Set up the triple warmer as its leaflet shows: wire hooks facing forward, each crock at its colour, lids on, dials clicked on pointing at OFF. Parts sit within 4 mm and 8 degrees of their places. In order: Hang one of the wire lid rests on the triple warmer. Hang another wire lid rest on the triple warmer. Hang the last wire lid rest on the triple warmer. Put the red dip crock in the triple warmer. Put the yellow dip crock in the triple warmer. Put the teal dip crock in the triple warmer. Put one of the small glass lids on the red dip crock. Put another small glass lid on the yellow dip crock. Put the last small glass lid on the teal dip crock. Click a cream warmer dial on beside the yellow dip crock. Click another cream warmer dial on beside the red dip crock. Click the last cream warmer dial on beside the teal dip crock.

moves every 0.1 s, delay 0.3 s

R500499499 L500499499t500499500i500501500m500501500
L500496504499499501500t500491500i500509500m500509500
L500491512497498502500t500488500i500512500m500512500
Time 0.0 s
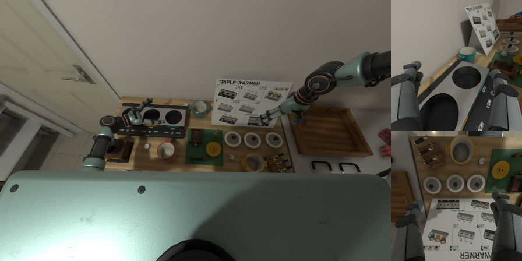C564 R591620322500600500400500502126t500425646i512574647m488574647e614499279 L446652358579530554551519416126t500575645i512426647m488426647e406616249

L500489516496498503500t500489500i500511500m500511500
L501489515495498504500t500492500i500511500m500511500
L501491510496498503500t500493500i500511500m500511500
R500499498 L500493505498498502500t500494500i500511500m500511500
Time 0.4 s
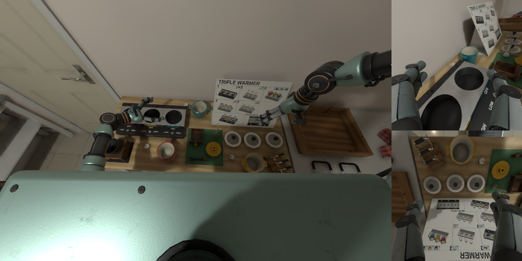C564 R591620323500600500400500502126t500425646i512574647m488574647e614499279 L446649362577534555552518416109t500564646i512437647m488437647e407616252

L499496501499499501500t500494500i500511500m500511500
Lt500494500i500511500m500511500
Lt500493500i500511500m500511500
Lt500492500i500511500m500511500
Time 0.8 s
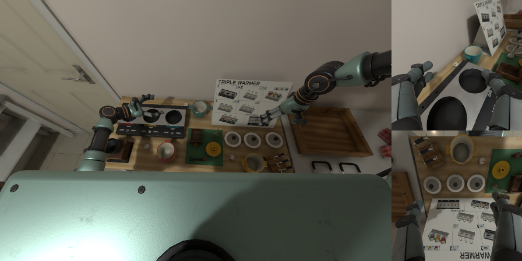C564 R591620322500600500400500502126t500425646i512574647m488574647e614499279 L446647366574539555553516417089t500556646i512450647m488450647e407616254

Lt500491500i500512500m500512500
Lt500491500i500512500m500512500
Lt500491500i500505500m500505500
L500498497t500491500i500505500m500505500
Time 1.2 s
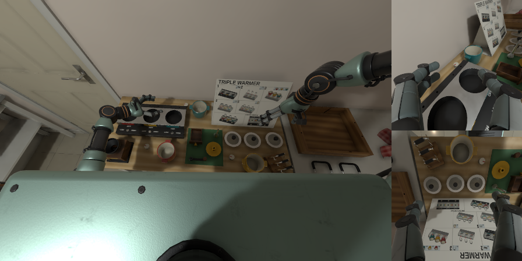C564 R591620322500600500400500502126t500425646i512574647m488574647e614499279 L446647366574539555553516417067t500547646i512463647m488463647e407616254

Lt500489500
Lt500498499i500504499m500504499
L500499499t500490498i500510498m500510498
Lt500498499i500502499m500502499
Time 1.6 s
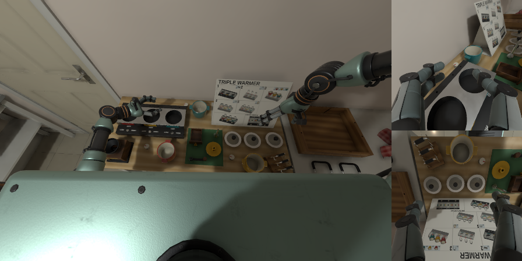C564 R591620322500600500400500502126t500425646i512574647m488574647e614499279 L446646365574539555553516417049t500536646i512470647m488470647e407616254

Lt500490498i500505499m500505499
Lt500499501i500497501m500497501 B498499495
Li500496501m500496501 B495496486
B491494477
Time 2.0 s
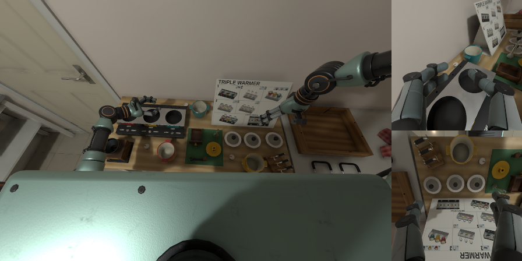C564 R591620322500600500400500502126t500425646i512574647m488574647e614499279 L446646365574539555553516417037t500530645i512476646m488476646e407616254

B487492469
B483489460
B480487451
B477486444
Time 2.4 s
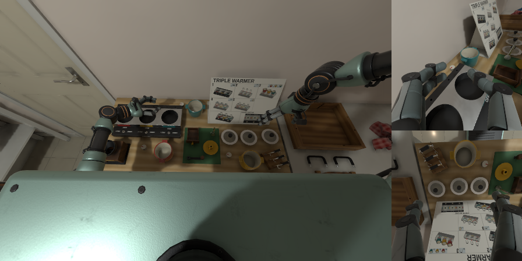C564 R591620322500600500400500502126t500425646i512574647m488574647e614499278 L446647365574539555553516417040t500530646i512472647m488472647e407616253

B475485439
B472483432
B470482426
B468481422
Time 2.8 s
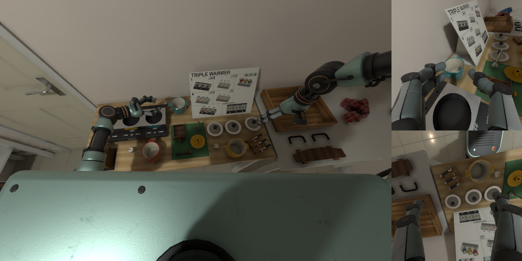C564 R591620322500600500400500502126t500425646i512574647m488574647e614499278 L446646365574539555553516417041t500530646i512472647m488472647e407616253

B467481419
B467481420
B467480419
B467480419
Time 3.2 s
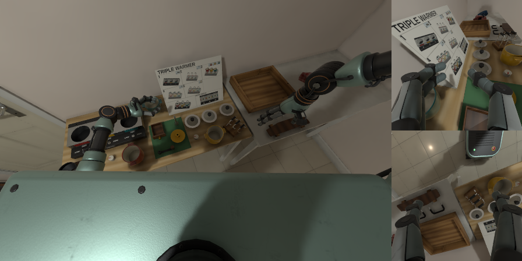C564 R591620322500600500400500502126t500425646i512574647m488574647e614499278 L446646365574539555553516417041t500530646i512472647m488472647e407616253

B467481420
B468482422
B468482423
B471483429
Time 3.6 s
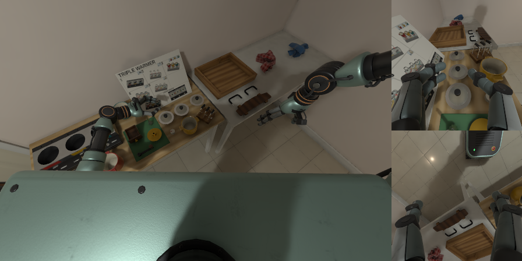C564 R591620322500600500400500502126t500425646i512574647m488574647e613499279 L445646365574539555553516417041t500530646i512472647m488472647e406616254

B473483435
B476485442
B478487446
B482489453
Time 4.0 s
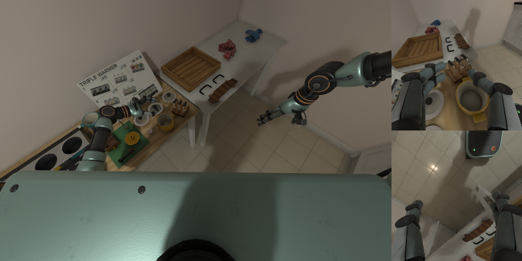C564 R591620323499600500400499502126t500425646i512574647m488574647e613499280 L445646365574539555553516417041t500530646i512472647m488472647e406616255

B486491463
B489492472
B492494480
B496497490
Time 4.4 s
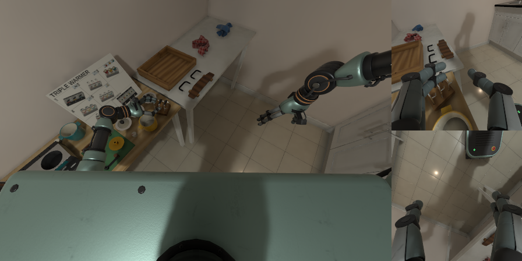C564 R591620323500600500400500502126t500425646i512574647m488574647e613499280 L445646366574539555553516417041t500530646i512472647m488472647e406616255

hold
hold
hold
hold
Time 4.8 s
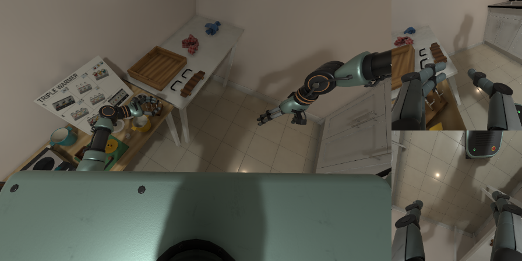C564 R591620323500600500400500502126t500425646i512574647m488574647e613499280 L445646366574539555553516417041t500530646i512472647m488472647e406616255

hold
L501498498
hold
hold
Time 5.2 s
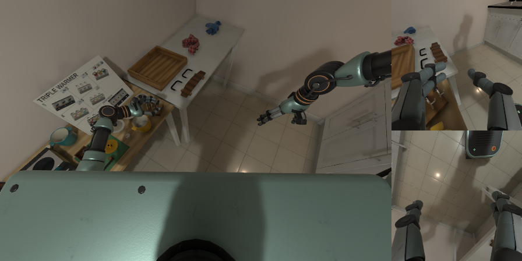C564 R591620322500600500400500502126t500425646i512574647m488574647e614499279 L446646365574539555553516417041t500530646i512472647m488472647e407616254

hold
R500501499 L499501499
R500507498e499508501 L500507499e501508501
R500515498e499516501 L501515499e501517501
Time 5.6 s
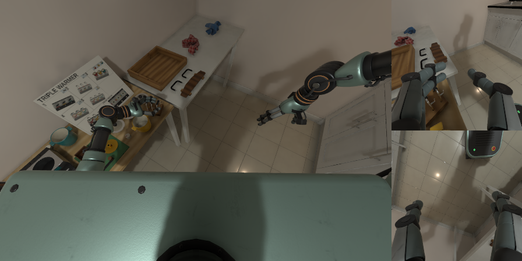C564 R591620322500600500400500502126t500425646i512574647m488574647e614499279 L446646365574539555553516417041t500530646i512472647m488472647e407616254

R500522498e498522503 L500522499e501522501
R500525499e497523505 L500524499e502522501
R500524499e498522505 L500524499e502522501
R500520499e499521502 L500521499e501521501
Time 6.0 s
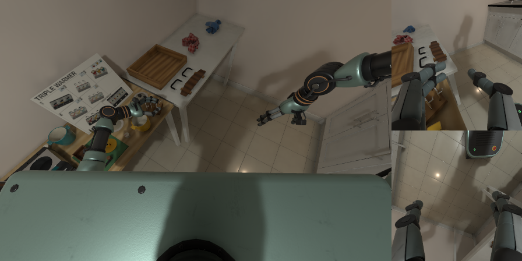C564 R591621322500600500400500502126t500425646i512574647m488574647e614499280 L446647365574539555553516417041t500530646i512472647m488472647e407616254

R500518499e499520500 L500519499e500521501
R500517498e499519499 L500516498e499520501
R500514498e500518497 L499513498e498520500
L499506499
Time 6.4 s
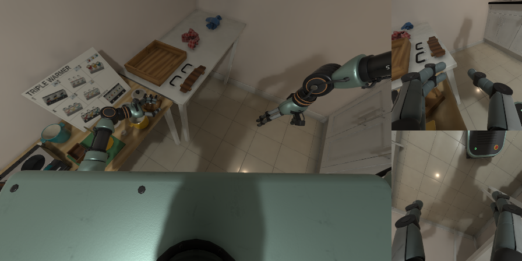C564 R591622323500600500400500502126t500425646i512574647m488574647e613499280 L446648365574539555553516417041t500530646i512472647m488472647e408616254

hold
hold
hold
hold
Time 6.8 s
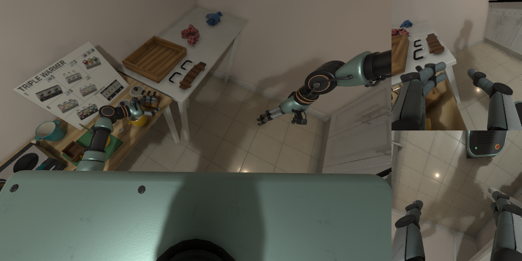C564 R591620323500600500400500502126t500425646i512574647m488574647e614499279 L446646365574539555553516417041t500530646i512472647m488472647e407616254

L501496499495497503500
L501493500490494507500
L501492501487492510500
L501492502487491511500
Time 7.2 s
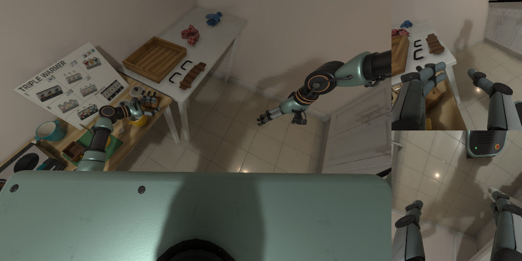C564 R591620323500600500400500502126t500425646i512574647m488574647e614499279 L446646365573542555554514417041t500530646i512472647m488472647e407616254

L500492504487489511500
L500493505489487511500
L499493507490486512500
L499495508490486512500
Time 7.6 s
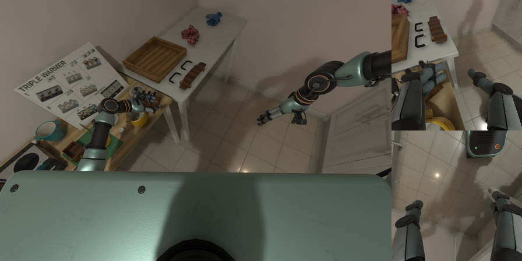C564 R591620323500600500400500502126t500425646i512574647m488574647e614499279 L446644366557562554563508423041t500530646i512472647m488472647e410617256

L499495510490486512500
L499496511491486512500
L498497513490486512500
L498498514490487512500
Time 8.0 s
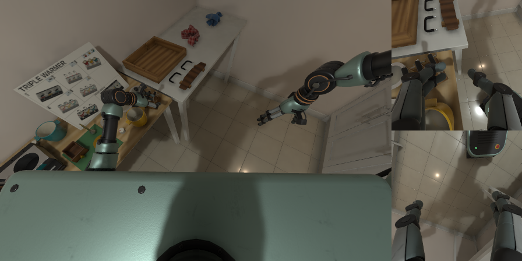C564 R591620323500600500400500502126t500425646i512574647m488574647e614499279 L445642370534578553577510436041t500530646i512472647m488472647e421619263

L497497515491487512500
L497498516491487512500
L497499517490486512500
L498499516490486512500
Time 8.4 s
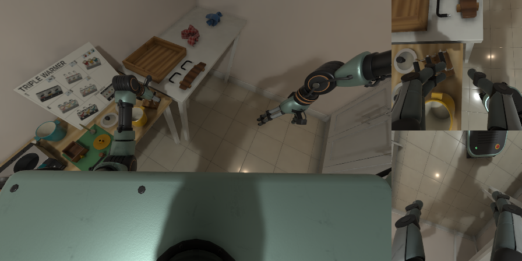C564 R591620322500600500400500502126t500425646i512574647m488574647e614499279 L443641377509589545586516451041t500530646i512472647m488472647e436617275

L498500514490486512500
L498501512491487512500
R499499498 L498501511491487512500
L499501509491487511500
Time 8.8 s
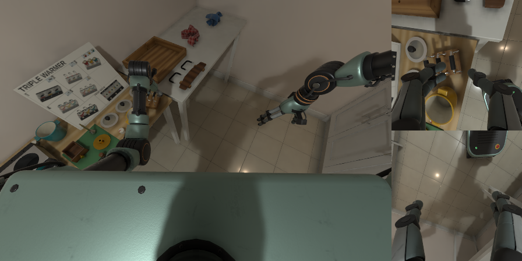C564 R591620322500600500400500502126t500425646i512574647m488574647e614499279 L442641383485594531591525467041t500530646i512472647m488472647e448609289

L499501507492488511500
L499502504493490509500
L499503502496494505500
L499503501499497502500
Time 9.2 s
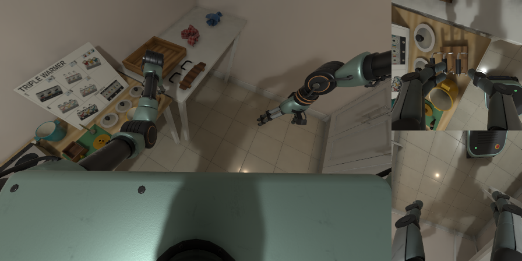C564 R591620322500600500400500502126t500425646i512574647m488574647e614499279 L441642387465593513590538480041t500530646i512472647m488472647e454597301

hold
L499500499
hold
hold
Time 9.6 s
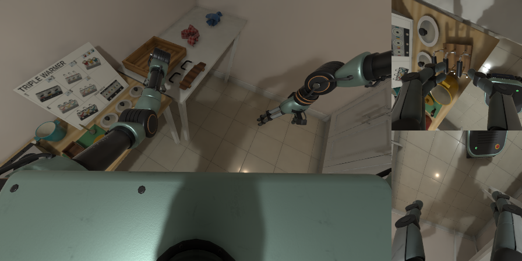C564 R591620322500600500400500502126t500425646i512574647m488574647e614499278 L441644388459591507589542484041t500530646i512472647m488472647e455592304

hold
hold
L498499498
hold
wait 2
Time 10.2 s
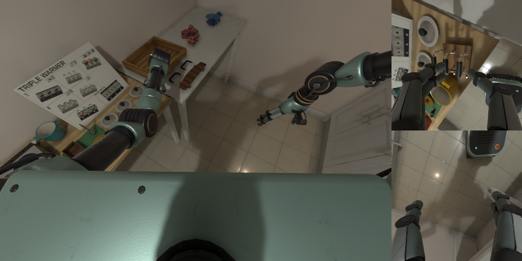C564 R591620322500600500400500502126t500425646i512574647m488574647e614499279 L441644388459591508590541484041t500530646i512472647m488472647e455592304

L497507497t500494500i500505500m500505500
L496513496500499500500
L496512497i500505500m500505500
L496507499t500494500i500505500m500505500
L497503499t500495500i500505500m500505500
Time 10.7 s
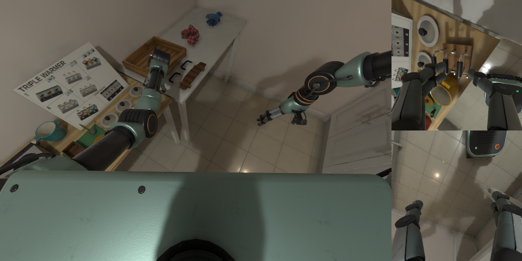C564 R591620322500600500400500502126t500425646i512574647m488574647e614499279 L440646388459591507590541484036t500527646i512474647m488474647e454593304

Lt500494500i500505500m500505500
Lt500494500i500505500m500505500
Lt500495500i500505500m500505500
Lt500494500i500505500m500505500
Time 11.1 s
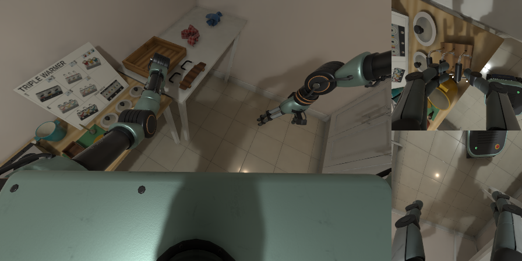C564 R591620322500600500400500502126t500425646i512574647m488574647e614499279 L439649388459591507590541484024t500520646i512480647m488480647e454593304

Lt500494500i500505500m500505500
Lt500494500i500505500m500505500
Lt500498499i500501499m500501499
Lt500493496i500506497m500506497
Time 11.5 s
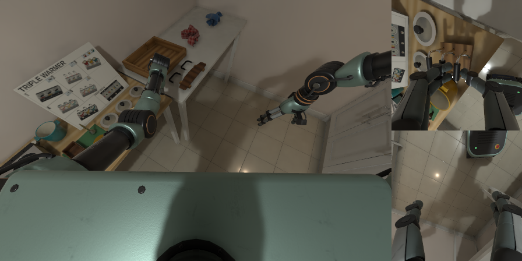C564 R591620322500600500400500502126t500425646i512574647m488574647e614499279 L439649388459591507590541484012t500514646i512485647m488485647e453593304

Lt500487493i500511495m500511495
Lt500483491i500513494m500513494
Li500513495m500513495
L499497498
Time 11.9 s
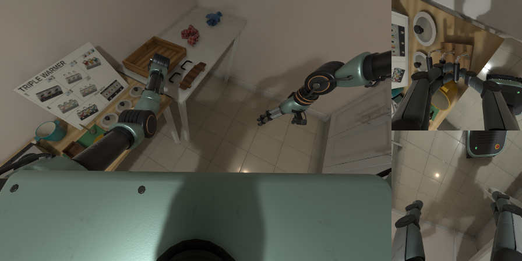C564 R591620322500600500400500502126t500425646i512574647m488574647e614499279 L439649388459591507590541484009t500512646i512486646m488486646e453593304

L500489498
L501479498
L502472499
L502470499
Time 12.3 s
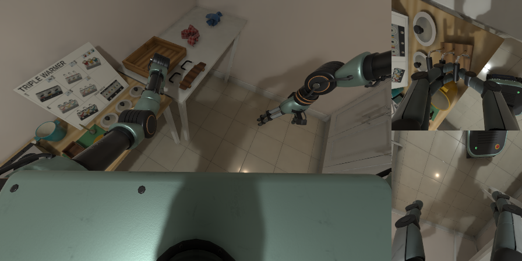C564 R591620322500600500400500502126t500425646i512574647m488574647e614499279 L439649388459591507590541484007t500511645i512487646m488487646e454593304

L501468498
L500467498499502499500
L496460497499506499500
L489456495499510498500
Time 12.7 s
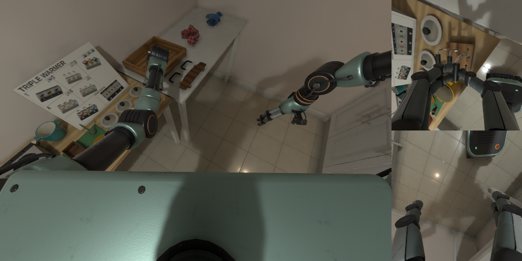C564 R591620322500600500400500502126t500425646i512574647m488574647e614499279 L440637388459591507590541485007t500511645i512487646m488487646e455592304

L473466489499512498500
L456480483499512499500
L448495480498510499500
L446501481499509499500
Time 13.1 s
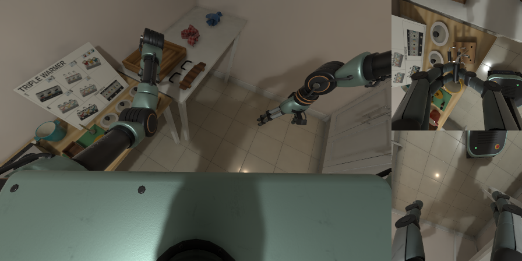C564 R591620322500600500400500502126t500425646i512574647m488574647e613499279 L437621386463592511588539474007t500511645i512487646m488487646e451593304

L447504481499509499500
L447504480499510499500
L447504480499510499500
L447504480500510499500
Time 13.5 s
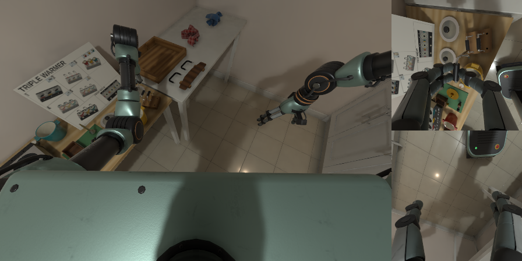C564 R591620322500600500400500502126t500425646i512574647m488574647e614499279 L416619379466593515584537460007t500511645i512487646m488487646e434601298

L447503481500509499500
L447503480499509499500
L448503480499510499500
L447504480500510499500
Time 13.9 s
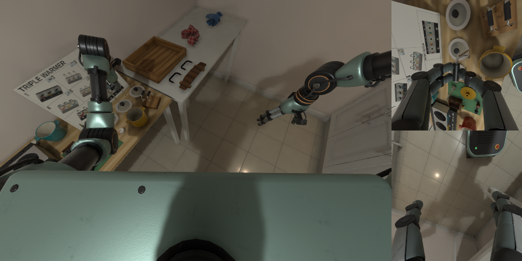C564 R591620322500600500400500502126t500425646i512574647m488574647e614499279 L393621371470593519577536448007t500511645i512487646m488487646e410602288

L448504481500509499500
L449503481500509499500
L449502481500509499500
L450502481500508499500
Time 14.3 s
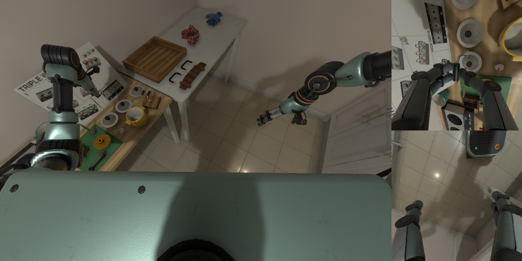C564 R591620322500600500400500502126t500425646i512574647m488574647e614499279 L371623364474594522570534437007t500511645i512487646m488487646e389595274

L459501484500506499500
L470500488500505499500
L483498493500505500500
L492497496500504500500
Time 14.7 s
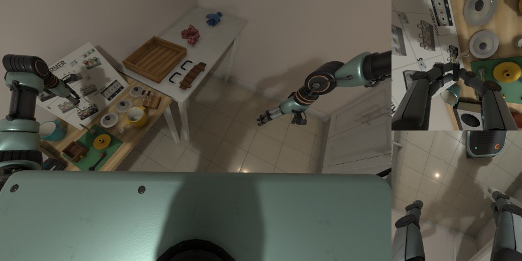C564 R591620322500600500400500502126t500425646i512574647m488574647e614499279 L349624356478594524562533429007t500511645i512487646m488487646e376584264

L497497497
hold
Lt500485493
hold
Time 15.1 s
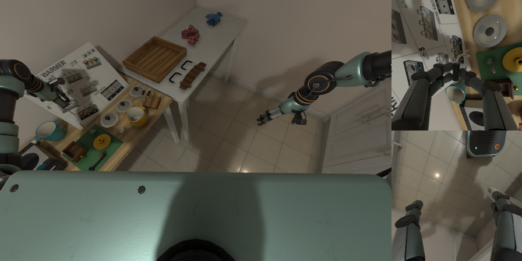C564 R591620322500600500400500502126t500425646i512574647m488574647e614499279 L342624354481595526557532425007t500511645i512487646m488487646e373580263

hold
hold
L502499499
L503499499
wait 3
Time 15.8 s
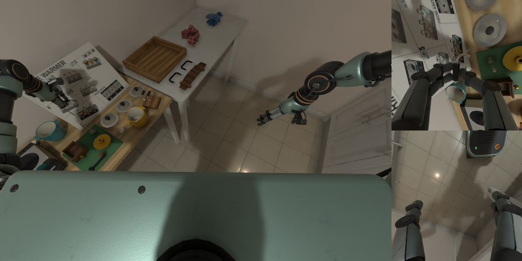C564 R591620322500600500400500502126t500425646i512574647m488574647e614499279 L342624354480595526558532425007t500511645i512487646m488487646e374581263

B500502504
B501506516
B502512533
B502519549
B502524560
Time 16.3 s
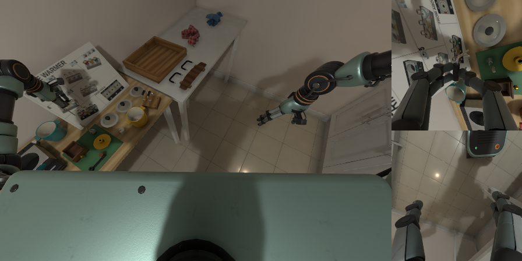C564 R591620322500600500400500502126t500425646i512574647m488574647e612499280 L342624354480595526557532425007t500511645i512487646m488487646e372581261

B502526567
B503525566
B502524562
B502521555
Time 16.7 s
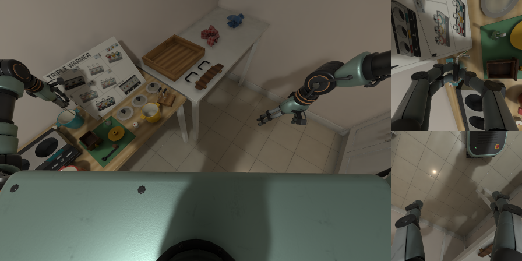C564 R591620322500600500400500502126t500425646i512574647m488574647e610499282 L342624354480595525557532425007t500511645i512487646m488487646e370581259

B501515541
B501508525
hold
hold
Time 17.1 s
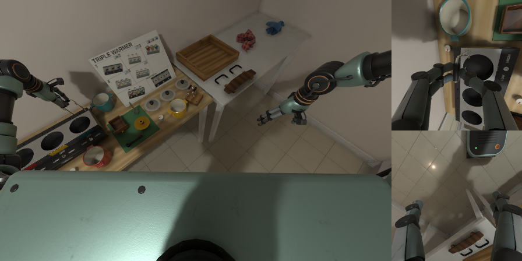C564 R591620322500600500400500502126t500425646i512574647m488574647e614499280 L343625354481595526558532425007t500511645i512487646m488487646e373580261

hold
hold
hold
hold
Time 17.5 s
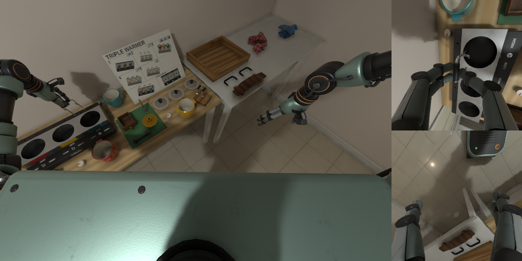C564 R591620322500600500400500502126t500425646i512574647m488574647e614499279 L343624354480595526557532425007t500511645i512487646m488487646e373581263

hold
hold
hold
L495492496
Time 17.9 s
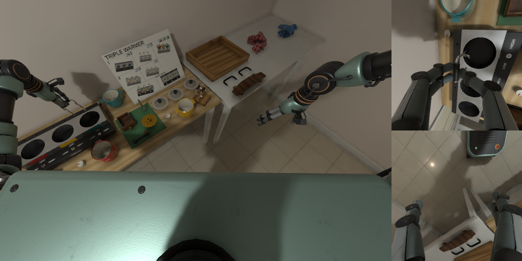C564 R591620322500600500400500502126t500425646i512574647m488574647e614499279 L343624354480595526558532425007t500511645i512487646m488487646e374581263

L486489493
L473493488
L463501484
L458506482
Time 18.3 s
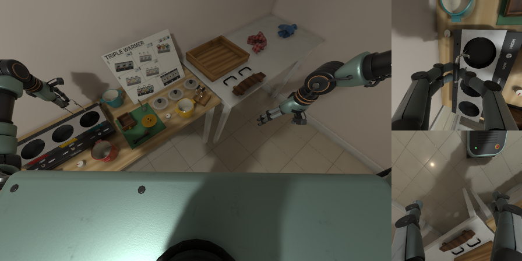C564 R591620322500600500400500502126t500425646i512574647m488574647e614499279 L340623353480595526557532425007t500511645i512487646m488487646e372578262

L459508482
L462509484
L465511485501500501500
L475510489
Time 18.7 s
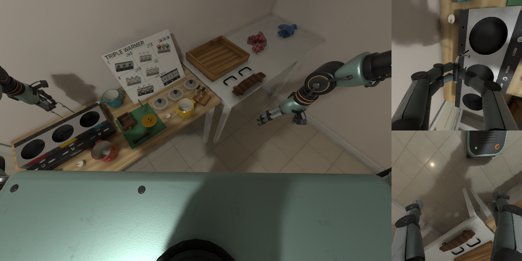C564 R591620322500600500400500502126t500425646i512574647m488574647e614499279 L325624347481595525558532425007t500511645i512487646m488487646e370574261

L485508492
L493505496
L498502498
L500500499
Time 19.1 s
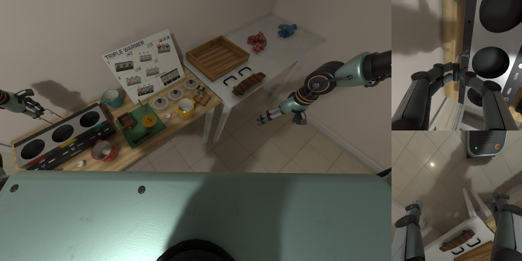C564 R591620322500600500400500502126t500425646i512574647m488574647e614499279 L311629342481595526557533425007t500511645i512487646m488487646e371574263

L501500498
Lt500486494i500514495m500514495
hold
hold
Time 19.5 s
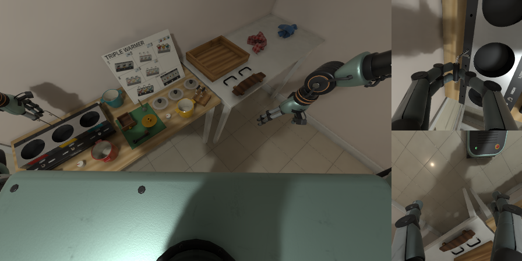C564 R591620322500600500400500502126t500425646i512574647m488574647e614499279 L310631342480594526557533425007t500511645i512487646m488487646e371574264

hold
hold
hold
L501502499502499500500
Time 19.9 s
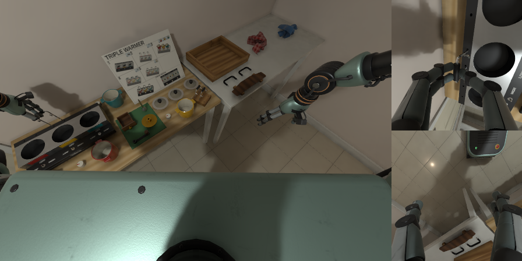C564 R591620322500600500400500502126t500425646i512574647m488574647e614499279 L310631342480594526557533425007t500512645i512488646m488487646e371574264

L501505499503499500500
L501505499
L501504499
L501504499
L502503499
L502501499
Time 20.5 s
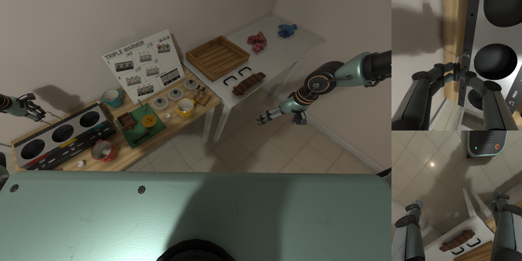C564 R591620322500600500400500502126t500425646i512574647m488574647e614499279 L310633342480594528558535426007t500512645i512488646m488487646e371575263

hold
hold
hold
hold
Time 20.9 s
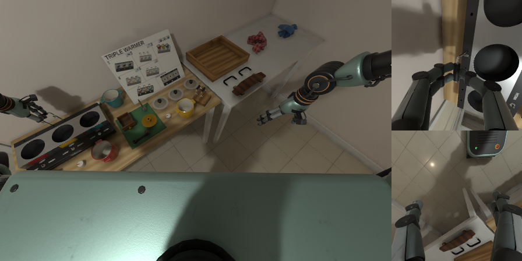C564 R591620322500600500400500502126t500425646i512574647m488574647e614499279 L310635342480594528558535426007t500512645i512488646m488487646e371576263

L501503498
L501508498
L502510498
L502507499
L501503498
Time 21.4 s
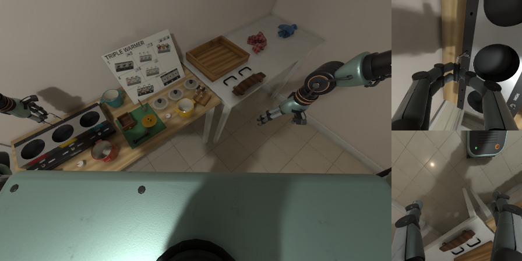C564 R591620322500600500400500502126t500425646i512574647m488574647e614499279 L310637342480594528558535426007t500512645i512488646m488488646e372576263

hold
hold
hold
Lt500492497i500506498m500506498
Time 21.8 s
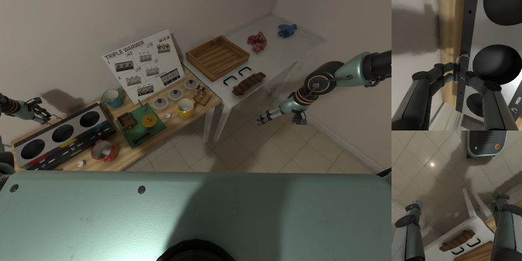C564 R591620322500600500400500502126t500425646i512574647m488574647e614499279 L310639342480594529558535426007t500512645i512488646m488487646e372577263

L501498499t500501500i500501500m500501500
Lt500502500i500499500m500499500
L503496498t500502500i500497500m500497500
L510489498500499500500t500503500i500496500m500496500
L519482499500497501500t500508500i500492500m500492500
L534482505500495501500t500514500i500486500m500486500
L548486511501494500500i500489500m500489500
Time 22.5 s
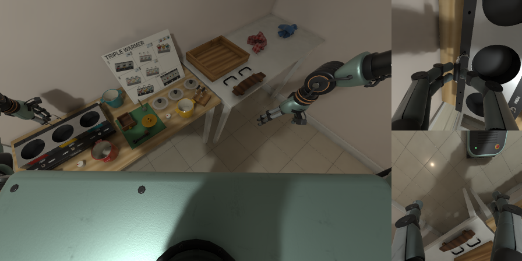C564 R591620322500600500400500502126t500425646i512574647m488574647e614499279 L312637341480594528558535427013t500515646i512485647m488485647e371576261

L554491516501493500500i500492500
L555494518500493500500m500497500
L554495518500492500500
L554495518500492501500
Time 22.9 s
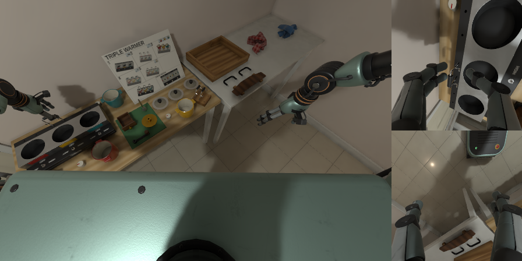C564 R591620323500600500400500502126t500425646i512574647m488574647e614499280 L329632346476593527564536432038t500528646i512473647m488473647e369575255

L553495517501492501500
L554495518501492501500
L554495518500492501500
L554495518500493501500
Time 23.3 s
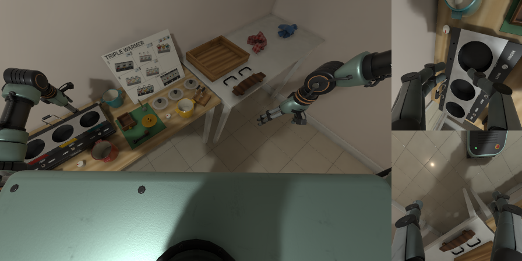C564 R591620322500600500400500502126t500425646i512574647m488574647e614499279 L352630354472593524571537440040t500529646i512471647m488472647e377588261

L555495518500492501500
L553495518500492501500
L553495518500493501500
L553495517500492501500
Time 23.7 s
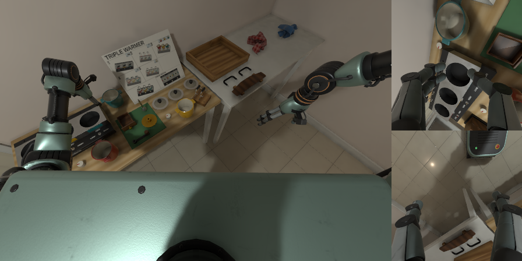C564 R591620322500600500400500502126t500425646i512574647m488574647e614499279 L375628362468592521577538449041t500529646i512471647m488472647e396601274

L553496517501492501500
L552496518501493501500
L552496518500493501500
L550498517500493501500
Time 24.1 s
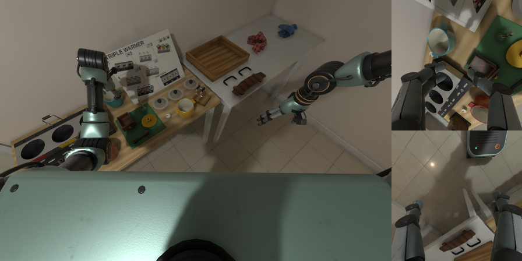C564 R591620322500600500400500502126t500425646i512574647m488574647e614499279 L398627370465592518582540459041t500529646i512471647m488472647e420607287

L538503512501494501500
L526507508501494501500
L511507503500496500500
L502505500500498500500
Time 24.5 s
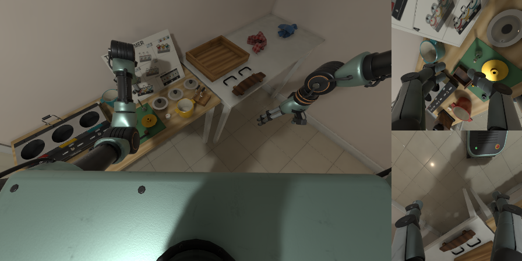C564 R591620322500600500400500502126t500425646i512574647m488574647e613499279 L419626377462591514585541468041t500529646i512471647m488472647e440604295

L498502499501499500500
hold
hold
hold
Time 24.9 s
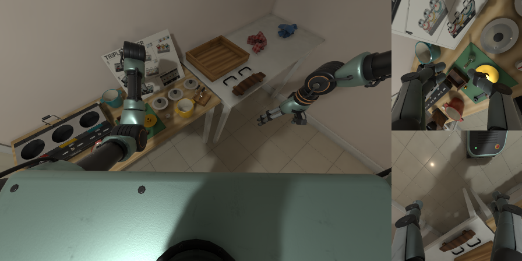C564 R591620322500600500400500502126t500425646i512574647m488574647e614499279 L422629378460591513586542471041t500529646i512471647m488472647e443604295

hold
hold
L498500498
L497500498
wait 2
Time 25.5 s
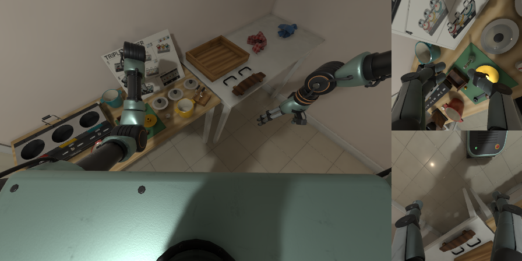C564 R591620322500600500400500502126t500425646i512574647m488574647e614499279 L422629378460591513586542472041t500529646i512471647m488472647e443604295

hold
B500497496
B501489483
L501498499 B502478465
B503468450
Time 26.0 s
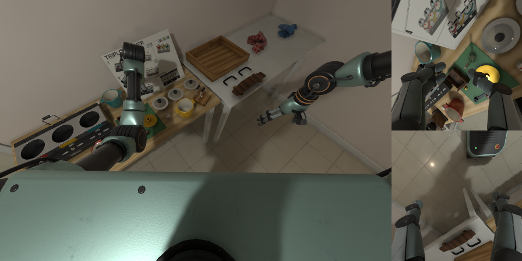C564 R591620322500600500400500502126t500425646i512574647m488574647e614499279 L421629378461591513586541472041t500529646i512471647m488472647e443604295

B503463443
B503464444
B503472456
B502483473
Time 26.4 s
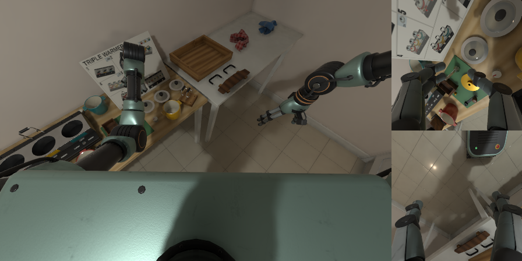C564 R591620322500600500400500502126t500425646i512574647m488574647e615499278 L422629378461591513587541471041t500529646i512471647m488472647e444604295

hold
hold
hold
hold
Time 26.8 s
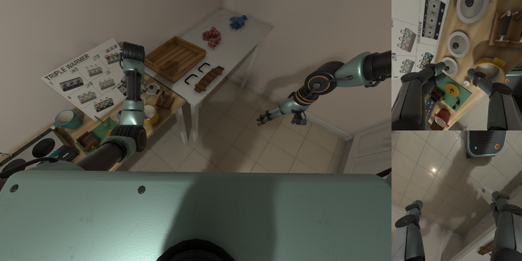C564 R589620322499600500400499502126t500425646i512574647m488574647e612498279 L420629378460591513586542472041t500529646i512471647m488472647e441604295

hold
hold
hold
hold
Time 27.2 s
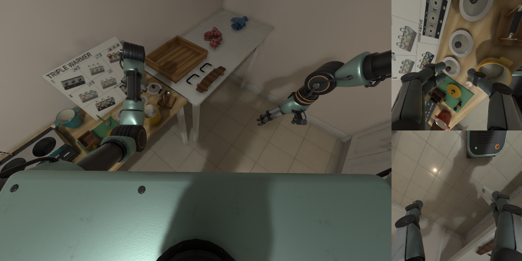C564 R591620322500600500400500502126t500425646i512574647m488574647e614499279 L422629378461591513586541472041t500529646i512471647m488472647e444604295

hold
hold
L508495502
L519492505
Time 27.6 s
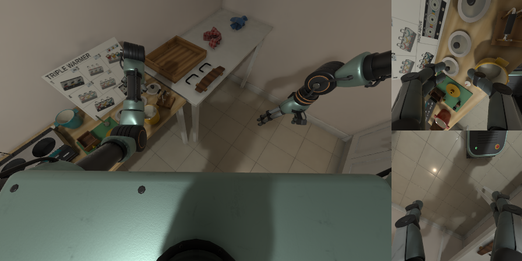C564 R591620322500600500400500502126t500425646i512574647m488574647e614499279 L421629378461591513586542472041t500529646i512471647m488472647e443604295

L531500510
L539512513
L543518514
L543520514
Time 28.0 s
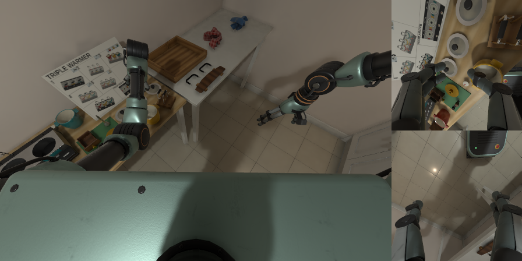C564 R591620322500600500400500502126t500425646i512574647m488574647e614499279 L429628380461591513586541472041t500529646i512471647m488472647e448602297

L541521514
L538521513
L528518509
L518514505500500499500
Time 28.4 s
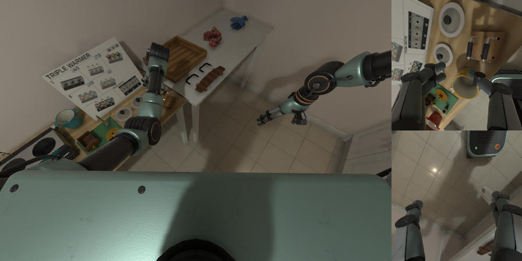C564 R591620322500600500400500502126t500425646i512574647m488574647e613499279 L447637387460591513586542472041t500529646i512471647m488472647e459595301

L509510502
L503505500
L500502498501500499500
L499500498
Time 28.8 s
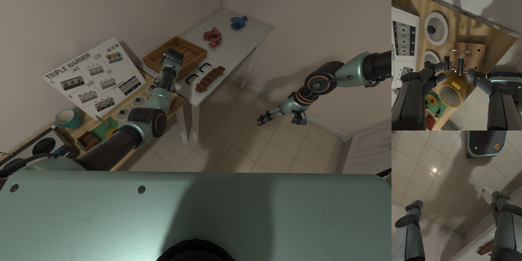C564 R591620322500600500400500502126t500425646i512574647m488574647e613499279 L456644390460591512586542472041t500529646i512471647m488472647e463589304

hold
hold
L496505500t500495500i500504500m500504500
L493511500t500494500i500505500m500505500
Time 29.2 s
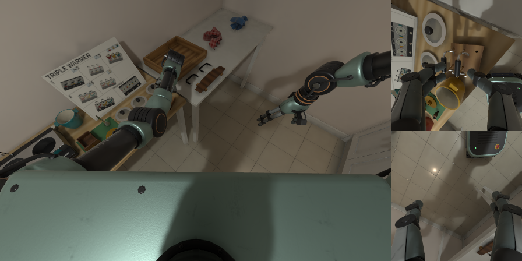C564 R591620322500600500400500502126t500425646i512574647m488574647e614499279 L457645390461591513587541472041t500529646i512471647m488472647e463590304

L493510500t500494500i500505500m500505500
L495506499500500500500t500494500i500505500m500505500
L497502499t500494500i500505500m500505500
Lt500494500i500505500m500505500
Lt500494500i500505500m500505500
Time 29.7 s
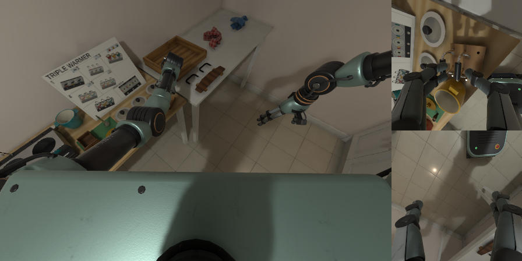C564 R591620322500600500400500502126t500425646i512574647m488574647e614499279 L455649390461591513587541472030t500523646i512476647m488476647e461589305

Lt500494500i500505500m500505500
Lt500494500i500505500m500505500
Lt500494500i500505500m500505500
Lt500494500i500505500m500505500
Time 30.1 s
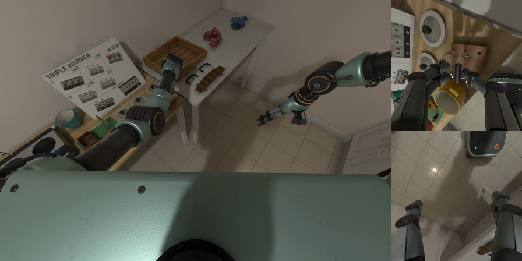C564 R591620322500600500400500502126t500425646i512574647m488574647e614499279 L455649391461591513587541472017t500516646i512482647m488482647e461589305

Lt500498499i500501499m500501499
Lt500492496i500506497m500506497
Lt500486492i500511495m500511495
Lt500482491i500514495m500514495
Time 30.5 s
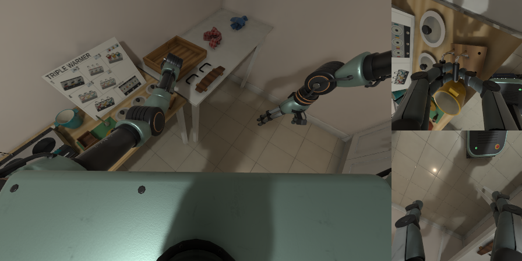C564 R591620322500600500400500502126t500425646i512574647m488574647e614499279 L455649391461591513587541472010t500512647i512485647m488485647e461589305

Lt500484492i500513495
L499497498
L500488498m500513495
L501479498
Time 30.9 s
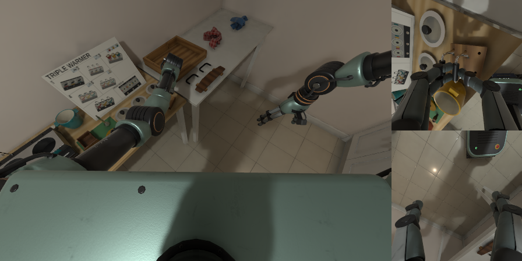C564 R591620322500600500400500502126t500425646i512574647m488574647e614499279 L455649391461591513587541472007t500510645i512486646m488486646e461589305

L501473498
L501471497
L501467498
L501466498500501500500
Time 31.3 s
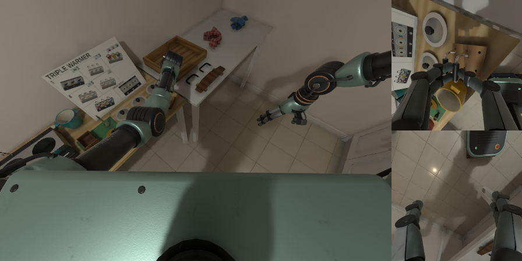C564 R591620322500600500400500502126t500425646i512574647m488574647e614499279 L455643390461591513587541472007t500510645i512486646m488486646e462590304

L500456498500502500500
L496450498499502499500
L483451497499503499500
L469462495499503499500
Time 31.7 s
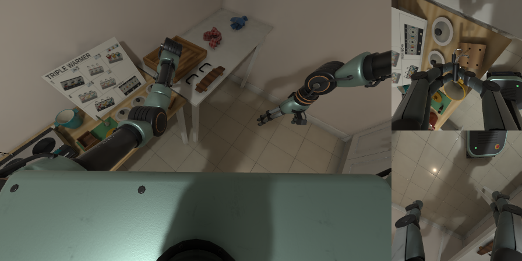C564 R591620322500600500400500502126t500425646i512574647m488574647e614499279 L456630390461591513586541471007t500510645i512486646m488486646e464588305

L455477494499503499500
L446491493499503500500
L444501492499503500500
L443503492500502500500
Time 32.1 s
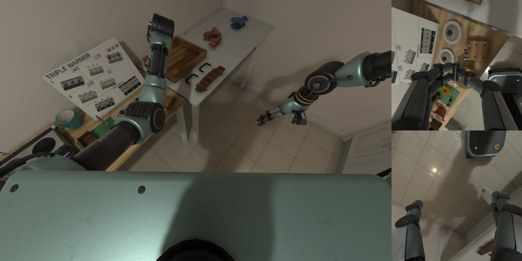C564 R591620322500600500400500502126t500425646i512574647m488574647e613499279 L447611389463592514586540467007t500510645i512486646m488486646e457587307

L445503492500502499500
L445503492500503499500
L444502492500503500500
L444503492499502500500
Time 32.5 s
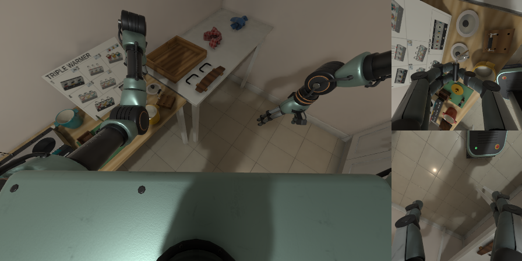C564 R591620322500600500400500502126t500425646i512574647m488574647e614499278 L424612387464592515584539463007t500510645i512486646m488486646e441593305

L445503493499502499500
L445503493500503499500
L446503492500503500500
L446503491500503500500
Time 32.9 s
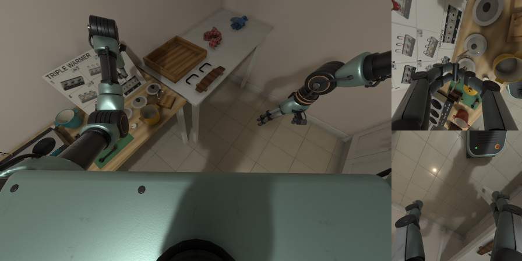C564 R591620322500600500400500502126t500425646i512574647m488574647e614499279 L400613384466593515583538459007t500510645i512486646m488486646e423593303

L446503489500503499500
L446502486500502499500
L449502480500502500500
L451503474500503500500
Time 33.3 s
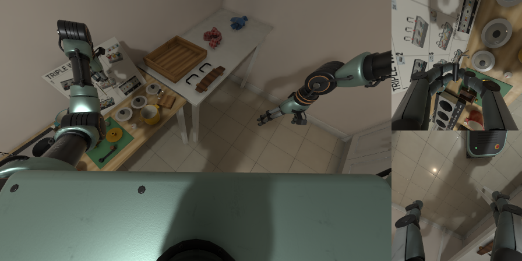C564 R591620322500600500400500502126t500425646i512574647m488574647e614499279 L376615381467593516582537456007t500510645i512486646m488486646e407589298

L453503469500503500500
L457502465501503499500
L459502463500503499500
L458503463500503499500
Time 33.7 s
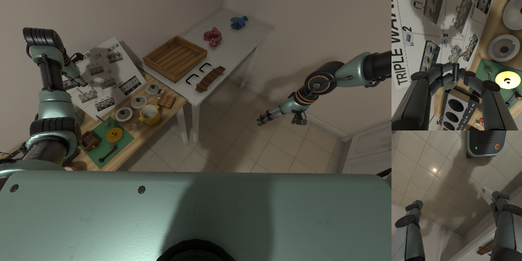C564 R591620322500600500400500502126t500425646i512574647m488574647e614499279 L354617372469593517580536452007t500510645i512486646m488486646e392587288

L459503463
L460502463500502500500
L459502463500503500500
L458503463500503499500
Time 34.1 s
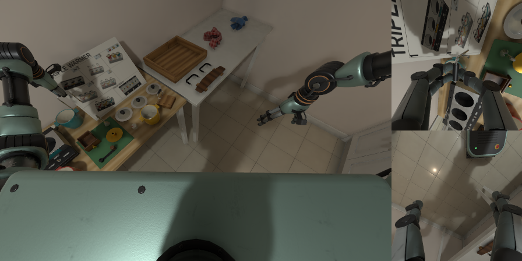C564 R591620322500600500400500502126t500425646i512574647m488574647e614499279 L336619358471594519579535449007t500510645i512486646m488486646e377581272

L458503462500503499500
L460502463500503499500
L460502462
L460503463500502500500
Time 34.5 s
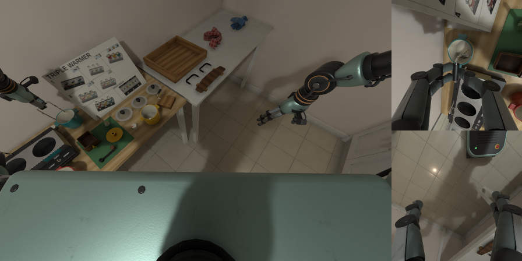C564 R591620322500600500400500502126t500425646i512574647m488574647e614499279 L318620342472594519577534446007t500510645i512486646m488486646e368570258

L460505464500503500500i500513495m500514494
L463508466499503500500
L476514477499502500500
L492519491500501500500
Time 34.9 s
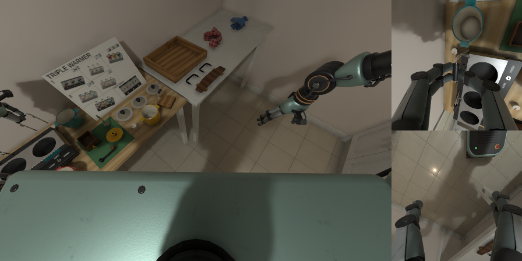C564 R591620323500600500400500502126t500425646i512574647m488574647e614499279 L300622327474594520575533443007t500510645i512486646m488486646e365562253

L499515497
L501507499
L502502499
hold
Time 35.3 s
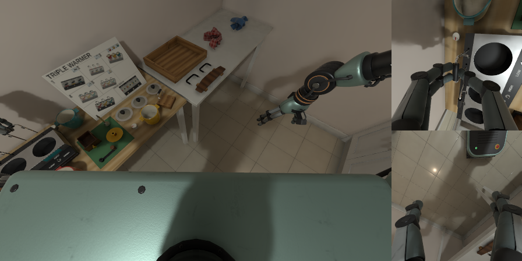C564 R591620323500600500400500502126t500425646i512574647m488574647e614499279 L291629319475595521574532441007t500510645i512486646m488486646e366566256

hold
hold
hold
L501498499500501500500
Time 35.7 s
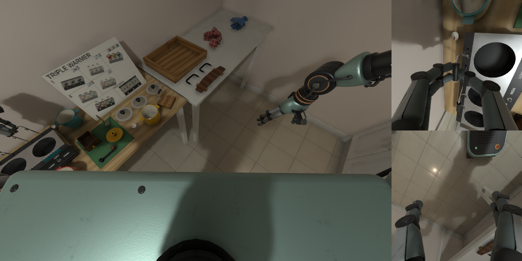C564 R591620323500600500400500502126t500425646i512574647m488574647e614499279 L291631320475594521574533441007t500510645i512486646m488486646e367567257

L503498499
L504498499500500500500
hold
hold
L502498499
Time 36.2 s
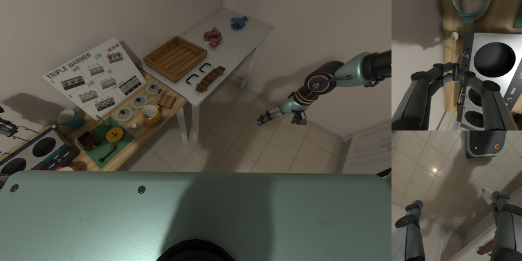C564 R591620323500600500400500502126t500425646i512574647m488574647e614499279 L291631320475595521573533440007t500510645i512486646m488486646e366567256

hold
L501500498501500502500
L501503498503500503500
L502505498504500503500
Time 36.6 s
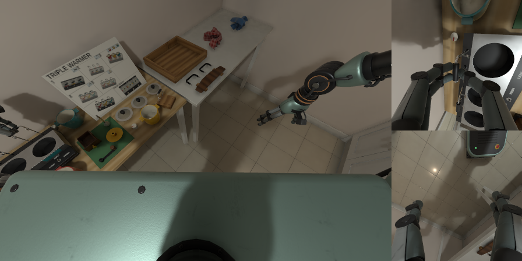C564 R591620323500600500400500502126t500425646i512574647m488574647e614499279 L291631320475595521573533440007t500510645i512486646m488486646e366567256

L502504498
L502504499
L501504500
L501503499
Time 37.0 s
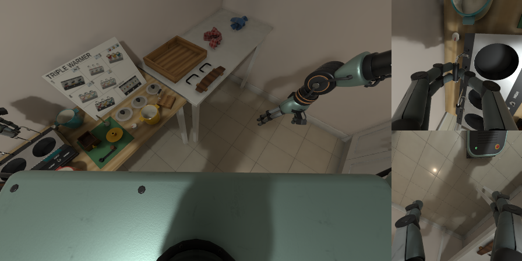C564 R591620323500600500400500502126t500425646i512574647m488574647e614499279 L291633320471593524572537442007t500510645i512486646m488486646e365565251

hold
hold
hold
hold
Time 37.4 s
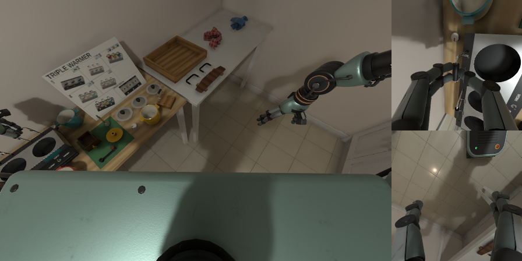C564 R591620322500600500400500502126t500425646i512574647m488574647e614499279 L291635320471593524572537442007t500510645i512486646m488486646e366566252

L502503499
L502509499
L502510498
L502507498
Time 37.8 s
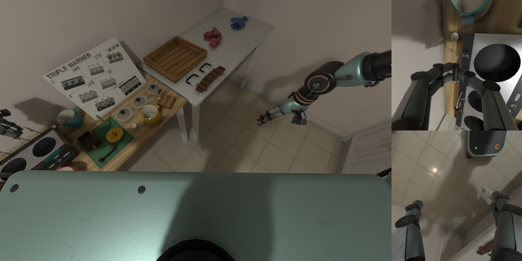C564 R591620323500600500400500502126t500425646i512574647m488574647e614499279 L292635320471593524572537442007t500510645i512486646m488486646e366567252

hold
hold
hold
hold
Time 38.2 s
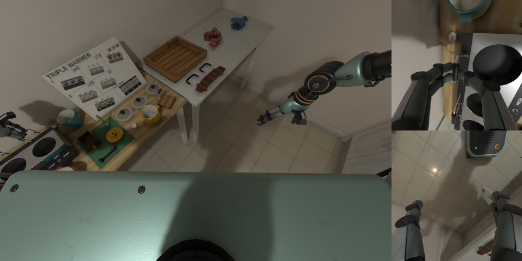C564 R591620323500600500400500502126t500425646i512574647m488574647e614499279 L292639320471593524572538442007t500510645i512486646m488486646e367569253

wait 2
Lt500492497i500507498m500507498
L501498499t500499500i500501500m500501500
Lt500502500i500499500m500499500
L502496499t500503500i500497500m500497500
L508489501t500503499i500496499m500496499
L516482505500499501500t500510500i500492500m500492500
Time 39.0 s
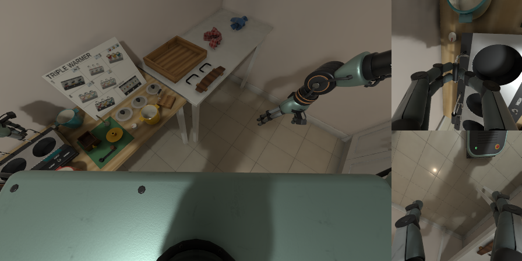C564 R591620323500600500400500502126t500425646i512574647m488574647e614499279 L292639320471593524572537442009t500512646i512485647m488485647e366569253

L529483516500498501500t500516500i500487500m500487500
L539488527500498500500i500490500m500490500
L541492533500497500500i500494500m500494500
L540495536501497501500
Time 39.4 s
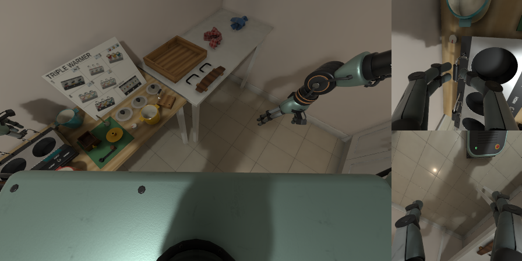C564 R591620323500600500400500502126t500425646i512574647m488574647e614499279 L297634322470592524572538442022t500518646i512480646m488480646e364561248

L541496538501497501500
L540496536500497501500
L541495537501497501500
L541495537501497501500
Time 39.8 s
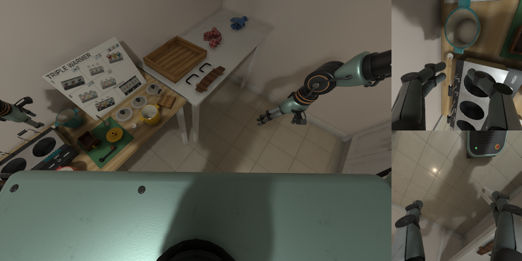C564 R591620323500600500400500502126t500425646i512574647m488574647e614499279 L313632336468592523574539446040t500529646i512472646m488472646e367571252

L540495537500497501500
L540496536500498501500
L540497536501498502500
L541497536501497502500
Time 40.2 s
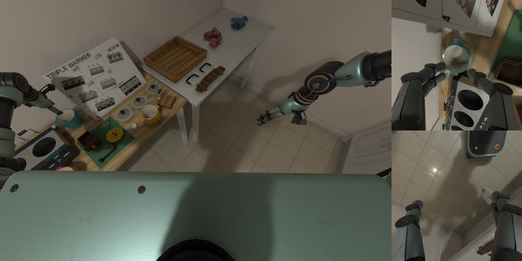C564 R591620323500600500400500502126t500425646i512574647m488574647e614499279 L331630353466592522576540449041t500530646i512472646m488472646e378585267

L540496534500497501500
L542496532500497501500
L546496529501497501500
L548496523501497502500
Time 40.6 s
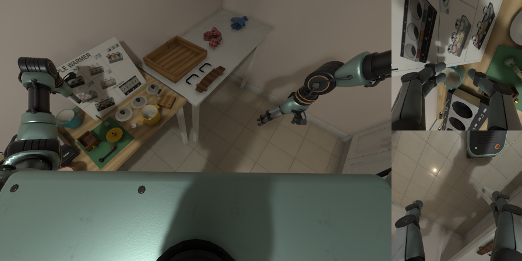C564 R591620322500600500400500502126t500425646i512574647m488574647e614499279 L348629368464591521578542453041t500530646i512472646m488472646e392592282

L550496516501497502500
L552497512501497501500
L553496509501497501500
L554496507500497501500
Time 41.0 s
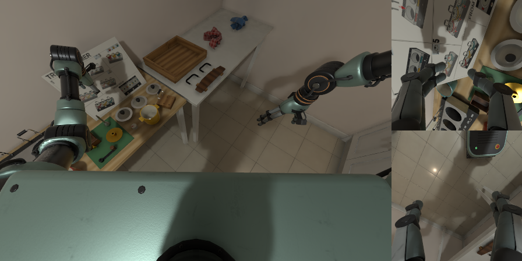C564 R591620322500600500400500502126t500425646i512574647m488574647e614499279 L367628380461590520579544456041t500530646i512472646m488472646e407595293

L554497506500497501500
L555497507501497501500
L553497507501497501500
L553496507500497501500
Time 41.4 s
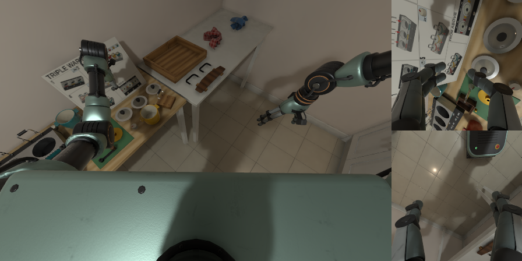C564 R591620322500600500400500502126t500425646i512574647m488574647e614499279 L390627384459589519580545460041t500530646i512472646m488472646e424599298

L554496507500497501500
L553497507501498501500
L553497507501498501500
L552498506501497501500
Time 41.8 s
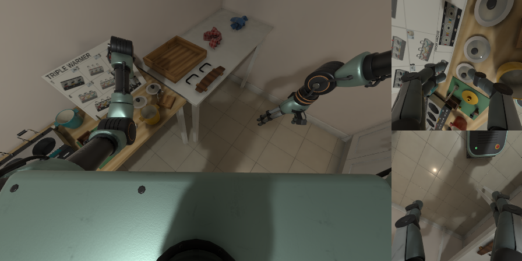C564 R591620322500600500400500502126t500425646i512574647m488574647e614499279 L414626387457588518581547464041t500530646i512472646m488472646e441598301

L552502506501497501500
L548511506501497501500
L533526504501497501500
L518539502501497501500
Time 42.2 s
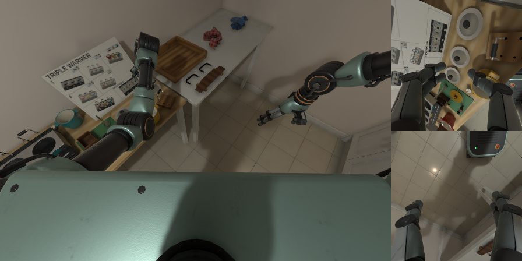C564 R591620322500600500400500502126t500425646i512574647m488574647e614499279 L437625391454587517581549468041t500530646i512472646m488472646e457593304

L505537499
L500528498501499500500
L498518498
L499508499
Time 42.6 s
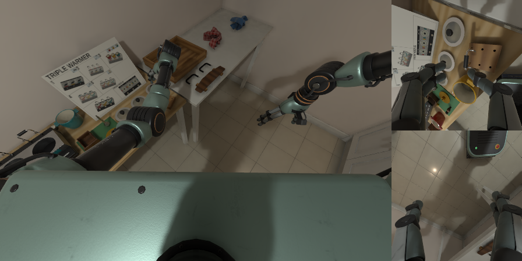C564 R591620322500600500400500502126t500425646i512574647m488574647e613499279 L449637392452586516581551472041t500530646i512472646m488472646e462589305

L499502499500500499500
L499500499
hold
hold
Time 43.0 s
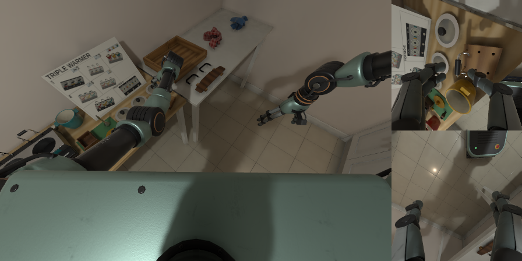C564 R591620322500600500400500502126t500425646i512574647m488574647e614499279 L450644392451586516582551473041t500530646i512472646m488472646e461589305

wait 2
L498499498
L497499497
L497499497
hold
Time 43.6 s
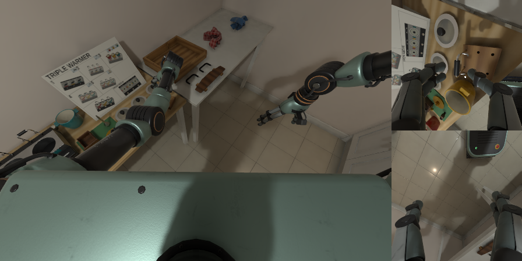C564 R591620322500600500400500502126t500425646i512574647m488574647e614499279 L449645393452586516582551473041t500530646i512472646m488472646e461589305

hold
L498500499t500499500i500501500m500501500
L495505500500499500500t500495500i500505500m500505500
L492510501
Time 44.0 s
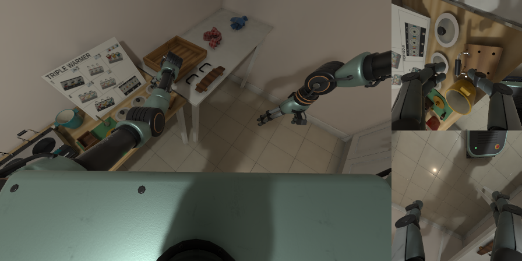C564 R591620322500600500400500502126t500425646i512574647m488574647e614499279 L449645392452586516582551473041t500530646i512472646m488472646e461590305

L492510501t500495500i500505500m500505500
L495506500t500495500i500505500m500505500
L497502499t500495500i500505500m500505500
Lt500495500i500505500m500505500
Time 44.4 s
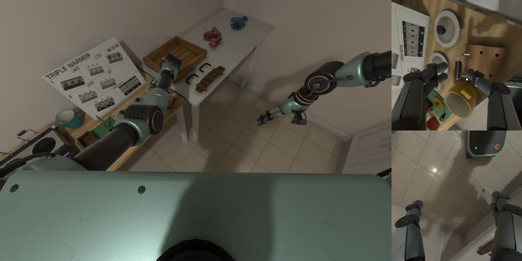C564 R591620322500600500400500502126t500425646i512574647m488574647e614499279 L447648393451586515582551474031t500525646i512476646m488476646e459588306

Lt500495500i500505500m500505500
Lt500495500i500505500m500505500
Lt500495500i500505500m500505500
Lt500495500i500505500m500505500
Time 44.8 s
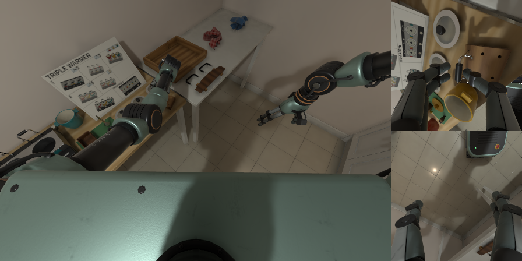C564 R591620322500600500400500502126t500425646i512574647m488574647e614499279 L446649393452586515582551474020t500519645i512482646m488482646e459588306

Lt500495500i500505500m500505500
L499499498t500497500i500505500m500505500
Lt500496498i500503499m500503499
Lt500490495i500507496m500507496
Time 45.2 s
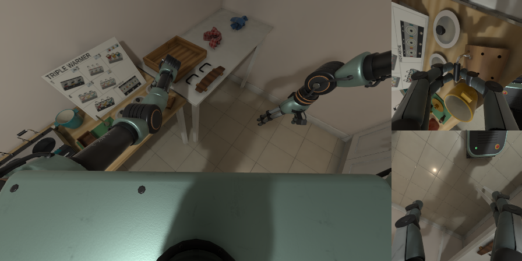C564 R591620322500600500400500502126t500425646i512574647m488574647e614499279 L446649393452586515582551474010t500514646i512487647m488487647e459588306

Lt500484492i500511495m500512495
Lt500483492i500512495m500512495
L499497498i500512495m500512495
L499488498
L499479498
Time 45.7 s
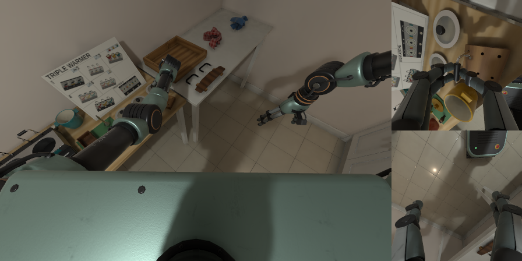C564 R591620322500600500400500502126t500425646i512574647m488574647e614499279 L446649393452586515582551474008t500513645i512488646m488488646e459588306

L496473498
L492470499
L484468501499503499500
L475467502499508499500
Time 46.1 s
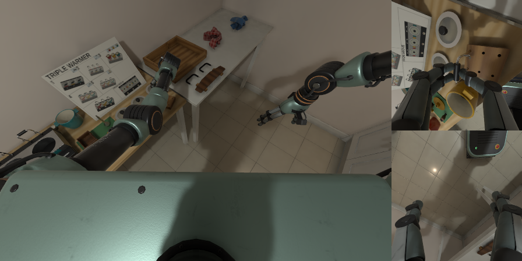C564 R591620322500600500400500502126t500425646i512574647m488574647e614499279 L446644393452586515582551474007t500512645i512488646m488488646e459589305

L462467504499511498500
L455470505498512498500
L449470504498512498500
L450473500498512498500
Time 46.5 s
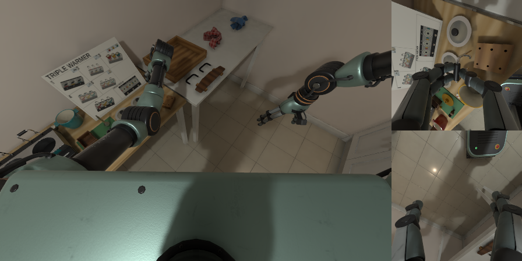C564 R591620322500600500400500502126t500425646i512574647m488574647e613499279 L438630394454587518581549467007t500512645i512488646m488488646e454591305

L450472493498513498500
L452472486499513498500
L454472479499513499500
L455473473499513499500
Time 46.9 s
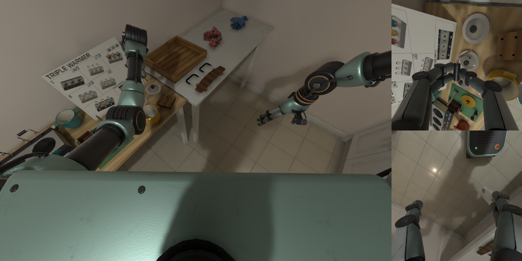C564 R591620322500600500400500502126t500425646i512574647m488574647e614499278 L418618396461589523575546451007t500512645i512488646m488488646e438592306

L457483470499514499500
L458494470500516499500
L470517479500516499500
L485538489500514499500
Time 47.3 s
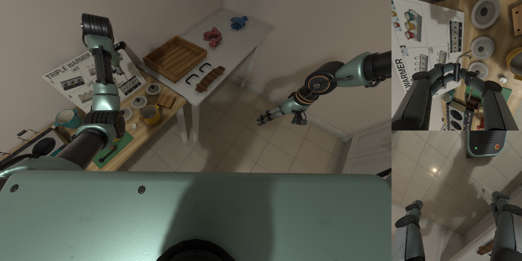C564 R591620322500600500400500502126t500425646i512574647m488574647e614499278 L398607387468590529564543437007t500512645i512488646m488488646e418595299

L495541495500511499500
L499531498500508499500
L501516499500505500500
L500507498500504500500
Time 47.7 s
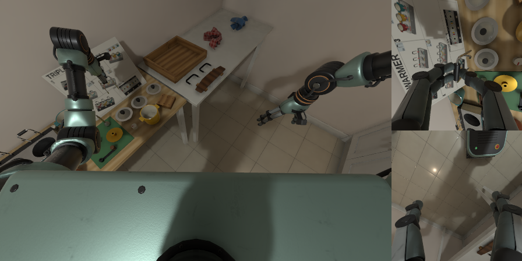C564 R591620322500600500400500502126t500425646i512574647m488574647e614499279 L388617380476590535549543424007t500512645i512488646m488488646e406600287

hold
hold
hold
hold
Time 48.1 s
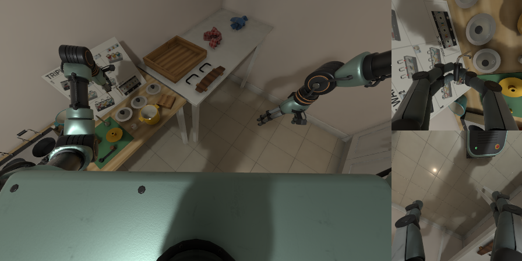C564 R591620322500600500400500502126t500425646i512574647m488574647e614499279 L388624380480591537543542420007t500512645i512488646m488488646e404601284

hold
L501499499
L502499499
L502499500
hold
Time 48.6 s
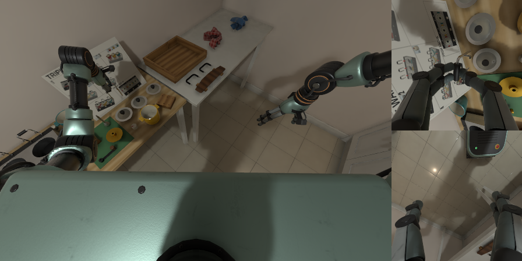C564 R591620322500600500400500502126t500425646i512574647m488574647e614499279 L388624380480591537543542420007t500512645i512488646m488488646e404601284

hold
hold
B499501502
B496509511
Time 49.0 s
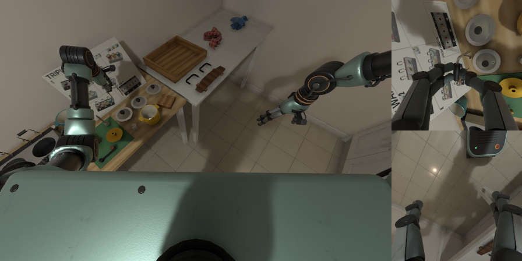C564 R591620322500600500400500502126t500425646i512574647m488574647e614499279 L388624380480591537543542420007t500512645i512488646m488488646e405601285

L500499498 B491522527
B486535542
B481545555
B477552565
B475554568
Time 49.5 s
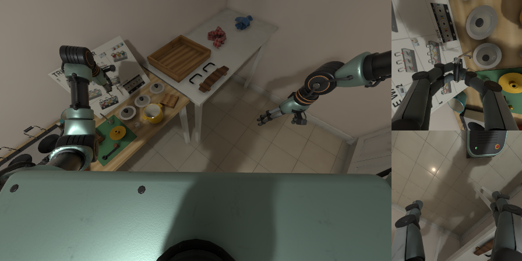C564 R589621322499600500400499502126t500425646i512574647m488574647e607498279 L387623380479591537543542420007t500512645i512488646m488488646e398601281

B476554567
B478549563
B482541553
B487530539
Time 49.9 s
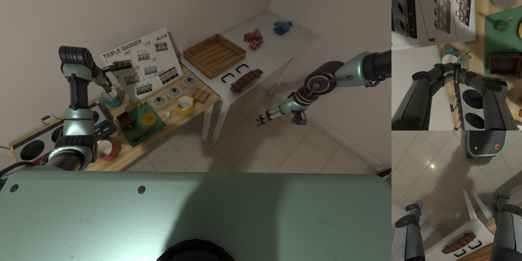C564 R591620322500600500400500502126t500425646i512574647m488574647e611499279 L389625380480591537543542420007t500512645i512488646m488488646e402601280

B493517521
hold
hold
hold
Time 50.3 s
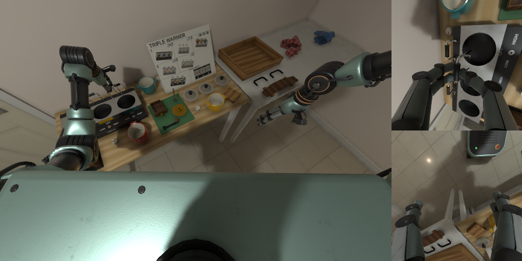C564 R592620323501600500400501502126t500425646i512574647m488574647e616499280 L390625381480591537543542420007t500512645i512488646m488488646e407601285

hold
hold
Lt500485493m500513494
hold
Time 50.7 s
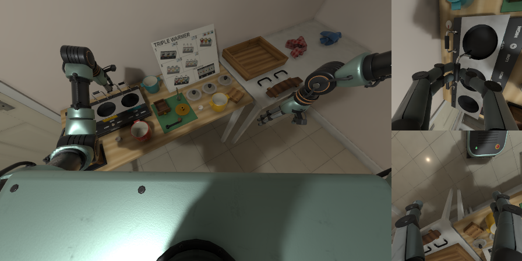C564 R590621322499600500400499502126t500425646i512574647m488574647e612499279 L388624380479591537543542420007t500512645i512488646m488488646e404601284

hold
hold
hold
L493492494
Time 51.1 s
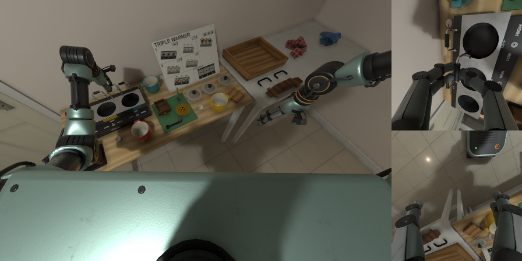C564 R591620322500600500400500502126t500425646i512574647m488574647e615499279 L389624380480591537543542420007t500512645i512488646m488488646e406601285

L484487487
L472490478
L463498471
L457503469
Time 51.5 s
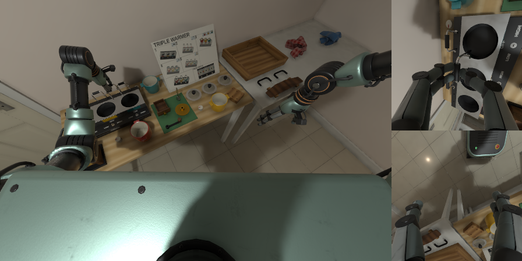C564 R591620322500600500400500502126t500425646i512574647m488574647e614499279 L386622379479591537543542420007t500512645i512488646m488488646e401600283

L456505471
L453505477
L451505484
L449506493
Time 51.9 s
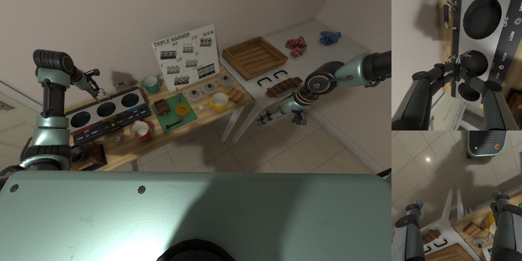C564 R591620322500600500400500502126t500425646i512574647m488574647e614499279 L371622368479591537543542420007t500512645i512488646m488488646e384593268

L449506499
L449506504
L454506505
L465507504
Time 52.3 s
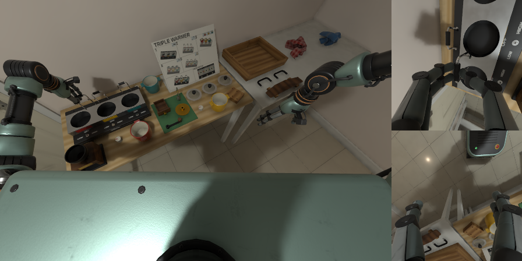C564 R591620323500600500400500502126t500425646i512574647m488574647e614499279 L349625363480591537543542420007t500512645i512488646m488488646e376584265

L476507502
L488506501
L496503499
L500501499
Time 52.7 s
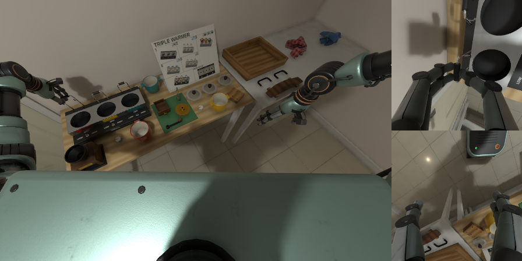C564 R591620322500600500400500502126t500425646i512574647m488574647e614499279 L331629365480591537543542420007t500512645i512488646m488488646e379582273

L501500499
hold
L501499499
hold
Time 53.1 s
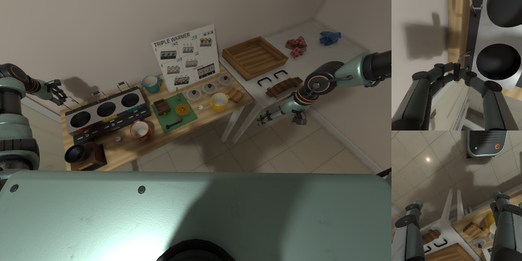C564 R591620322500600500400500502126t500425646i512574647m488574647e614499279 L329630365480591537543542420007t500512645i512488646m488488646e379582274

hold
hold
hold
L501498498
L500498498
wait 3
L500502499501500501500
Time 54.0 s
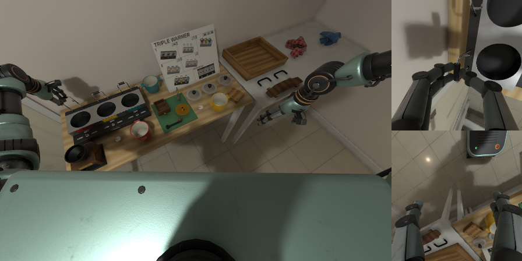C564 R591620322500600500400500502126t500425646i512574647m488574647e614499279 L328631365480591537543542420007t500512645i512488646m488488646e379582274

L499505499502500502500
L499506499502500502500
L500504499
L501504499
L501503499
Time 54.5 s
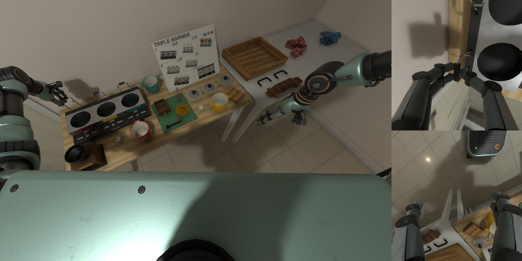C564 R591620322500600500400500502126t500425646i512574647m488574647e614499279 L328633365478590539542545421007t500512645i512488646m488488646e379583273

L501501498
hold
hold
hold
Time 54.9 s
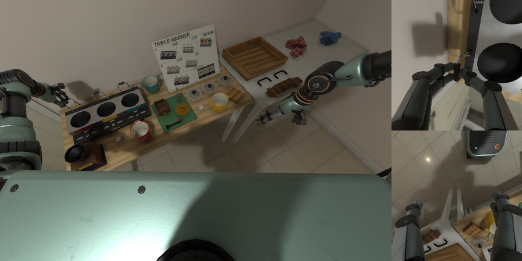C564 R591620322500600500400500502126t500425646i512574647m488574647e614499279 L328634365478589539542545421007t500512645i512488646m488488646e380584273

L501504499
L501509498
L501509498
L501507498
hold
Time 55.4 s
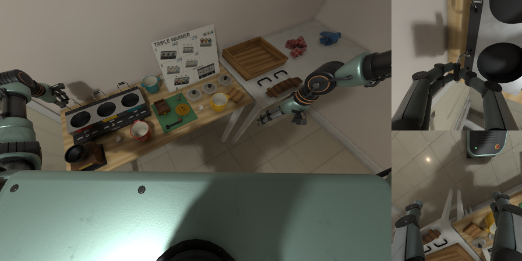C564 R591620322500600500400500502126t500425646i512574647m488574647e614499279 L328636365478589539542545421007t500512645i512488646m488488646e380585273

hold
hold
Lt500492497i500507498m500506498
Lt500499500i500501500m500501500
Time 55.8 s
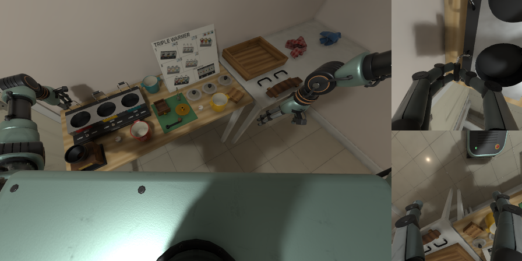C564 R591620322500600500400500502126t500425646i512574647m488574647e614499279 L328639365478589539542545421007t500512645i512488646m488488646e380585273

Lt500502500i500498500m500499500
Lt500503500i500497500m500497500
Lt500503499i500496499m500496499
Lt500508500i500492500m500492500
Lt500516500i500485500m500484500
Lt500523501i500478501m500478501
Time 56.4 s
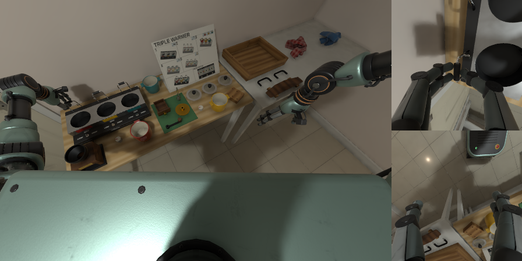C564 R591620322500600500400500502126t500425646i512574647m488574647e614499279 L328639365478589539542545421014t500516645i512485646m488485646e380585273

Lt500526500i500474500m500473500
Lt500528500i500472500m500472500
Lt500525500i500472500m500471500
Lt500528500i500471500m500471500
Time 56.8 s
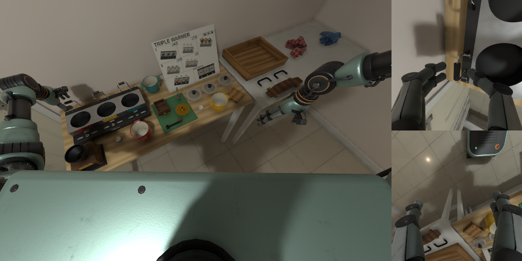C564 R591620322500600500400500502126t500425646i512574647m488574647e614499279 L328639365478589539542545421056t500538646i512464647m488464647e380585273

hold
Lt500511499i500489499m500490499
Lt500504499
hold
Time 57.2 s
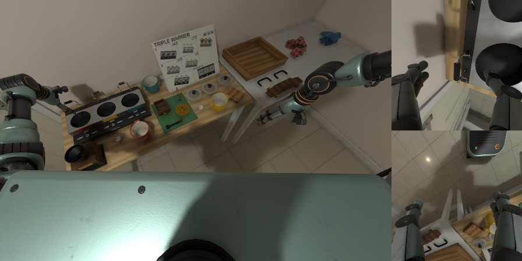C564 R591620322500600500400500502126t500425646i512574647m488574647e614499279 L328639365478589539542545421124t500570646i512430647m488429647e380585273

hold
hold
hold
hold
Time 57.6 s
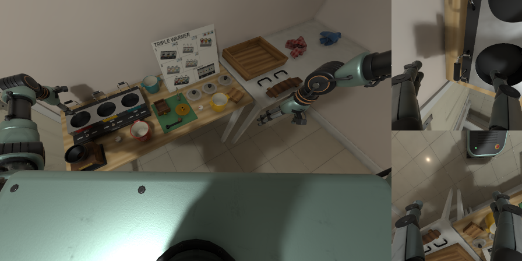C564 R591620322500600500400500502126t500425646i512574647m488574647e614499279 L328639365478589539542545421126t500574645i512427647m488427647e380585273

L502494497
L503488495
L504481492500499499500
L507476491500497496500
L515479491501495494500
L526490490500494493500
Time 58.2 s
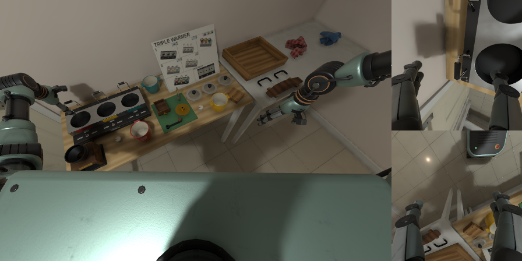C564 R591620322500600500400500502126t500425646i512574647m488574647e614499279 L329636364478589539542545421126t500575645i512427647m488427647e378584270

L534499488500494493500
L537503487500494494500
L538505486500494494500
L538506486500494494500
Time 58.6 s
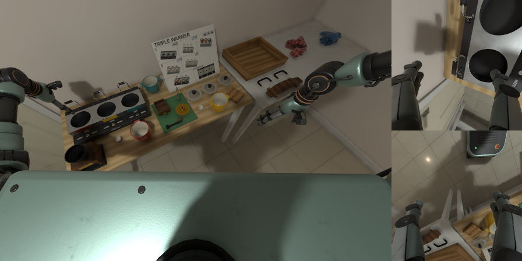C564 R591620322500600500400500502126t500425646i512574647m488574647e614499279 L337630360482591538552541425126t500575645i512427647m488427647e374582262

L537506487500494493500
L537506487499494493500
L537505487499494493500
L537505487500494493500
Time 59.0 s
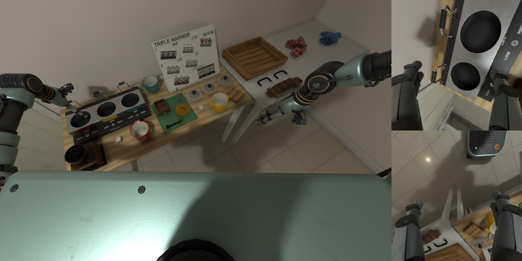C564 R591620322500600500400500502126t500425646i512574647m488574647e614499279 L353632355486592536561537430126t500575645i512427647m488427647e371581254

L537506487500494493500
L537506487500494493500
L536505487500494493500
L537506487500494493500
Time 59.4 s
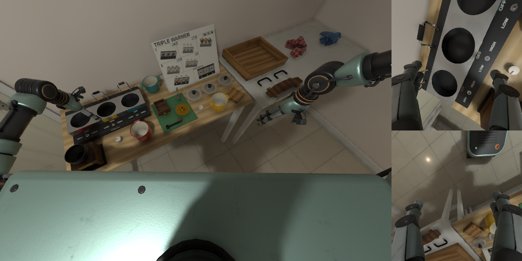C564 R591620322500600500400500502126t500425646i512574647m488574647e614499279 L369635350492593535571530436126t500575645i512427647m488427647e370580249

L537506487500494493500
L537506487500494493500
L537506487500494493500
L537505487499494493500
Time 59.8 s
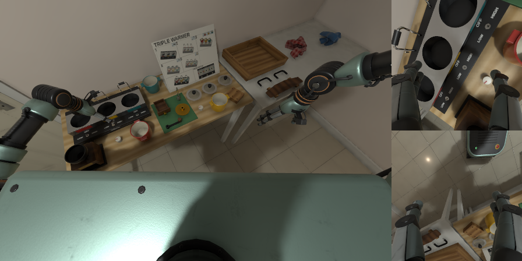C564 R591620323500600500400500502126t500425646i512574647m488574647e614499279 L385638345498594535579522444126t500575645i512427647m488427647e371582246

L536505487499494494500
L537506487500494494500
L537507487500494494500
L537506487500495494500
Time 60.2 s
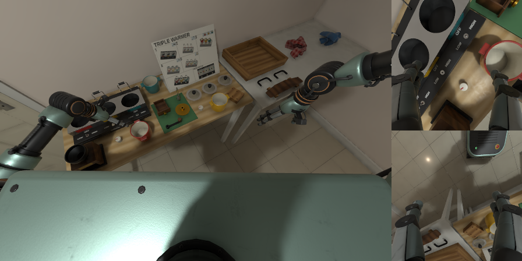C564 R591620323500600500400500502126t500425646i512574647m488574647e614499279 L401641339504594534586514451126t500575645i512427647m488427647e376590243

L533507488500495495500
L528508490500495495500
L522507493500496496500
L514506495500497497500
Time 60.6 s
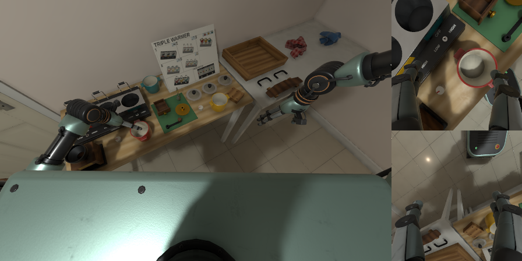C564 R591620323500600500400500502126t500425646i512574647m488574647e614499279 L418645334510593535591506460126t500575645i512427647m488427647e386602239

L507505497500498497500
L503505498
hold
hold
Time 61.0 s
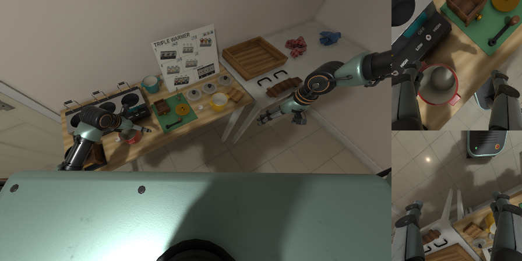C564 R591620323500600500400500502126t500425646i512574647m488574647e613499279 L425648332512593535593501464126t500575645i512427647m488427647e394609236

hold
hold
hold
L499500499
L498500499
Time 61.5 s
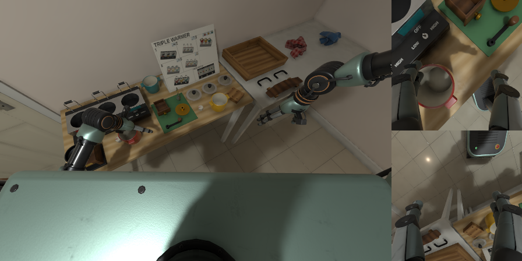C564 R591620323500600500400500502126t500425646i512574647m488574647e614499279 L425649332513593535593500465126t500575645i512427647m488427647e394609236

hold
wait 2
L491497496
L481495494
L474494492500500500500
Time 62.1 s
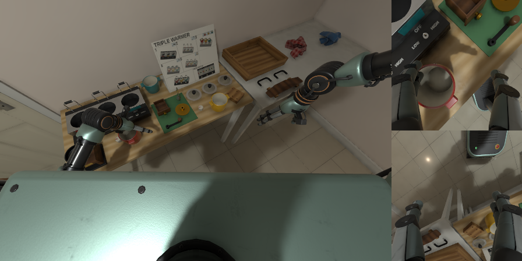C564 R591620323500600500400500502126t500425646i512574647m488574647e614499279 L425649332513593535593500465126t500575645i512427647m488427647e394609236

L471494491
L472496491
L481502494
L489507496
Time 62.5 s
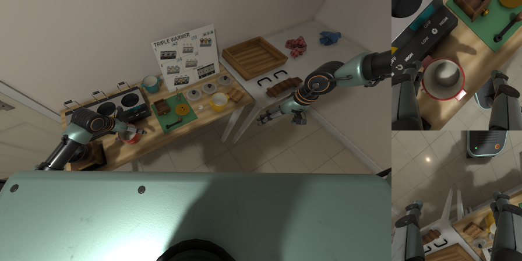C564 R591620323500600500400500502126t500425646i512574647m488574647e614499279 L415647329513593535594501465126t500575645i512427647m488427647e376590235

L496507497
L499505498
hold
hold
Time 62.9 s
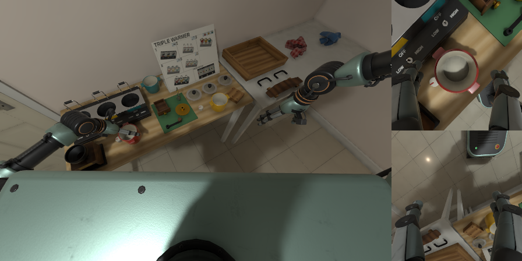C564 R591620323500600500400500502126t500425646i512574647m488574647e614499279 L409649327513593535594500465126t500575645i512427647m488427647e369579235

L500500499t500499500m500501500
L501506499t500495500i500505500m500505500
L501512499t500495500
L500513499t500495500m500504500
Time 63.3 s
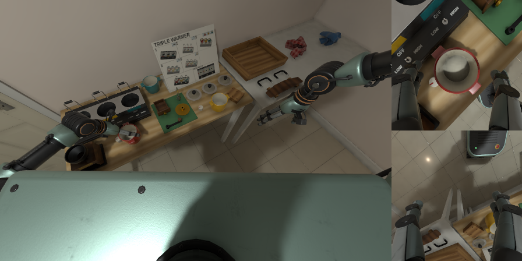C564 R591620323500600500400500502126t500425646i512574647m488574647e614499279 L409650327513593535593500464126t500574645i512427647m488427647e370580235

L500512499t500496500i500504500m500504500
L500509499t500497500i500504500m500504500
L501506499t500497500i500504500m500504500
Lt500497500i500504500m500504500
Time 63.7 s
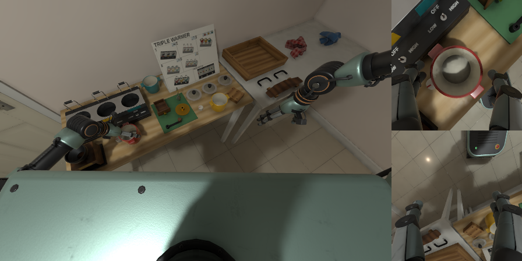C564 R591620323500600500400500502126t500425646i512574647m488574647e614499279 L409656327513593535593500464118t500568646i512433647m488433647e376589232

Lt500497500i500504500m500504500
Lt500497500i500504500m500504500
Lt500497500i500504500m500504500
Lt500497500i500504500m500504500
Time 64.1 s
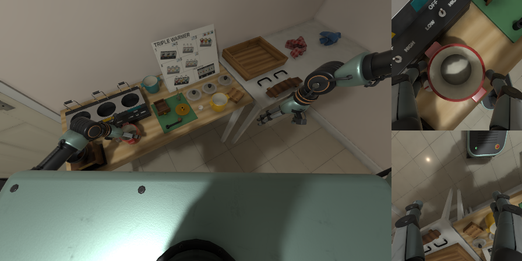C564 R591620323500600500400500502126t500425646i512574647m488574647e614499279 L410658327513593535593500465107t500563646i512439647m488440647e377591232

Lt500497500i500504500m500504500
Lt500497500i500504500m500504500
Lt500497500i500499500m500499500
Lt500497500m500499500
Lt500492501i500506501m500507501
Lt500483501i500515501m500515501
Lt500474500i500522500m500522500
hold
Lt500474499i500521500m500521500
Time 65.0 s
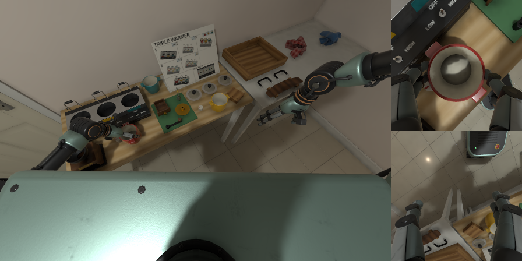C564 R591620323500600500400500502126t500425646i512574647m488574647e614499279 L410658327513593535593500464095t500557646i512444647m488445647e377591232

L500499499t500473499
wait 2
L500489499
L500478499499498500500
L501466499498492500500
L500458499497485500500
L495459503496480500500
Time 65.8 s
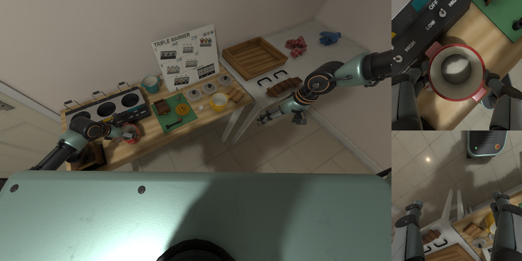C564 R591620323500600500400500502126t500425646i512574647m488574647e614499279 L409655327513593535594500465095t500557646i512445647m488445647e374587233

L487466509496478500500
L476475517497477500500
L465484524498477500500
L459490528498477500500
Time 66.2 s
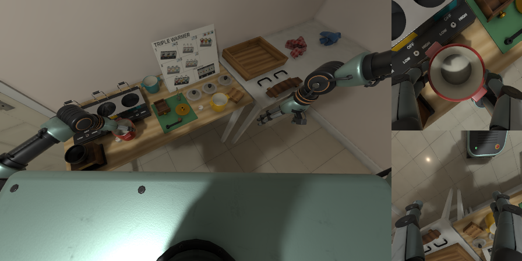C564 R591620323500600500400500502126t500425646i512574647m488574647e614499279 L408640329505595532599499488095t500557646i512445647m488445647e367573241

L457493528498477501500
L458496525498477501500
L456496522499476502500
L454495517500476502500
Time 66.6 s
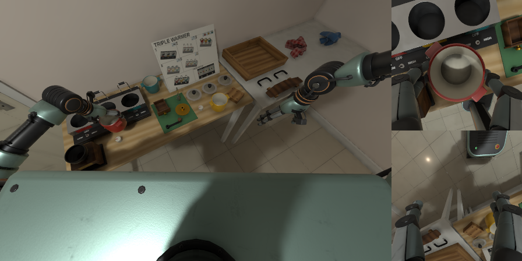C564 R591620323500600500400500502126t500425646i512574647m488574647e614499279 L392634340495596528597499523095t500557646i512445647m488445647e373585248

L452495511501476503500
L451495504502477504500
L448495500503477504500
L447495498503478503500
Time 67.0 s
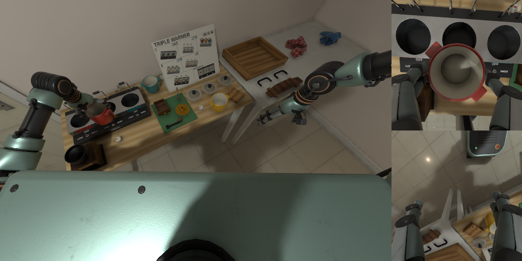C564 R591620322500600500400500502126t500425646i512574647m488574647e614499279 L372633349484596523583500555095t500557646i512445647m488445647e377589257

L449496497502480503500
L455499497502480503500
L467504498502480503500
L482510499502484503500
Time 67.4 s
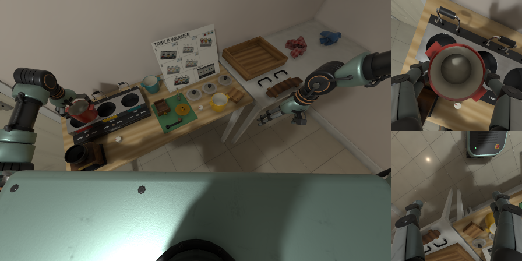C564 R591620322500600500400500502126t500425646i512574647m488574647e614499279 L350632349474595519560501580095t500557646i512445647m488445647e376586261

L495514499502490503500
L501512498501495502500
L502506498
hold
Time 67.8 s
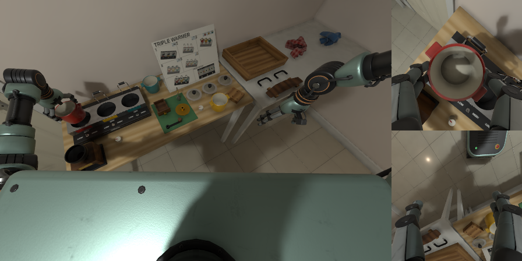C564 R591620322500600500400500502126t500425646i512574647m488574647e614499279 L337636349467593513538500593095t500557646i512445647m488445647e379588265

hold
hold
hold
hold
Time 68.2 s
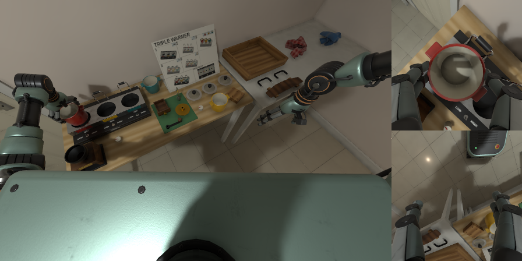C564 R591620322500600500400500502126t500425646i512574647m488574647e614499279 L337639349465593513535500594095t500557646i512445647m488445647e380589265

L502497498
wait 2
L501496499
hold
L501498499
L501505498
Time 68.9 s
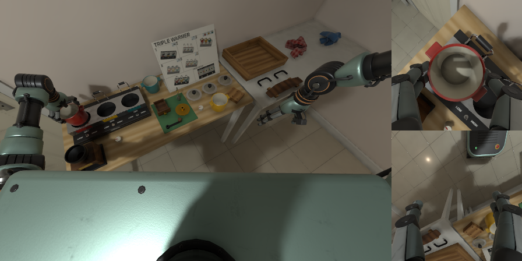C564 R591620322500600500400500502126t500425646i512574647m488574647e614499279 L337639349465593513535501594095t500557646i512445647m488445647e380589265

L501513498
L501518498
L502518499
L502517499
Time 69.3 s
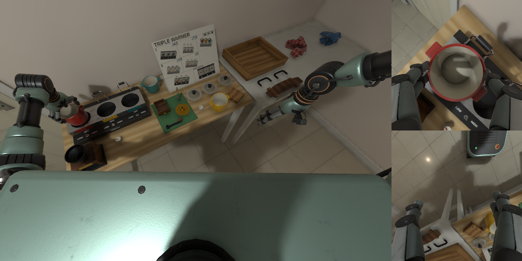C564 R591620322500600500400500502126t500425646i512574647m488574647e614499279 L337641349465593512535501594095t500557646i512445647m488445647e381590265

L501515499
L501510499
L501504499
L501500499
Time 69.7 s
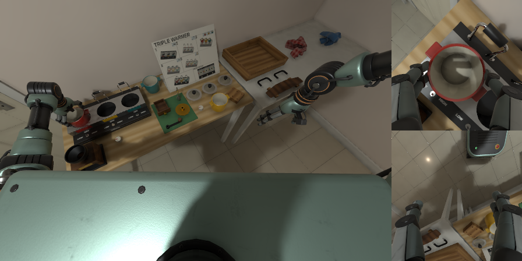C564 R591620322500600500400500502126t500425646i512574647m488574647e614499279 L337650349465593512535501594095t500557646i512445647m488445647e384594266

hold
hold
hold
Lt500480500i500515500m500516500
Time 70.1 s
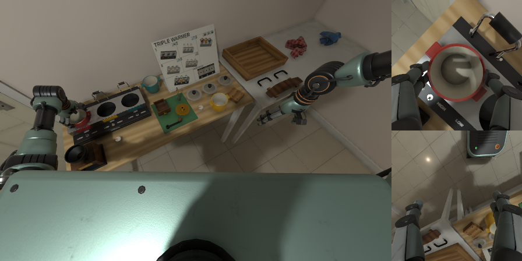C564 R591620322500600500400500502126t500425646i512574647m488574647e614499279 L337652349465593513535500594095t500557646i512445647m488445647e384594266

Lt500493501i500505501m500505501
Lt500501500i500499500m500499500
L501497499t500502500i500498500m500498500
Lt500503500i500497500m500497500
L502496499t500504500i500496500m500496500
L506488498500502500500t500510500i500490500m500490500
L512479497501506501500t500508500i500492500m500492500
L526475496502511501500
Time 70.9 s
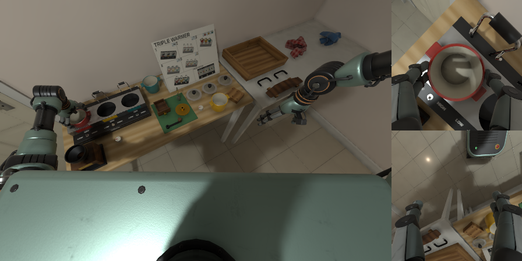C564 R591620322500600500400500502126t500425646i512574647m488574647e614499279 L337652349465593513535500594101t500560646i512441647m488442647e384594266

L540475495502516501500
L547478494502519500500
L549481494502520500500
L550483494502521500500
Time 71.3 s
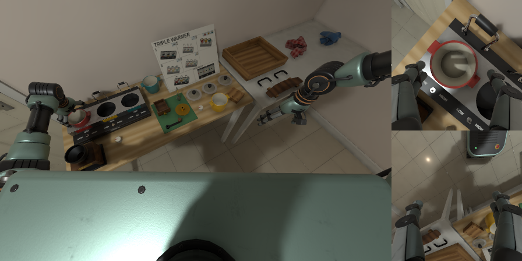C564 R591620322500600500400500502126t500425646i512574647m488574647e614499279 L346644349466592519547499589118t500569646i512433647m488433647e379591257

L550483495502521500500t500499500
L551482495502521500500
L550482494502521501500
L549482494503521501500
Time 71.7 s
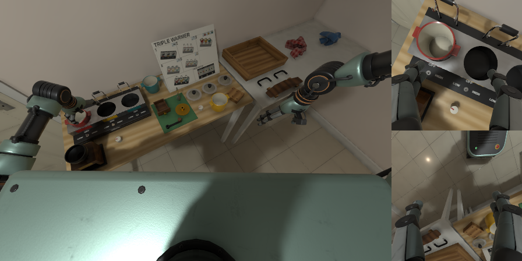C564 R591620323500600500400500502126t500425646i512574647m488574647e614499279 L366636347472591531571498571119t500569646i512433647m488433647e373585249

L550482495503521500500
L549482495502521500500
L549482496502520500500
L549482496502520501500
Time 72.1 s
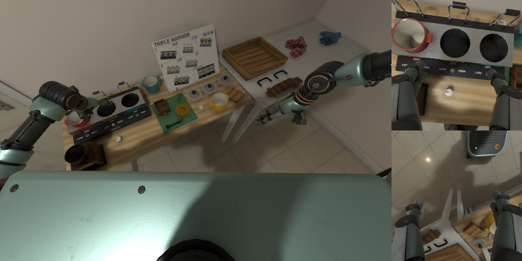C564 R591620323500600500400500502126t500425646i512574647m488574647e614499279 L388628345482589542589497545118t500568646i512433647m488433647e371582246

L550482495503520501500
L548484495502519500500
L546487495502518500500
L533495497503516501500
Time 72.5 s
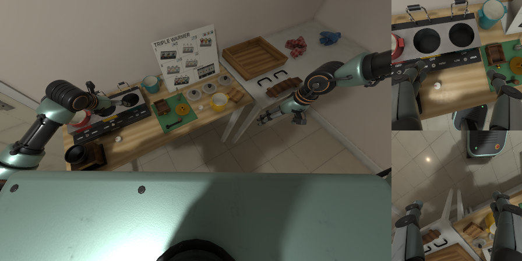C564 R591620323500600500400500502126t500425646i512574647m488574647e614499279 L410621343494587548599497517118t500568646i512433647m488433647e378593248

L519503498503514502500
L507506498502510501500
L501505498501506500500
L499502498501502500500
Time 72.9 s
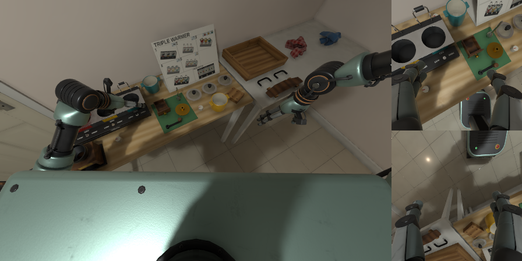C564 R591620322500600500400500502126t500425646i512574647m488574647e613499279 L427617342506585552600499491118t500568646i512433647m488433647e390606250

hold
hold
hold
hold
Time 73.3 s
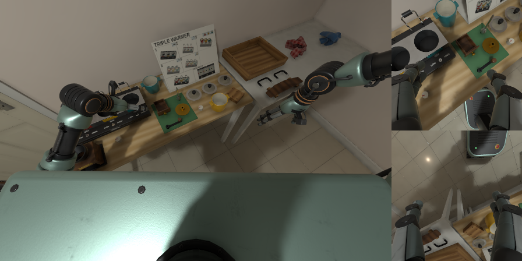C564 R591620323500600500400500502126t500425646i512574647m488574647e614499279 L428619342509585552599500483118t500568646i512433647m488433647e389605248

hold
L498500499
hold
L499500499
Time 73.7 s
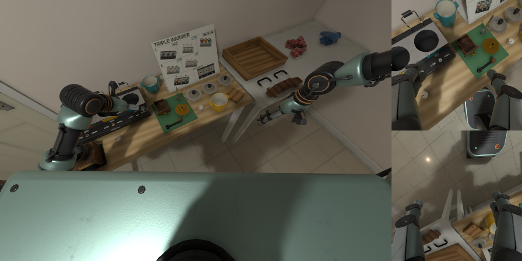C564 R591620323500600500400500502126t500425646i512574647m488574647e614499279 L428619342509585552599500483118t500568646i512433647m488433647e389605248

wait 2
L500499499
hold
R498499499500501501500
R497499499501502502500
R495499500501502504500
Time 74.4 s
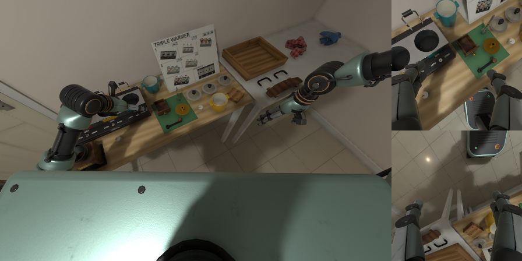C564 R591620323500600500400500502126t500425646i512574647m488574647e614499279 L428620342509585552599500483118t500568646i512433647m488433647e389604248

R494499501501503505500
R492499502501504506500
R491499502502504507500
R489498503502505508500
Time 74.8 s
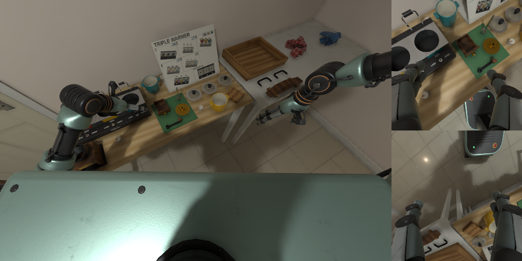C564 R589620323496600501400496504126t500425646i512574647m488574647e615499279 L428620342509585552599500483118t500568646i512433647m488433647e389604248

R488497504502507509500
R488496506503508510500
R487496508504508511500
R487495510504509511500
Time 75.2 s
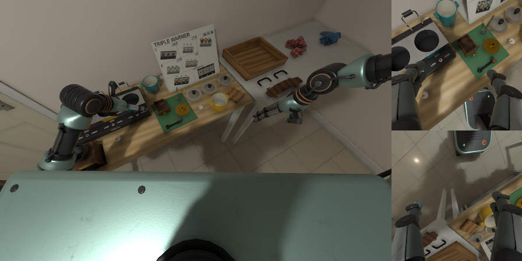C564 R585620325485599504402485511126t500425646i512574647m488574647e617501277 L428620342509585552599500483118t500568646i512433647m488433647e389604248

R487493511504511512500
R488491514505511513500
R489490516506512514500
R492489517506514513500
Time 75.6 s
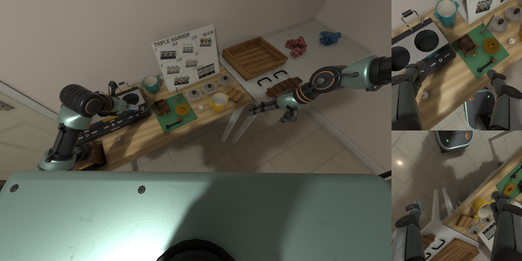C564 R579618329471595512408469523126t500425646i512574647m488574647e620503275 L428620342509585552599500483118t500568646i512433647m488433647e389604248

R494488519506515514500
R497487521507516514500
R501486523507517513500
R505486523507519513500
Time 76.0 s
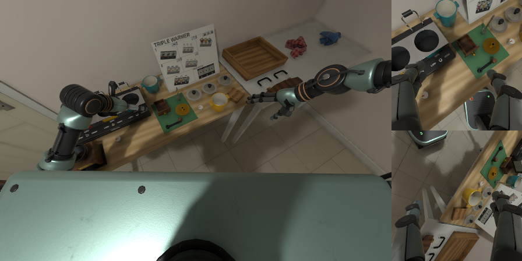C564 R574614337457586526422450536126t500425646i512574647m488574647e625508271 L428620342509585552599500483118t500568646i512433647m488433647e389604248

R509487523506520513500
R514488523505521512500
R519489521505521511500
R523491520504523511500
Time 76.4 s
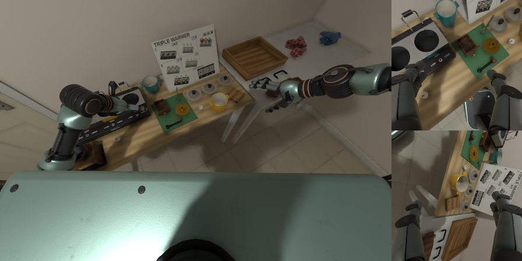C564 R575608348451573547445432549126t500425646i512574647m488574647e630513266 L428620342509585552599500483118t500568646i512433647m488433647e389604248

R527494517502524511500
R530499513500524510500
R533503509499525510500e510520486
R534507504497525509500e510523484
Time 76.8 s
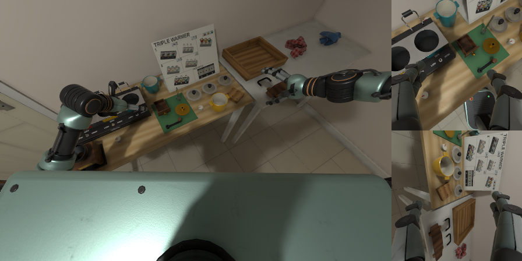C564 R584604359458562566475422558126t500425646i512574647m488574647e634520261 L428620342509585552599500483118t500568646i512433647m488433647e389604248

R536511500494525509500
R537515495492525510500
R536519490491525509500
R534523485489524508500
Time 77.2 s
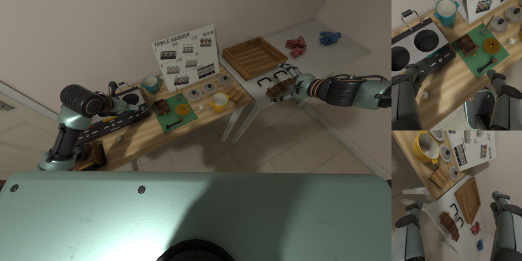C564 R599606363476560576509423563126t500425646i512574647m488574647e638529255 L428620342509585552599500483118t500568646i512433647m488433647e389604248

R534525481486522508500
R533528476484520507500e503532484
R529529473482516506500e501536483
R524527472481511505500e499540485
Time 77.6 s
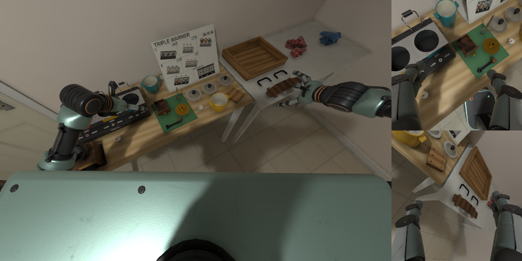C564 R614616359494569572542436565126t500425646i512574647m488574647e640541248 L428619342509585552599500483118t500568646i512433647m488433647e389604248

R516523473481505504500
R508519476482499504500
R500517478484494505500
R492515481485490507500
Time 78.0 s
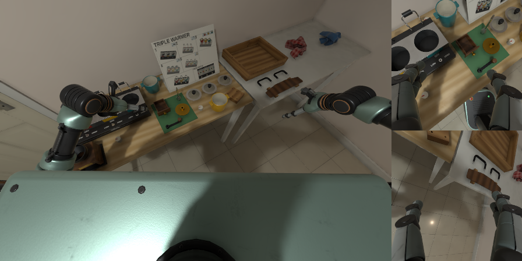C564 R626629348500585552560459568126t500425646i512574647m488574647e640557242 L428620342509585552599500483118t500568646i512433647m488433647e389604248

R485512484487488509500
R478510489489486510500
R474509495492485511500
R469508502494486512500
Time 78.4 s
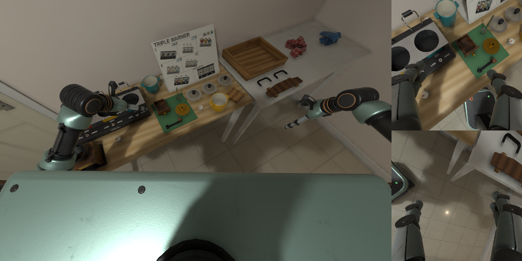C564 R625637339487595530555482582126t500425646i512574647m488574647e635574242 L428620342509585552599500483118t500568646i512433647m488433647e389604248

R469506508497489510500
R468506514499492509500
R469506519500495507500
R468506523501498505500
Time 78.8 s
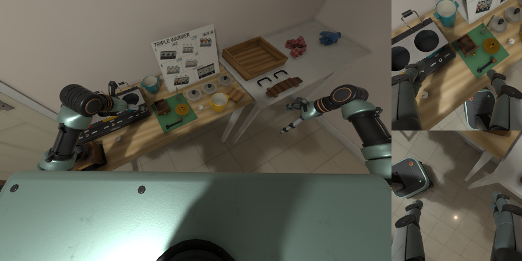C564 R613641338466593515538499592126t500425646i512574647m488574647e625591251 L428619342509585552599500483118t500568646i512433647m488433647e389605248

R469505526501500503500
R468505528501502502500
R467503529501503501500
R467501528501503501500
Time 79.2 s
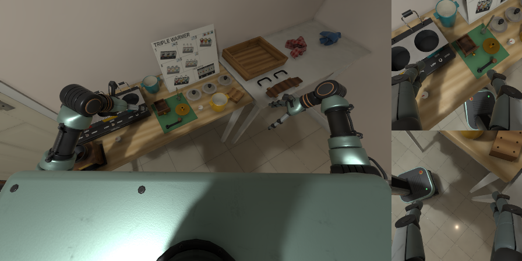C564 R599644347456589513532502595126t500425646i512574647m488574647e612602262 L428620342509585552599500483118t500568646i512433647m488433647e389604248

R466499528501503501500
R465497526
R465495524501502500500
R465493522
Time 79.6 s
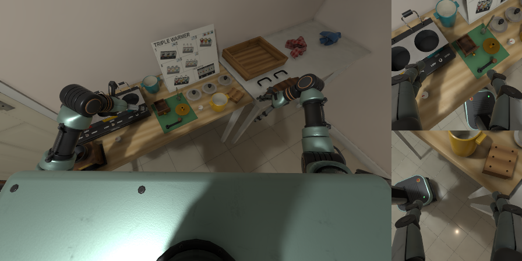C564 R585645359455588515535502594126t500425646i512574647m488574647e598606274 L428620342509585552599500483118t500568646i512433647m488433647e389604248

R466491520
R467491518
R468490516
R470490514
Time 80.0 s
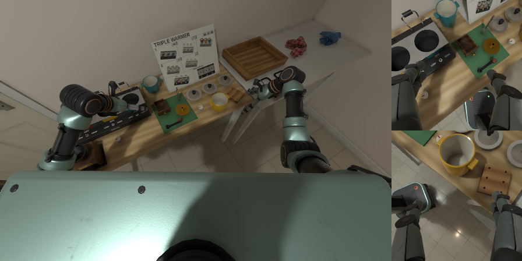C564 R570643370455588516537502593126t500425646i512574647m488574647e585607284 L428620342509585552599500483118t500568646i512433647m488433647e389604248

R472489512
R474489510501499499500
R476490509
R479490507
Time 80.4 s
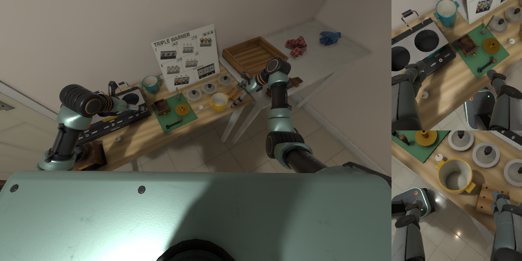C564 R557639378455588517537502593126t500425646i512574647m488574647e575605291 L428620342509585552599500483118t500568646i512433647m488433647e389604248

R482491506
R485492504500499499500
R488494503
R491494502
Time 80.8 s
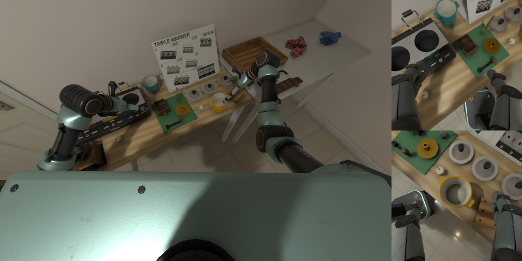C564 R547635382455588517537501593126t500425646i512574647m488574647e568602295 L428620342509585552599500483118t500568646i512433647m488433647e389604248

R494496501
R497497500
R499498500
R500499499
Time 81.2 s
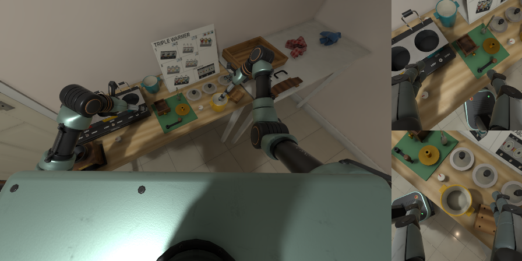C564 R542633383456588516536501593126t500425646i512574647m488574647e565601296 L428620342509585552599500483118t500568646i512433647m488433647e389604248

hold
hold
hold
hold
hold
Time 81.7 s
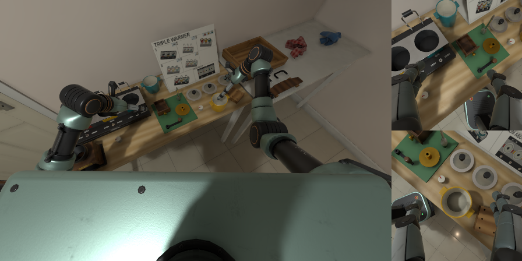C564 R541633384456588516536501593126t500425646i512574647m488574647e564601297 L428620342509585552599500483118t500568646i512433647m488433647e389604248

R501498498
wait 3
R500508498501500500500t500501500i500499500m500499500
R500518497
R500528496
R500531497
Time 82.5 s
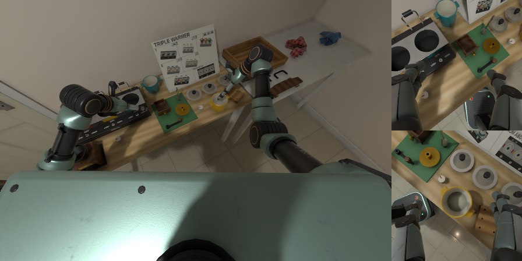C564 R541634383456588517536500593126t500425646i512574647m488574647e564601296 L428620342509585552599500483118t500568646i512433647m488433647e389604248

R500528497500501500500
R500519498501501500500
R500510498
R500505498
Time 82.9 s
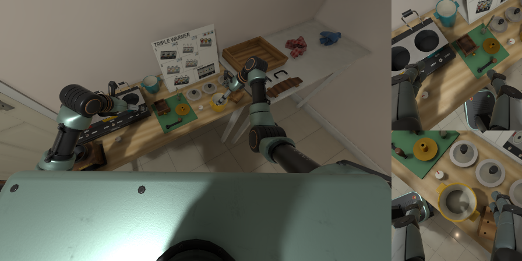C564 R540647382456588517536500593126t500426646i512573647m488573647e564604293 L428620342509585552599500483118t500568646i512433647m488433647e389604248

hold
R501500499
hold
hold
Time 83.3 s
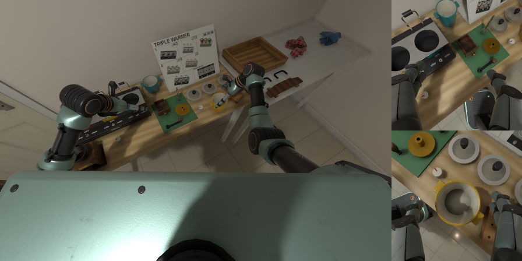C564 R540650382456588518536499593126t500426646i512573647m488573647e564605292 L428620342509585552599500483118t500568646i512433647m488433647e389604248

R501506499t500504500i500496500m500496500
R501512500t500505500i500495500m500495500
R501515499499501500500
R501512499t500504500i500496500m500496500
R500509499t500503500i500496500m500496500
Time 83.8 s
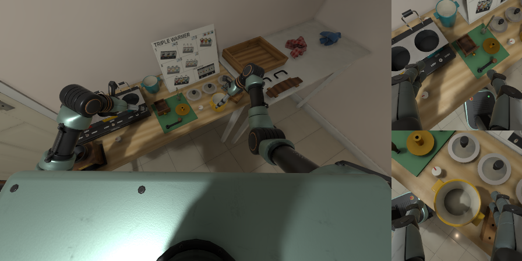C564 R540653382456588518536499593122t500429646i512569647m488569647e564605292 L428620342509585552599500483118t500568646i512433647m488433647e389604248

R500505499t500503500i500496500m500496500
Rt500503500i500496500m500496500
R501500499t500503500i500496500m500496500
Rt500503500i500496500m500496500
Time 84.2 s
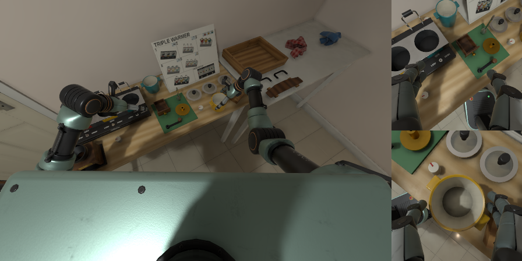C564 R540657382456588517537500593113t500434646i512564647m488564647e564605292 L428620342509585552599500483118t500568646i512433647m488433647e389604248

Rt500503500i500496500m500496500
Rt500503500i500496500m500496500
Rt500503500i500496500m500496500
Rt500503500i500496500m500496500
Rt500503500i500501500m500496500
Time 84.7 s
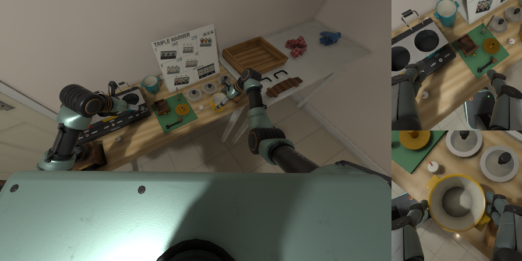C564 R541658383457588517537500593102t500439646i512558647m488558647e564605293 L428620342509585552599500483118t500568646i512433647m488433647e389604248

R500499498t500499500m500501500
Rt500508501i500493501m500494501
Rt500518501i500485501m500486501
Rt500527499i500478500m500479500
hold
Rt500526499i500478500m500478500
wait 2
R501489499500501500500
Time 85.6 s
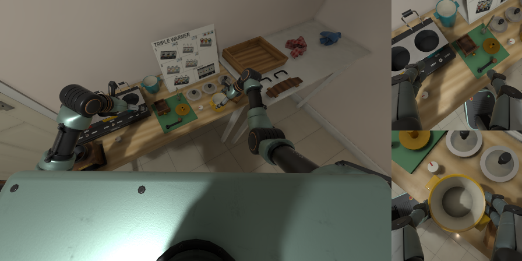C564 R540658382457588517537500593095t500444646i512556647m488555647e564605292 L428620342509585552599500483118t500568646i512433647m488433647e389604248

R502478500500504500500
R505464504501510500500
R507454505500515500500
R509449506500517499500
R509449507500516499500
R509450508499515499500
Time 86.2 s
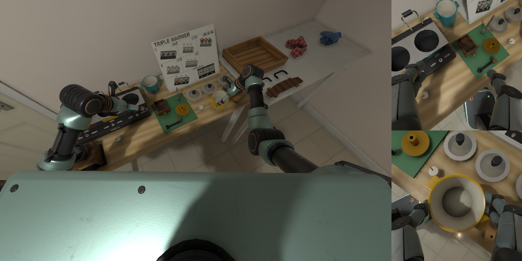C564 R542647383459589522547500588095t500443646i512556647m488555647e564605291 L428620342509585552599500483118t500568646i512433647m488433647e389604247

R509455507499513500500
R507464505500512500500
R505474503500511499500
R502485500500508499500
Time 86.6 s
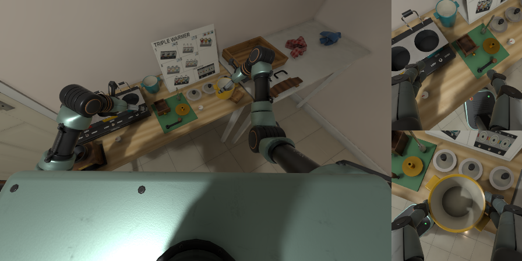C564 R546627387466589530566500575095t500443646i512556647m488555647e564602295 L428620342509585552599500483118t500568646i512433647m488433647e389604248

R501491499500504500500
R500495499500502500500
R501497499
hold
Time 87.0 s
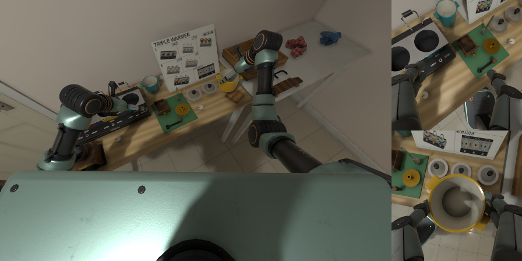C564 R547618389472590534576499565095t500443646i512556647m488555647e563600297 L428620342509585552599500483118t500568646i512433647m488433647e389604247

hold
B500500501
B500503506
B501507516
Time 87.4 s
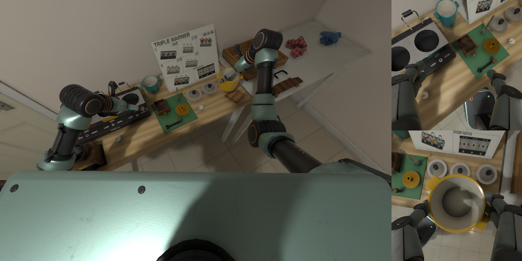C564 R547617389472590534577500564095t500443646i512556647m488555647e562600297 L428620342509585552599500483118t500568646i512433647m488433647e389604247

B502512527
B503516539
B503521549
B503525557
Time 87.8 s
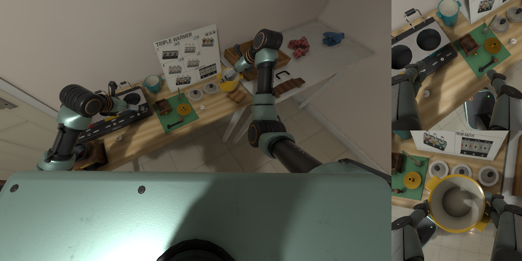C564 R547618389472590534577500564095t500444646i512556647m488555647e560600298 L427619342509585552599500483118t500568646i512433647m488433647e386604246

B503527563
B503530571
B503532576
B503533578
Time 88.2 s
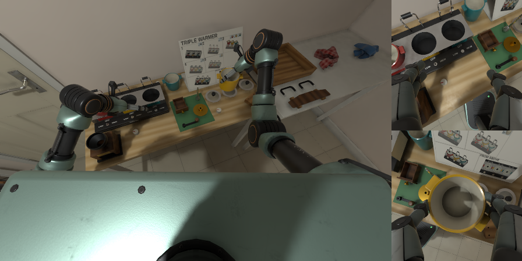C564 R547618389472590534577500564095t500444646i512556647m488555647e559600298 L428620342509585552599500483118t500568646i512433647m488433647e386604244

B504533579
B504533578
B503533577
B503530571
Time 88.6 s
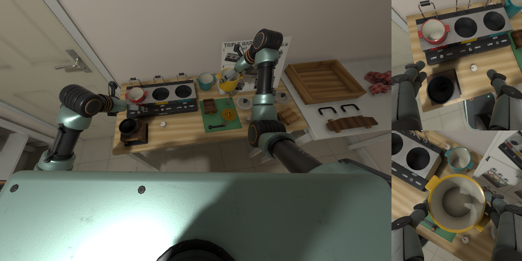C564 R547618389472590534577500564095t500444646i512556647m488555647e559600299 L428620341509585552599500483118t500568646i512433647m488433647e386604244

B503528567
B503525559
B503521550
B502517539
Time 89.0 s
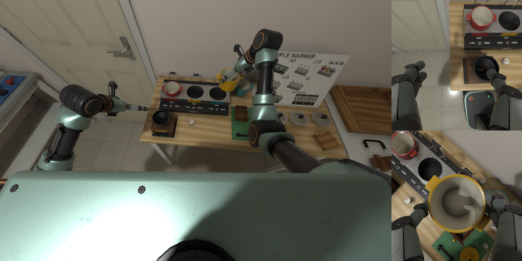C564 R548617389472590534577499564095t500444646i512556647m488555647e560600298 L428620341509585552599500483118t500568646i512433647m488433647e387604245

B502512529
B501508519
hold
hold
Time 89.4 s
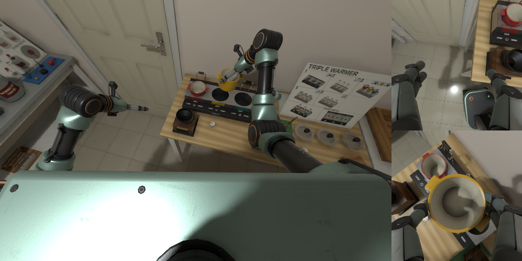C564 R548617389472590534577499564095t500444646i512556647m488555647e562600297 L428620342509585552599499483118t500568646i512433647m488433647e389604246

hold
hold
hold
hold
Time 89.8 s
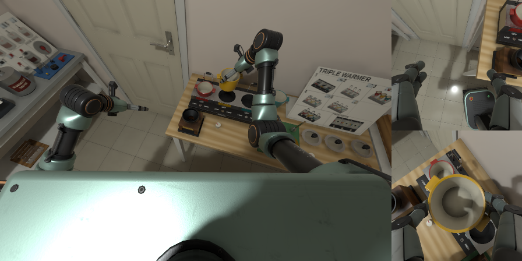C564 R548617389472590534577500564095t500444646i512556647m488555647e563600297 L428620342509585552599500483118t500568646i512433647m488433647e389604248

hold
hold
hold
R503508499500504500500
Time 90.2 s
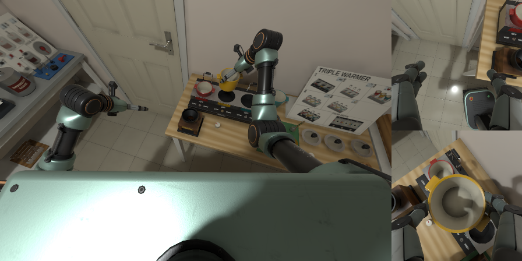C564 R547618389472590534577500564094t500444646i512556647m488555647e563600297 L428620342509585552599500483118t500568646i512433647m488433647e389604247

R505520500501509501500
R506533501501512501500
R508538502501514501500
R507534501501514501500
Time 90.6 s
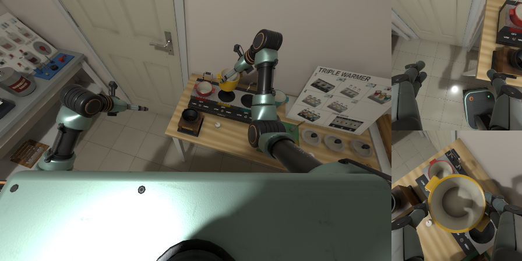C564 R548620389473590535579500561094t500444646i512556647m488555647e562602295 L428620342509585552599500483118t500568646i512433647m488433647e389604247

R504523500502512501500
R502513499501508500500
R501506498
R500501499
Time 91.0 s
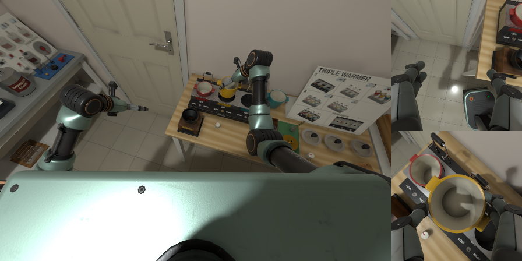C564 R551635391479589541590500544094t500444646i512556647m488555647e561607289 L428620342509585552599500483118t500568646i512433647m488433647e389604247

hold
hold
hold
R501497498
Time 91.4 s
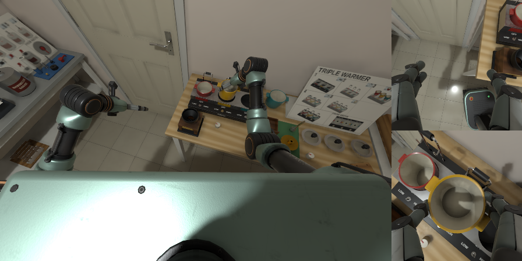C564 R551639391482589542592500540095t500444646i512556647m488555647e561608289 L428620342509585552599500483118t500568646i512433647m488433647e389604248

hold
R501504498
R502514498499501500500
R502522498499502499500
R501524498
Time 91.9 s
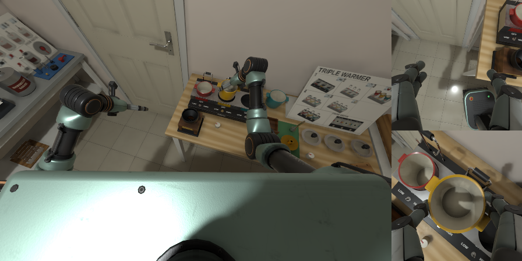C564 R551640391482589542592500540095t500444646i512556647m488555647e561608289 L428620342509585552599500483118t500568646i512433647m488433647e389604248

R500521498
R501514498
R501507499
hold
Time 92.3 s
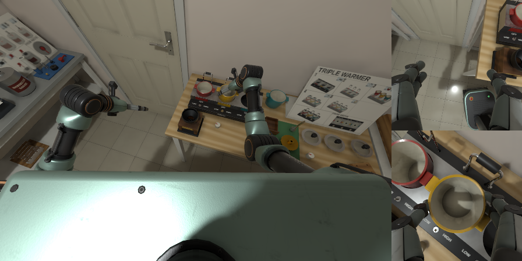C564 R551650390483589542592500538095t500444646i512556647m488555647e560609287 L428620342509585552599500483118t500568646i512433647m488433647e389604247

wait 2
R501499498t500513501i500489501m500489501
Rt500499500i500500501m500500501
R501498498t500498500i500502500m500502500
Rt500498500i500502500m500502500
Rt500497500i500503500m500503500
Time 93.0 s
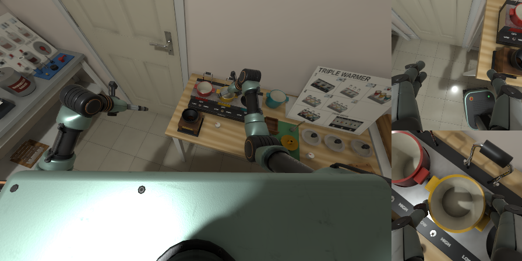C564 R552652391483589542592500538099t500441646i512558647m488557647e561609287 L428620342509585552599500483118t500568646i512433647m488433647e389604248

R500499499t500492500i500508500m500508500
Rt500487500i500512500m500511500
Rt500490500i500512499m500512499
Rm500508499
Rt500497500
Ri500501500m500502500
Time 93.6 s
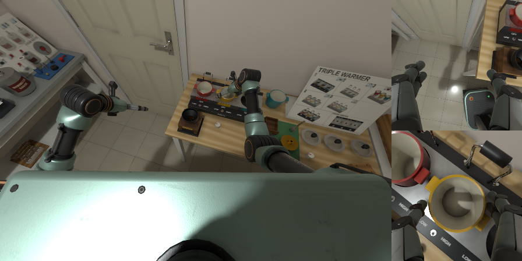C564 R552652391483589542592499538123t500429646i512570647m488568647e561609287 L428620342509585552599500483118t500568646i512433647m488433647e389604248

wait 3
R501499499
hold
R501492499
R501479499
R504467499499506500500
R509459499497516500500
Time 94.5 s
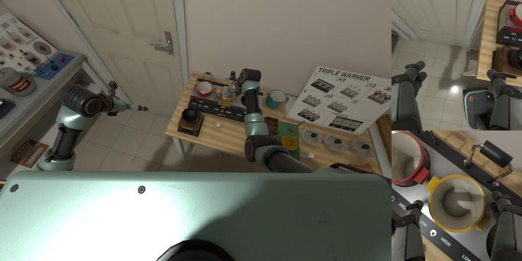C564 R552652391483589542592500538126t500426646i512573647m488573647e561609287 L428620342509585552599500483118t500568646i512433647m488433647e389604248

R521463498497522500500
R539475498498522500500
R552487498499521500500
R556492498500520500500
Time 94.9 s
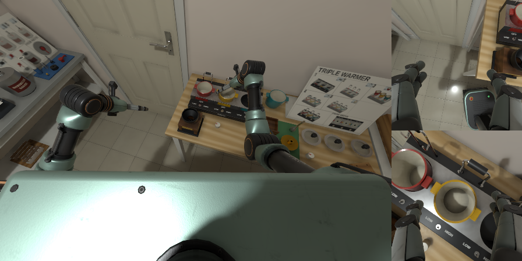C564 R555638391490590542597500524126t500426646i512573647m488573647e561607290 L428620342509585552599500483118t500568646i512433647m488433647e389604248

R558494498500521499500
R555495498500521499500
R555495498500521499500
R555494498500521499500
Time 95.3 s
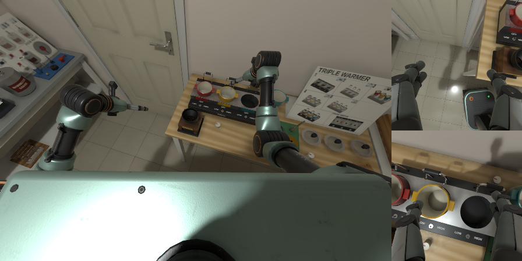C564 R577633390503591542600500492126t500426646i512573647m488573647e573606290 L428620342509585552599500483118t500568646i512433647m488433647e389604248

R555494498500521499500
R557495497500522499500
R556497498500522499500
R555501498500522499500
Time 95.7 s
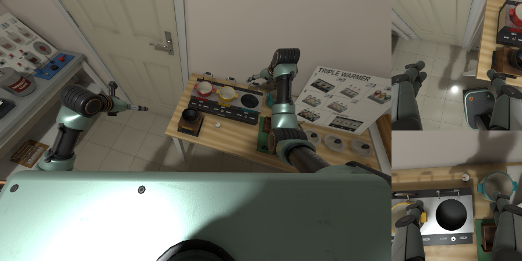C564 R601631389517591539592499461126t500426646i512573647m488573647e584601291 L428620342509585552599500483118t500568646i512433647m488433647e389604248

R546513498501523498500
R529531498503523498500
R513539499504520497500
R503535499503515497500
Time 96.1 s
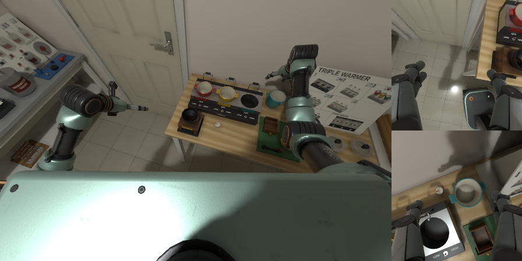C564 R625631388530591530574498433126t500426646i512573647m488573647e591594295 L428620342509585552599500483118t500568646i512433647m488433647e388604248

R498523499502509498500
R498513499
R500507499
R500502499
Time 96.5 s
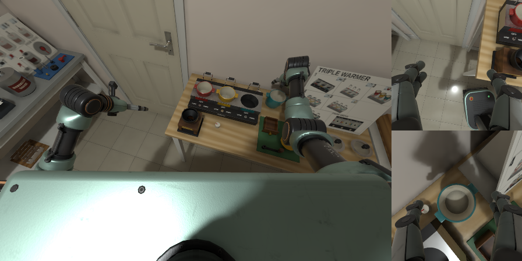C564 R631646388540588525554499416126t500426646i512573647m488573647e588594296 L428620342509585552599500483118t500568646i512433647m488433647e389604248

hold
hold
hold
hold
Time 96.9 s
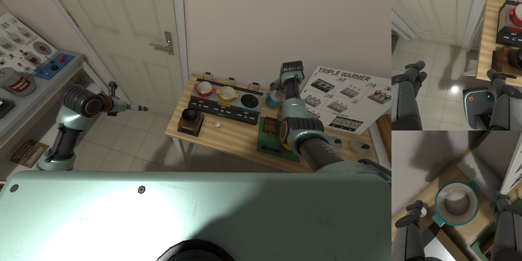C564 R631649388540588525553500415126t500426646i512573647m488573647e587594297 L428620342509585552599500483118t500568646i512433647m488433647e388604248

R500506498500501500500t500504500i500495500m500495500
R500514498
R499517499t500504500i500495500m500496500
R499514499t500503500i500496500m500496500
R500509499t500503500i500496500m500496500
R500505499t500503500i500496500m500496500
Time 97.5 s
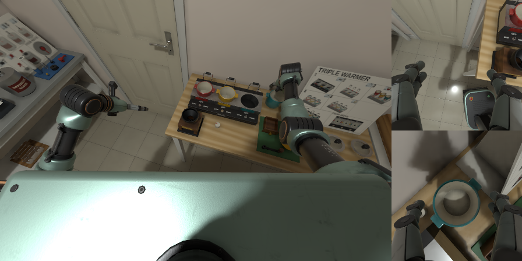C564 R631653388541588524552499414121t500430646i512568647m488568647e586594297 L428620342509585552599500483118t500568646i512433647m488433647e389604248

R500502499t500503500i500496500m500496500
Rt500503500i500496500m500496500
Rt500503500i500496500m500496500
Rt500503499i500496499m500496499
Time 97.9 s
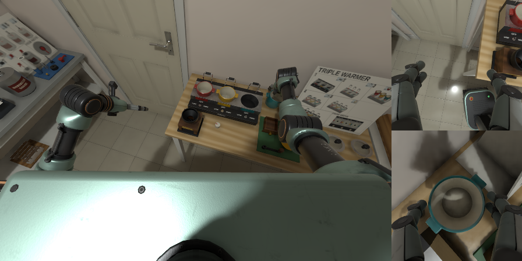C564 R631657388541588524552499414113t500433646i512563647m488564647e586593298 L428620342509585552599500483118t500568646i512433647m488433647e389604248

Rt500503500i500496500m500496500
Rt500503500i500496500m500496500
Rt500504500i500495500m500495500
Ri500499500
Rt500504499m500501500
Rt500504501i500495501m500496501
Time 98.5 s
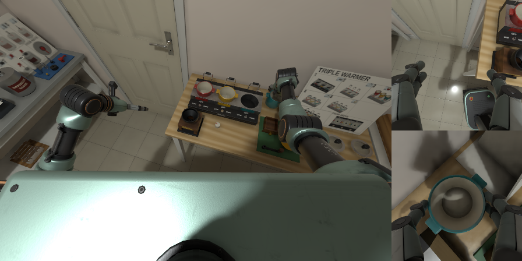C564 R631657388541588524552499414101t500439646i512557647m488557647e586593298 L428620342509585552599500483118t500568646i512433647m488433647e389604248

Rt500514501i500487501m500488501
Rt500524501i500479501m500479501
R499498499t500526500i500478500m500478500
Rt500527499i500477499m500478499
R499498499
hold
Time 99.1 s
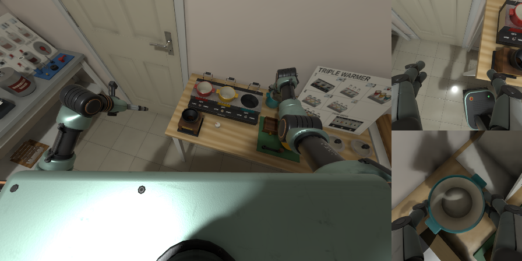C564 R631657388541588524552499414095t500442646i512554647m488554647e586593298 L428620342509585552599500483118t500568646i512433647m488433647e388604248

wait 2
R500488498
R500478498
R500464499
R497456497
R489454490
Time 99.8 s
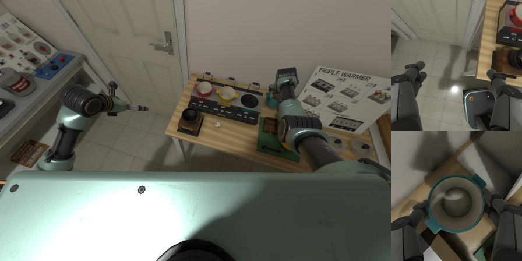C564 R630655388541588524552500414094t500442646i512554647m488554647e586594297 L428620342509585552599500483118t500568646i512433647m488433647e388604247

R479462481
R469473474
R461485471
R456492476
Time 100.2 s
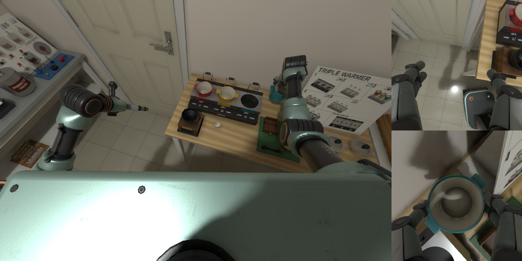C564 R627638386541588524552500415094t500442646i512554647m488553647e587598292 L428620342509585552599500483118t500568646i512433647m488433647e388604247

R452494484
R449494496
R448495505
R451498511
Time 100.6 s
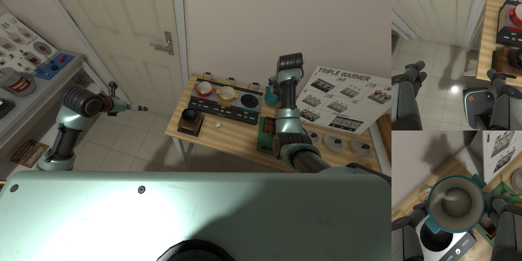C564 R610632376541588525552500415094t500442646i512554647m488553647e579607286 L428619342509585552599500483118t500568646i512433647m488433647e388604248

R457503511500499500500
R473510507
R492515501
R501513499
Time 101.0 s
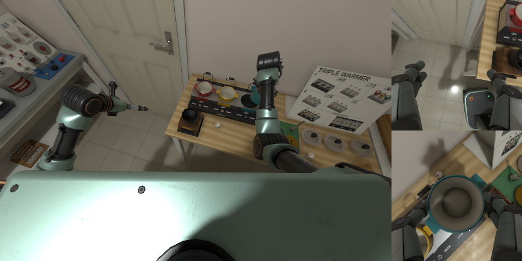C564 R589632379541588524552499415094t500442646i512554647m488553647e562607289 L428620342509585552599500483118t500568646i512433647m488433647e389604248

R501507498
hold
hold
R500498499
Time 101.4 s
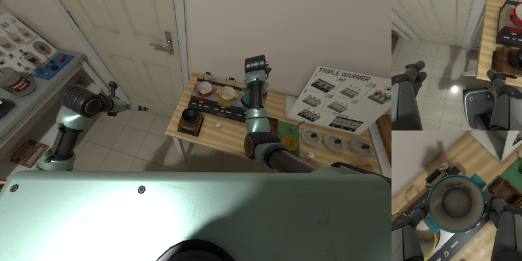C564 R585638380541588525553499415094t500442646i512554647m488553647e560608289 L428620342509585552599500483118t500568646i512433647m488433647e389604248

hold
R501499499
R501505498
R501513498501501500500
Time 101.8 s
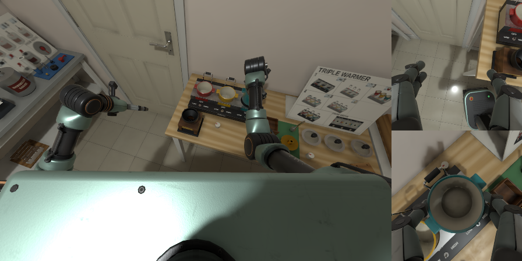C564 R585639380541588524553499415094t500442646i512554647m488553647e560608288 L428620342509585552599500483118t500568646i512433647m488433647e389604248

R501518498
R501518498
R501518498
R500517498
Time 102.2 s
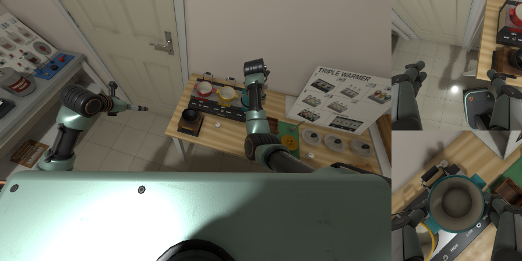C564 R585643380541588525552500415094t500442646i512554647m488553647e560609287 L428620342509585552599500483118t500568646i512433647m488433647e389604248

R500512498
R500505499
R500500499
R500498499500500501500
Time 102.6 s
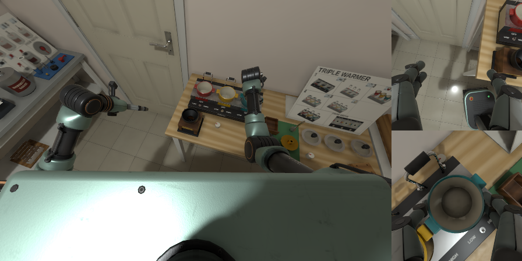C564 R585651380541588525552500414094t500442646i512554647m488553647e560610286 L428620342509585552599500483118t500568646i512433647m488433647e389604248

hold
hold
hold
hold
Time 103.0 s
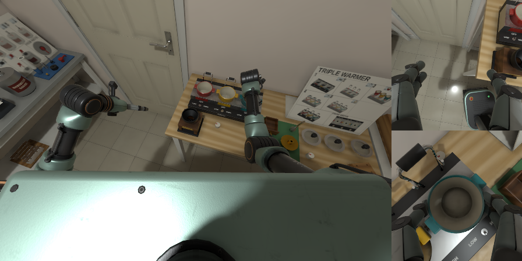C564 R585652380540588524552500414094t500442646i512554647m488553647e561610286 L428620342509585552599500483118t500568646i512433647m488433647e389604248

R500499499
hold
R501499499
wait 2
R501500499t500514501i500490501m500490501
R501499499t500501500i500500501m500500501
Rt500498500i500501500m500501500
Rt500497500i500502500m500502500
Rt500497500i500503500m500503500
Rt500494500i500508500m500508500
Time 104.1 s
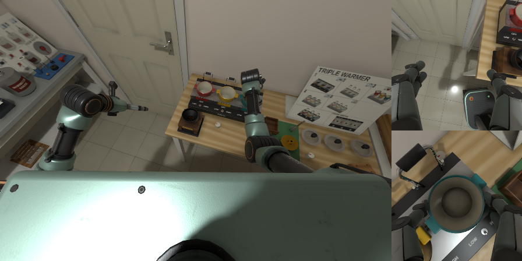C564 R586652380540588524552500414099t500440645i512556647m488555647e561610286 L428620342509585552599500483118t500568646i512433647m488433647e389604248

Rt500492500i500510500m500511500
Rt500494500
Rt500498500
hold
hold
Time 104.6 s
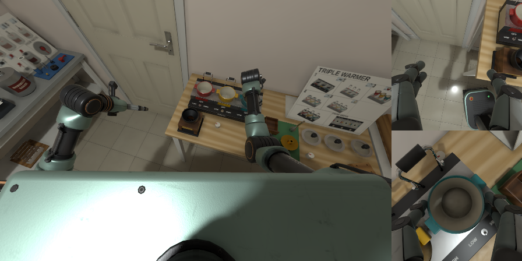C564 R586652380540588525552500414115t500432645i512564647m488564647e561610286 L428620342509585552599500483118t500568646i512433647m488433647e389604248

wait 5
R500494499
R500484499
R501479499
R501480498
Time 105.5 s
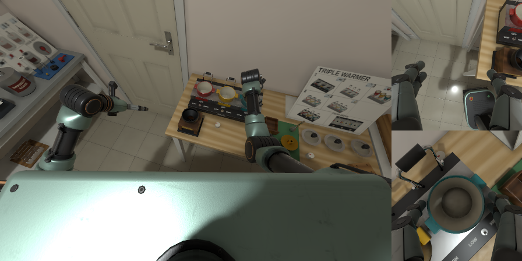C564 R585652380540588524552500414118t500432645i512567647m488567647e561610286 L428620342509585552599500483118t500568646i512433647m488433647e389604248

R501485499
hold
hold
hold
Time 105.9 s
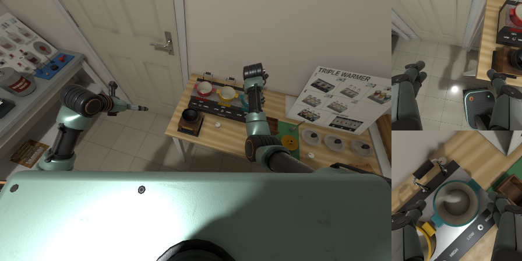C564 R586644380540588525552500415118t500432645i512567647m488567647e561609287 L428620342509585552599500483118t500568646i512433647m488433647e389604248

hold
R503487498t500509500i500492500m500492500
R508477496500499500500t500513500i500489500m500489500
R524476491499498501500i500489500m500489500
R540483486499497501500t500507500i500489500m500489500
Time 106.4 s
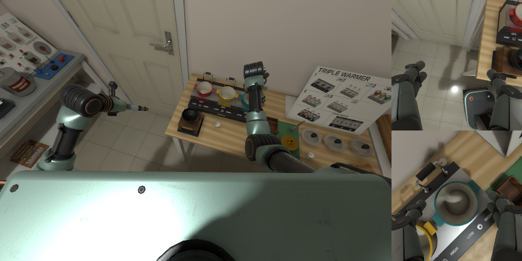C564 R586642380540588524552500415115t500433646i512565647m488566647e561609288 L428620342509585552599500483118t500568646i512433647m488433647e389604248

R550495484499497501500t500504500i500489500m500489500
R553504482499498501500t500504500i500489500m500489500
R552508482499498501500t500506500i500489500m500489500
R551508483499498501500t500507500i500488500m500489500
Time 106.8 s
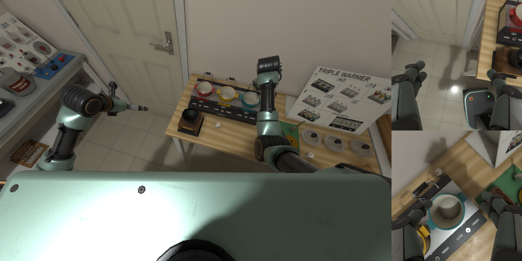C564 R601635375538589525555500417089t500445646i512551647m488551647e575609285 L428620342509585552599500483118t500568646i512433647m488433647e389604248

R552508482499498501500t500509500i500489500m500488500
R552509482500498501500t500509500i500495500m500495500
R552509482500498501500t500509500i500496500m500495500
R551508481499498501500t500508500
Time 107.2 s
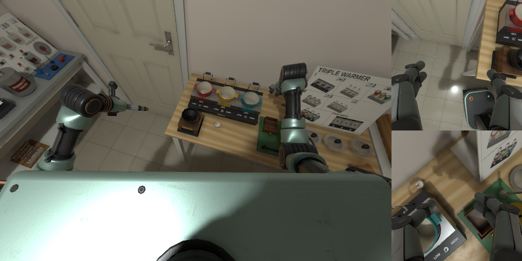C564 R622639368536590525557499418068t500453646i512537647m488538647e594607277 L428620342509585552599500483118t500568646i512433647m488433647e389604248

R550508478499498501500t500502499i500496499m500496499
R548509475500498501500t500509498i500491498m500491498
R546508472500498501500t500501500i500499500m500499500
R545508469500498501500t500508500i500496500m500496500
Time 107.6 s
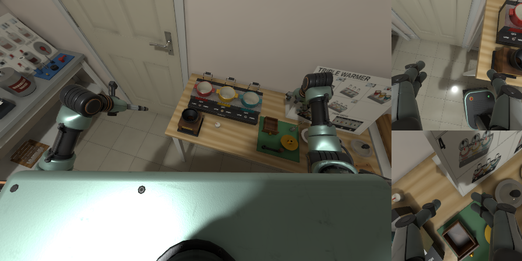C564 R644644360534591525560499420055t500462646i512534647m488534647e610601267 L428620342509585552599500483118t500568646i512433647m488433647e388604248

R542508467500498501500t500500501i500504501m500504501
R541508465499498501500
R540507465499498501500
R541508465500498500500
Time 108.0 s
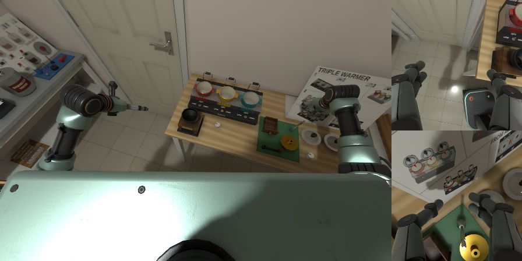C564 R664648347532591525562500422045t500467645i512530646m488530646e623592255 L428620342509585552599500483118t500568646i512433647m488433647e388604248

R541508466500498500500
R540508465499498501500
R541508465499498501500
R537509468500498501500
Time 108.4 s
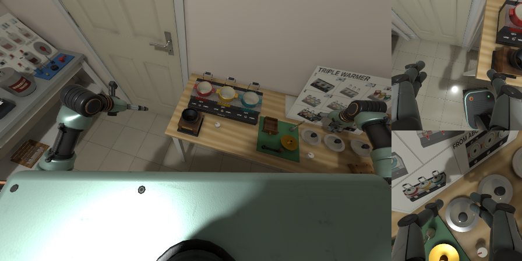C564 R681652332530592525565500424050t500466645i512533647m488533647e631582246 L428619342509585552599500483118t500568646i512433647m488433647e388604248

R529509474
R520509482500499500500
R511507490
R503505496
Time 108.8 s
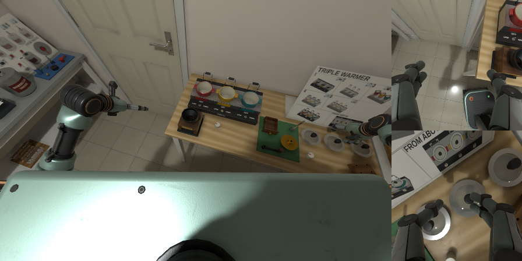C564 R697656319528593526567501425050t500466645i512533647m488533647e633578244 L428619342509585552599500483118t500568646i512433647m488433647e388604248

R500502498
hold
hold
hold
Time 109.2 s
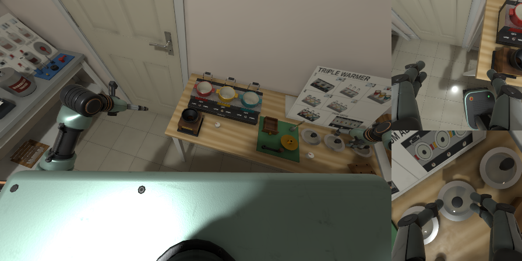C564 R700659316528593526567500426050t500466645i512533647m488533647e632580246 L428619342509585552599500483118t500568646i512433647m488433647e389605248

hold
R499498499
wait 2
R498506499t500504500i500496500m500496500
R497514499499499500500t500505500i500495500m500495500
R497514499t500505500i500495500m500495500
R498508500t500505500i500495500m500495500
R499503499t500505500i500495500m500495500
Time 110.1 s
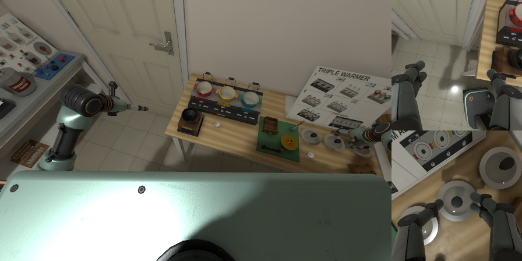C564 R700661316528593526567500426047t500467646i512531647m488532647e631582247 L428619342509585552599500483118t500568646i512433647m488433647e389605248

Rt500505500i500495500m500495500
Rt500505500i500495500m500495500
Rt500505500i500495500m500495500
Rt500505500i500495500m500495500
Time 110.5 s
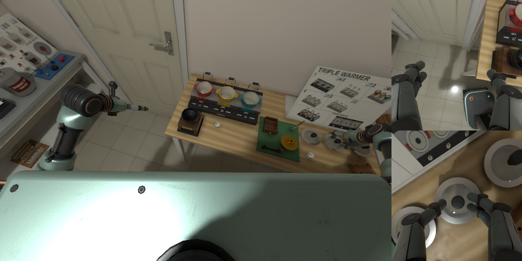C564 R700665316527593525568500426035t500473646i512526647m488526647e630584249 L428620342509585552599500483118t500568646i512433647m488433647e388604248

Rt500505500i500495500m500495500
Rt500505500i500495500m500495500
Rt500505500i500495500m500495500
Rt500501500i500499500m500495500
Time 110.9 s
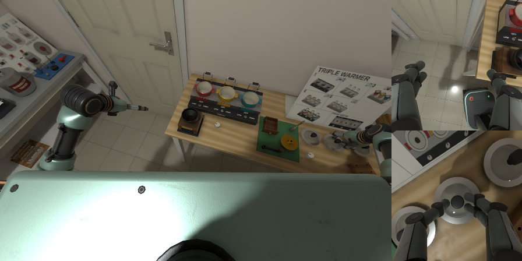C564 R700665316528593525568500426023t500479645i512520647m488520647e630584249 L428620342509585552599500483118t500568646i512433647m488433647e389604248

Rt500504499i500497499m500497499
Rt500511496i500492497m500492497
Rt500517493i500487495m500488495
R499497500t500517492i500487495m500487495
R500487499t500518492i500486495m500486495
R500475499500498500500
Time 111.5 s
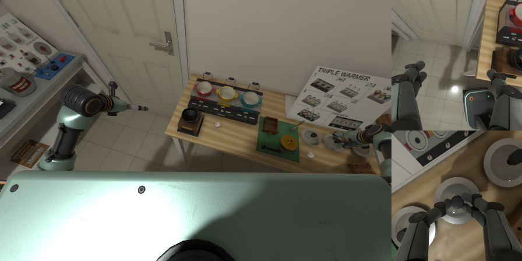C564 R699665316528593525568500426016t500483646i512516647m488516647e630584249 L428620342509585552599500483118t500568646i512433647m488433647e389605248

R500460498499496500500t500517493
R499450499499493500500
R493445504499491501500
R485447511498489501500
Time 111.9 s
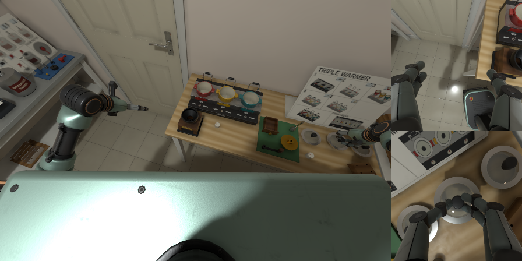C564 R700656316527593525570499428015t500484645i512516647m488516647e634577244 L428619342509585552599500483118t500568646i512433647m488433647e388604248

R473461520498489501500
R463473528498489502500
R460483531499490502500
R460488532500491501500
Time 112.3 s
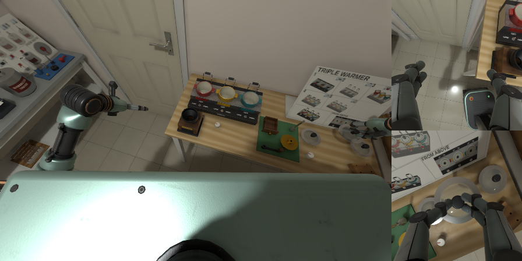C564 R694636322523594526580498440015t500484645i512516647m488516647e640554243 L428619342509585552599500483118t500568646i512433647m488433647e388605249

R461491531499491500500
R458490534499491500500
R457490535499491501500
R455490536499490501500
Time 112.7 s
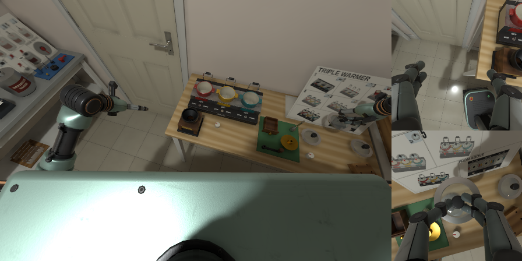C564 R677631336517595527587498452015t500484645i512516647m488516647e637567246 L428619342509585552599500483118t500568646i512433647m488433647e388605248

R456490535500490500500
R456490534500491500500
R457490533499491501500
R458490534499491501500
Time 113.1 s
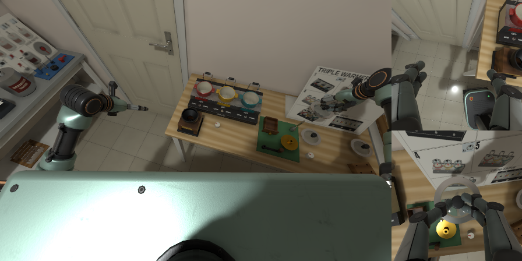C564 R659627351512595528593499465015t500484645i512516647m488516647e629582259 L428620342509585552599500483118t500568646i512433647m488433647e389605248

R457490535499490500500
R457490534499491500500
R455490534500491501500
R455490532500490501500
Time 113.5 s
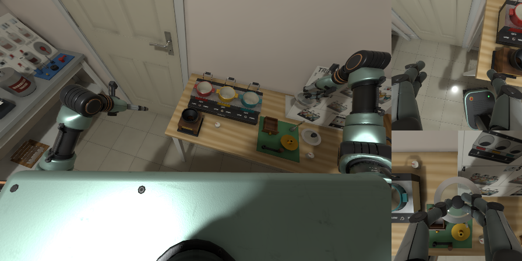C564 R641623366508596528597499478015t500484645i512516647m488516647e616590276 L428620342509585552599500483118t500568646i512433647m488433647e388604248

R454490527500490500500
R451490523500490500500
R448490518500491500500
R448490513501491500500
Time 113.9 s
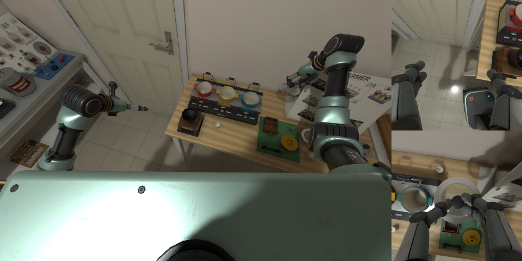C564 R622620380502596528600500492015t500484645i512516647m488516647e602590291 L428620342509585552599500483118t500568646i512433647m488433647e389604248

R445490510501490501500
R445490508501491501500
R445490507501491501500
R447491507501490501500
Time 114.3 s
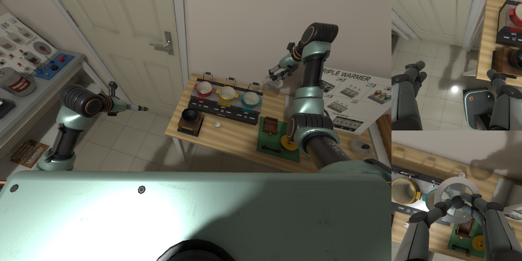C564 R599616387498596528600500506015t500484645i512516647m488516647e588591298 L428620342509585552599500483118t500568646i512433647m488433647e389604248

R445491508501490501500
R447490508501491501500
R445490508501491501500
R446491507501491501500
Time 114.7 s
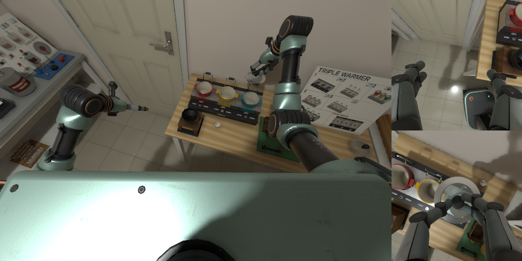C564 R575613391493595529598501520015t500484645i512516647m488516647e574592303 L428620342509585552599500483118t500568646i512433647m488433647e389604248

R446490507501490501500
R448490507501490500500
R447490508502491501500
R446491508502491501500
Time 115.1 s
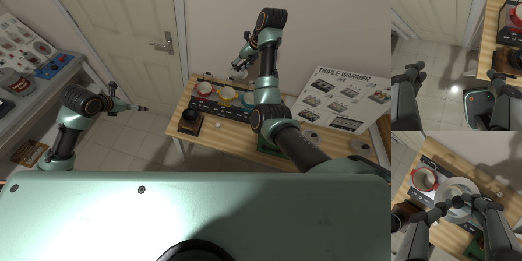C564 R552609395488595529594502534015t500484645i512516647m488516647e559588307 L428620342509585552599500483118t500568646i512433647m488433647e389604248

R449498507501490501500
R450507507501488501500
R463524505502488501500
R478541502503489501500
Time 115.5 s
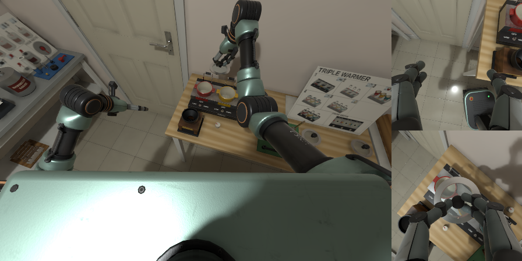C564 R528606400483594528588502547015t500484645i512516647m488516647e546581309 L428620342509585552599500483118t500568646i512433647m488433647e389604248

R492552500503490501500
R500552499503492501500
R503545498502494501500
R502534498502495501500
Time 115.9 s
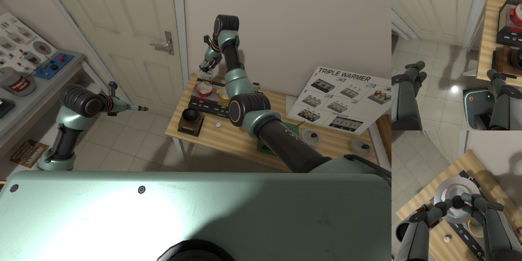C564 R517622402478594528579500561015t500484645i512516647m488516647e543582308 L428620342509585552599500483118t500568646i512433647m488433647e389604248

R501519498501496501500
R501511498
R502503499
hold
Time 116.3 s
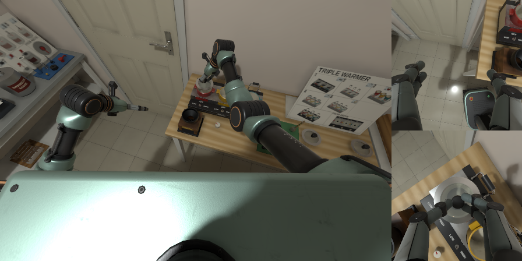C564 R516638401475593527574500567015t500484645i512516647m488516647e544585306 L428620342509585552599500483118t500568646i512433647m488433647e389604247

hold
hold
hold
R501498498
R502498498
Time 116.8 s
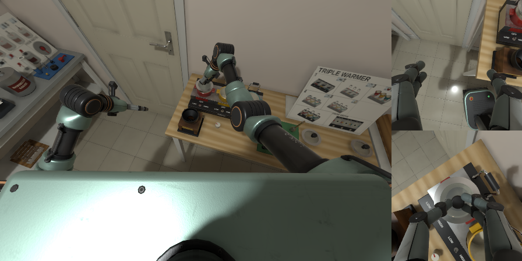C564 R517639402474593527574500568015t500484645i512516647m488516647e545585307 L428620342509585552599500483118t500568646i512433647m488433647e389604248

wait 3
R501504498500500498500
R501508497500500496500
R501508497
R501506498t500516493m500485494
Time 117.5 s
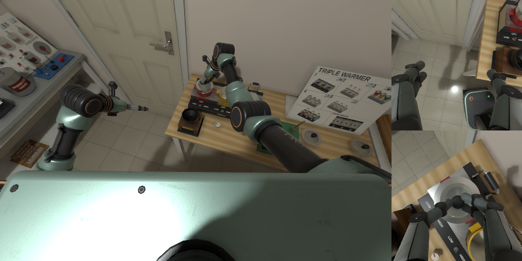C564 R517639402475593527574500568015t500484645i512516647m488516647e544585307 L428620342509585552599500483118t500568646i512433647m488433647e389604248

R502503499
hold
hold
Rt500512495i500490497m500489496
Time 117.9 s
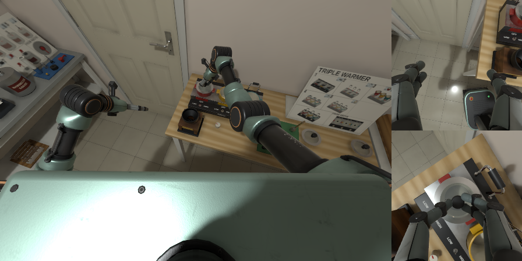C564 R517643401478594527574498568015t500484645i512516647m488516647e544585307 L428620342509585552599500483118t500568646i512433647m488433647e389604248

Rt500504499i500496499m500496499
Rt500499500i500501500m500501500
Rt500498500i500502500m500502500
Rt500497500i500503500m500503500
Rt500496500i500504500m500504500
Rt500488500i500512500m500512500
Rt500486500i500514500m500515500
hold
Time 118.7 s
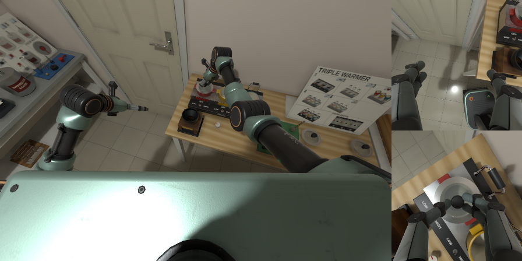C564 R517643401478594527574498568021t500481646i512519647m488519647e544585307 L428620342509585552599500483118t500568646i512433647m488433647e389604248

Rt500494500m500506500
hold
hold
hold
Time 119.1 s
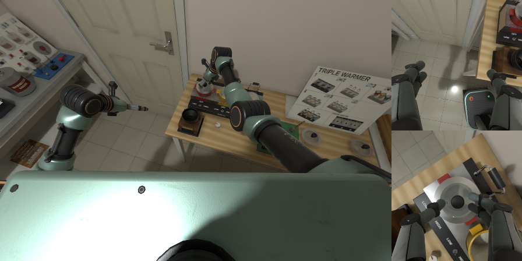C564 R517643401478594527574498568048t500467646i512532647m488532647e544585307 L428620342509585552599500483118t500568646i512433647m488433647e389604248

hold
R501496499
R501486499500501500500
R501473498499502500500
R500459498499505500500
R501449498499508500500
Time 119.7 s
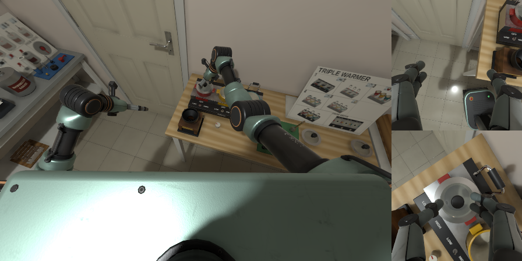C564 R517641402478594527574498567050t500466646i512534647m488533647e544585307 L428620342509585552599500483118t500568646i512433647m488433647e389604248

R502445498498510499500
R506446498497511499500
R520455496498513500500
R536468494498515500500
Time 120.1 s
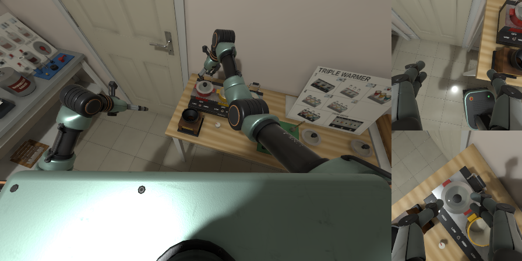C564 R517621401481594528581499559050t500466646i512534647m488533647e542582308 L428620342509585552599500483118t500568646i512433647m488433647e389604248

R548487492498514499500
R554501492499512499500
R554510492499511500500
R553510492499511500500
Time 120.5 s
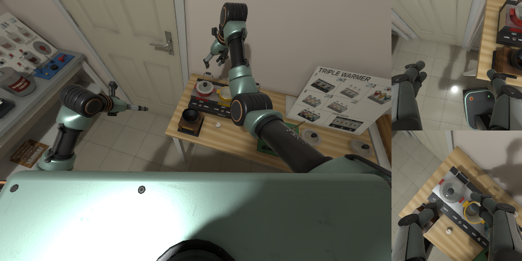C564 R531608399488595528591499541050t500466646i512534647m488533647e546581309 L428620342509585552599500483118t500568646i512433647m488433647e389604248

R552511491499511499500
R554511491499511499500
R554511492499511499500
R554511492500511499500
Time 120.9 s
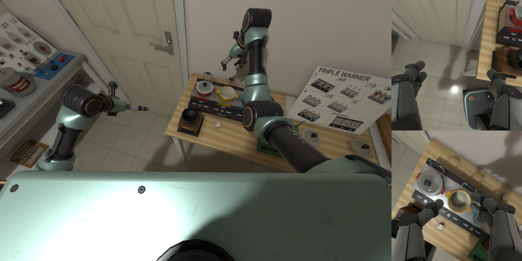C564 R553612396493596529597499526050t500466646i512534647m488533647e558589306 L428620342509585552599500483118t500568646i512433647m488433647e389604248

R554511492500511500500
R554511491499511500500
R552510491499511499500
R552511490500511499500
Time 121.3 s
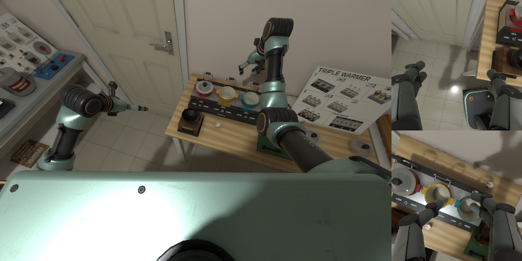C564 R577618393499596529600499509050t500466646i512534647m488533647e572592303 L428620342509585552599500483118t500568646i512433647m488433647e389604248

R551511486500511500500
R550511481500511500500
R548511475501511499500
R544510470501511499500
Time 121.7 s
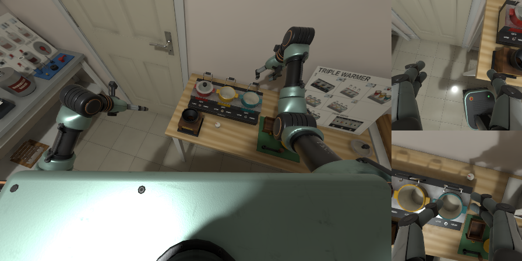C564 R599623388504596527600498493050t500466646i512534647m488533647e586593298 L428620342509585552599500483118t500568646i512433647m488433647e389604248

R542511465501512499500
R539511464502511499500
R539511462502511500500
R539511461501511500500
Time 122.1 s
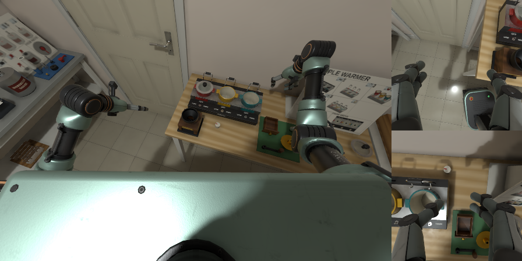C564 R618628376509596528597497476050t500466646i512534647m488533647e600597286 L428620342509585552599500483118t500568646i512433647m488433647e388604248

R538511462501511500500
R538511463501510499500
R538510463501510499500
R539510462502511500500
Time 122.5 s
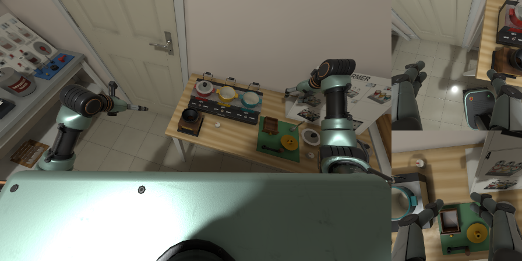C564 R635633360515595528592498460050t500466646i512534647m488533647e615596267 L428620342509585552599500483118t500568646i512433647m488433647e388604248

R538510462502511500500
R538511461501511500500
R538512462501510500500
R536514464502510499500
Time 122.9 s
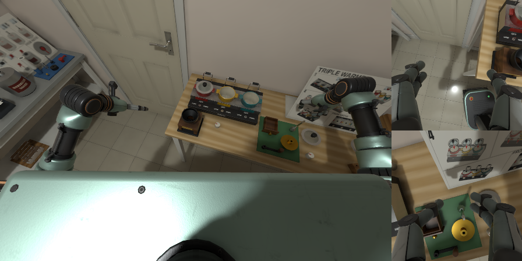C564 R652638345520594527584498446050t500466646i512534647m488533647e630584250 L428620342509585552599500483118t500568646i512433647m488433647e388604248

R530522470502511499500
R522529477502512500500
R513531486502510500500
R504526495501506499500
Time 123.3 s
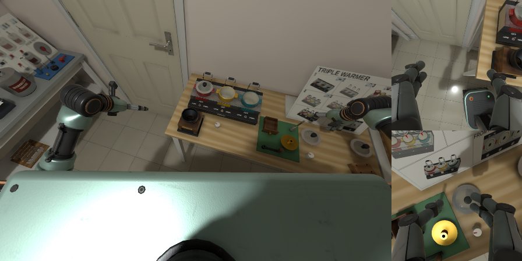C564 R667645330525593526575499433050t500466646i512534647m488533647e638568240 L428619342509585552599500483118t500568646i512433647m488433647e389604248

R499517499
R498509499
R499502499
hold
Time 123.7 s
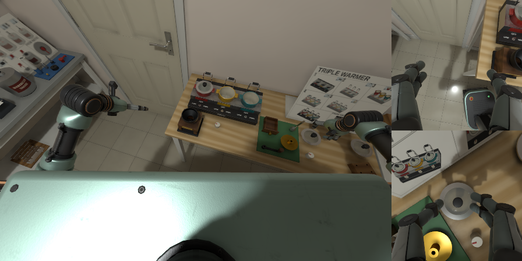C564 R671657327528593525567500426050t500466646i512534647m488533647e633578239 L428620342509585552599500483118t500568646i512433647m488433647e388605248

hold
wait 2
R498499500
hold
hold
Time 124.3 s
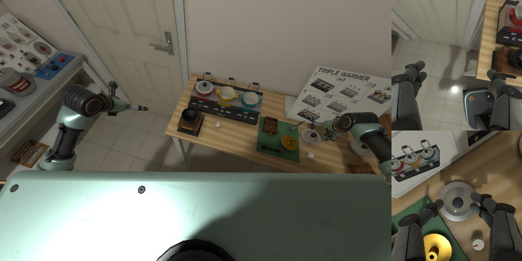C564 R671658327528593525568499426050t500466646i512534647m488533647e633580239 L428620342509585552599500483118t500568646i512433647m488433647e389604248

hold
R498505497t500505500i500494500m500494500
R498511496501500500500
R498513496t500505500m500494500
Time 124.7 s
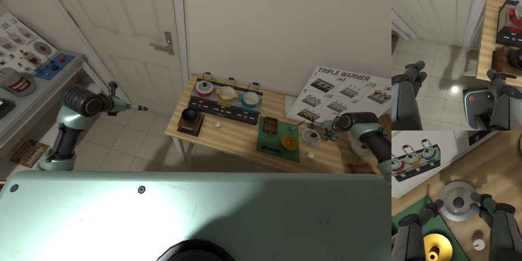C564 R670658327528593525568499426050t500466646i512534647m488533647e633580239 L428620342509585552599500483118t500568646i512433647m488433647e389604248

R499511497t500506500i500494500m500494500
R499508499t500506500i500494500m500494500
R499505500t500506500i500494500m500494500
Rt500506500i500494500m500494500
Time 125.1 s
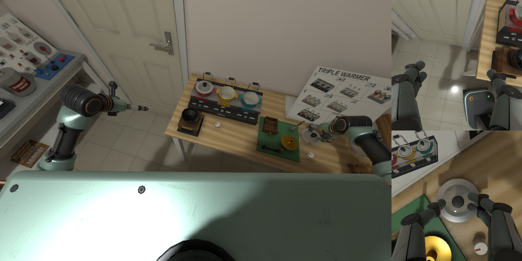C564 R670663326528593526567500426038t500472646i512528647m488526647e631584239 L428620342509585552599500483118t500568646i512433647m488433647e389604248

Rt500506500i500494500m500494500
Rt500506500i500494500m500494500
Rt500506500i500494500m500494500
Rt500506499i500494499m500499499
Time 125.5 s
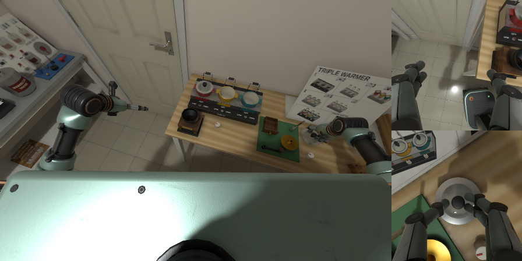C564 R670665326528593526568500426024t500479646i512520647m488520647e630585239 L428620342509585552599500483118t500568646i512433647m488433647e389604248

Rt500502499i500498499m500497499
Rt500508497i500494498m500492497
Rt500514494i500489495m500487495
Rt500513495i500490496m500488496
hold
R499497499
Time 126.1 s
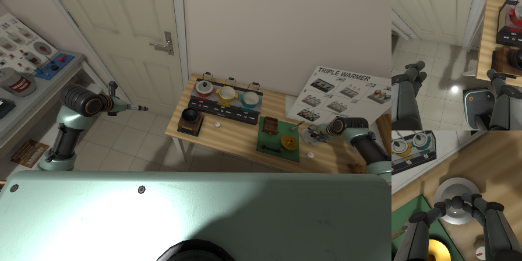C564 R670665326528593526568500426016t500483646i512516647m488517647e630585239 L428620342509585552599500483118t500568646i512433647m488433647e389605248

R499488501500499500500
R500476505500498500500
R501463512500496500500
R500455519499494500500t500514494i500490496
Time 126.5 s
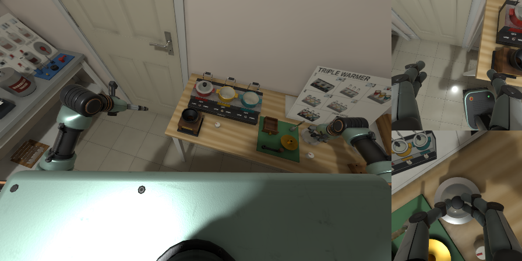C564 R670663326528593526568500427016t500483646i512516646m488516647e630584239 L428620342509585552599500483118t500568646i512433647m488433647e389604248

R499452524499493501500t500515493i500489496m500487495
R495453527499493501500t500517493i500488496m500486495
R485459528499492500500t500517492i500487495m500485494
R474465529500491500500
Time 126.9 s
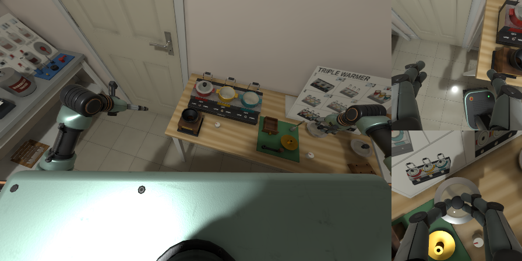C564 R670646334525593527574500432015t500484645i512516646m488516647e634576243 L428619342509585552599500483118t500568646i512433647m488433647e389605248

R464476527500491500500
R456485525500491500500
R451492522500492500500
R448496521500492500500
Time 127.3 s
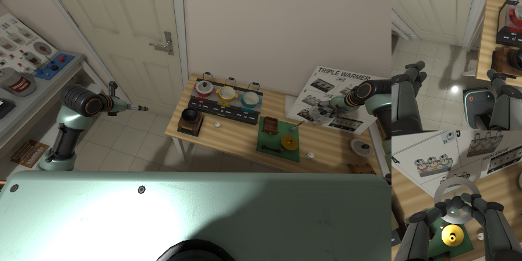C564 R660632347521593529582500442015t500484645i512516646m488516647e631581252 L428619342509585552599500483118t500568646i512433647m488433647e389605248

R449499519500492500500
R449500518500493501500
R449501517500493501500
R449502517501493500500
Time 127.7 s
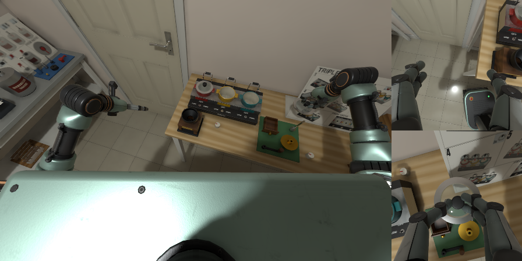C564 R639630357517593531588500453015t500484645i512516646m488516647e621593261 L428620342509585552599500483118t500568646i512433647m488433647e389604248

R449503516501493500500
R448503516500493500500
R447504516500492500500
R448504516501492500500
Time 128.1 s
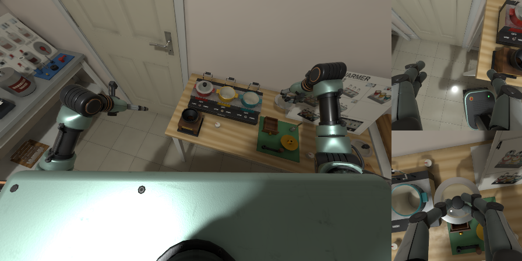C564 R617631365513593533592500462015t500484645i512516646m488516647e606603270 L428620342509585552599500483118t500568646i512433647m488433647e389604248

R449504516501493500500
R448503516501493500500
R448504516501493500500
R449504516501493500500
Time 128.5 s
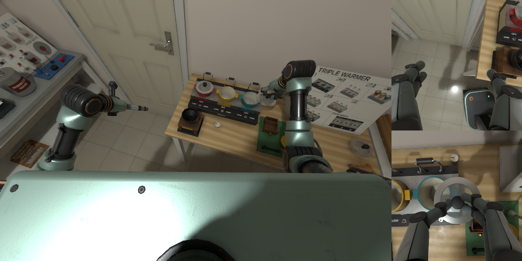C564 R595634372510593535596500473015t500484645i512516646m488516647e587610278 L428620342509585552599500483118t500568646i512433647m488433647e389604248

R448503516500493500500
R451503516500494500500
R451502518501493500500
R454501519501492500500
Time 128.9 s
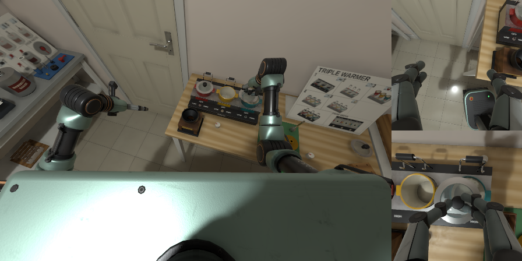C564 R572636380506593536599500483015t500484645i512516646m488516647e567611285 L428620342509585552599500483118t500568646i512433647m488433647e389604248

R465501518501493500500
R480503514501496500500
R490504508
R498504502501499501500
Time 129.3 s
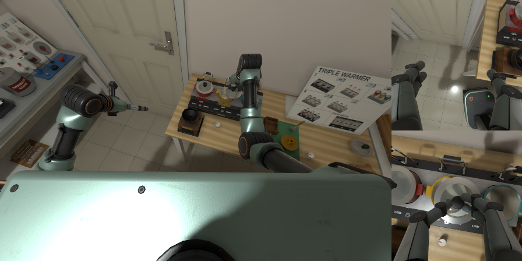C564 R554637388503593537600500493015t500484645i512516646m488516647e553606290 L428620342509585552599500483118t500568646i512433647m488433647e389604248

hold
R501500498
hold
R500499499
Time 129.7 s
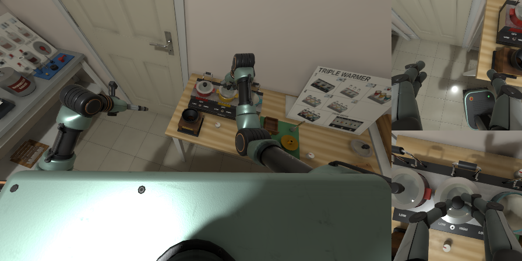C564 R551639391501593538600500495015t500484645i512516646m488516647e552605291 L428620342509585552599500483118t500568646i512433647m488433647e389604248

R501500499
R501504499498500499500
R502508499497500498500
R501508499498500499500
R501506499
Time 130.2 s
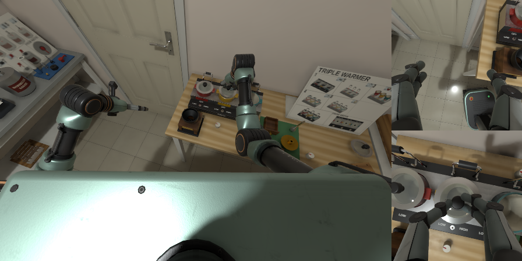C564 R551640391501593538600500495015t500484645i512516646m488516647e552605292 L428620342509585552599500483118t500568646i512433647m488433647e389604248

R501503499
hold
R501499498
hold
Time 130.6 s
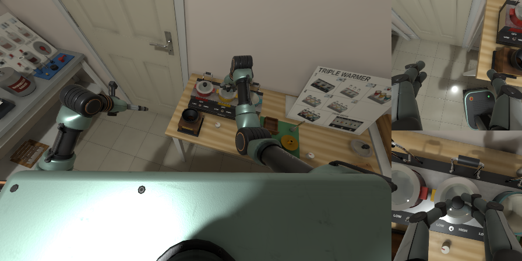C564 R551643391503594535600499495015t500484645i512516646m488516647e552604292 L428620342509585552599500483118t500568646i512433647m488433647e389604248

Rt500512495i500490496m500488496
Rt500504499i500496499m500496499
R500498499t500499500i500501500m500501500
Rt500498500i500502500m500502500
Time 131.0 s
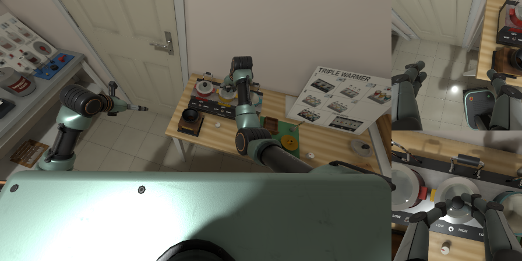C564 R551643391503594535600499495015t500484645i512516646m488516647e552604292 L428620342509585552599500483118t500568646i512433647m488433647e389604248

Rt500497500i500503500m500503500
Rt500496500i500504500m500504500
Rt500488500i500512500m500512500
Rt500486500i500515500m500514500
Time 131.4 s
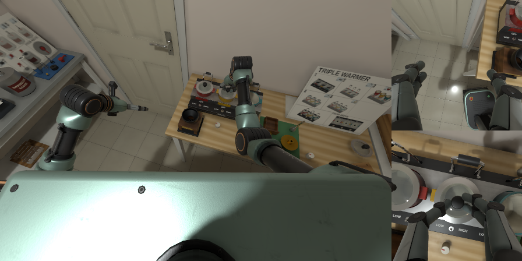C564 R551643391503594535600499495020t500481645i512518647m488519647e552604292 L428620342509585552599500483118t500568646i512433647m488433647e389604248

Ri500512500
hold
hold
Rt500499500
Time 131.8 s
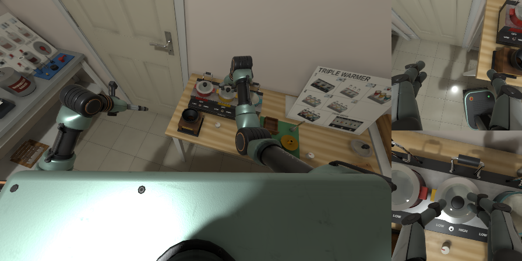C564 R551643391503594535600499495046t500468646i512531647m488531647e552604292 L428620342509585552599500483118t500568646i512433647m488433647e389604248

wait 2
R501497499
R501487499
R503476499
R515472494500504500500
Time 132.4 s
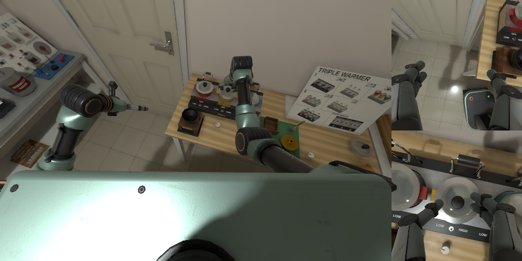C564 R551643391503594535600499495050t500466646i512533647m488534647e552604292 L428620342509585552599500483118t500568646i512433647m488433647e389604248

R529475488500509500500
R541485484500509500500
R549493481500508500500
R553497480500508500500
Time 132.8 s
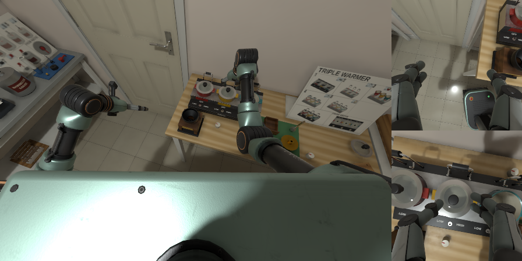C564 R557633389505594535599499489050t500466646i512533647m488534647e555604293 L428620342509585552599500483118t500568646i512433647m488433647e389604248

R552497481501508500500
R552497480501508500500
R550498480500508500500
R551497480500509500500
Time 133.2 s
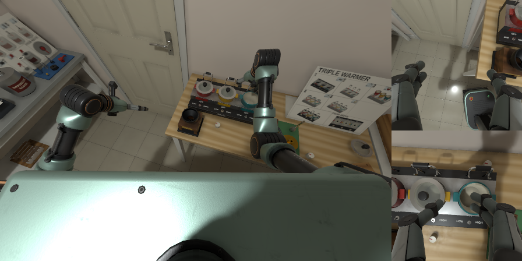C564 R578631381509593535597499477051t500466646i512533647m488534647e570608287 L428620342509585552599500483118t500568646i512433647m488433647e389604248

R550497481500509500500
R551499481500508500500
R547500482501507500500
R536504486501506500500
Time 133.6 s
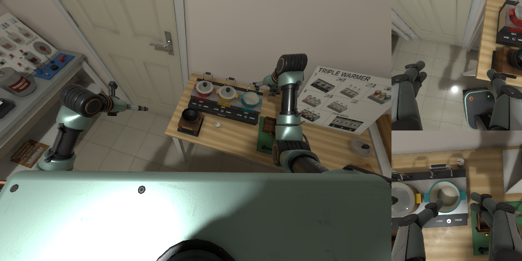C564 R600630373514593534594499465051t500466646i512533647m488534647e589608280 L428620342509585552599500483118t500568646i512433647m488433647e389604248

R522508491501506500500
R510508495500505500500
R502504498
R499501499
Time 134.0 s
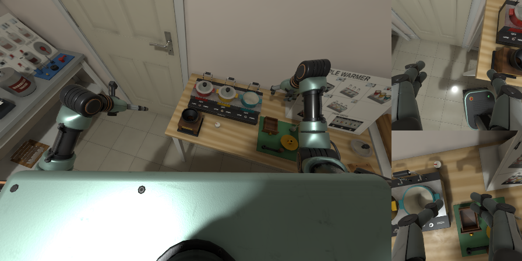C564 R615632367517593534590500456051t500466646i512533647m488534647e602605273 L428619342509585552599500483118t500568646i512433647m488433647e388604248

hold
hold
hold
B499497499
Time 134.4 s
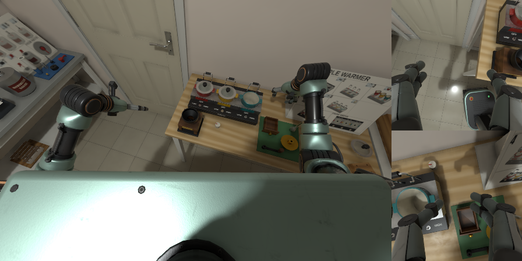C564 R616633366517593533589500454051t500466646i512533647m488534647e602605272 L428620342509585552599500483118t500568646i512433647m488433647e389604248

B495487496
R501499499 B490473492
B486459488
B483449485
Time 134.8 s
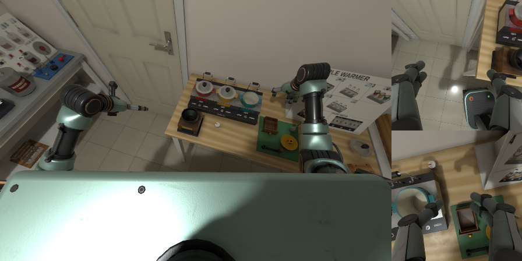C564 R617633366518593533589499454051t500466646i512533647m488534647e604605271 L428620342509585552599499483118t500568646i512433647m488433647e390604247

B480445483
B479444483
B481449485
B484455486
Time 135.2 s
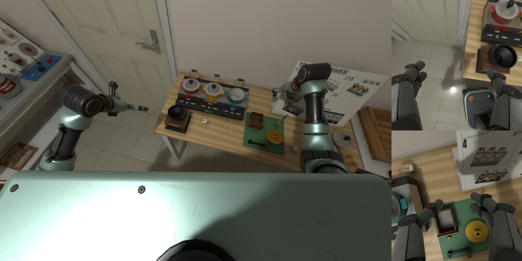C564 R616634366517593533589500454051t500466646i512533647m488534647e602605271 L428619342509585552599500483118t500568646i512433647m488433647e389605248

B488465489
B493478493
hold
hold
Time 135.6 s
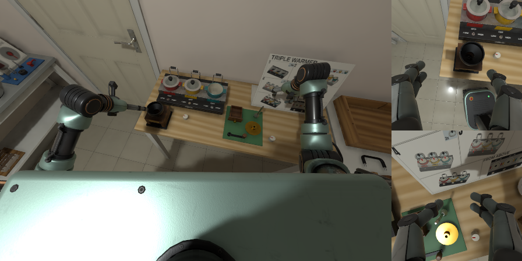C564 R616634367517593533589500454051t500466646i512533647m488534647e601605273 L427619342509585553599500483118t500568646i512433647m488433647e388604249

hold
hold
hold
hold
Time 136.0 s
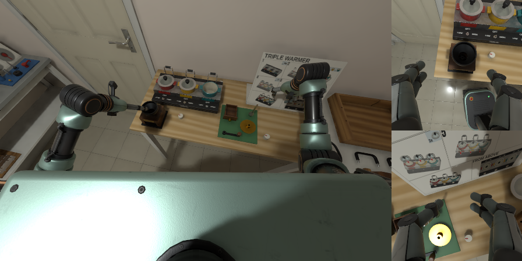C564 R616633367517593533589499454051t500466646i512533647m488534647e602605272 L428620342509585552599500483118t500568646i512433647m488433647e389604248

hold
hold
hold
hold
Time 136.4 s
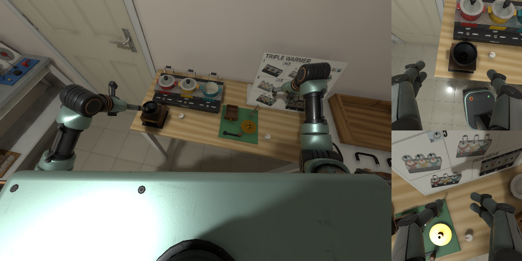C564 R616634367517593533589500454051t500466646i512533647m488534647e601605272 L428619342509585552599500483118t500568646i512433647m488433647e388604248

R508494496
R519492492
R531499488
R540509485
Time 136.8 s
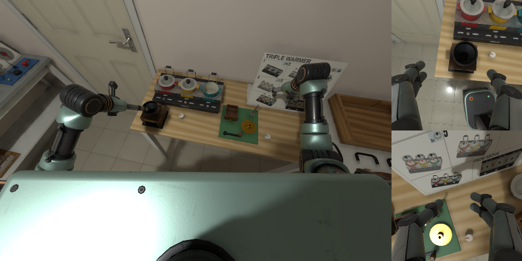C564 R617633366518593533589499454051t500466646i512533647m488534647e604605271 L428620342509585552599500483118t500568646i512433647m488433647e389604248

R545515483
R545518482
R545518483
R545518483
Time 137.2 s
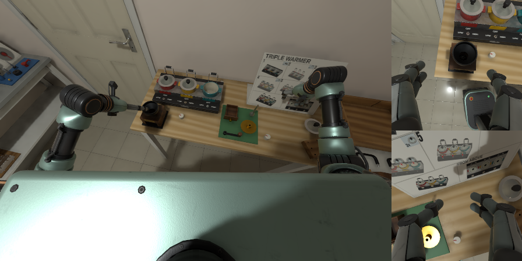C564 R633635361517593533589500454051t500466646i512533647m488534647e615599264 L428620342509585552599500483118t500568646i512433647m488433647e388604248

R544517483
R543517483
R545518483
R544518484
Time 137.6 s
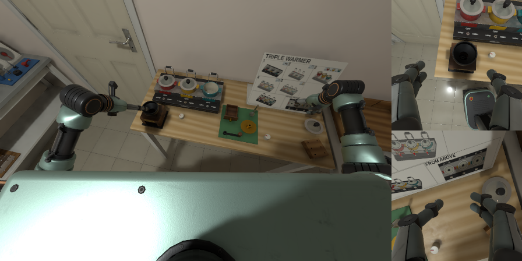C564 R652644354517593533589500454051t500466646i512533647m488534647e623592257 L428620342509585552599500483118t500568646i512433647m488433647e388604248

R542517485
R539518485
R528515488
R518513492
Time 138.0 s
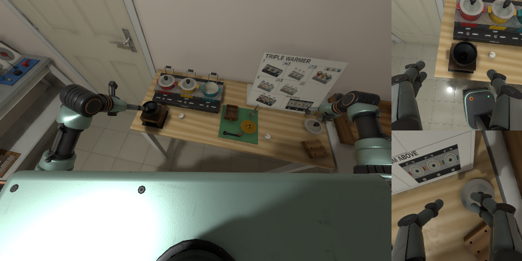C564 R671652347517593533589500454051t500466646i512533647m488534647e625589257 L428619342509585552599500483118t500568646i512433647m488433647e388604248

R509508496
R503505498
hold
hold
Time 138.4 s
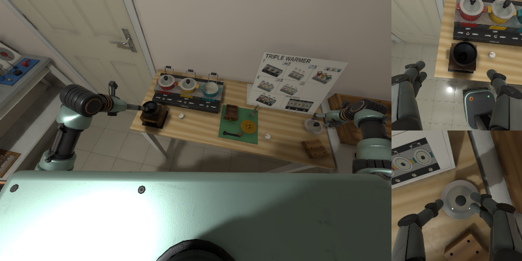C564 R680658344517593533589500454051t500466646i512533647m488534647e624588261 L428619342509585552599500483118t500568646i512433647m488433647e388604248

hold
R501507498501500500500t500505500i500495500m500494500
R502515497
R500514498t500505500i500495500m500494500
R500508499t500505500i500494500m500494500
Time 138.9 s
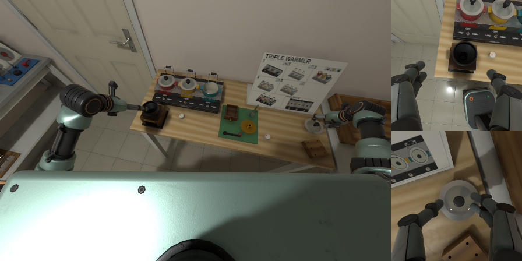C564 R681659343517593533589500454050t500466646i512533647m488534647e624589262 L428619342509585552599500483118t500568646i512433647m488433647e388604248

Rt500505500i500494500m500494500
Rt500505500i500494500m500494500
R499498499t500505500i500494500m500493500
Rt500505500i500494500m500494500
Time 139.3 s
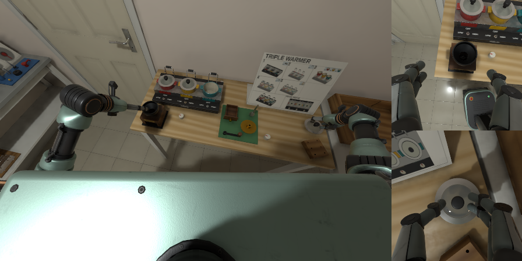C564 R681665343517593534589500454037t500472646i512527647m488526647e622590264 L428620342509585552599500483118t500568646i512433647m488433647e388604248

Rt500505500i500494500m500493500
Rt500505500i500494500m500493500
Rt500505500i500494500m500498499
Rt500501500i500494500
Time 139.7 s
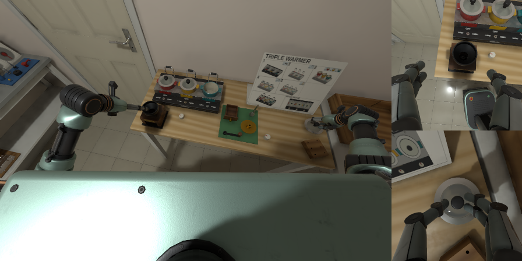C564 R681665343517593534589500454024t500478646i512520647m488519647e622590264 L428619342509585552599500483118t500568646i512433647m488433647e388604248

Rt500502499i500498499m500496498
Rt500508497i500494497m500491497
Rt500514494i500490495m500487496
Rm500489497
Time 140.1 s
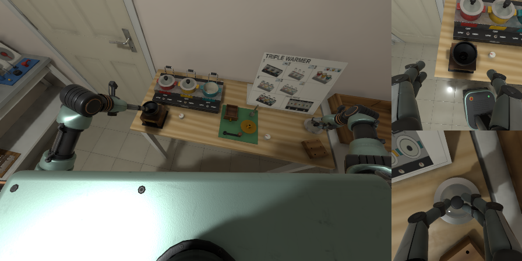C564 R681665343517593534589500454019t500480646i512515648m488517647e622590264 L428620342509585552599500483118t500568646i512433647m488433647e389604248

R499497499t500514495m500489497
R500488499500499500500
R500476499500498500500m500489496
R500462498499497500500t500514495i500490497m500488496
R498451499499494500500t500515494i500489496m500487495
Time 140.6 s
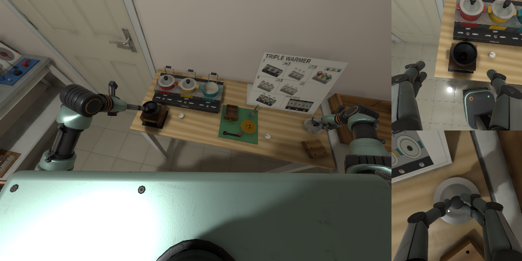C564 R681663343517593534589500455016t500482645i512515646m488515647e623590263 L428620342509585552599500483118t500568646i512433647m488433647e388604248

R492447501499492500500t500517493i500488495m500486494
R483451504499491500500i500487495
R469463510499490501500
R457477515500490501500
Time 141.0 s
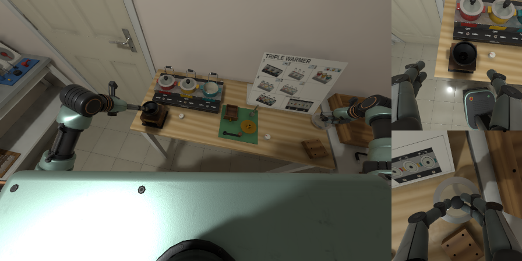C564 R680645343515593534592499462015t500482645i512515646m488515647e629583256 L428619342509585552599500483118t500568646i512433647m488433647e388604248

R450487517500491501500
R448492517500492500500
R447494518501492500500
R447495518501491501500
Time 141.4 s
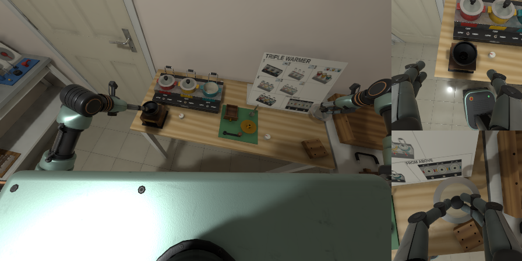C564 R664634349509593535597500475015t500482645i512514646m488515647e631581254 L428620342509585552599500483118t500568646i512433647m488433647e389604248

R448495518500491501500
R447495518500492500500
R449495517500492500500
R448495518500492501500
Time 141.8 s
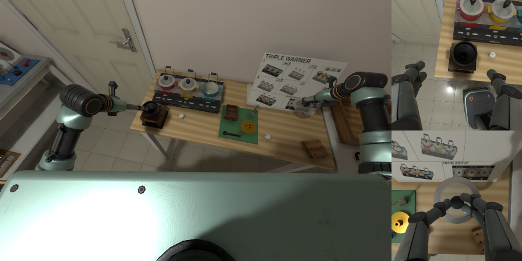C564 R641632358504593536599500488015t500482645i512514646m488515647e624590259 L428619342509585552599500483118t500568646i512433647m488433647e388604248

R449495518500492501500
R447496518500491500500
R448496517501491500500
R448495517501492500500
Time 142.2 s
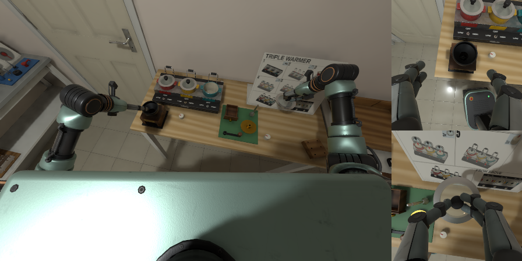C564 R619631366500593536600501499015t500482645i512514646m488515647e612599269 L428620342509585552599500483118t500568646i512433647m488433647e389604248

R448495517500492500500
R449495517500492500500
R449495518500492500500
R449496518500492500500
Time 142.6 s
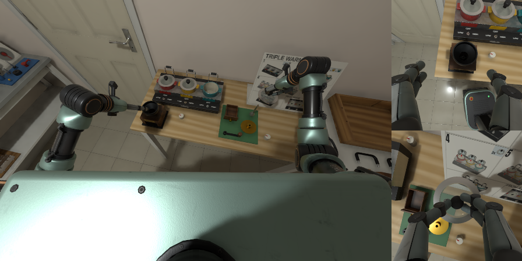C564 R597630374495593536599500512015t500482645i512514646m488515647e595605279 L428620342509585552599500483118t500568646i512433647m488433647e389604248

R447495518501491501500
R449495517501491501500
R450495517500492500500
R448496517500492500500
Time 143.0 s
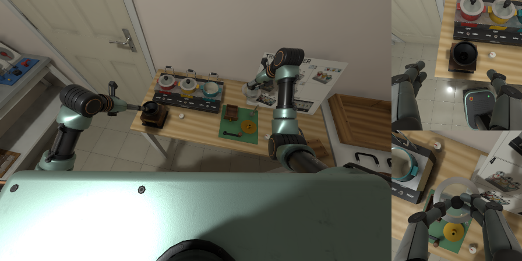C564 R574628382490593535597501525015t500482645i512514646m488515647e576606289 L428620342509585552599500483118t500568646i512433647m488433647e389604248

R449495517501492500500
R449495518501492500500
R450496517500492500500
R451499517500492501500
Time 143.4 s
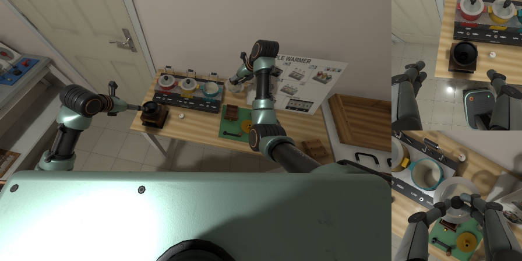C564 R552627391486593534593500536015t500482645i512514646m488515647e560601296 L428620342509585552599500483118t500568646i512433647m488433647e389604248

R458510514501492501500
R466521511502491501500
R482526505502492501500
R495524501
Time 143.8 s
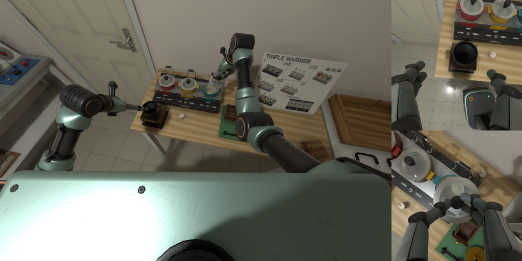C564 R531628398482593532588501547015t500482645i512514646m488515647e548593302 L428620342509585552599500483118t500568646i512433647m488433647e389604248

R502517499501499500500
R503509498
hold
hold
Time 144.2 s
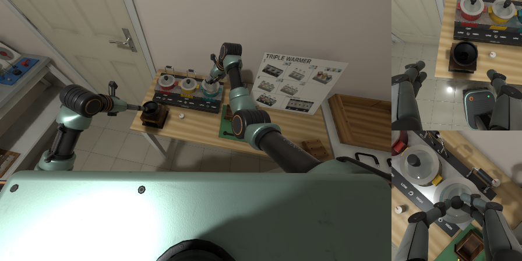C564 R526638400479593532584500554015t500482645i512514646m488515647e547592302 L428620342509585552599500483118t500568646i512433647m488433647e389604247

hold
R501499499
hold
hold
hold
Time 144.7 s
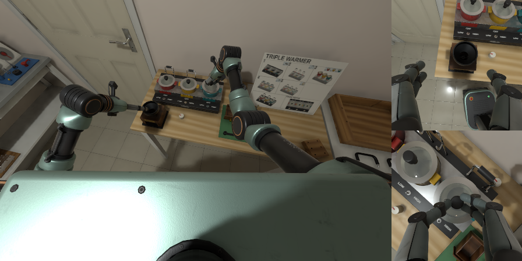C564 R526639400480592532584500554015t500482645i512514646m488515647e547592302 L428620342509585552599500483118t500568646i512433647m488433647e389604248

hold
R502499498
hold
R502498498
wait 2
Rm500487496
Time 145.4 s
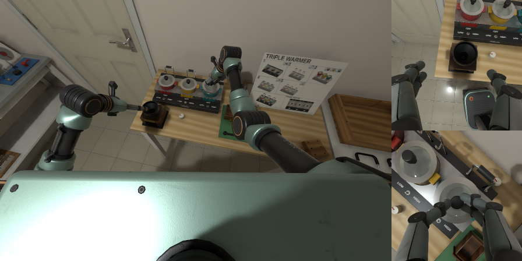C564 R527639400480592532584500554015t500482645i512514646m488515647e547592302 L428620342509585552599500483118t500568646i512433647m488433647e389604248

R501502499499500499500
R502506500497499498500
R502507500497499497500
R502506499
R501505498
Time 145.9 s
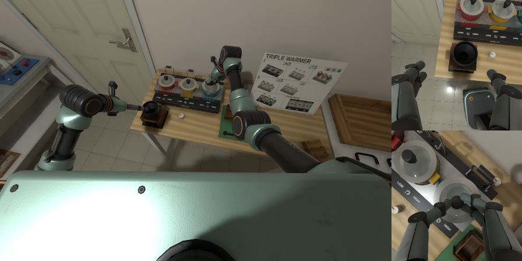C564 R527640400480593531584500554015t500482645i512515646m488515647e547591303 L428620342509585552599500483118t500568646i512433647m488433647e389604248

hold
hold
hold
hold
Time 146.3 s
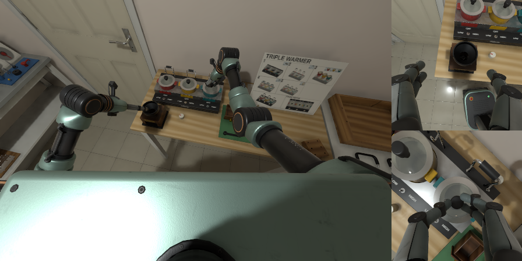C564 R527643400482594529584499555015t500482645i512514646m488515647e547590304 L428620342509585552599500483118t500568646i512433647m488433647e389604247

hold
Rt500513494i500490496m500490496
Rt500505499i500497499m500496499
Rt500499500i500501500m500501500
Rt500498500i500502500m500502500
Rt500497500i500503500m500503500
Rt500496500i500504500m500504500
Rt500488500i500513500m500515499
Rt500483500i500518500m500519499
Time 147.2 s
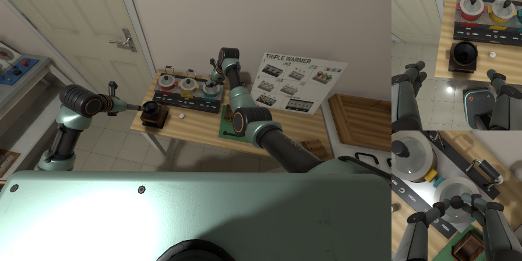C564 R527643400482594529584499555021t500479646i512517647m488517647e547590304 L428620342509585552599500483118t500568646i512433647m488433647e389604248

Rt500487500
Rm500508500
hold
hold
hold
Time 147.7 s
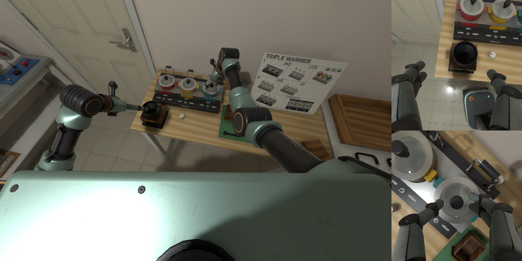C564 R527643400482594529584499555053t500464646i512534647m488535647e547590304 L428620342509585552599500483118t500568646i512433647m488433647e389604248

hold
R501496498
R501487498
R502477496
R509477486500499500500
R517484474500497500500
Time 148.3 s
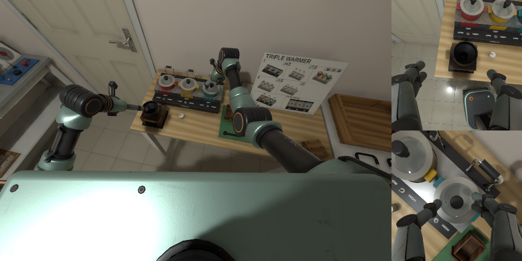C564 R527642400482594529584499555056t500463646i512536647m488536647e547590304 L428620342509585552599500483118t500568646i512433647m488433647e389604248

R525497464499497500500
R530507458499497501500
R531512457500497501500
R530513456500497500500
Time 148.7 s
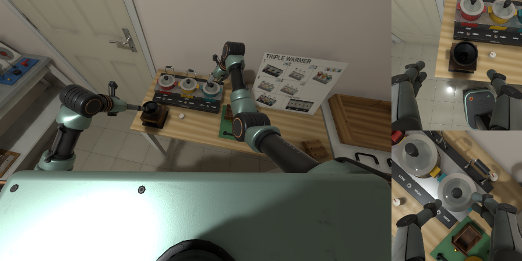C564 R532635393482594529582499557056t500463646i512536647m488536647e549599297 L428620342509585552599500483118t500568646i512433647m488433647e389604248

R529514456499497500500
R530514456499496500500
R532513457499496500500
R534513458499497500500
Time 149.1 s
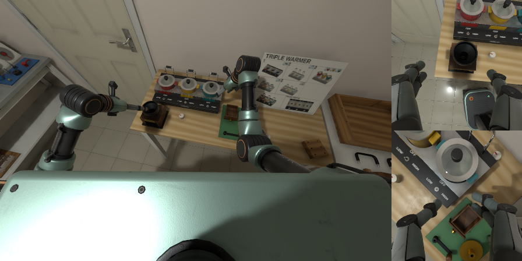C564 R544640375480594528580499560056t500463646i512536647m488536647e557613281 L428620342509585552599500483118t500568646i512433647m488433647e389604248

R536513462500497500500
R538513465500497500500
R541513468499497500500
R542512472500497501500
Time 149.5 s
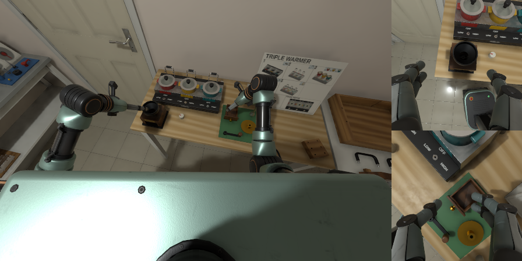C564 R557645357479594527577499564056t500463646i512536647m488536647e572620265 L428620342509585552599500483118t500568646i512433647m488433647e389604248

R544513473500497501500
R545513473500497500500
R546513473500497500500
R544512474500497501500
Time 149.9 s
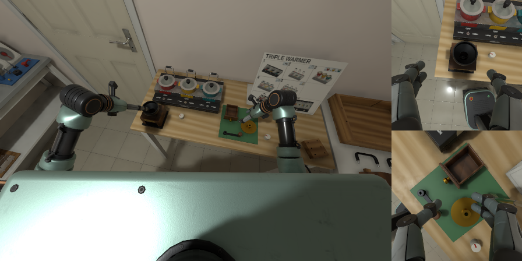C564 R575651344477594526574500567056t500463646i512536647m488536647e597616250 L428620342509585552599500483118t500568646i512433647m488433647e389604248

R543513474500497500500
R541513475500497500500
R531512481
R522511487500499500500
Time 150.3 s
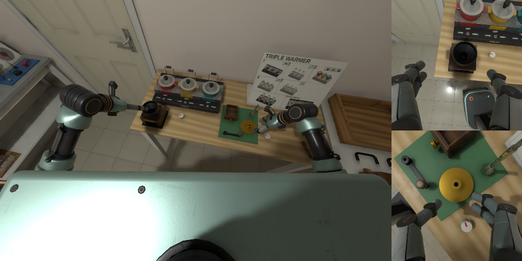C564 R594657332476594524571500571056t500463646i512536647m488536647e619600238 L428620342509585552599500483118t500568646i512433647m488433647e389604248

R510508493500499500500
R504506496
hold
hold
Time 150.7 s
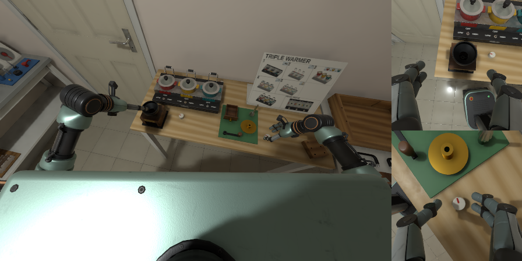C564 R606663325475594523569500572056t500463646i512536647m488536647e625592234 L428619342509585552599500483118t500568646i512433647m488433647e389605248

hold
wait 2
R499499500
hold
hold
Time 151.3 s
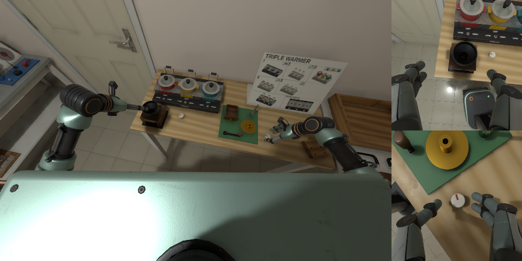C564 R607664325475594523569500573056t500463646i512536647m488536647e625592233 L428620342509585552599500483118t500568646i512433647m488433647e389605248

hold
R499508499500501500500t500505500i500495500m500495500
R499515500
R498515500500501500500t500505500i500495500m500495500
R499509499t500506500i500495500m500495500
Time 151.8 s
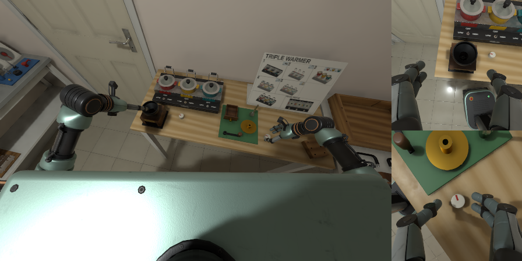C564 R606666325475594523569500572052t500465646i512534647m488534647e624594234 L428620342509585552599500483118t500568646i512433647m488433647e389604248

Rt500506500i500495500m500494500
R500500499t500506500i500495500m500494500
Rt500506500i500495500m500494500
Rt500506500i500495500m500494500
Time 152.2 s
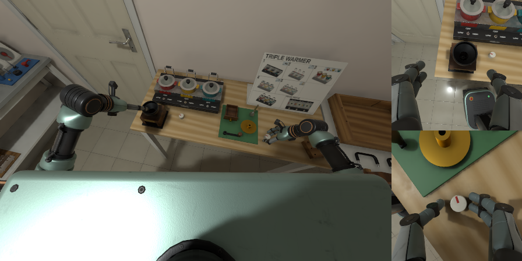C564 R606670325475594524570500572041t500471646i512529647m488529647e621598234 L428620342509585552599500483118t500568646i512433647m488433647e389605248

Rt500506500i500495500m500494500
Rt500506500i500495500m500494500
Rt500503500i500495500m500494500
Rt500500499i500495500m500499499
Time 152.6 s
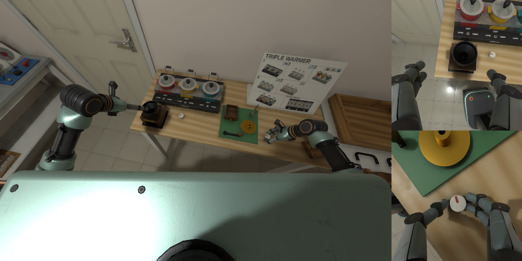C564 R606670325475594524570500572028t500477646i512523647m488523647e621598234 L428620342509585552599500483118t500568646i512433647m488433647e389605248

Rt500503499i500499500m500497499
Rt500513496i500493498m500491497
Rt500523491i500487495m500484495
Rt500528487i500481492m500478492
R499498500500501500500
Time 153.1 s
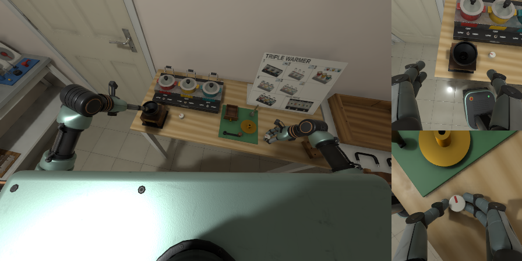C564 R606670325475594524570500572024t500479646i512520647m488521647e621598234 L428620342509585552599500483118t500568646i512433647m488433647e389605248

R496490501500503500500t500525488i500480492m500477491
R491481504499505499500i500481492
R480474509498510499500
R468470515497514499500
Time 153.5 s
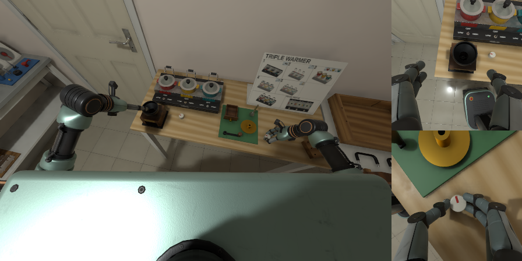C564 R605668326476594524571500570021t500482645i512519646m488521647e621597234 L428620342509585552599500483118t500568646i512433647m488433647e389605248

R462472518496515499500
R463475518496513499500
R471479514497511500500
R479484510498510500500
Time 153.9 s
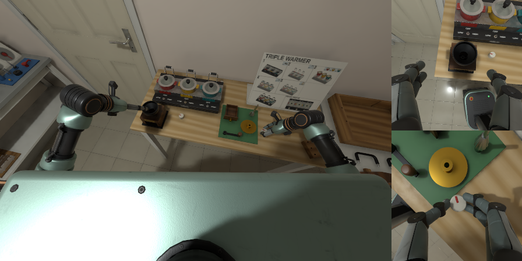C564 R594657332482595524583502556021t500481645i512519646m488521647e614604239 L428620342509585552599500483118t500568646i512433647m488433647e389605248

R488490505498508500500
R495494501499506500500
R499497500
R500499499
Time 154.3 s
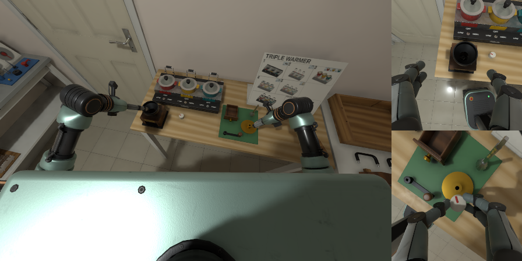C564 R584650337485596522590504543021t500481645i512519646m488521647e603613246 L428620342509585552599500483118t500568646i512433647m488433647e389604248

hold
hold
B500500503
R500499499 B502501511
B504502523
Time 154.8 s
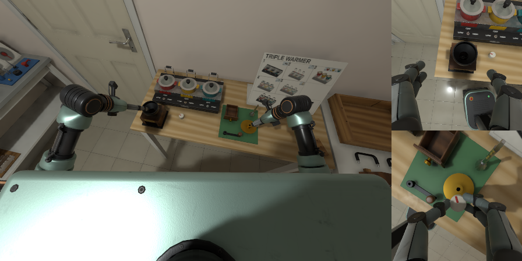C564 R584650337486596523591504541021t500481645i512519646m488521647e602613247 L428620342509585552599500483118t500568646i512433647m488433647e389604248

B506503536
B508504547
B510505557
B510506564
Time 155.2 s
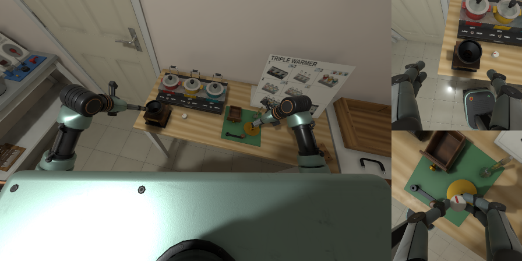C564 R584650337486596523591504541021t500481645i512519646m488521647e602613247 L428619342509585552599500483118t500568646i512433647m488433647e389605249

B511507570
B512507575
B512507578
B512507577
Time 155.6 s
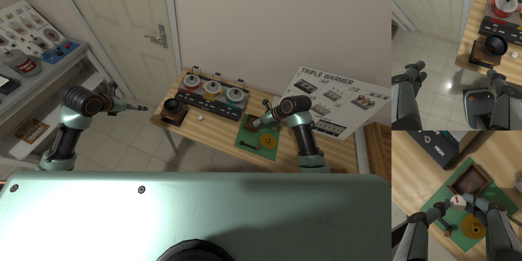C564 R584650337486596523591504541021t500481645i512519646m488521647e602613247 L428620342509585552599500483118t500568646i512433647m488433647e389604248

B512507575
B512506572
B511506565
B509505558
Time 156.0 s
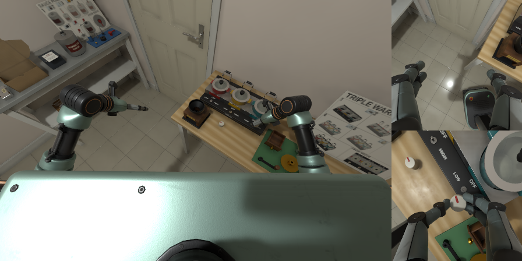C564 R584650337486596523591504541021t500481645i512519646m488521647e602613247 L428620342509585552599500483118t500568646i512433647m488433647e389604248

B507504548
B506503536
R501499498500500500500 B505502525
B502501513
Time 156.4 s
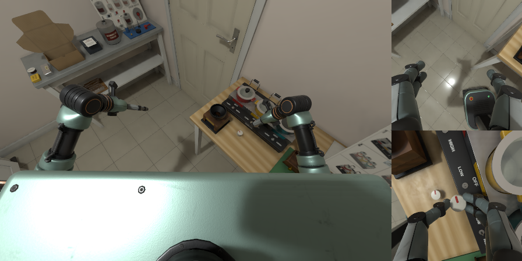C564 R584650336486596522591504541021t500481645i512519646m488521647e603613246 L428620342509585552599500483118t500568646i512433647m488433647e389604248

hold
hold
R503499499501509500500 B500500500
R505501500501519499500
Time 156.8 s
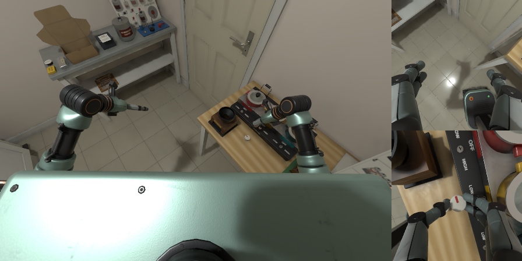C564 R584650337486597522591504541021t500481645i512519646m488521647e602613247 L428620342509585552599500483118t500568646i512433647m488433647e389604248

R506502500501527499500
R507502501502532499500
R508501501502533498500
R508502501502534498500
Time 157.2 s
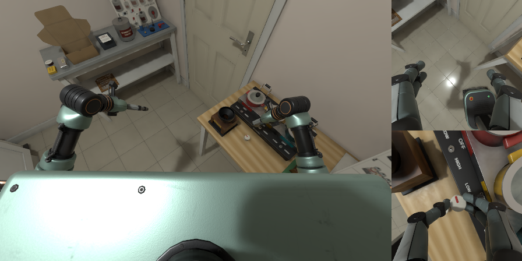C564 R586651337493596526598503518021t500481645i512519646m488521647e600614246 L428620342509585552599500483118t500568646i512433647m488433647e389604248

R507502501501533498500
R506502501501533498500
R505502501502533498500
R505502500502534498500
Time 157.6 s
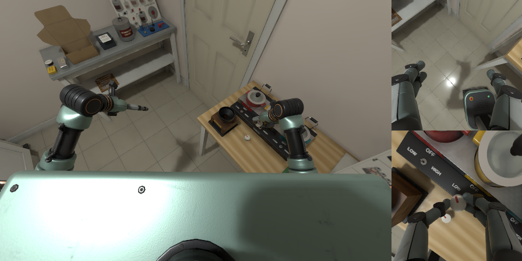C564 R590652338509596527595500468021t500481645i512519646m488521647e593618246 L428620342509585552599500483118t500568646i512433647m488433647e389604248

R505502500502533499500
R504502501502532499500
R503502500501530498500
R502502501501525498500
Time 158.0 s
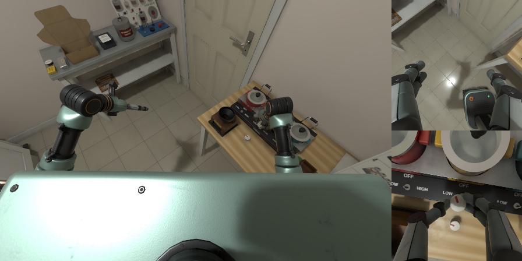C564 R592653338524595522568500426021t500481645i512519646m488521647e583621250 L428620342509585552599500483118t500568646i512433647m488433647e389604248

R502503500501515499500
R502503499
R502503498
hold
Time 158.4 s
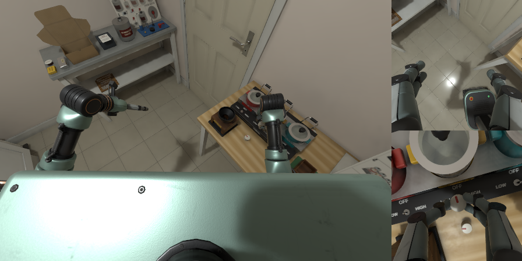C564 R594654339532594513538500407021t500481645i512519646m488521647e577622254 L428620342509585552599500483118t500568646i512433647m488433647e389604248

hold
hold
R502503498499499501500
R505506497499498502500
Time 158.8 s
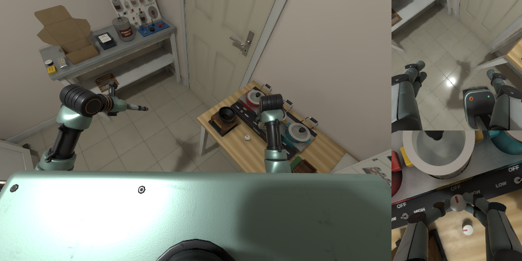C564 R594655339532594513538500407021t500481645i512519646m488521647e577622254 L428620342509585552599500483118t500568646i512433647m488433647e389604248

R505506497
R503506498
R501506499
R500505499
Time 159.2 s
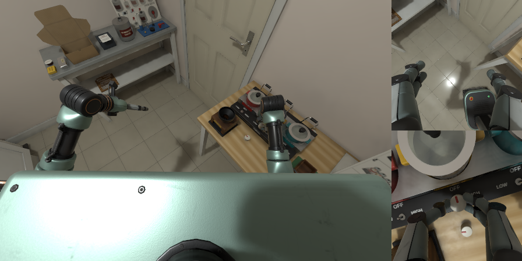C564 R595657338530595513539500408021t500481645i512519646m488521647e579621253 L428620342509585552599500483118t500568646i512433647m488433647e389604248

hold
hold
hold
R501504499
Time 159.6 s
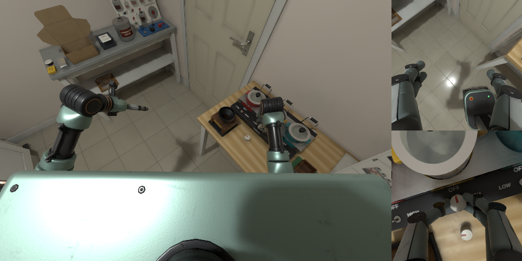C564 R595660338530595513539500408021t500481645i512519646m488521647e579622253 L428620342509585552599500483118t500568646i512433647m488433647e389604248

R500509499
R500510498
R500511498
R501512498
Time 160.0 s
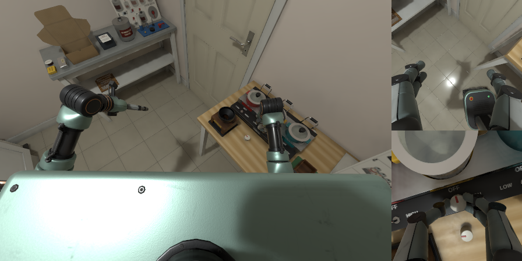C564 R595661338530594513539500408021t500482645i512519646m488521646e579622253 L428620342509585552599500483118t500568646i512433647m488433647e389604248

R501510498i500481493m500479493
R501506498
R501501498
R501497498
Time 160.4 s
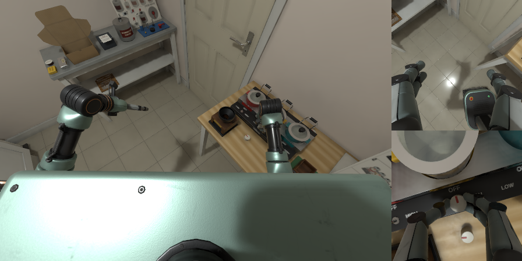C564 R596661339531594514539501408021t500482645i512519646m488520646e579622253 L428620343509585553599500483118t500568646i512433647m488433647e390605249

R501495498
R500495498
R500495498500500500500
hold
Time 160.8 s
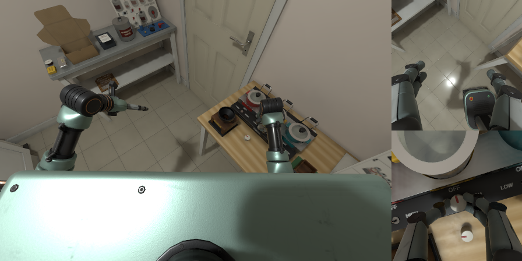C564 R595660338530595513539500408021t500482645i512519646m488521647e579622252 L428620342509585552599500483118t500568646i512433647m488433647e389604248

hold
R500496499t500520492i500486495m500484494
R500498499t500507498i500495499m500494499
Rt500499500i500501500m500501500
Rt500498500i500502500m500502500
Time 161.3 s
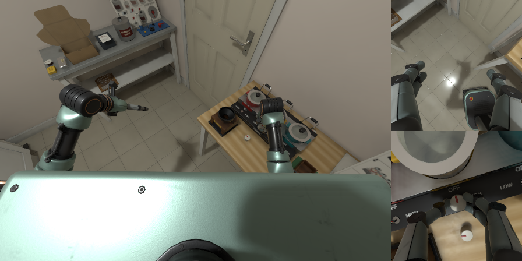C564 R595660338529595513539500408021t500481645i512519646m488521647e579622252 L428619342509585552599500483118t500568646i512433647m488433647e388604248

R497492497500497500500t500497499i500503499m500503499
R494485495500491500500t500497499i500504499m500504499
R492487492500481501500t500488500i500512500m500511500
R491492490499472501500t500486500i500514500m500513500
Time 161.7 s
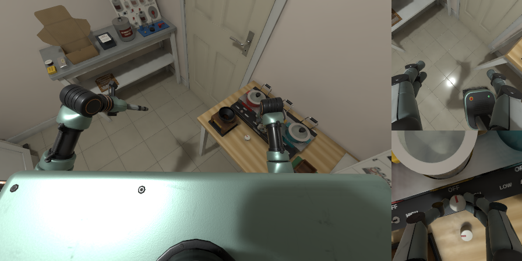C564 R595659338529595513541500409027t500478646i512521647m488523647e579622252 L428620342509585552599500483118t500568646i512433647m488433647e389604248

R489495488499468501500m500510500
R486497487499467501500i500506500
R484500485500467501500
R481501483500467501500
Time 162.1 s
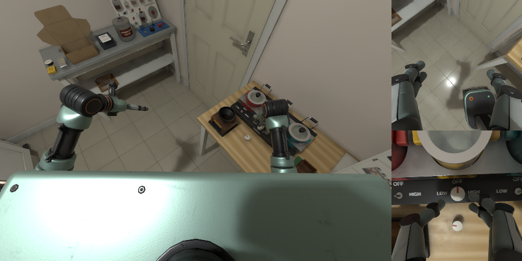C564 R590655334522595522571500429051t500465645i512534646m488534647e583622245 L428620342509585552599500483118t500568646i512433647m488433647e389604248

R481502483499466502500
R483502485499467502500
R487504487499467501500
R490505490500467501500
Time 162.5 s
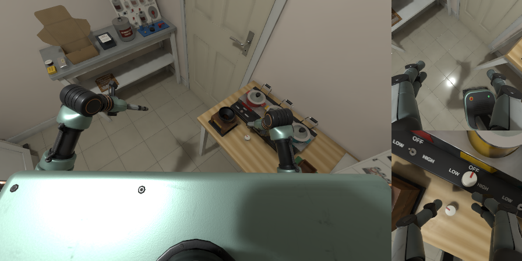C564 R582655328508595529596501472055t500463645i512536646m488536647e588620235 L428620342509585552599500483118t500568646i512433647m488433647e389604248

R494506494502468501500
R497507496504468501500
R499511497504474500500
R500513498503482500500
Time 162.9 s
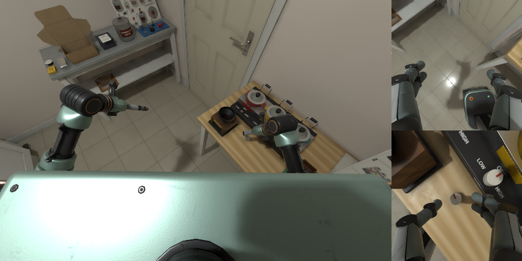C564 R577658324493595529598501521055t500463645i512536646m488536647e595617230 L428620342509585552599500483118t500568646i512433647m488433647e389605248

R501512499502490500500
R500507500
R500503499
hold
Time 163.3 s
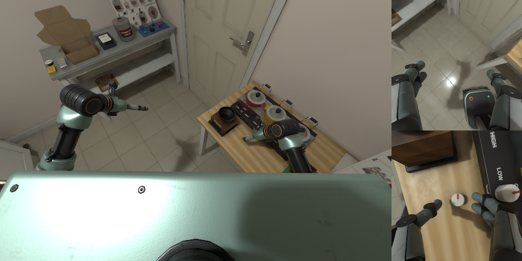C564 R577663324484594530588500548055t500463645i512536646m488536647e599614228 L428620342509585552599500483118t500568646i512433647m488433647e389605248

hold
hold
R500504500500504500500t500505500i500495500m500495500
R499509500500506500500
R499511500500504500500m500495500
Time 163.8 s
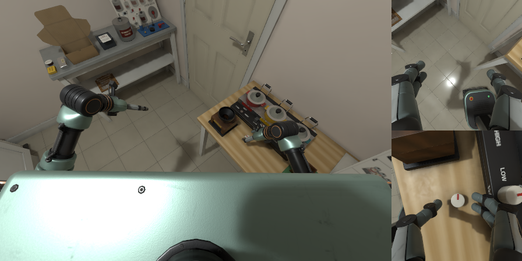C564 R577664324484594530588500548055t500463645i512536646m488536647e599614228 L428620342509585552599500483118t500568646i512433647m488433647e389605248

R500511499500502500500t500505500i500495500m500495500
R500508499t500505500i500495500m500495500
R500505499m500495500
Rt500505500i500496500m500495500
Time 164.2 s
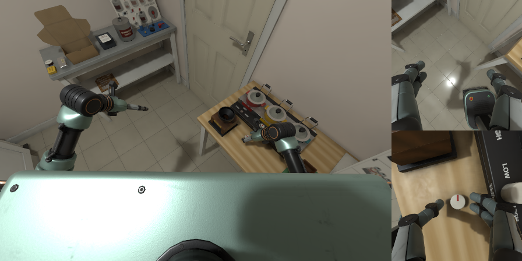C564 R577668324486594531590500543046t500468645i512531646m488532647e595616227 L428620342509585552599500483118t500568646i512433647m488433647e389605248

Rt500505500i500496500m500495500
Ri500496500m500495500
Rt500504500i500496500m500495500
Rt500504500i500496500m500495500
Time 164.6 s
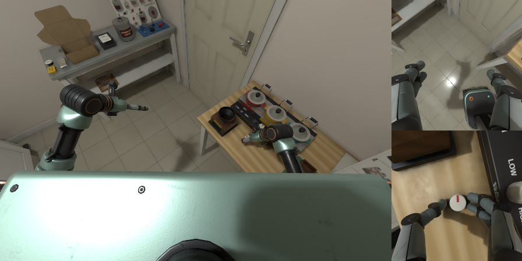C564 R576670324486594531591500542035t500474645i512526646m488526647e594617227 L428620342509585552599500483118t500568646i512433647m488433647e389605248

Rt500504500i500496500m500495500
Rt500499500i500496500m500499499
Rt500499500i500496500m500500499
Rt500505499i500498500m500495499
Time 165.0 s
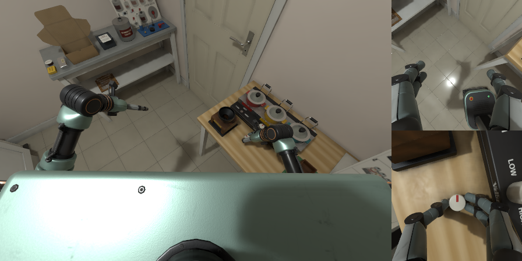C564 R576670324486594531591500542026t500478645i512522646m488521647e594617227 L428620342509585552599500483118t500568646i512433647m488433647e389605248

Rt500516494i500492497m500488496
Rt500518493i500491496m500487496
Rt500517494i500489496m500486496
Rt500518493i500488496m500485495
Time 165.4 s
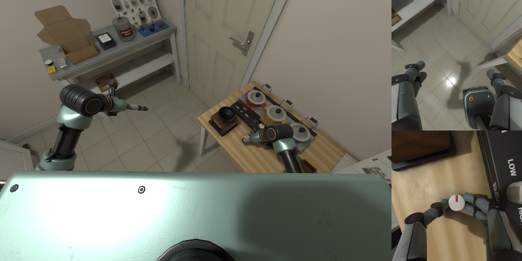C564 R576670324486594531591500542025t500478646i512520647m488520646e594617227 L428620342509585552599500483118t500568646i512433647m488433647e389605248

Ri500487496
Rt500518493m500484495
Ri500486495m500484494
Rt500519492m500483494
R500498499t500520492
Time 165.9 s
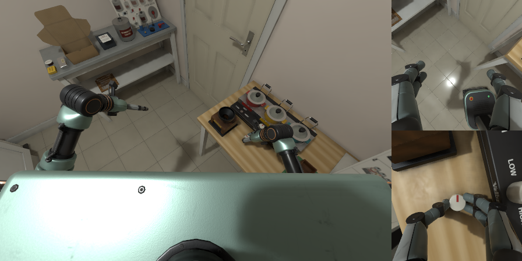C564 R577670324486594531591500542022t500480645i512519646m488519646e594617227 L428620342509585552599500483118t500568646i512433647m488433647e389605248

R500490499500501500500i500485495
R500480499500503500500t500521491m500482493
R500469499499511500500i500484494
R500461501497519500500m500481493
R499463507496526500500t500523490i500483493m500480492
R497469515497530500500t500524489i500482493
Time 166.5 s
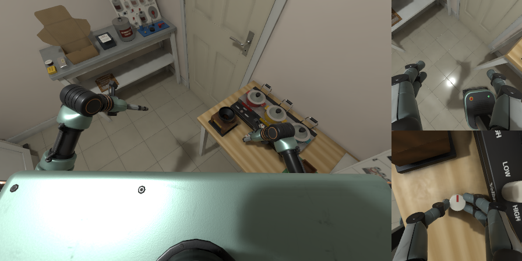C564 R576664324487594531592500539022t500480645i512519646m488519646e596616228 L428620342509585552599500483118t500568646i512433647m488433647e389605248

R496478529499531499500
R496487540500530499500
R495493547500531499500
R494497550500531498500
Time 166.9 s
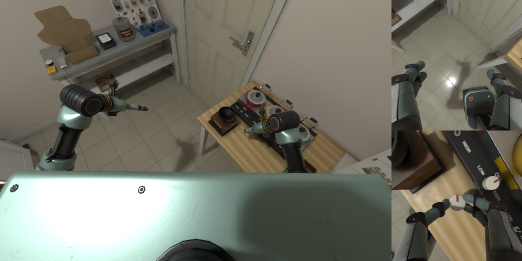C564 R576650329499595530600501500021t500480645i512519646m488519646e585621240 L428620342509585552599500483118t500568646i512433647m488433647e389605249

R494500552501528498500
R494501550502526498500
R496504542502527499500
R497508532502527499500
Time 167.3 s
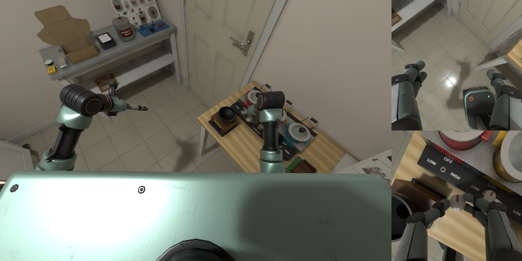C564 R575647349513595527590500456021t500480645i512519646m488519646e565621263 L428620342509585552599500483118t500568646i512433647m488433647e389604248

R499513517502520498500
R499516505502512498500
R500513499502506499500
R501507498
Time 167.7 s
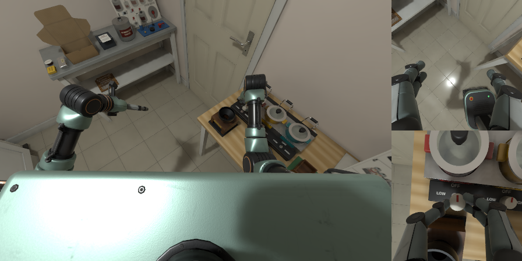C564 R573650366525595521567499425021t500480645i512519646m488519646e558615277 L428620342509585552599500483118t500568646i512433647m488433647e389604248

R501504499
hold
hold
hold
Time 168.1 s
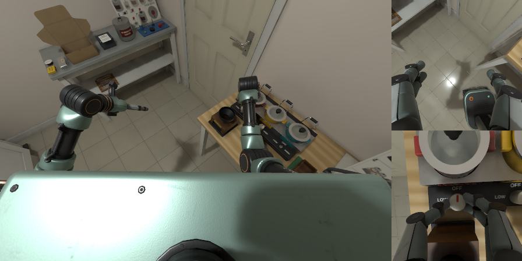C564 R573655366528594520560500420021t500480645i512519646m488519646e557616276 L428620342509585552599500483118t500568646i512433647m488433647e389604248

hold
hold
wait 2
R501500499
hold
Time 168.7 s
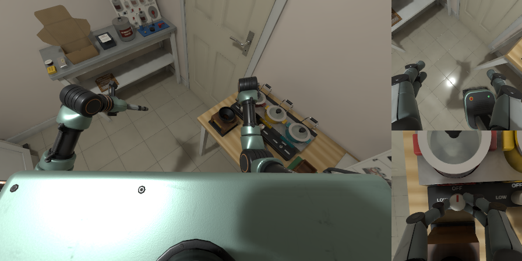C564 R573655366528594521561500420021t500480645i512519646m488519646e557616276 L428620342509585552599500483118t500568646i512433647m488433647e389604248

Rm500479491
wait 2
R501502498500497501500
R501505498500494501500
R501505498500495501500
R501505499
R501505499
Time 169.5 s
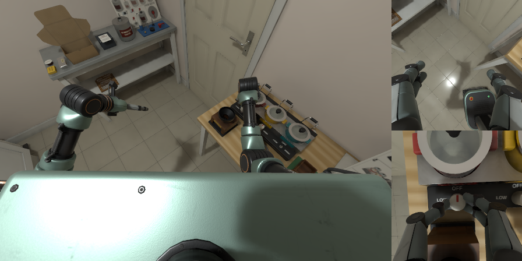C564 R573657366526594521563500422021t500480645i512519646m488519646e558616275 L428620342509585552599500483118t500568646i512433647m488433647e389604248

R501504499
R501502499
hold
hold
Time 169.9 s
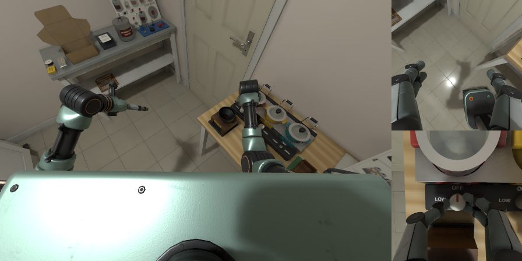C564 R573659366525594522565500424021t500480645i512519646m488519646e558617274 L428620342509585552599500483118t500568646i512433647m488433647e389604248

R501504499t500523490
R501508499
R501509499
R501511498499500500500
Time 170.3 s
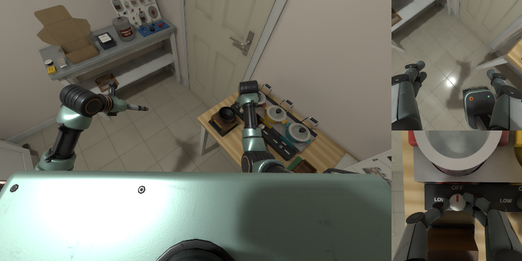C564 R573660366525594522565500424021t500480645i512519646m488519646e558617274 L428620342509585552599500483118t500568646i512433647m488433647e389604248

R501511499
hold
R501505498t500524489m500481494
R501500498
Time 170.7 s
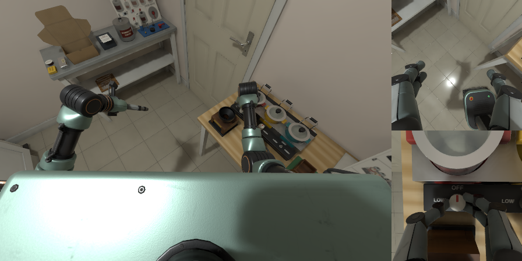C564 R574661367526594522565500424021t500480645i512519646m488519645e559617276 L428620342509585553599500483118t500568646i512433647m488433647e390605249

R501497498
R501494498
hold
hold
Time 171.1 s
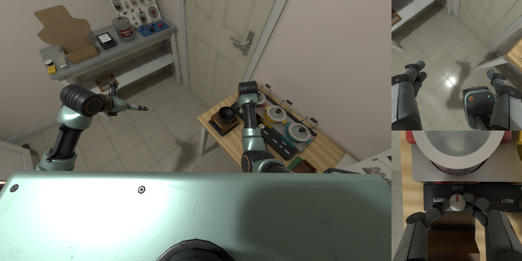C564 R573660366525594521565500424021t500480645i512519646m488519646e558617275 L428620342509585552599500483118t500568646i512433647m488433647e389605248

R501496499t500518492i500487495m500485494
R501497499t500506498i500495499m500495499
R501498499t500499500i500501500m500501500
R501497499t500498500i500502500m500502500
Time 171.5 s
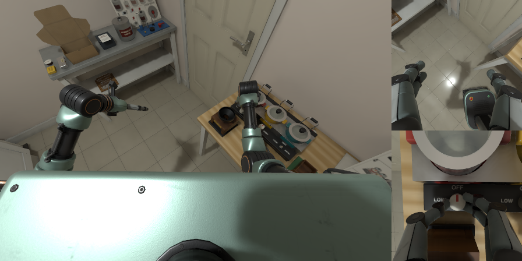C564 R573660366525595521565500424021t500480645i512519646m488519646e558617274 L428620342509585552599500483118t500568646i512433647m488433647e389604247

R501486499t500498500i500504500m500503500
R501473499t500497500i500504500m500504500
R501459498t500492500i500509500m500510500
R506452496
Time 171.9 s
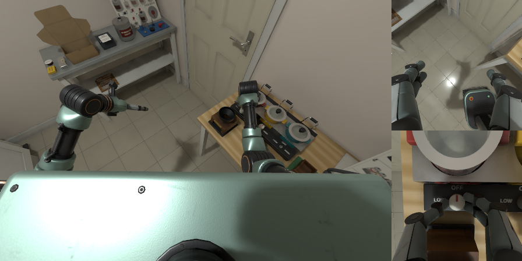C564 R574658366525594521565500424027t500477645i512521646m488521647e558616275 L428620342509585552599500483118t500568646i512433647m488433647e389604248

R521457490499498501500t500494500i500506500m500506500
R537468484498496502500
R549480479497494502500
R552489477497494503500
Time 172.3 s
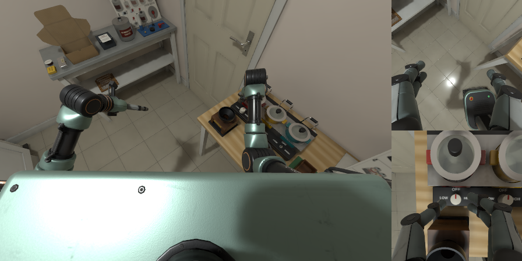C564 R577640364525594522566500425042t500470645i512529646m488530647e562615278 L428620342509585552599500483118t500568646i512433647m488433647e389604248

R552492476497495503500
R551492476497495502500
R552492477497494502500
R552492477498494503500
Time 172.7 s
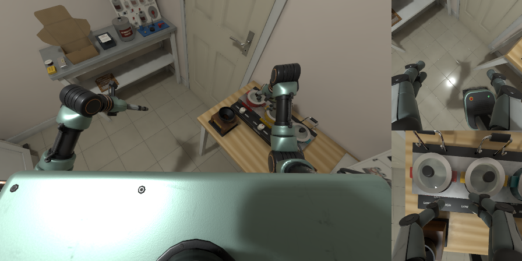C564 R598634355520596520572500431044t500469645i512530646m488530647e588613272 L428619342509585552599500483118t500568646i512433647m488433647e388604248

R552493477498494503500
R552493478497494503500
R553494480498495503500
R554494482498495502500
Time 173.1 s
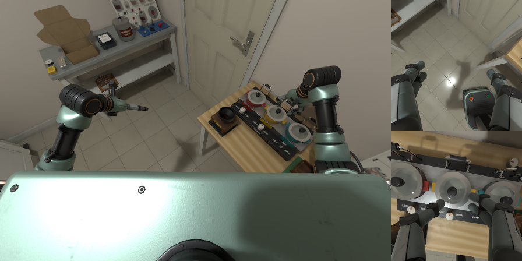C564 R620631345515597518578500437044t500469645i512530646m488530647e616599259 L428620342509585552599500483118t500568646i512433647m488433647e388604248

R554495484499494501500
R555495486501493500500
R553496488501494499500
R555497489501494499500
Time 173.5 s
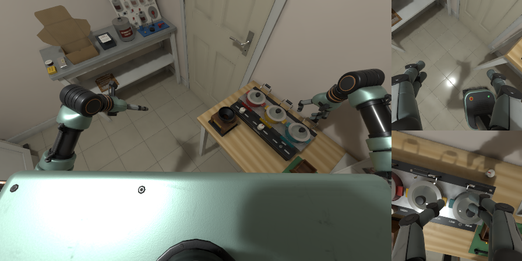C564 R643629338511598516583500444044t500469645i512530646m488530647e633578249 L428620342509585552599500483118t500568646i512433647m488433647e388604248

R550506490501494500500
R544515492501495499500
R529528495
R514537498500499499500
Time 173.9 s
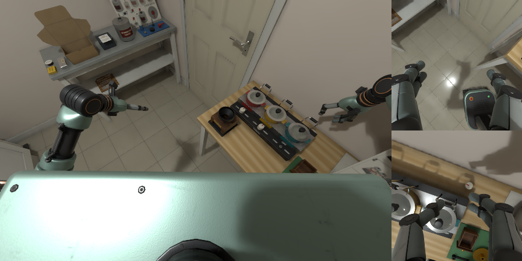C564 R666629333509598518588501452044t500469645i512530646m488530647e637568247 L428620342509585552599500483118t500568646i512433647m488433647e389604248

R504541500
R500541501
R499536501
R499531500
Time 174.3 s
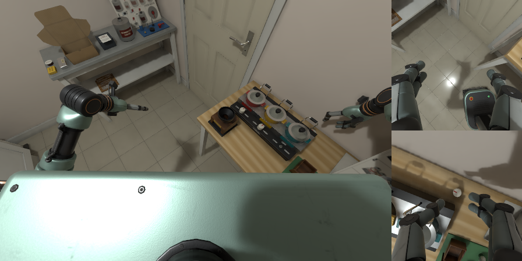C564 R675644332509598519589501454044t500469645i512530646m488530647e632579251 L428619342509585552599500483118t500568646i512433647m488433647e388604248

R499527499
R499523499
R499516499
R499508499
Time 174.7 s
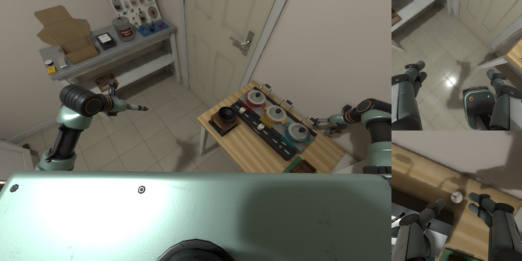C564 R675659333509598519589500454044t500469645i512530646m488530647e627587256 L428620342509585552599500483118t500568646i512433647m488433647e388604248

R499503499
hold
hold
hold
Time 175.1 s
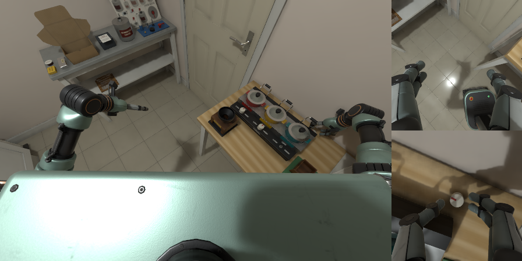C564 R675664333509598519589500454044t500469645i512530646m488530647e625589258 L428620342509585552599500483118t500568646i512433647m488433647e388604248

hold
R499498499
hold
R499498499
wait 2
R499507499498498501500t500504500i500496500m500495500
R499514498497496501500t500505500
R498513499498497501500i500496500m500495500
R499508499t500505500i500496500m500495500
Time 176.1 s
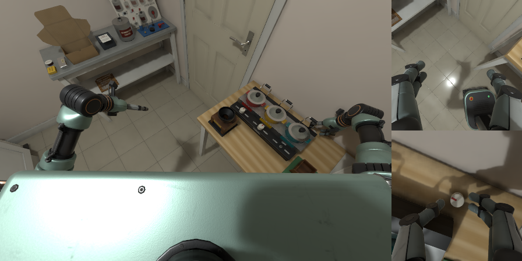C564 R675664333509598518589500455044t500469645i512530646m488530647e624590260 L428619342509585552599500483118t500568646i512433647m488433647e389604248

R499504499t500505500i500496500m500495500
Ri500496500m500495500
Rt500504500i500496500m500495500
Rt500504500i500496500m500495500
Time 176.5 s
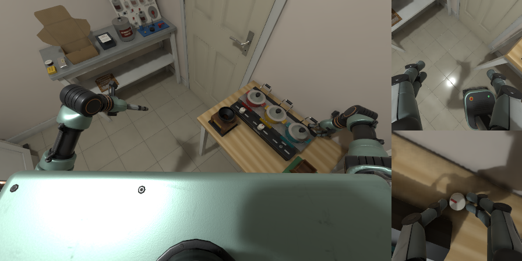C564 R675670332507598516591500458033t500475645i512525646m488524647e622591263 L428620342509585552599500483118t500568646i512433647m488433647e388604248

Rt500499500i500496500m500499499
Rt500499500i500496500m500500499
Rt500506498i500498499m500495498
Rt500516494i500492497m500488496
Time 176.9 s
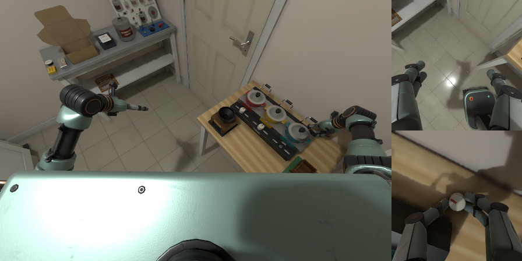C564 R675670332507598516591500458026t500478646i512521646m488520647e622591263 L428620342509585552599500483118t500568646i512433647m488433647e389604248

Rt500516495m500488497
Ri500491497m500488497
Rt500516494i500488496m500486496
Rt500517494m500485495
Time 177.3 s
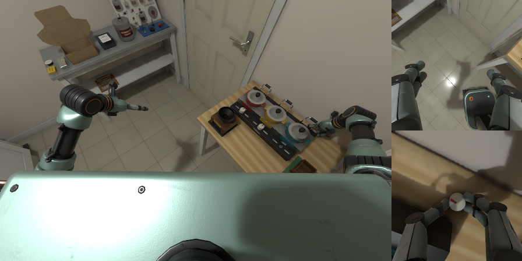C564 R675670332507598516591500458023t500480645i512520646m488519646e622591263 L428620342509585552599500483118t500568646i512433647m488433647e388604248

hold
Ri500488496
hold
R500497499
R500489499
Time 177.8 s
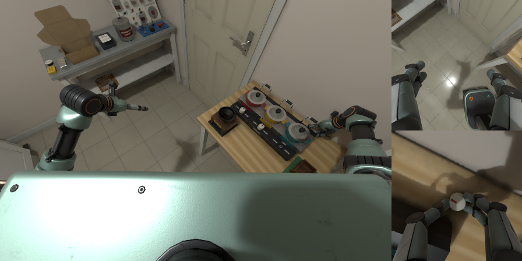C564 R675670332507598516591500458022t500480645i512520646m488519647e622591263 L428620342509585552599500483118t500568646i512433647m488433647e389604248

R499479499
R499466499
R499456499
R500450499t500518492i500487495m500484494
R499446499500499500500t500520491i500485494m500482493
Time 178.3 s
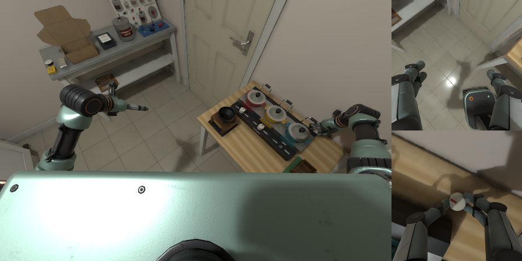C564 R674664332508598516591500458022t500480645i512520646m488519647e625588259 L428620342509585552599500483118t500568646i512433647m488433647e388604248

R499446499499493499500t500523490i500483494m500480492
R498449499498485498500t500524489i500482493m500479491
R491463499497472497500
R483478499495461495500
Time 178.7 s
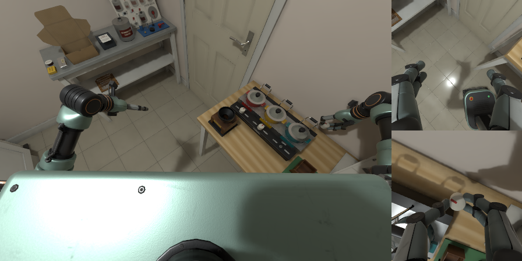C564 R675642333508598516591499459022t500480645i512519646m488519646e632578253 L428620342509585552599500483118t500568646i512433647m488433647e388604248

R475489499494456494500
R470494500494455494500
R469497500494455495500
R470498499494455495500
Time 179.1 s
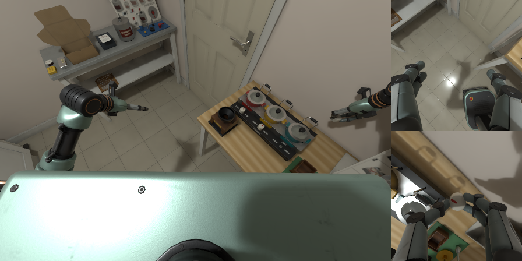C564 R670629333508599514600492504021t500480645i512519646m488518646e635572251 L428620342509585552599500483118t500568646i512433647m488433647e389604248

R471498498495455495500
R471499497494455495500
R473499497494456495500
R472500496494455495500
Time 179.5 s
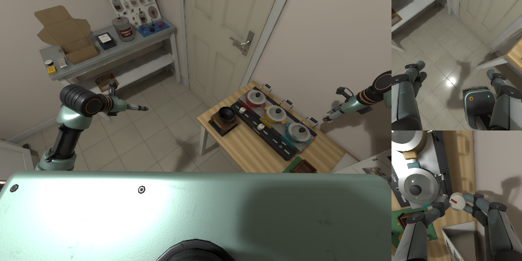C564 R657628333508599510574487567021t500480645i512519646m488518646e635573249 L428620342509585552599500483118t500568646i512433647m488433647e389604248

R474500493494455495500
R474501491494455496500
R476501490494456498500
R476501489493454499500
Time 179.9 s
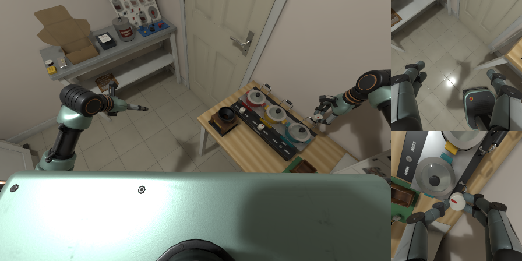C564 R645629332510599507515491598021t500480645i512519646m488518646e634575248 L428620342509585552599500483118t500568646i512433647m488433647e389604248

R478502488493454499500
R479502487493455499500
R479503485492455499500
R479503484492455499500
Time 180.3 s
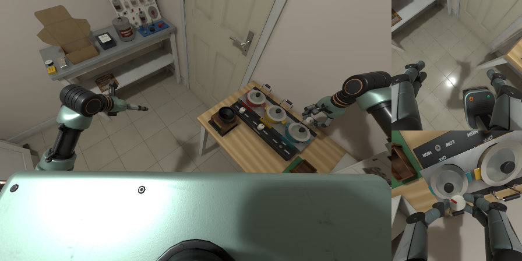C564 R635630328510599505450501587021t500480645i512519646m488518646e635575246 L428620342509585552599500483118t500568646i512433647m488433647e389604248

R479503484493455499500
R479503484493455499500
R478504483492455499500
R479505483492454499500
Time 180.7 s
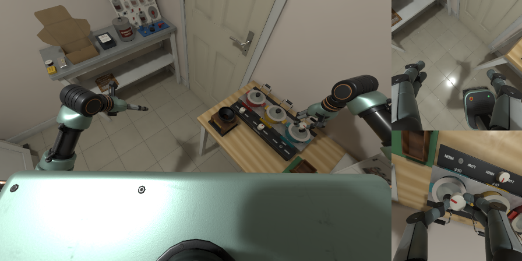C564 R626631322510599500407510536021t500480645i512519646m488518646e635574243 L428620342509585552599500483118t500568646i512433647m488433647e389604248

R482507484493455499500
R486510485493455499500
R491515486492455499500
R497522488492455500500
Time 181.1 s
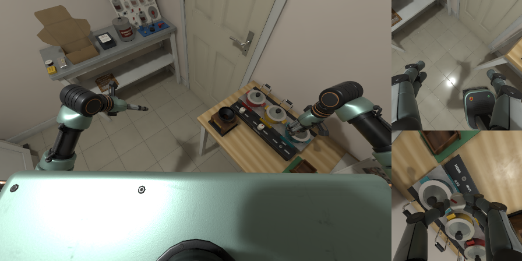C564 R617634316513599497406512469021t500480645i512519646m488518646e634578241 L428620342509585552599500483118t500568646i512433647m488433647e389604248

R504529492492459501500
R510533494493465501500
R508530496496479501500
R504523497498492500500
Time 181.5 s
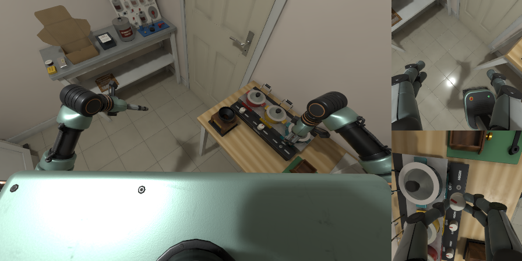C564 R615642311516599495445505417021t500480645i512519646m488518646e630586237 L428620342509585552599500483118t500568646i512433647m488433647e389604248

R501514499
R500507499
R500502499501500499500
R500501499
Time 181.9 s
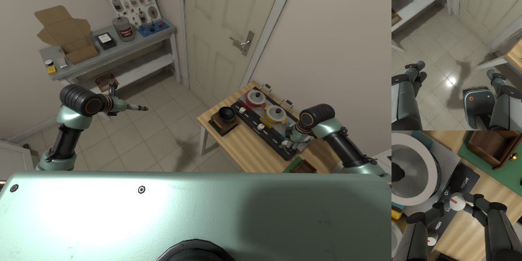C564 R617654309516598494468499405021t500480645i512519646m488518646e624594235 L428620342509585552599500483118t500568646i512433647m488433647e389605248

hold
hold
hold
R500501499500498505500
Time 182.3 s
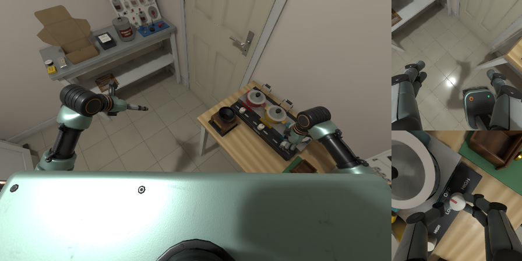C564 R617655309517598494468500405021t500480645i512519646m488518646e623594235 L428620342509585552599500483118t500568646i512433647m488433647e389605248

R500504499500497509500t500523490m500479491
R501506499500497507500
R500506499500498504500
R499505499
R499505499
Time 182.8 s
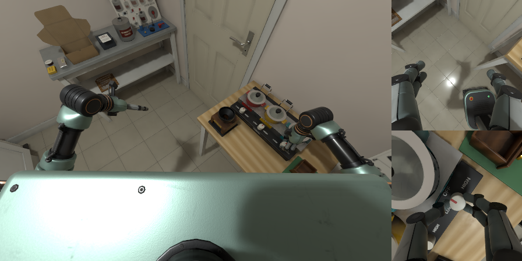C564 R617657309510599494471498404021t500480645i512519646m488518646e626591235 L428620342509585552599500483118t500568646i512433647m488433647e389605248

hold
hold
hold
R500504499
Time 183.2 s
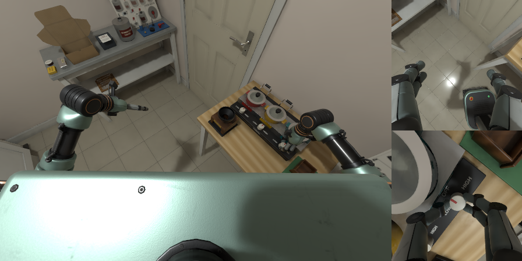C564 R617659309508600494472497404021t500480645i512519646m488518646e625593234 L428620342509585552599500483118t500568646i512433647m488433647e389605248

R500508499
R500509499
R500511499
hold
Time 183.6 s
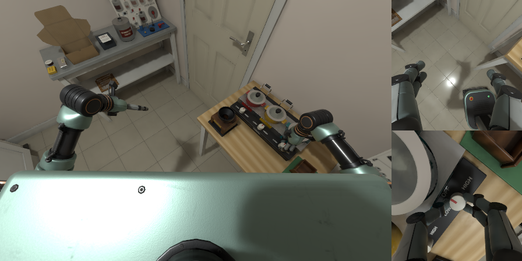C564 R617661310508600495472497404021t500480645i512519646m488518646e624594234 L428620342509585552599500483118t500568646i512433647m488433647e389604248

Rt500524489m500481493
R501505498
R500500498
R500497498
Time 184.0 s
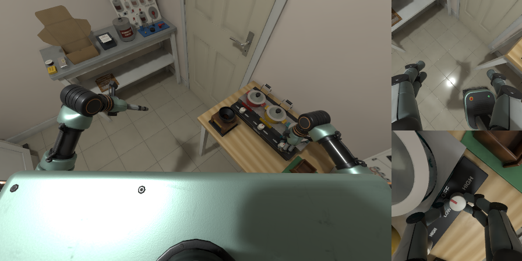C564 R618661310509600495472498404021t500481645i512520645m488518646e624595235 L428620343509585553599500483118t500568646i512433647m488433647e390605249

R500494498
R500494498
hold
hold
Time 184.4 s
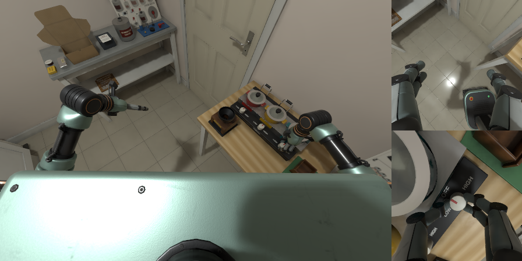C564 R617660309508600494472497404021t500481645i512520646m488519646e624593234 L428620342509585552599500483118t500568646i512433647m488433647e389605248

R500496499t500512495i500491497m500489496
R500497499t500501500i500501500m500501500
Rt500499500i500502500m500502500
R499497500t500498500i500503500m500503500
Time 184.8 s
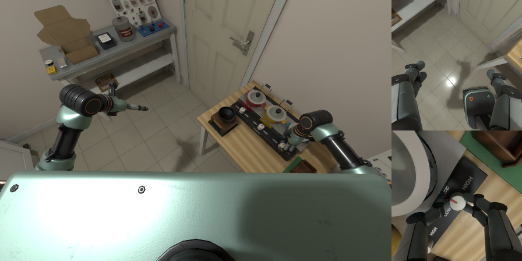C564 R617660309507600495472497404021t500481645i512519646m488519647e624593234 L428619342509585552599500483118t500568646i512433647m488433647e388604248

R497488501502500499500t500497500i500503500m500503500
R493478502504500498500t500494500i500506500m500507500
R485471504509499495500t500494500
R475468507514498493500
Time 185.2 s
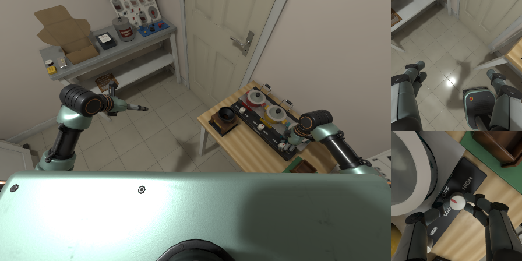C564 R617659310508600495472497404027t500478645i512522646m488521647e625592234 L428620342509585552599500483118t500568646i512433647m488433647e389604248

R468467509516498493500
R465466511516498493500t500499500
R470472510514499493500
R480480507512499494500
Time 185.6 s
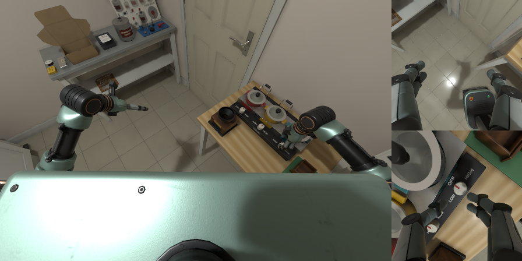C564 R609647313516598511474515404038t500472645i512527646m488528647e629585233 L428620342509585552599500483118t500568646i512433647m488433647e389605248

R490488503509499495500
R496494500505500497500
R499498499502500499500
hold
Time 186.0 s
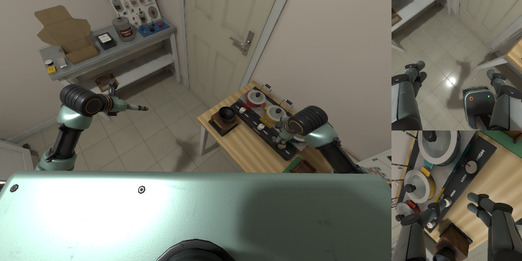C564 R599636318525592530479536409039t500472645i512528646m488528647e621597231 L428620342509585552599500483118t500568646i512433647m488433647e389605248

hold
R500499499
hold
hold
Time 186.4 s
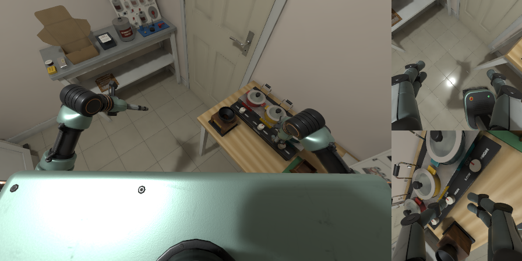C564 R598635318527591533479539410039t500472645i512528646m488528647e620598230 L428620342509585552599500483118t500568646i512433647m488433647e389605248

hold
hold
hold
hold
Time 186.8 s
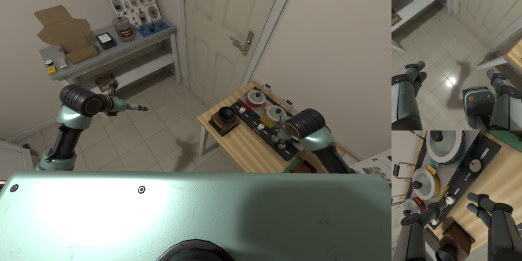C564 R598635318527591533479539410039t500472645i512528646m488528647e620598230 L428620342509585552599500483118t500568646i512433647m488433647e389605248

hold
hold
hold
hold
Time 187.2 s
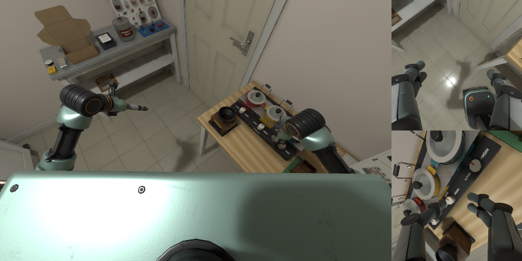C564 R598635318527591533479539410039t500472645i512528646m488528647e620598230 L428620342509585552599500483118t500568646i512433647m488433647e389605248

done
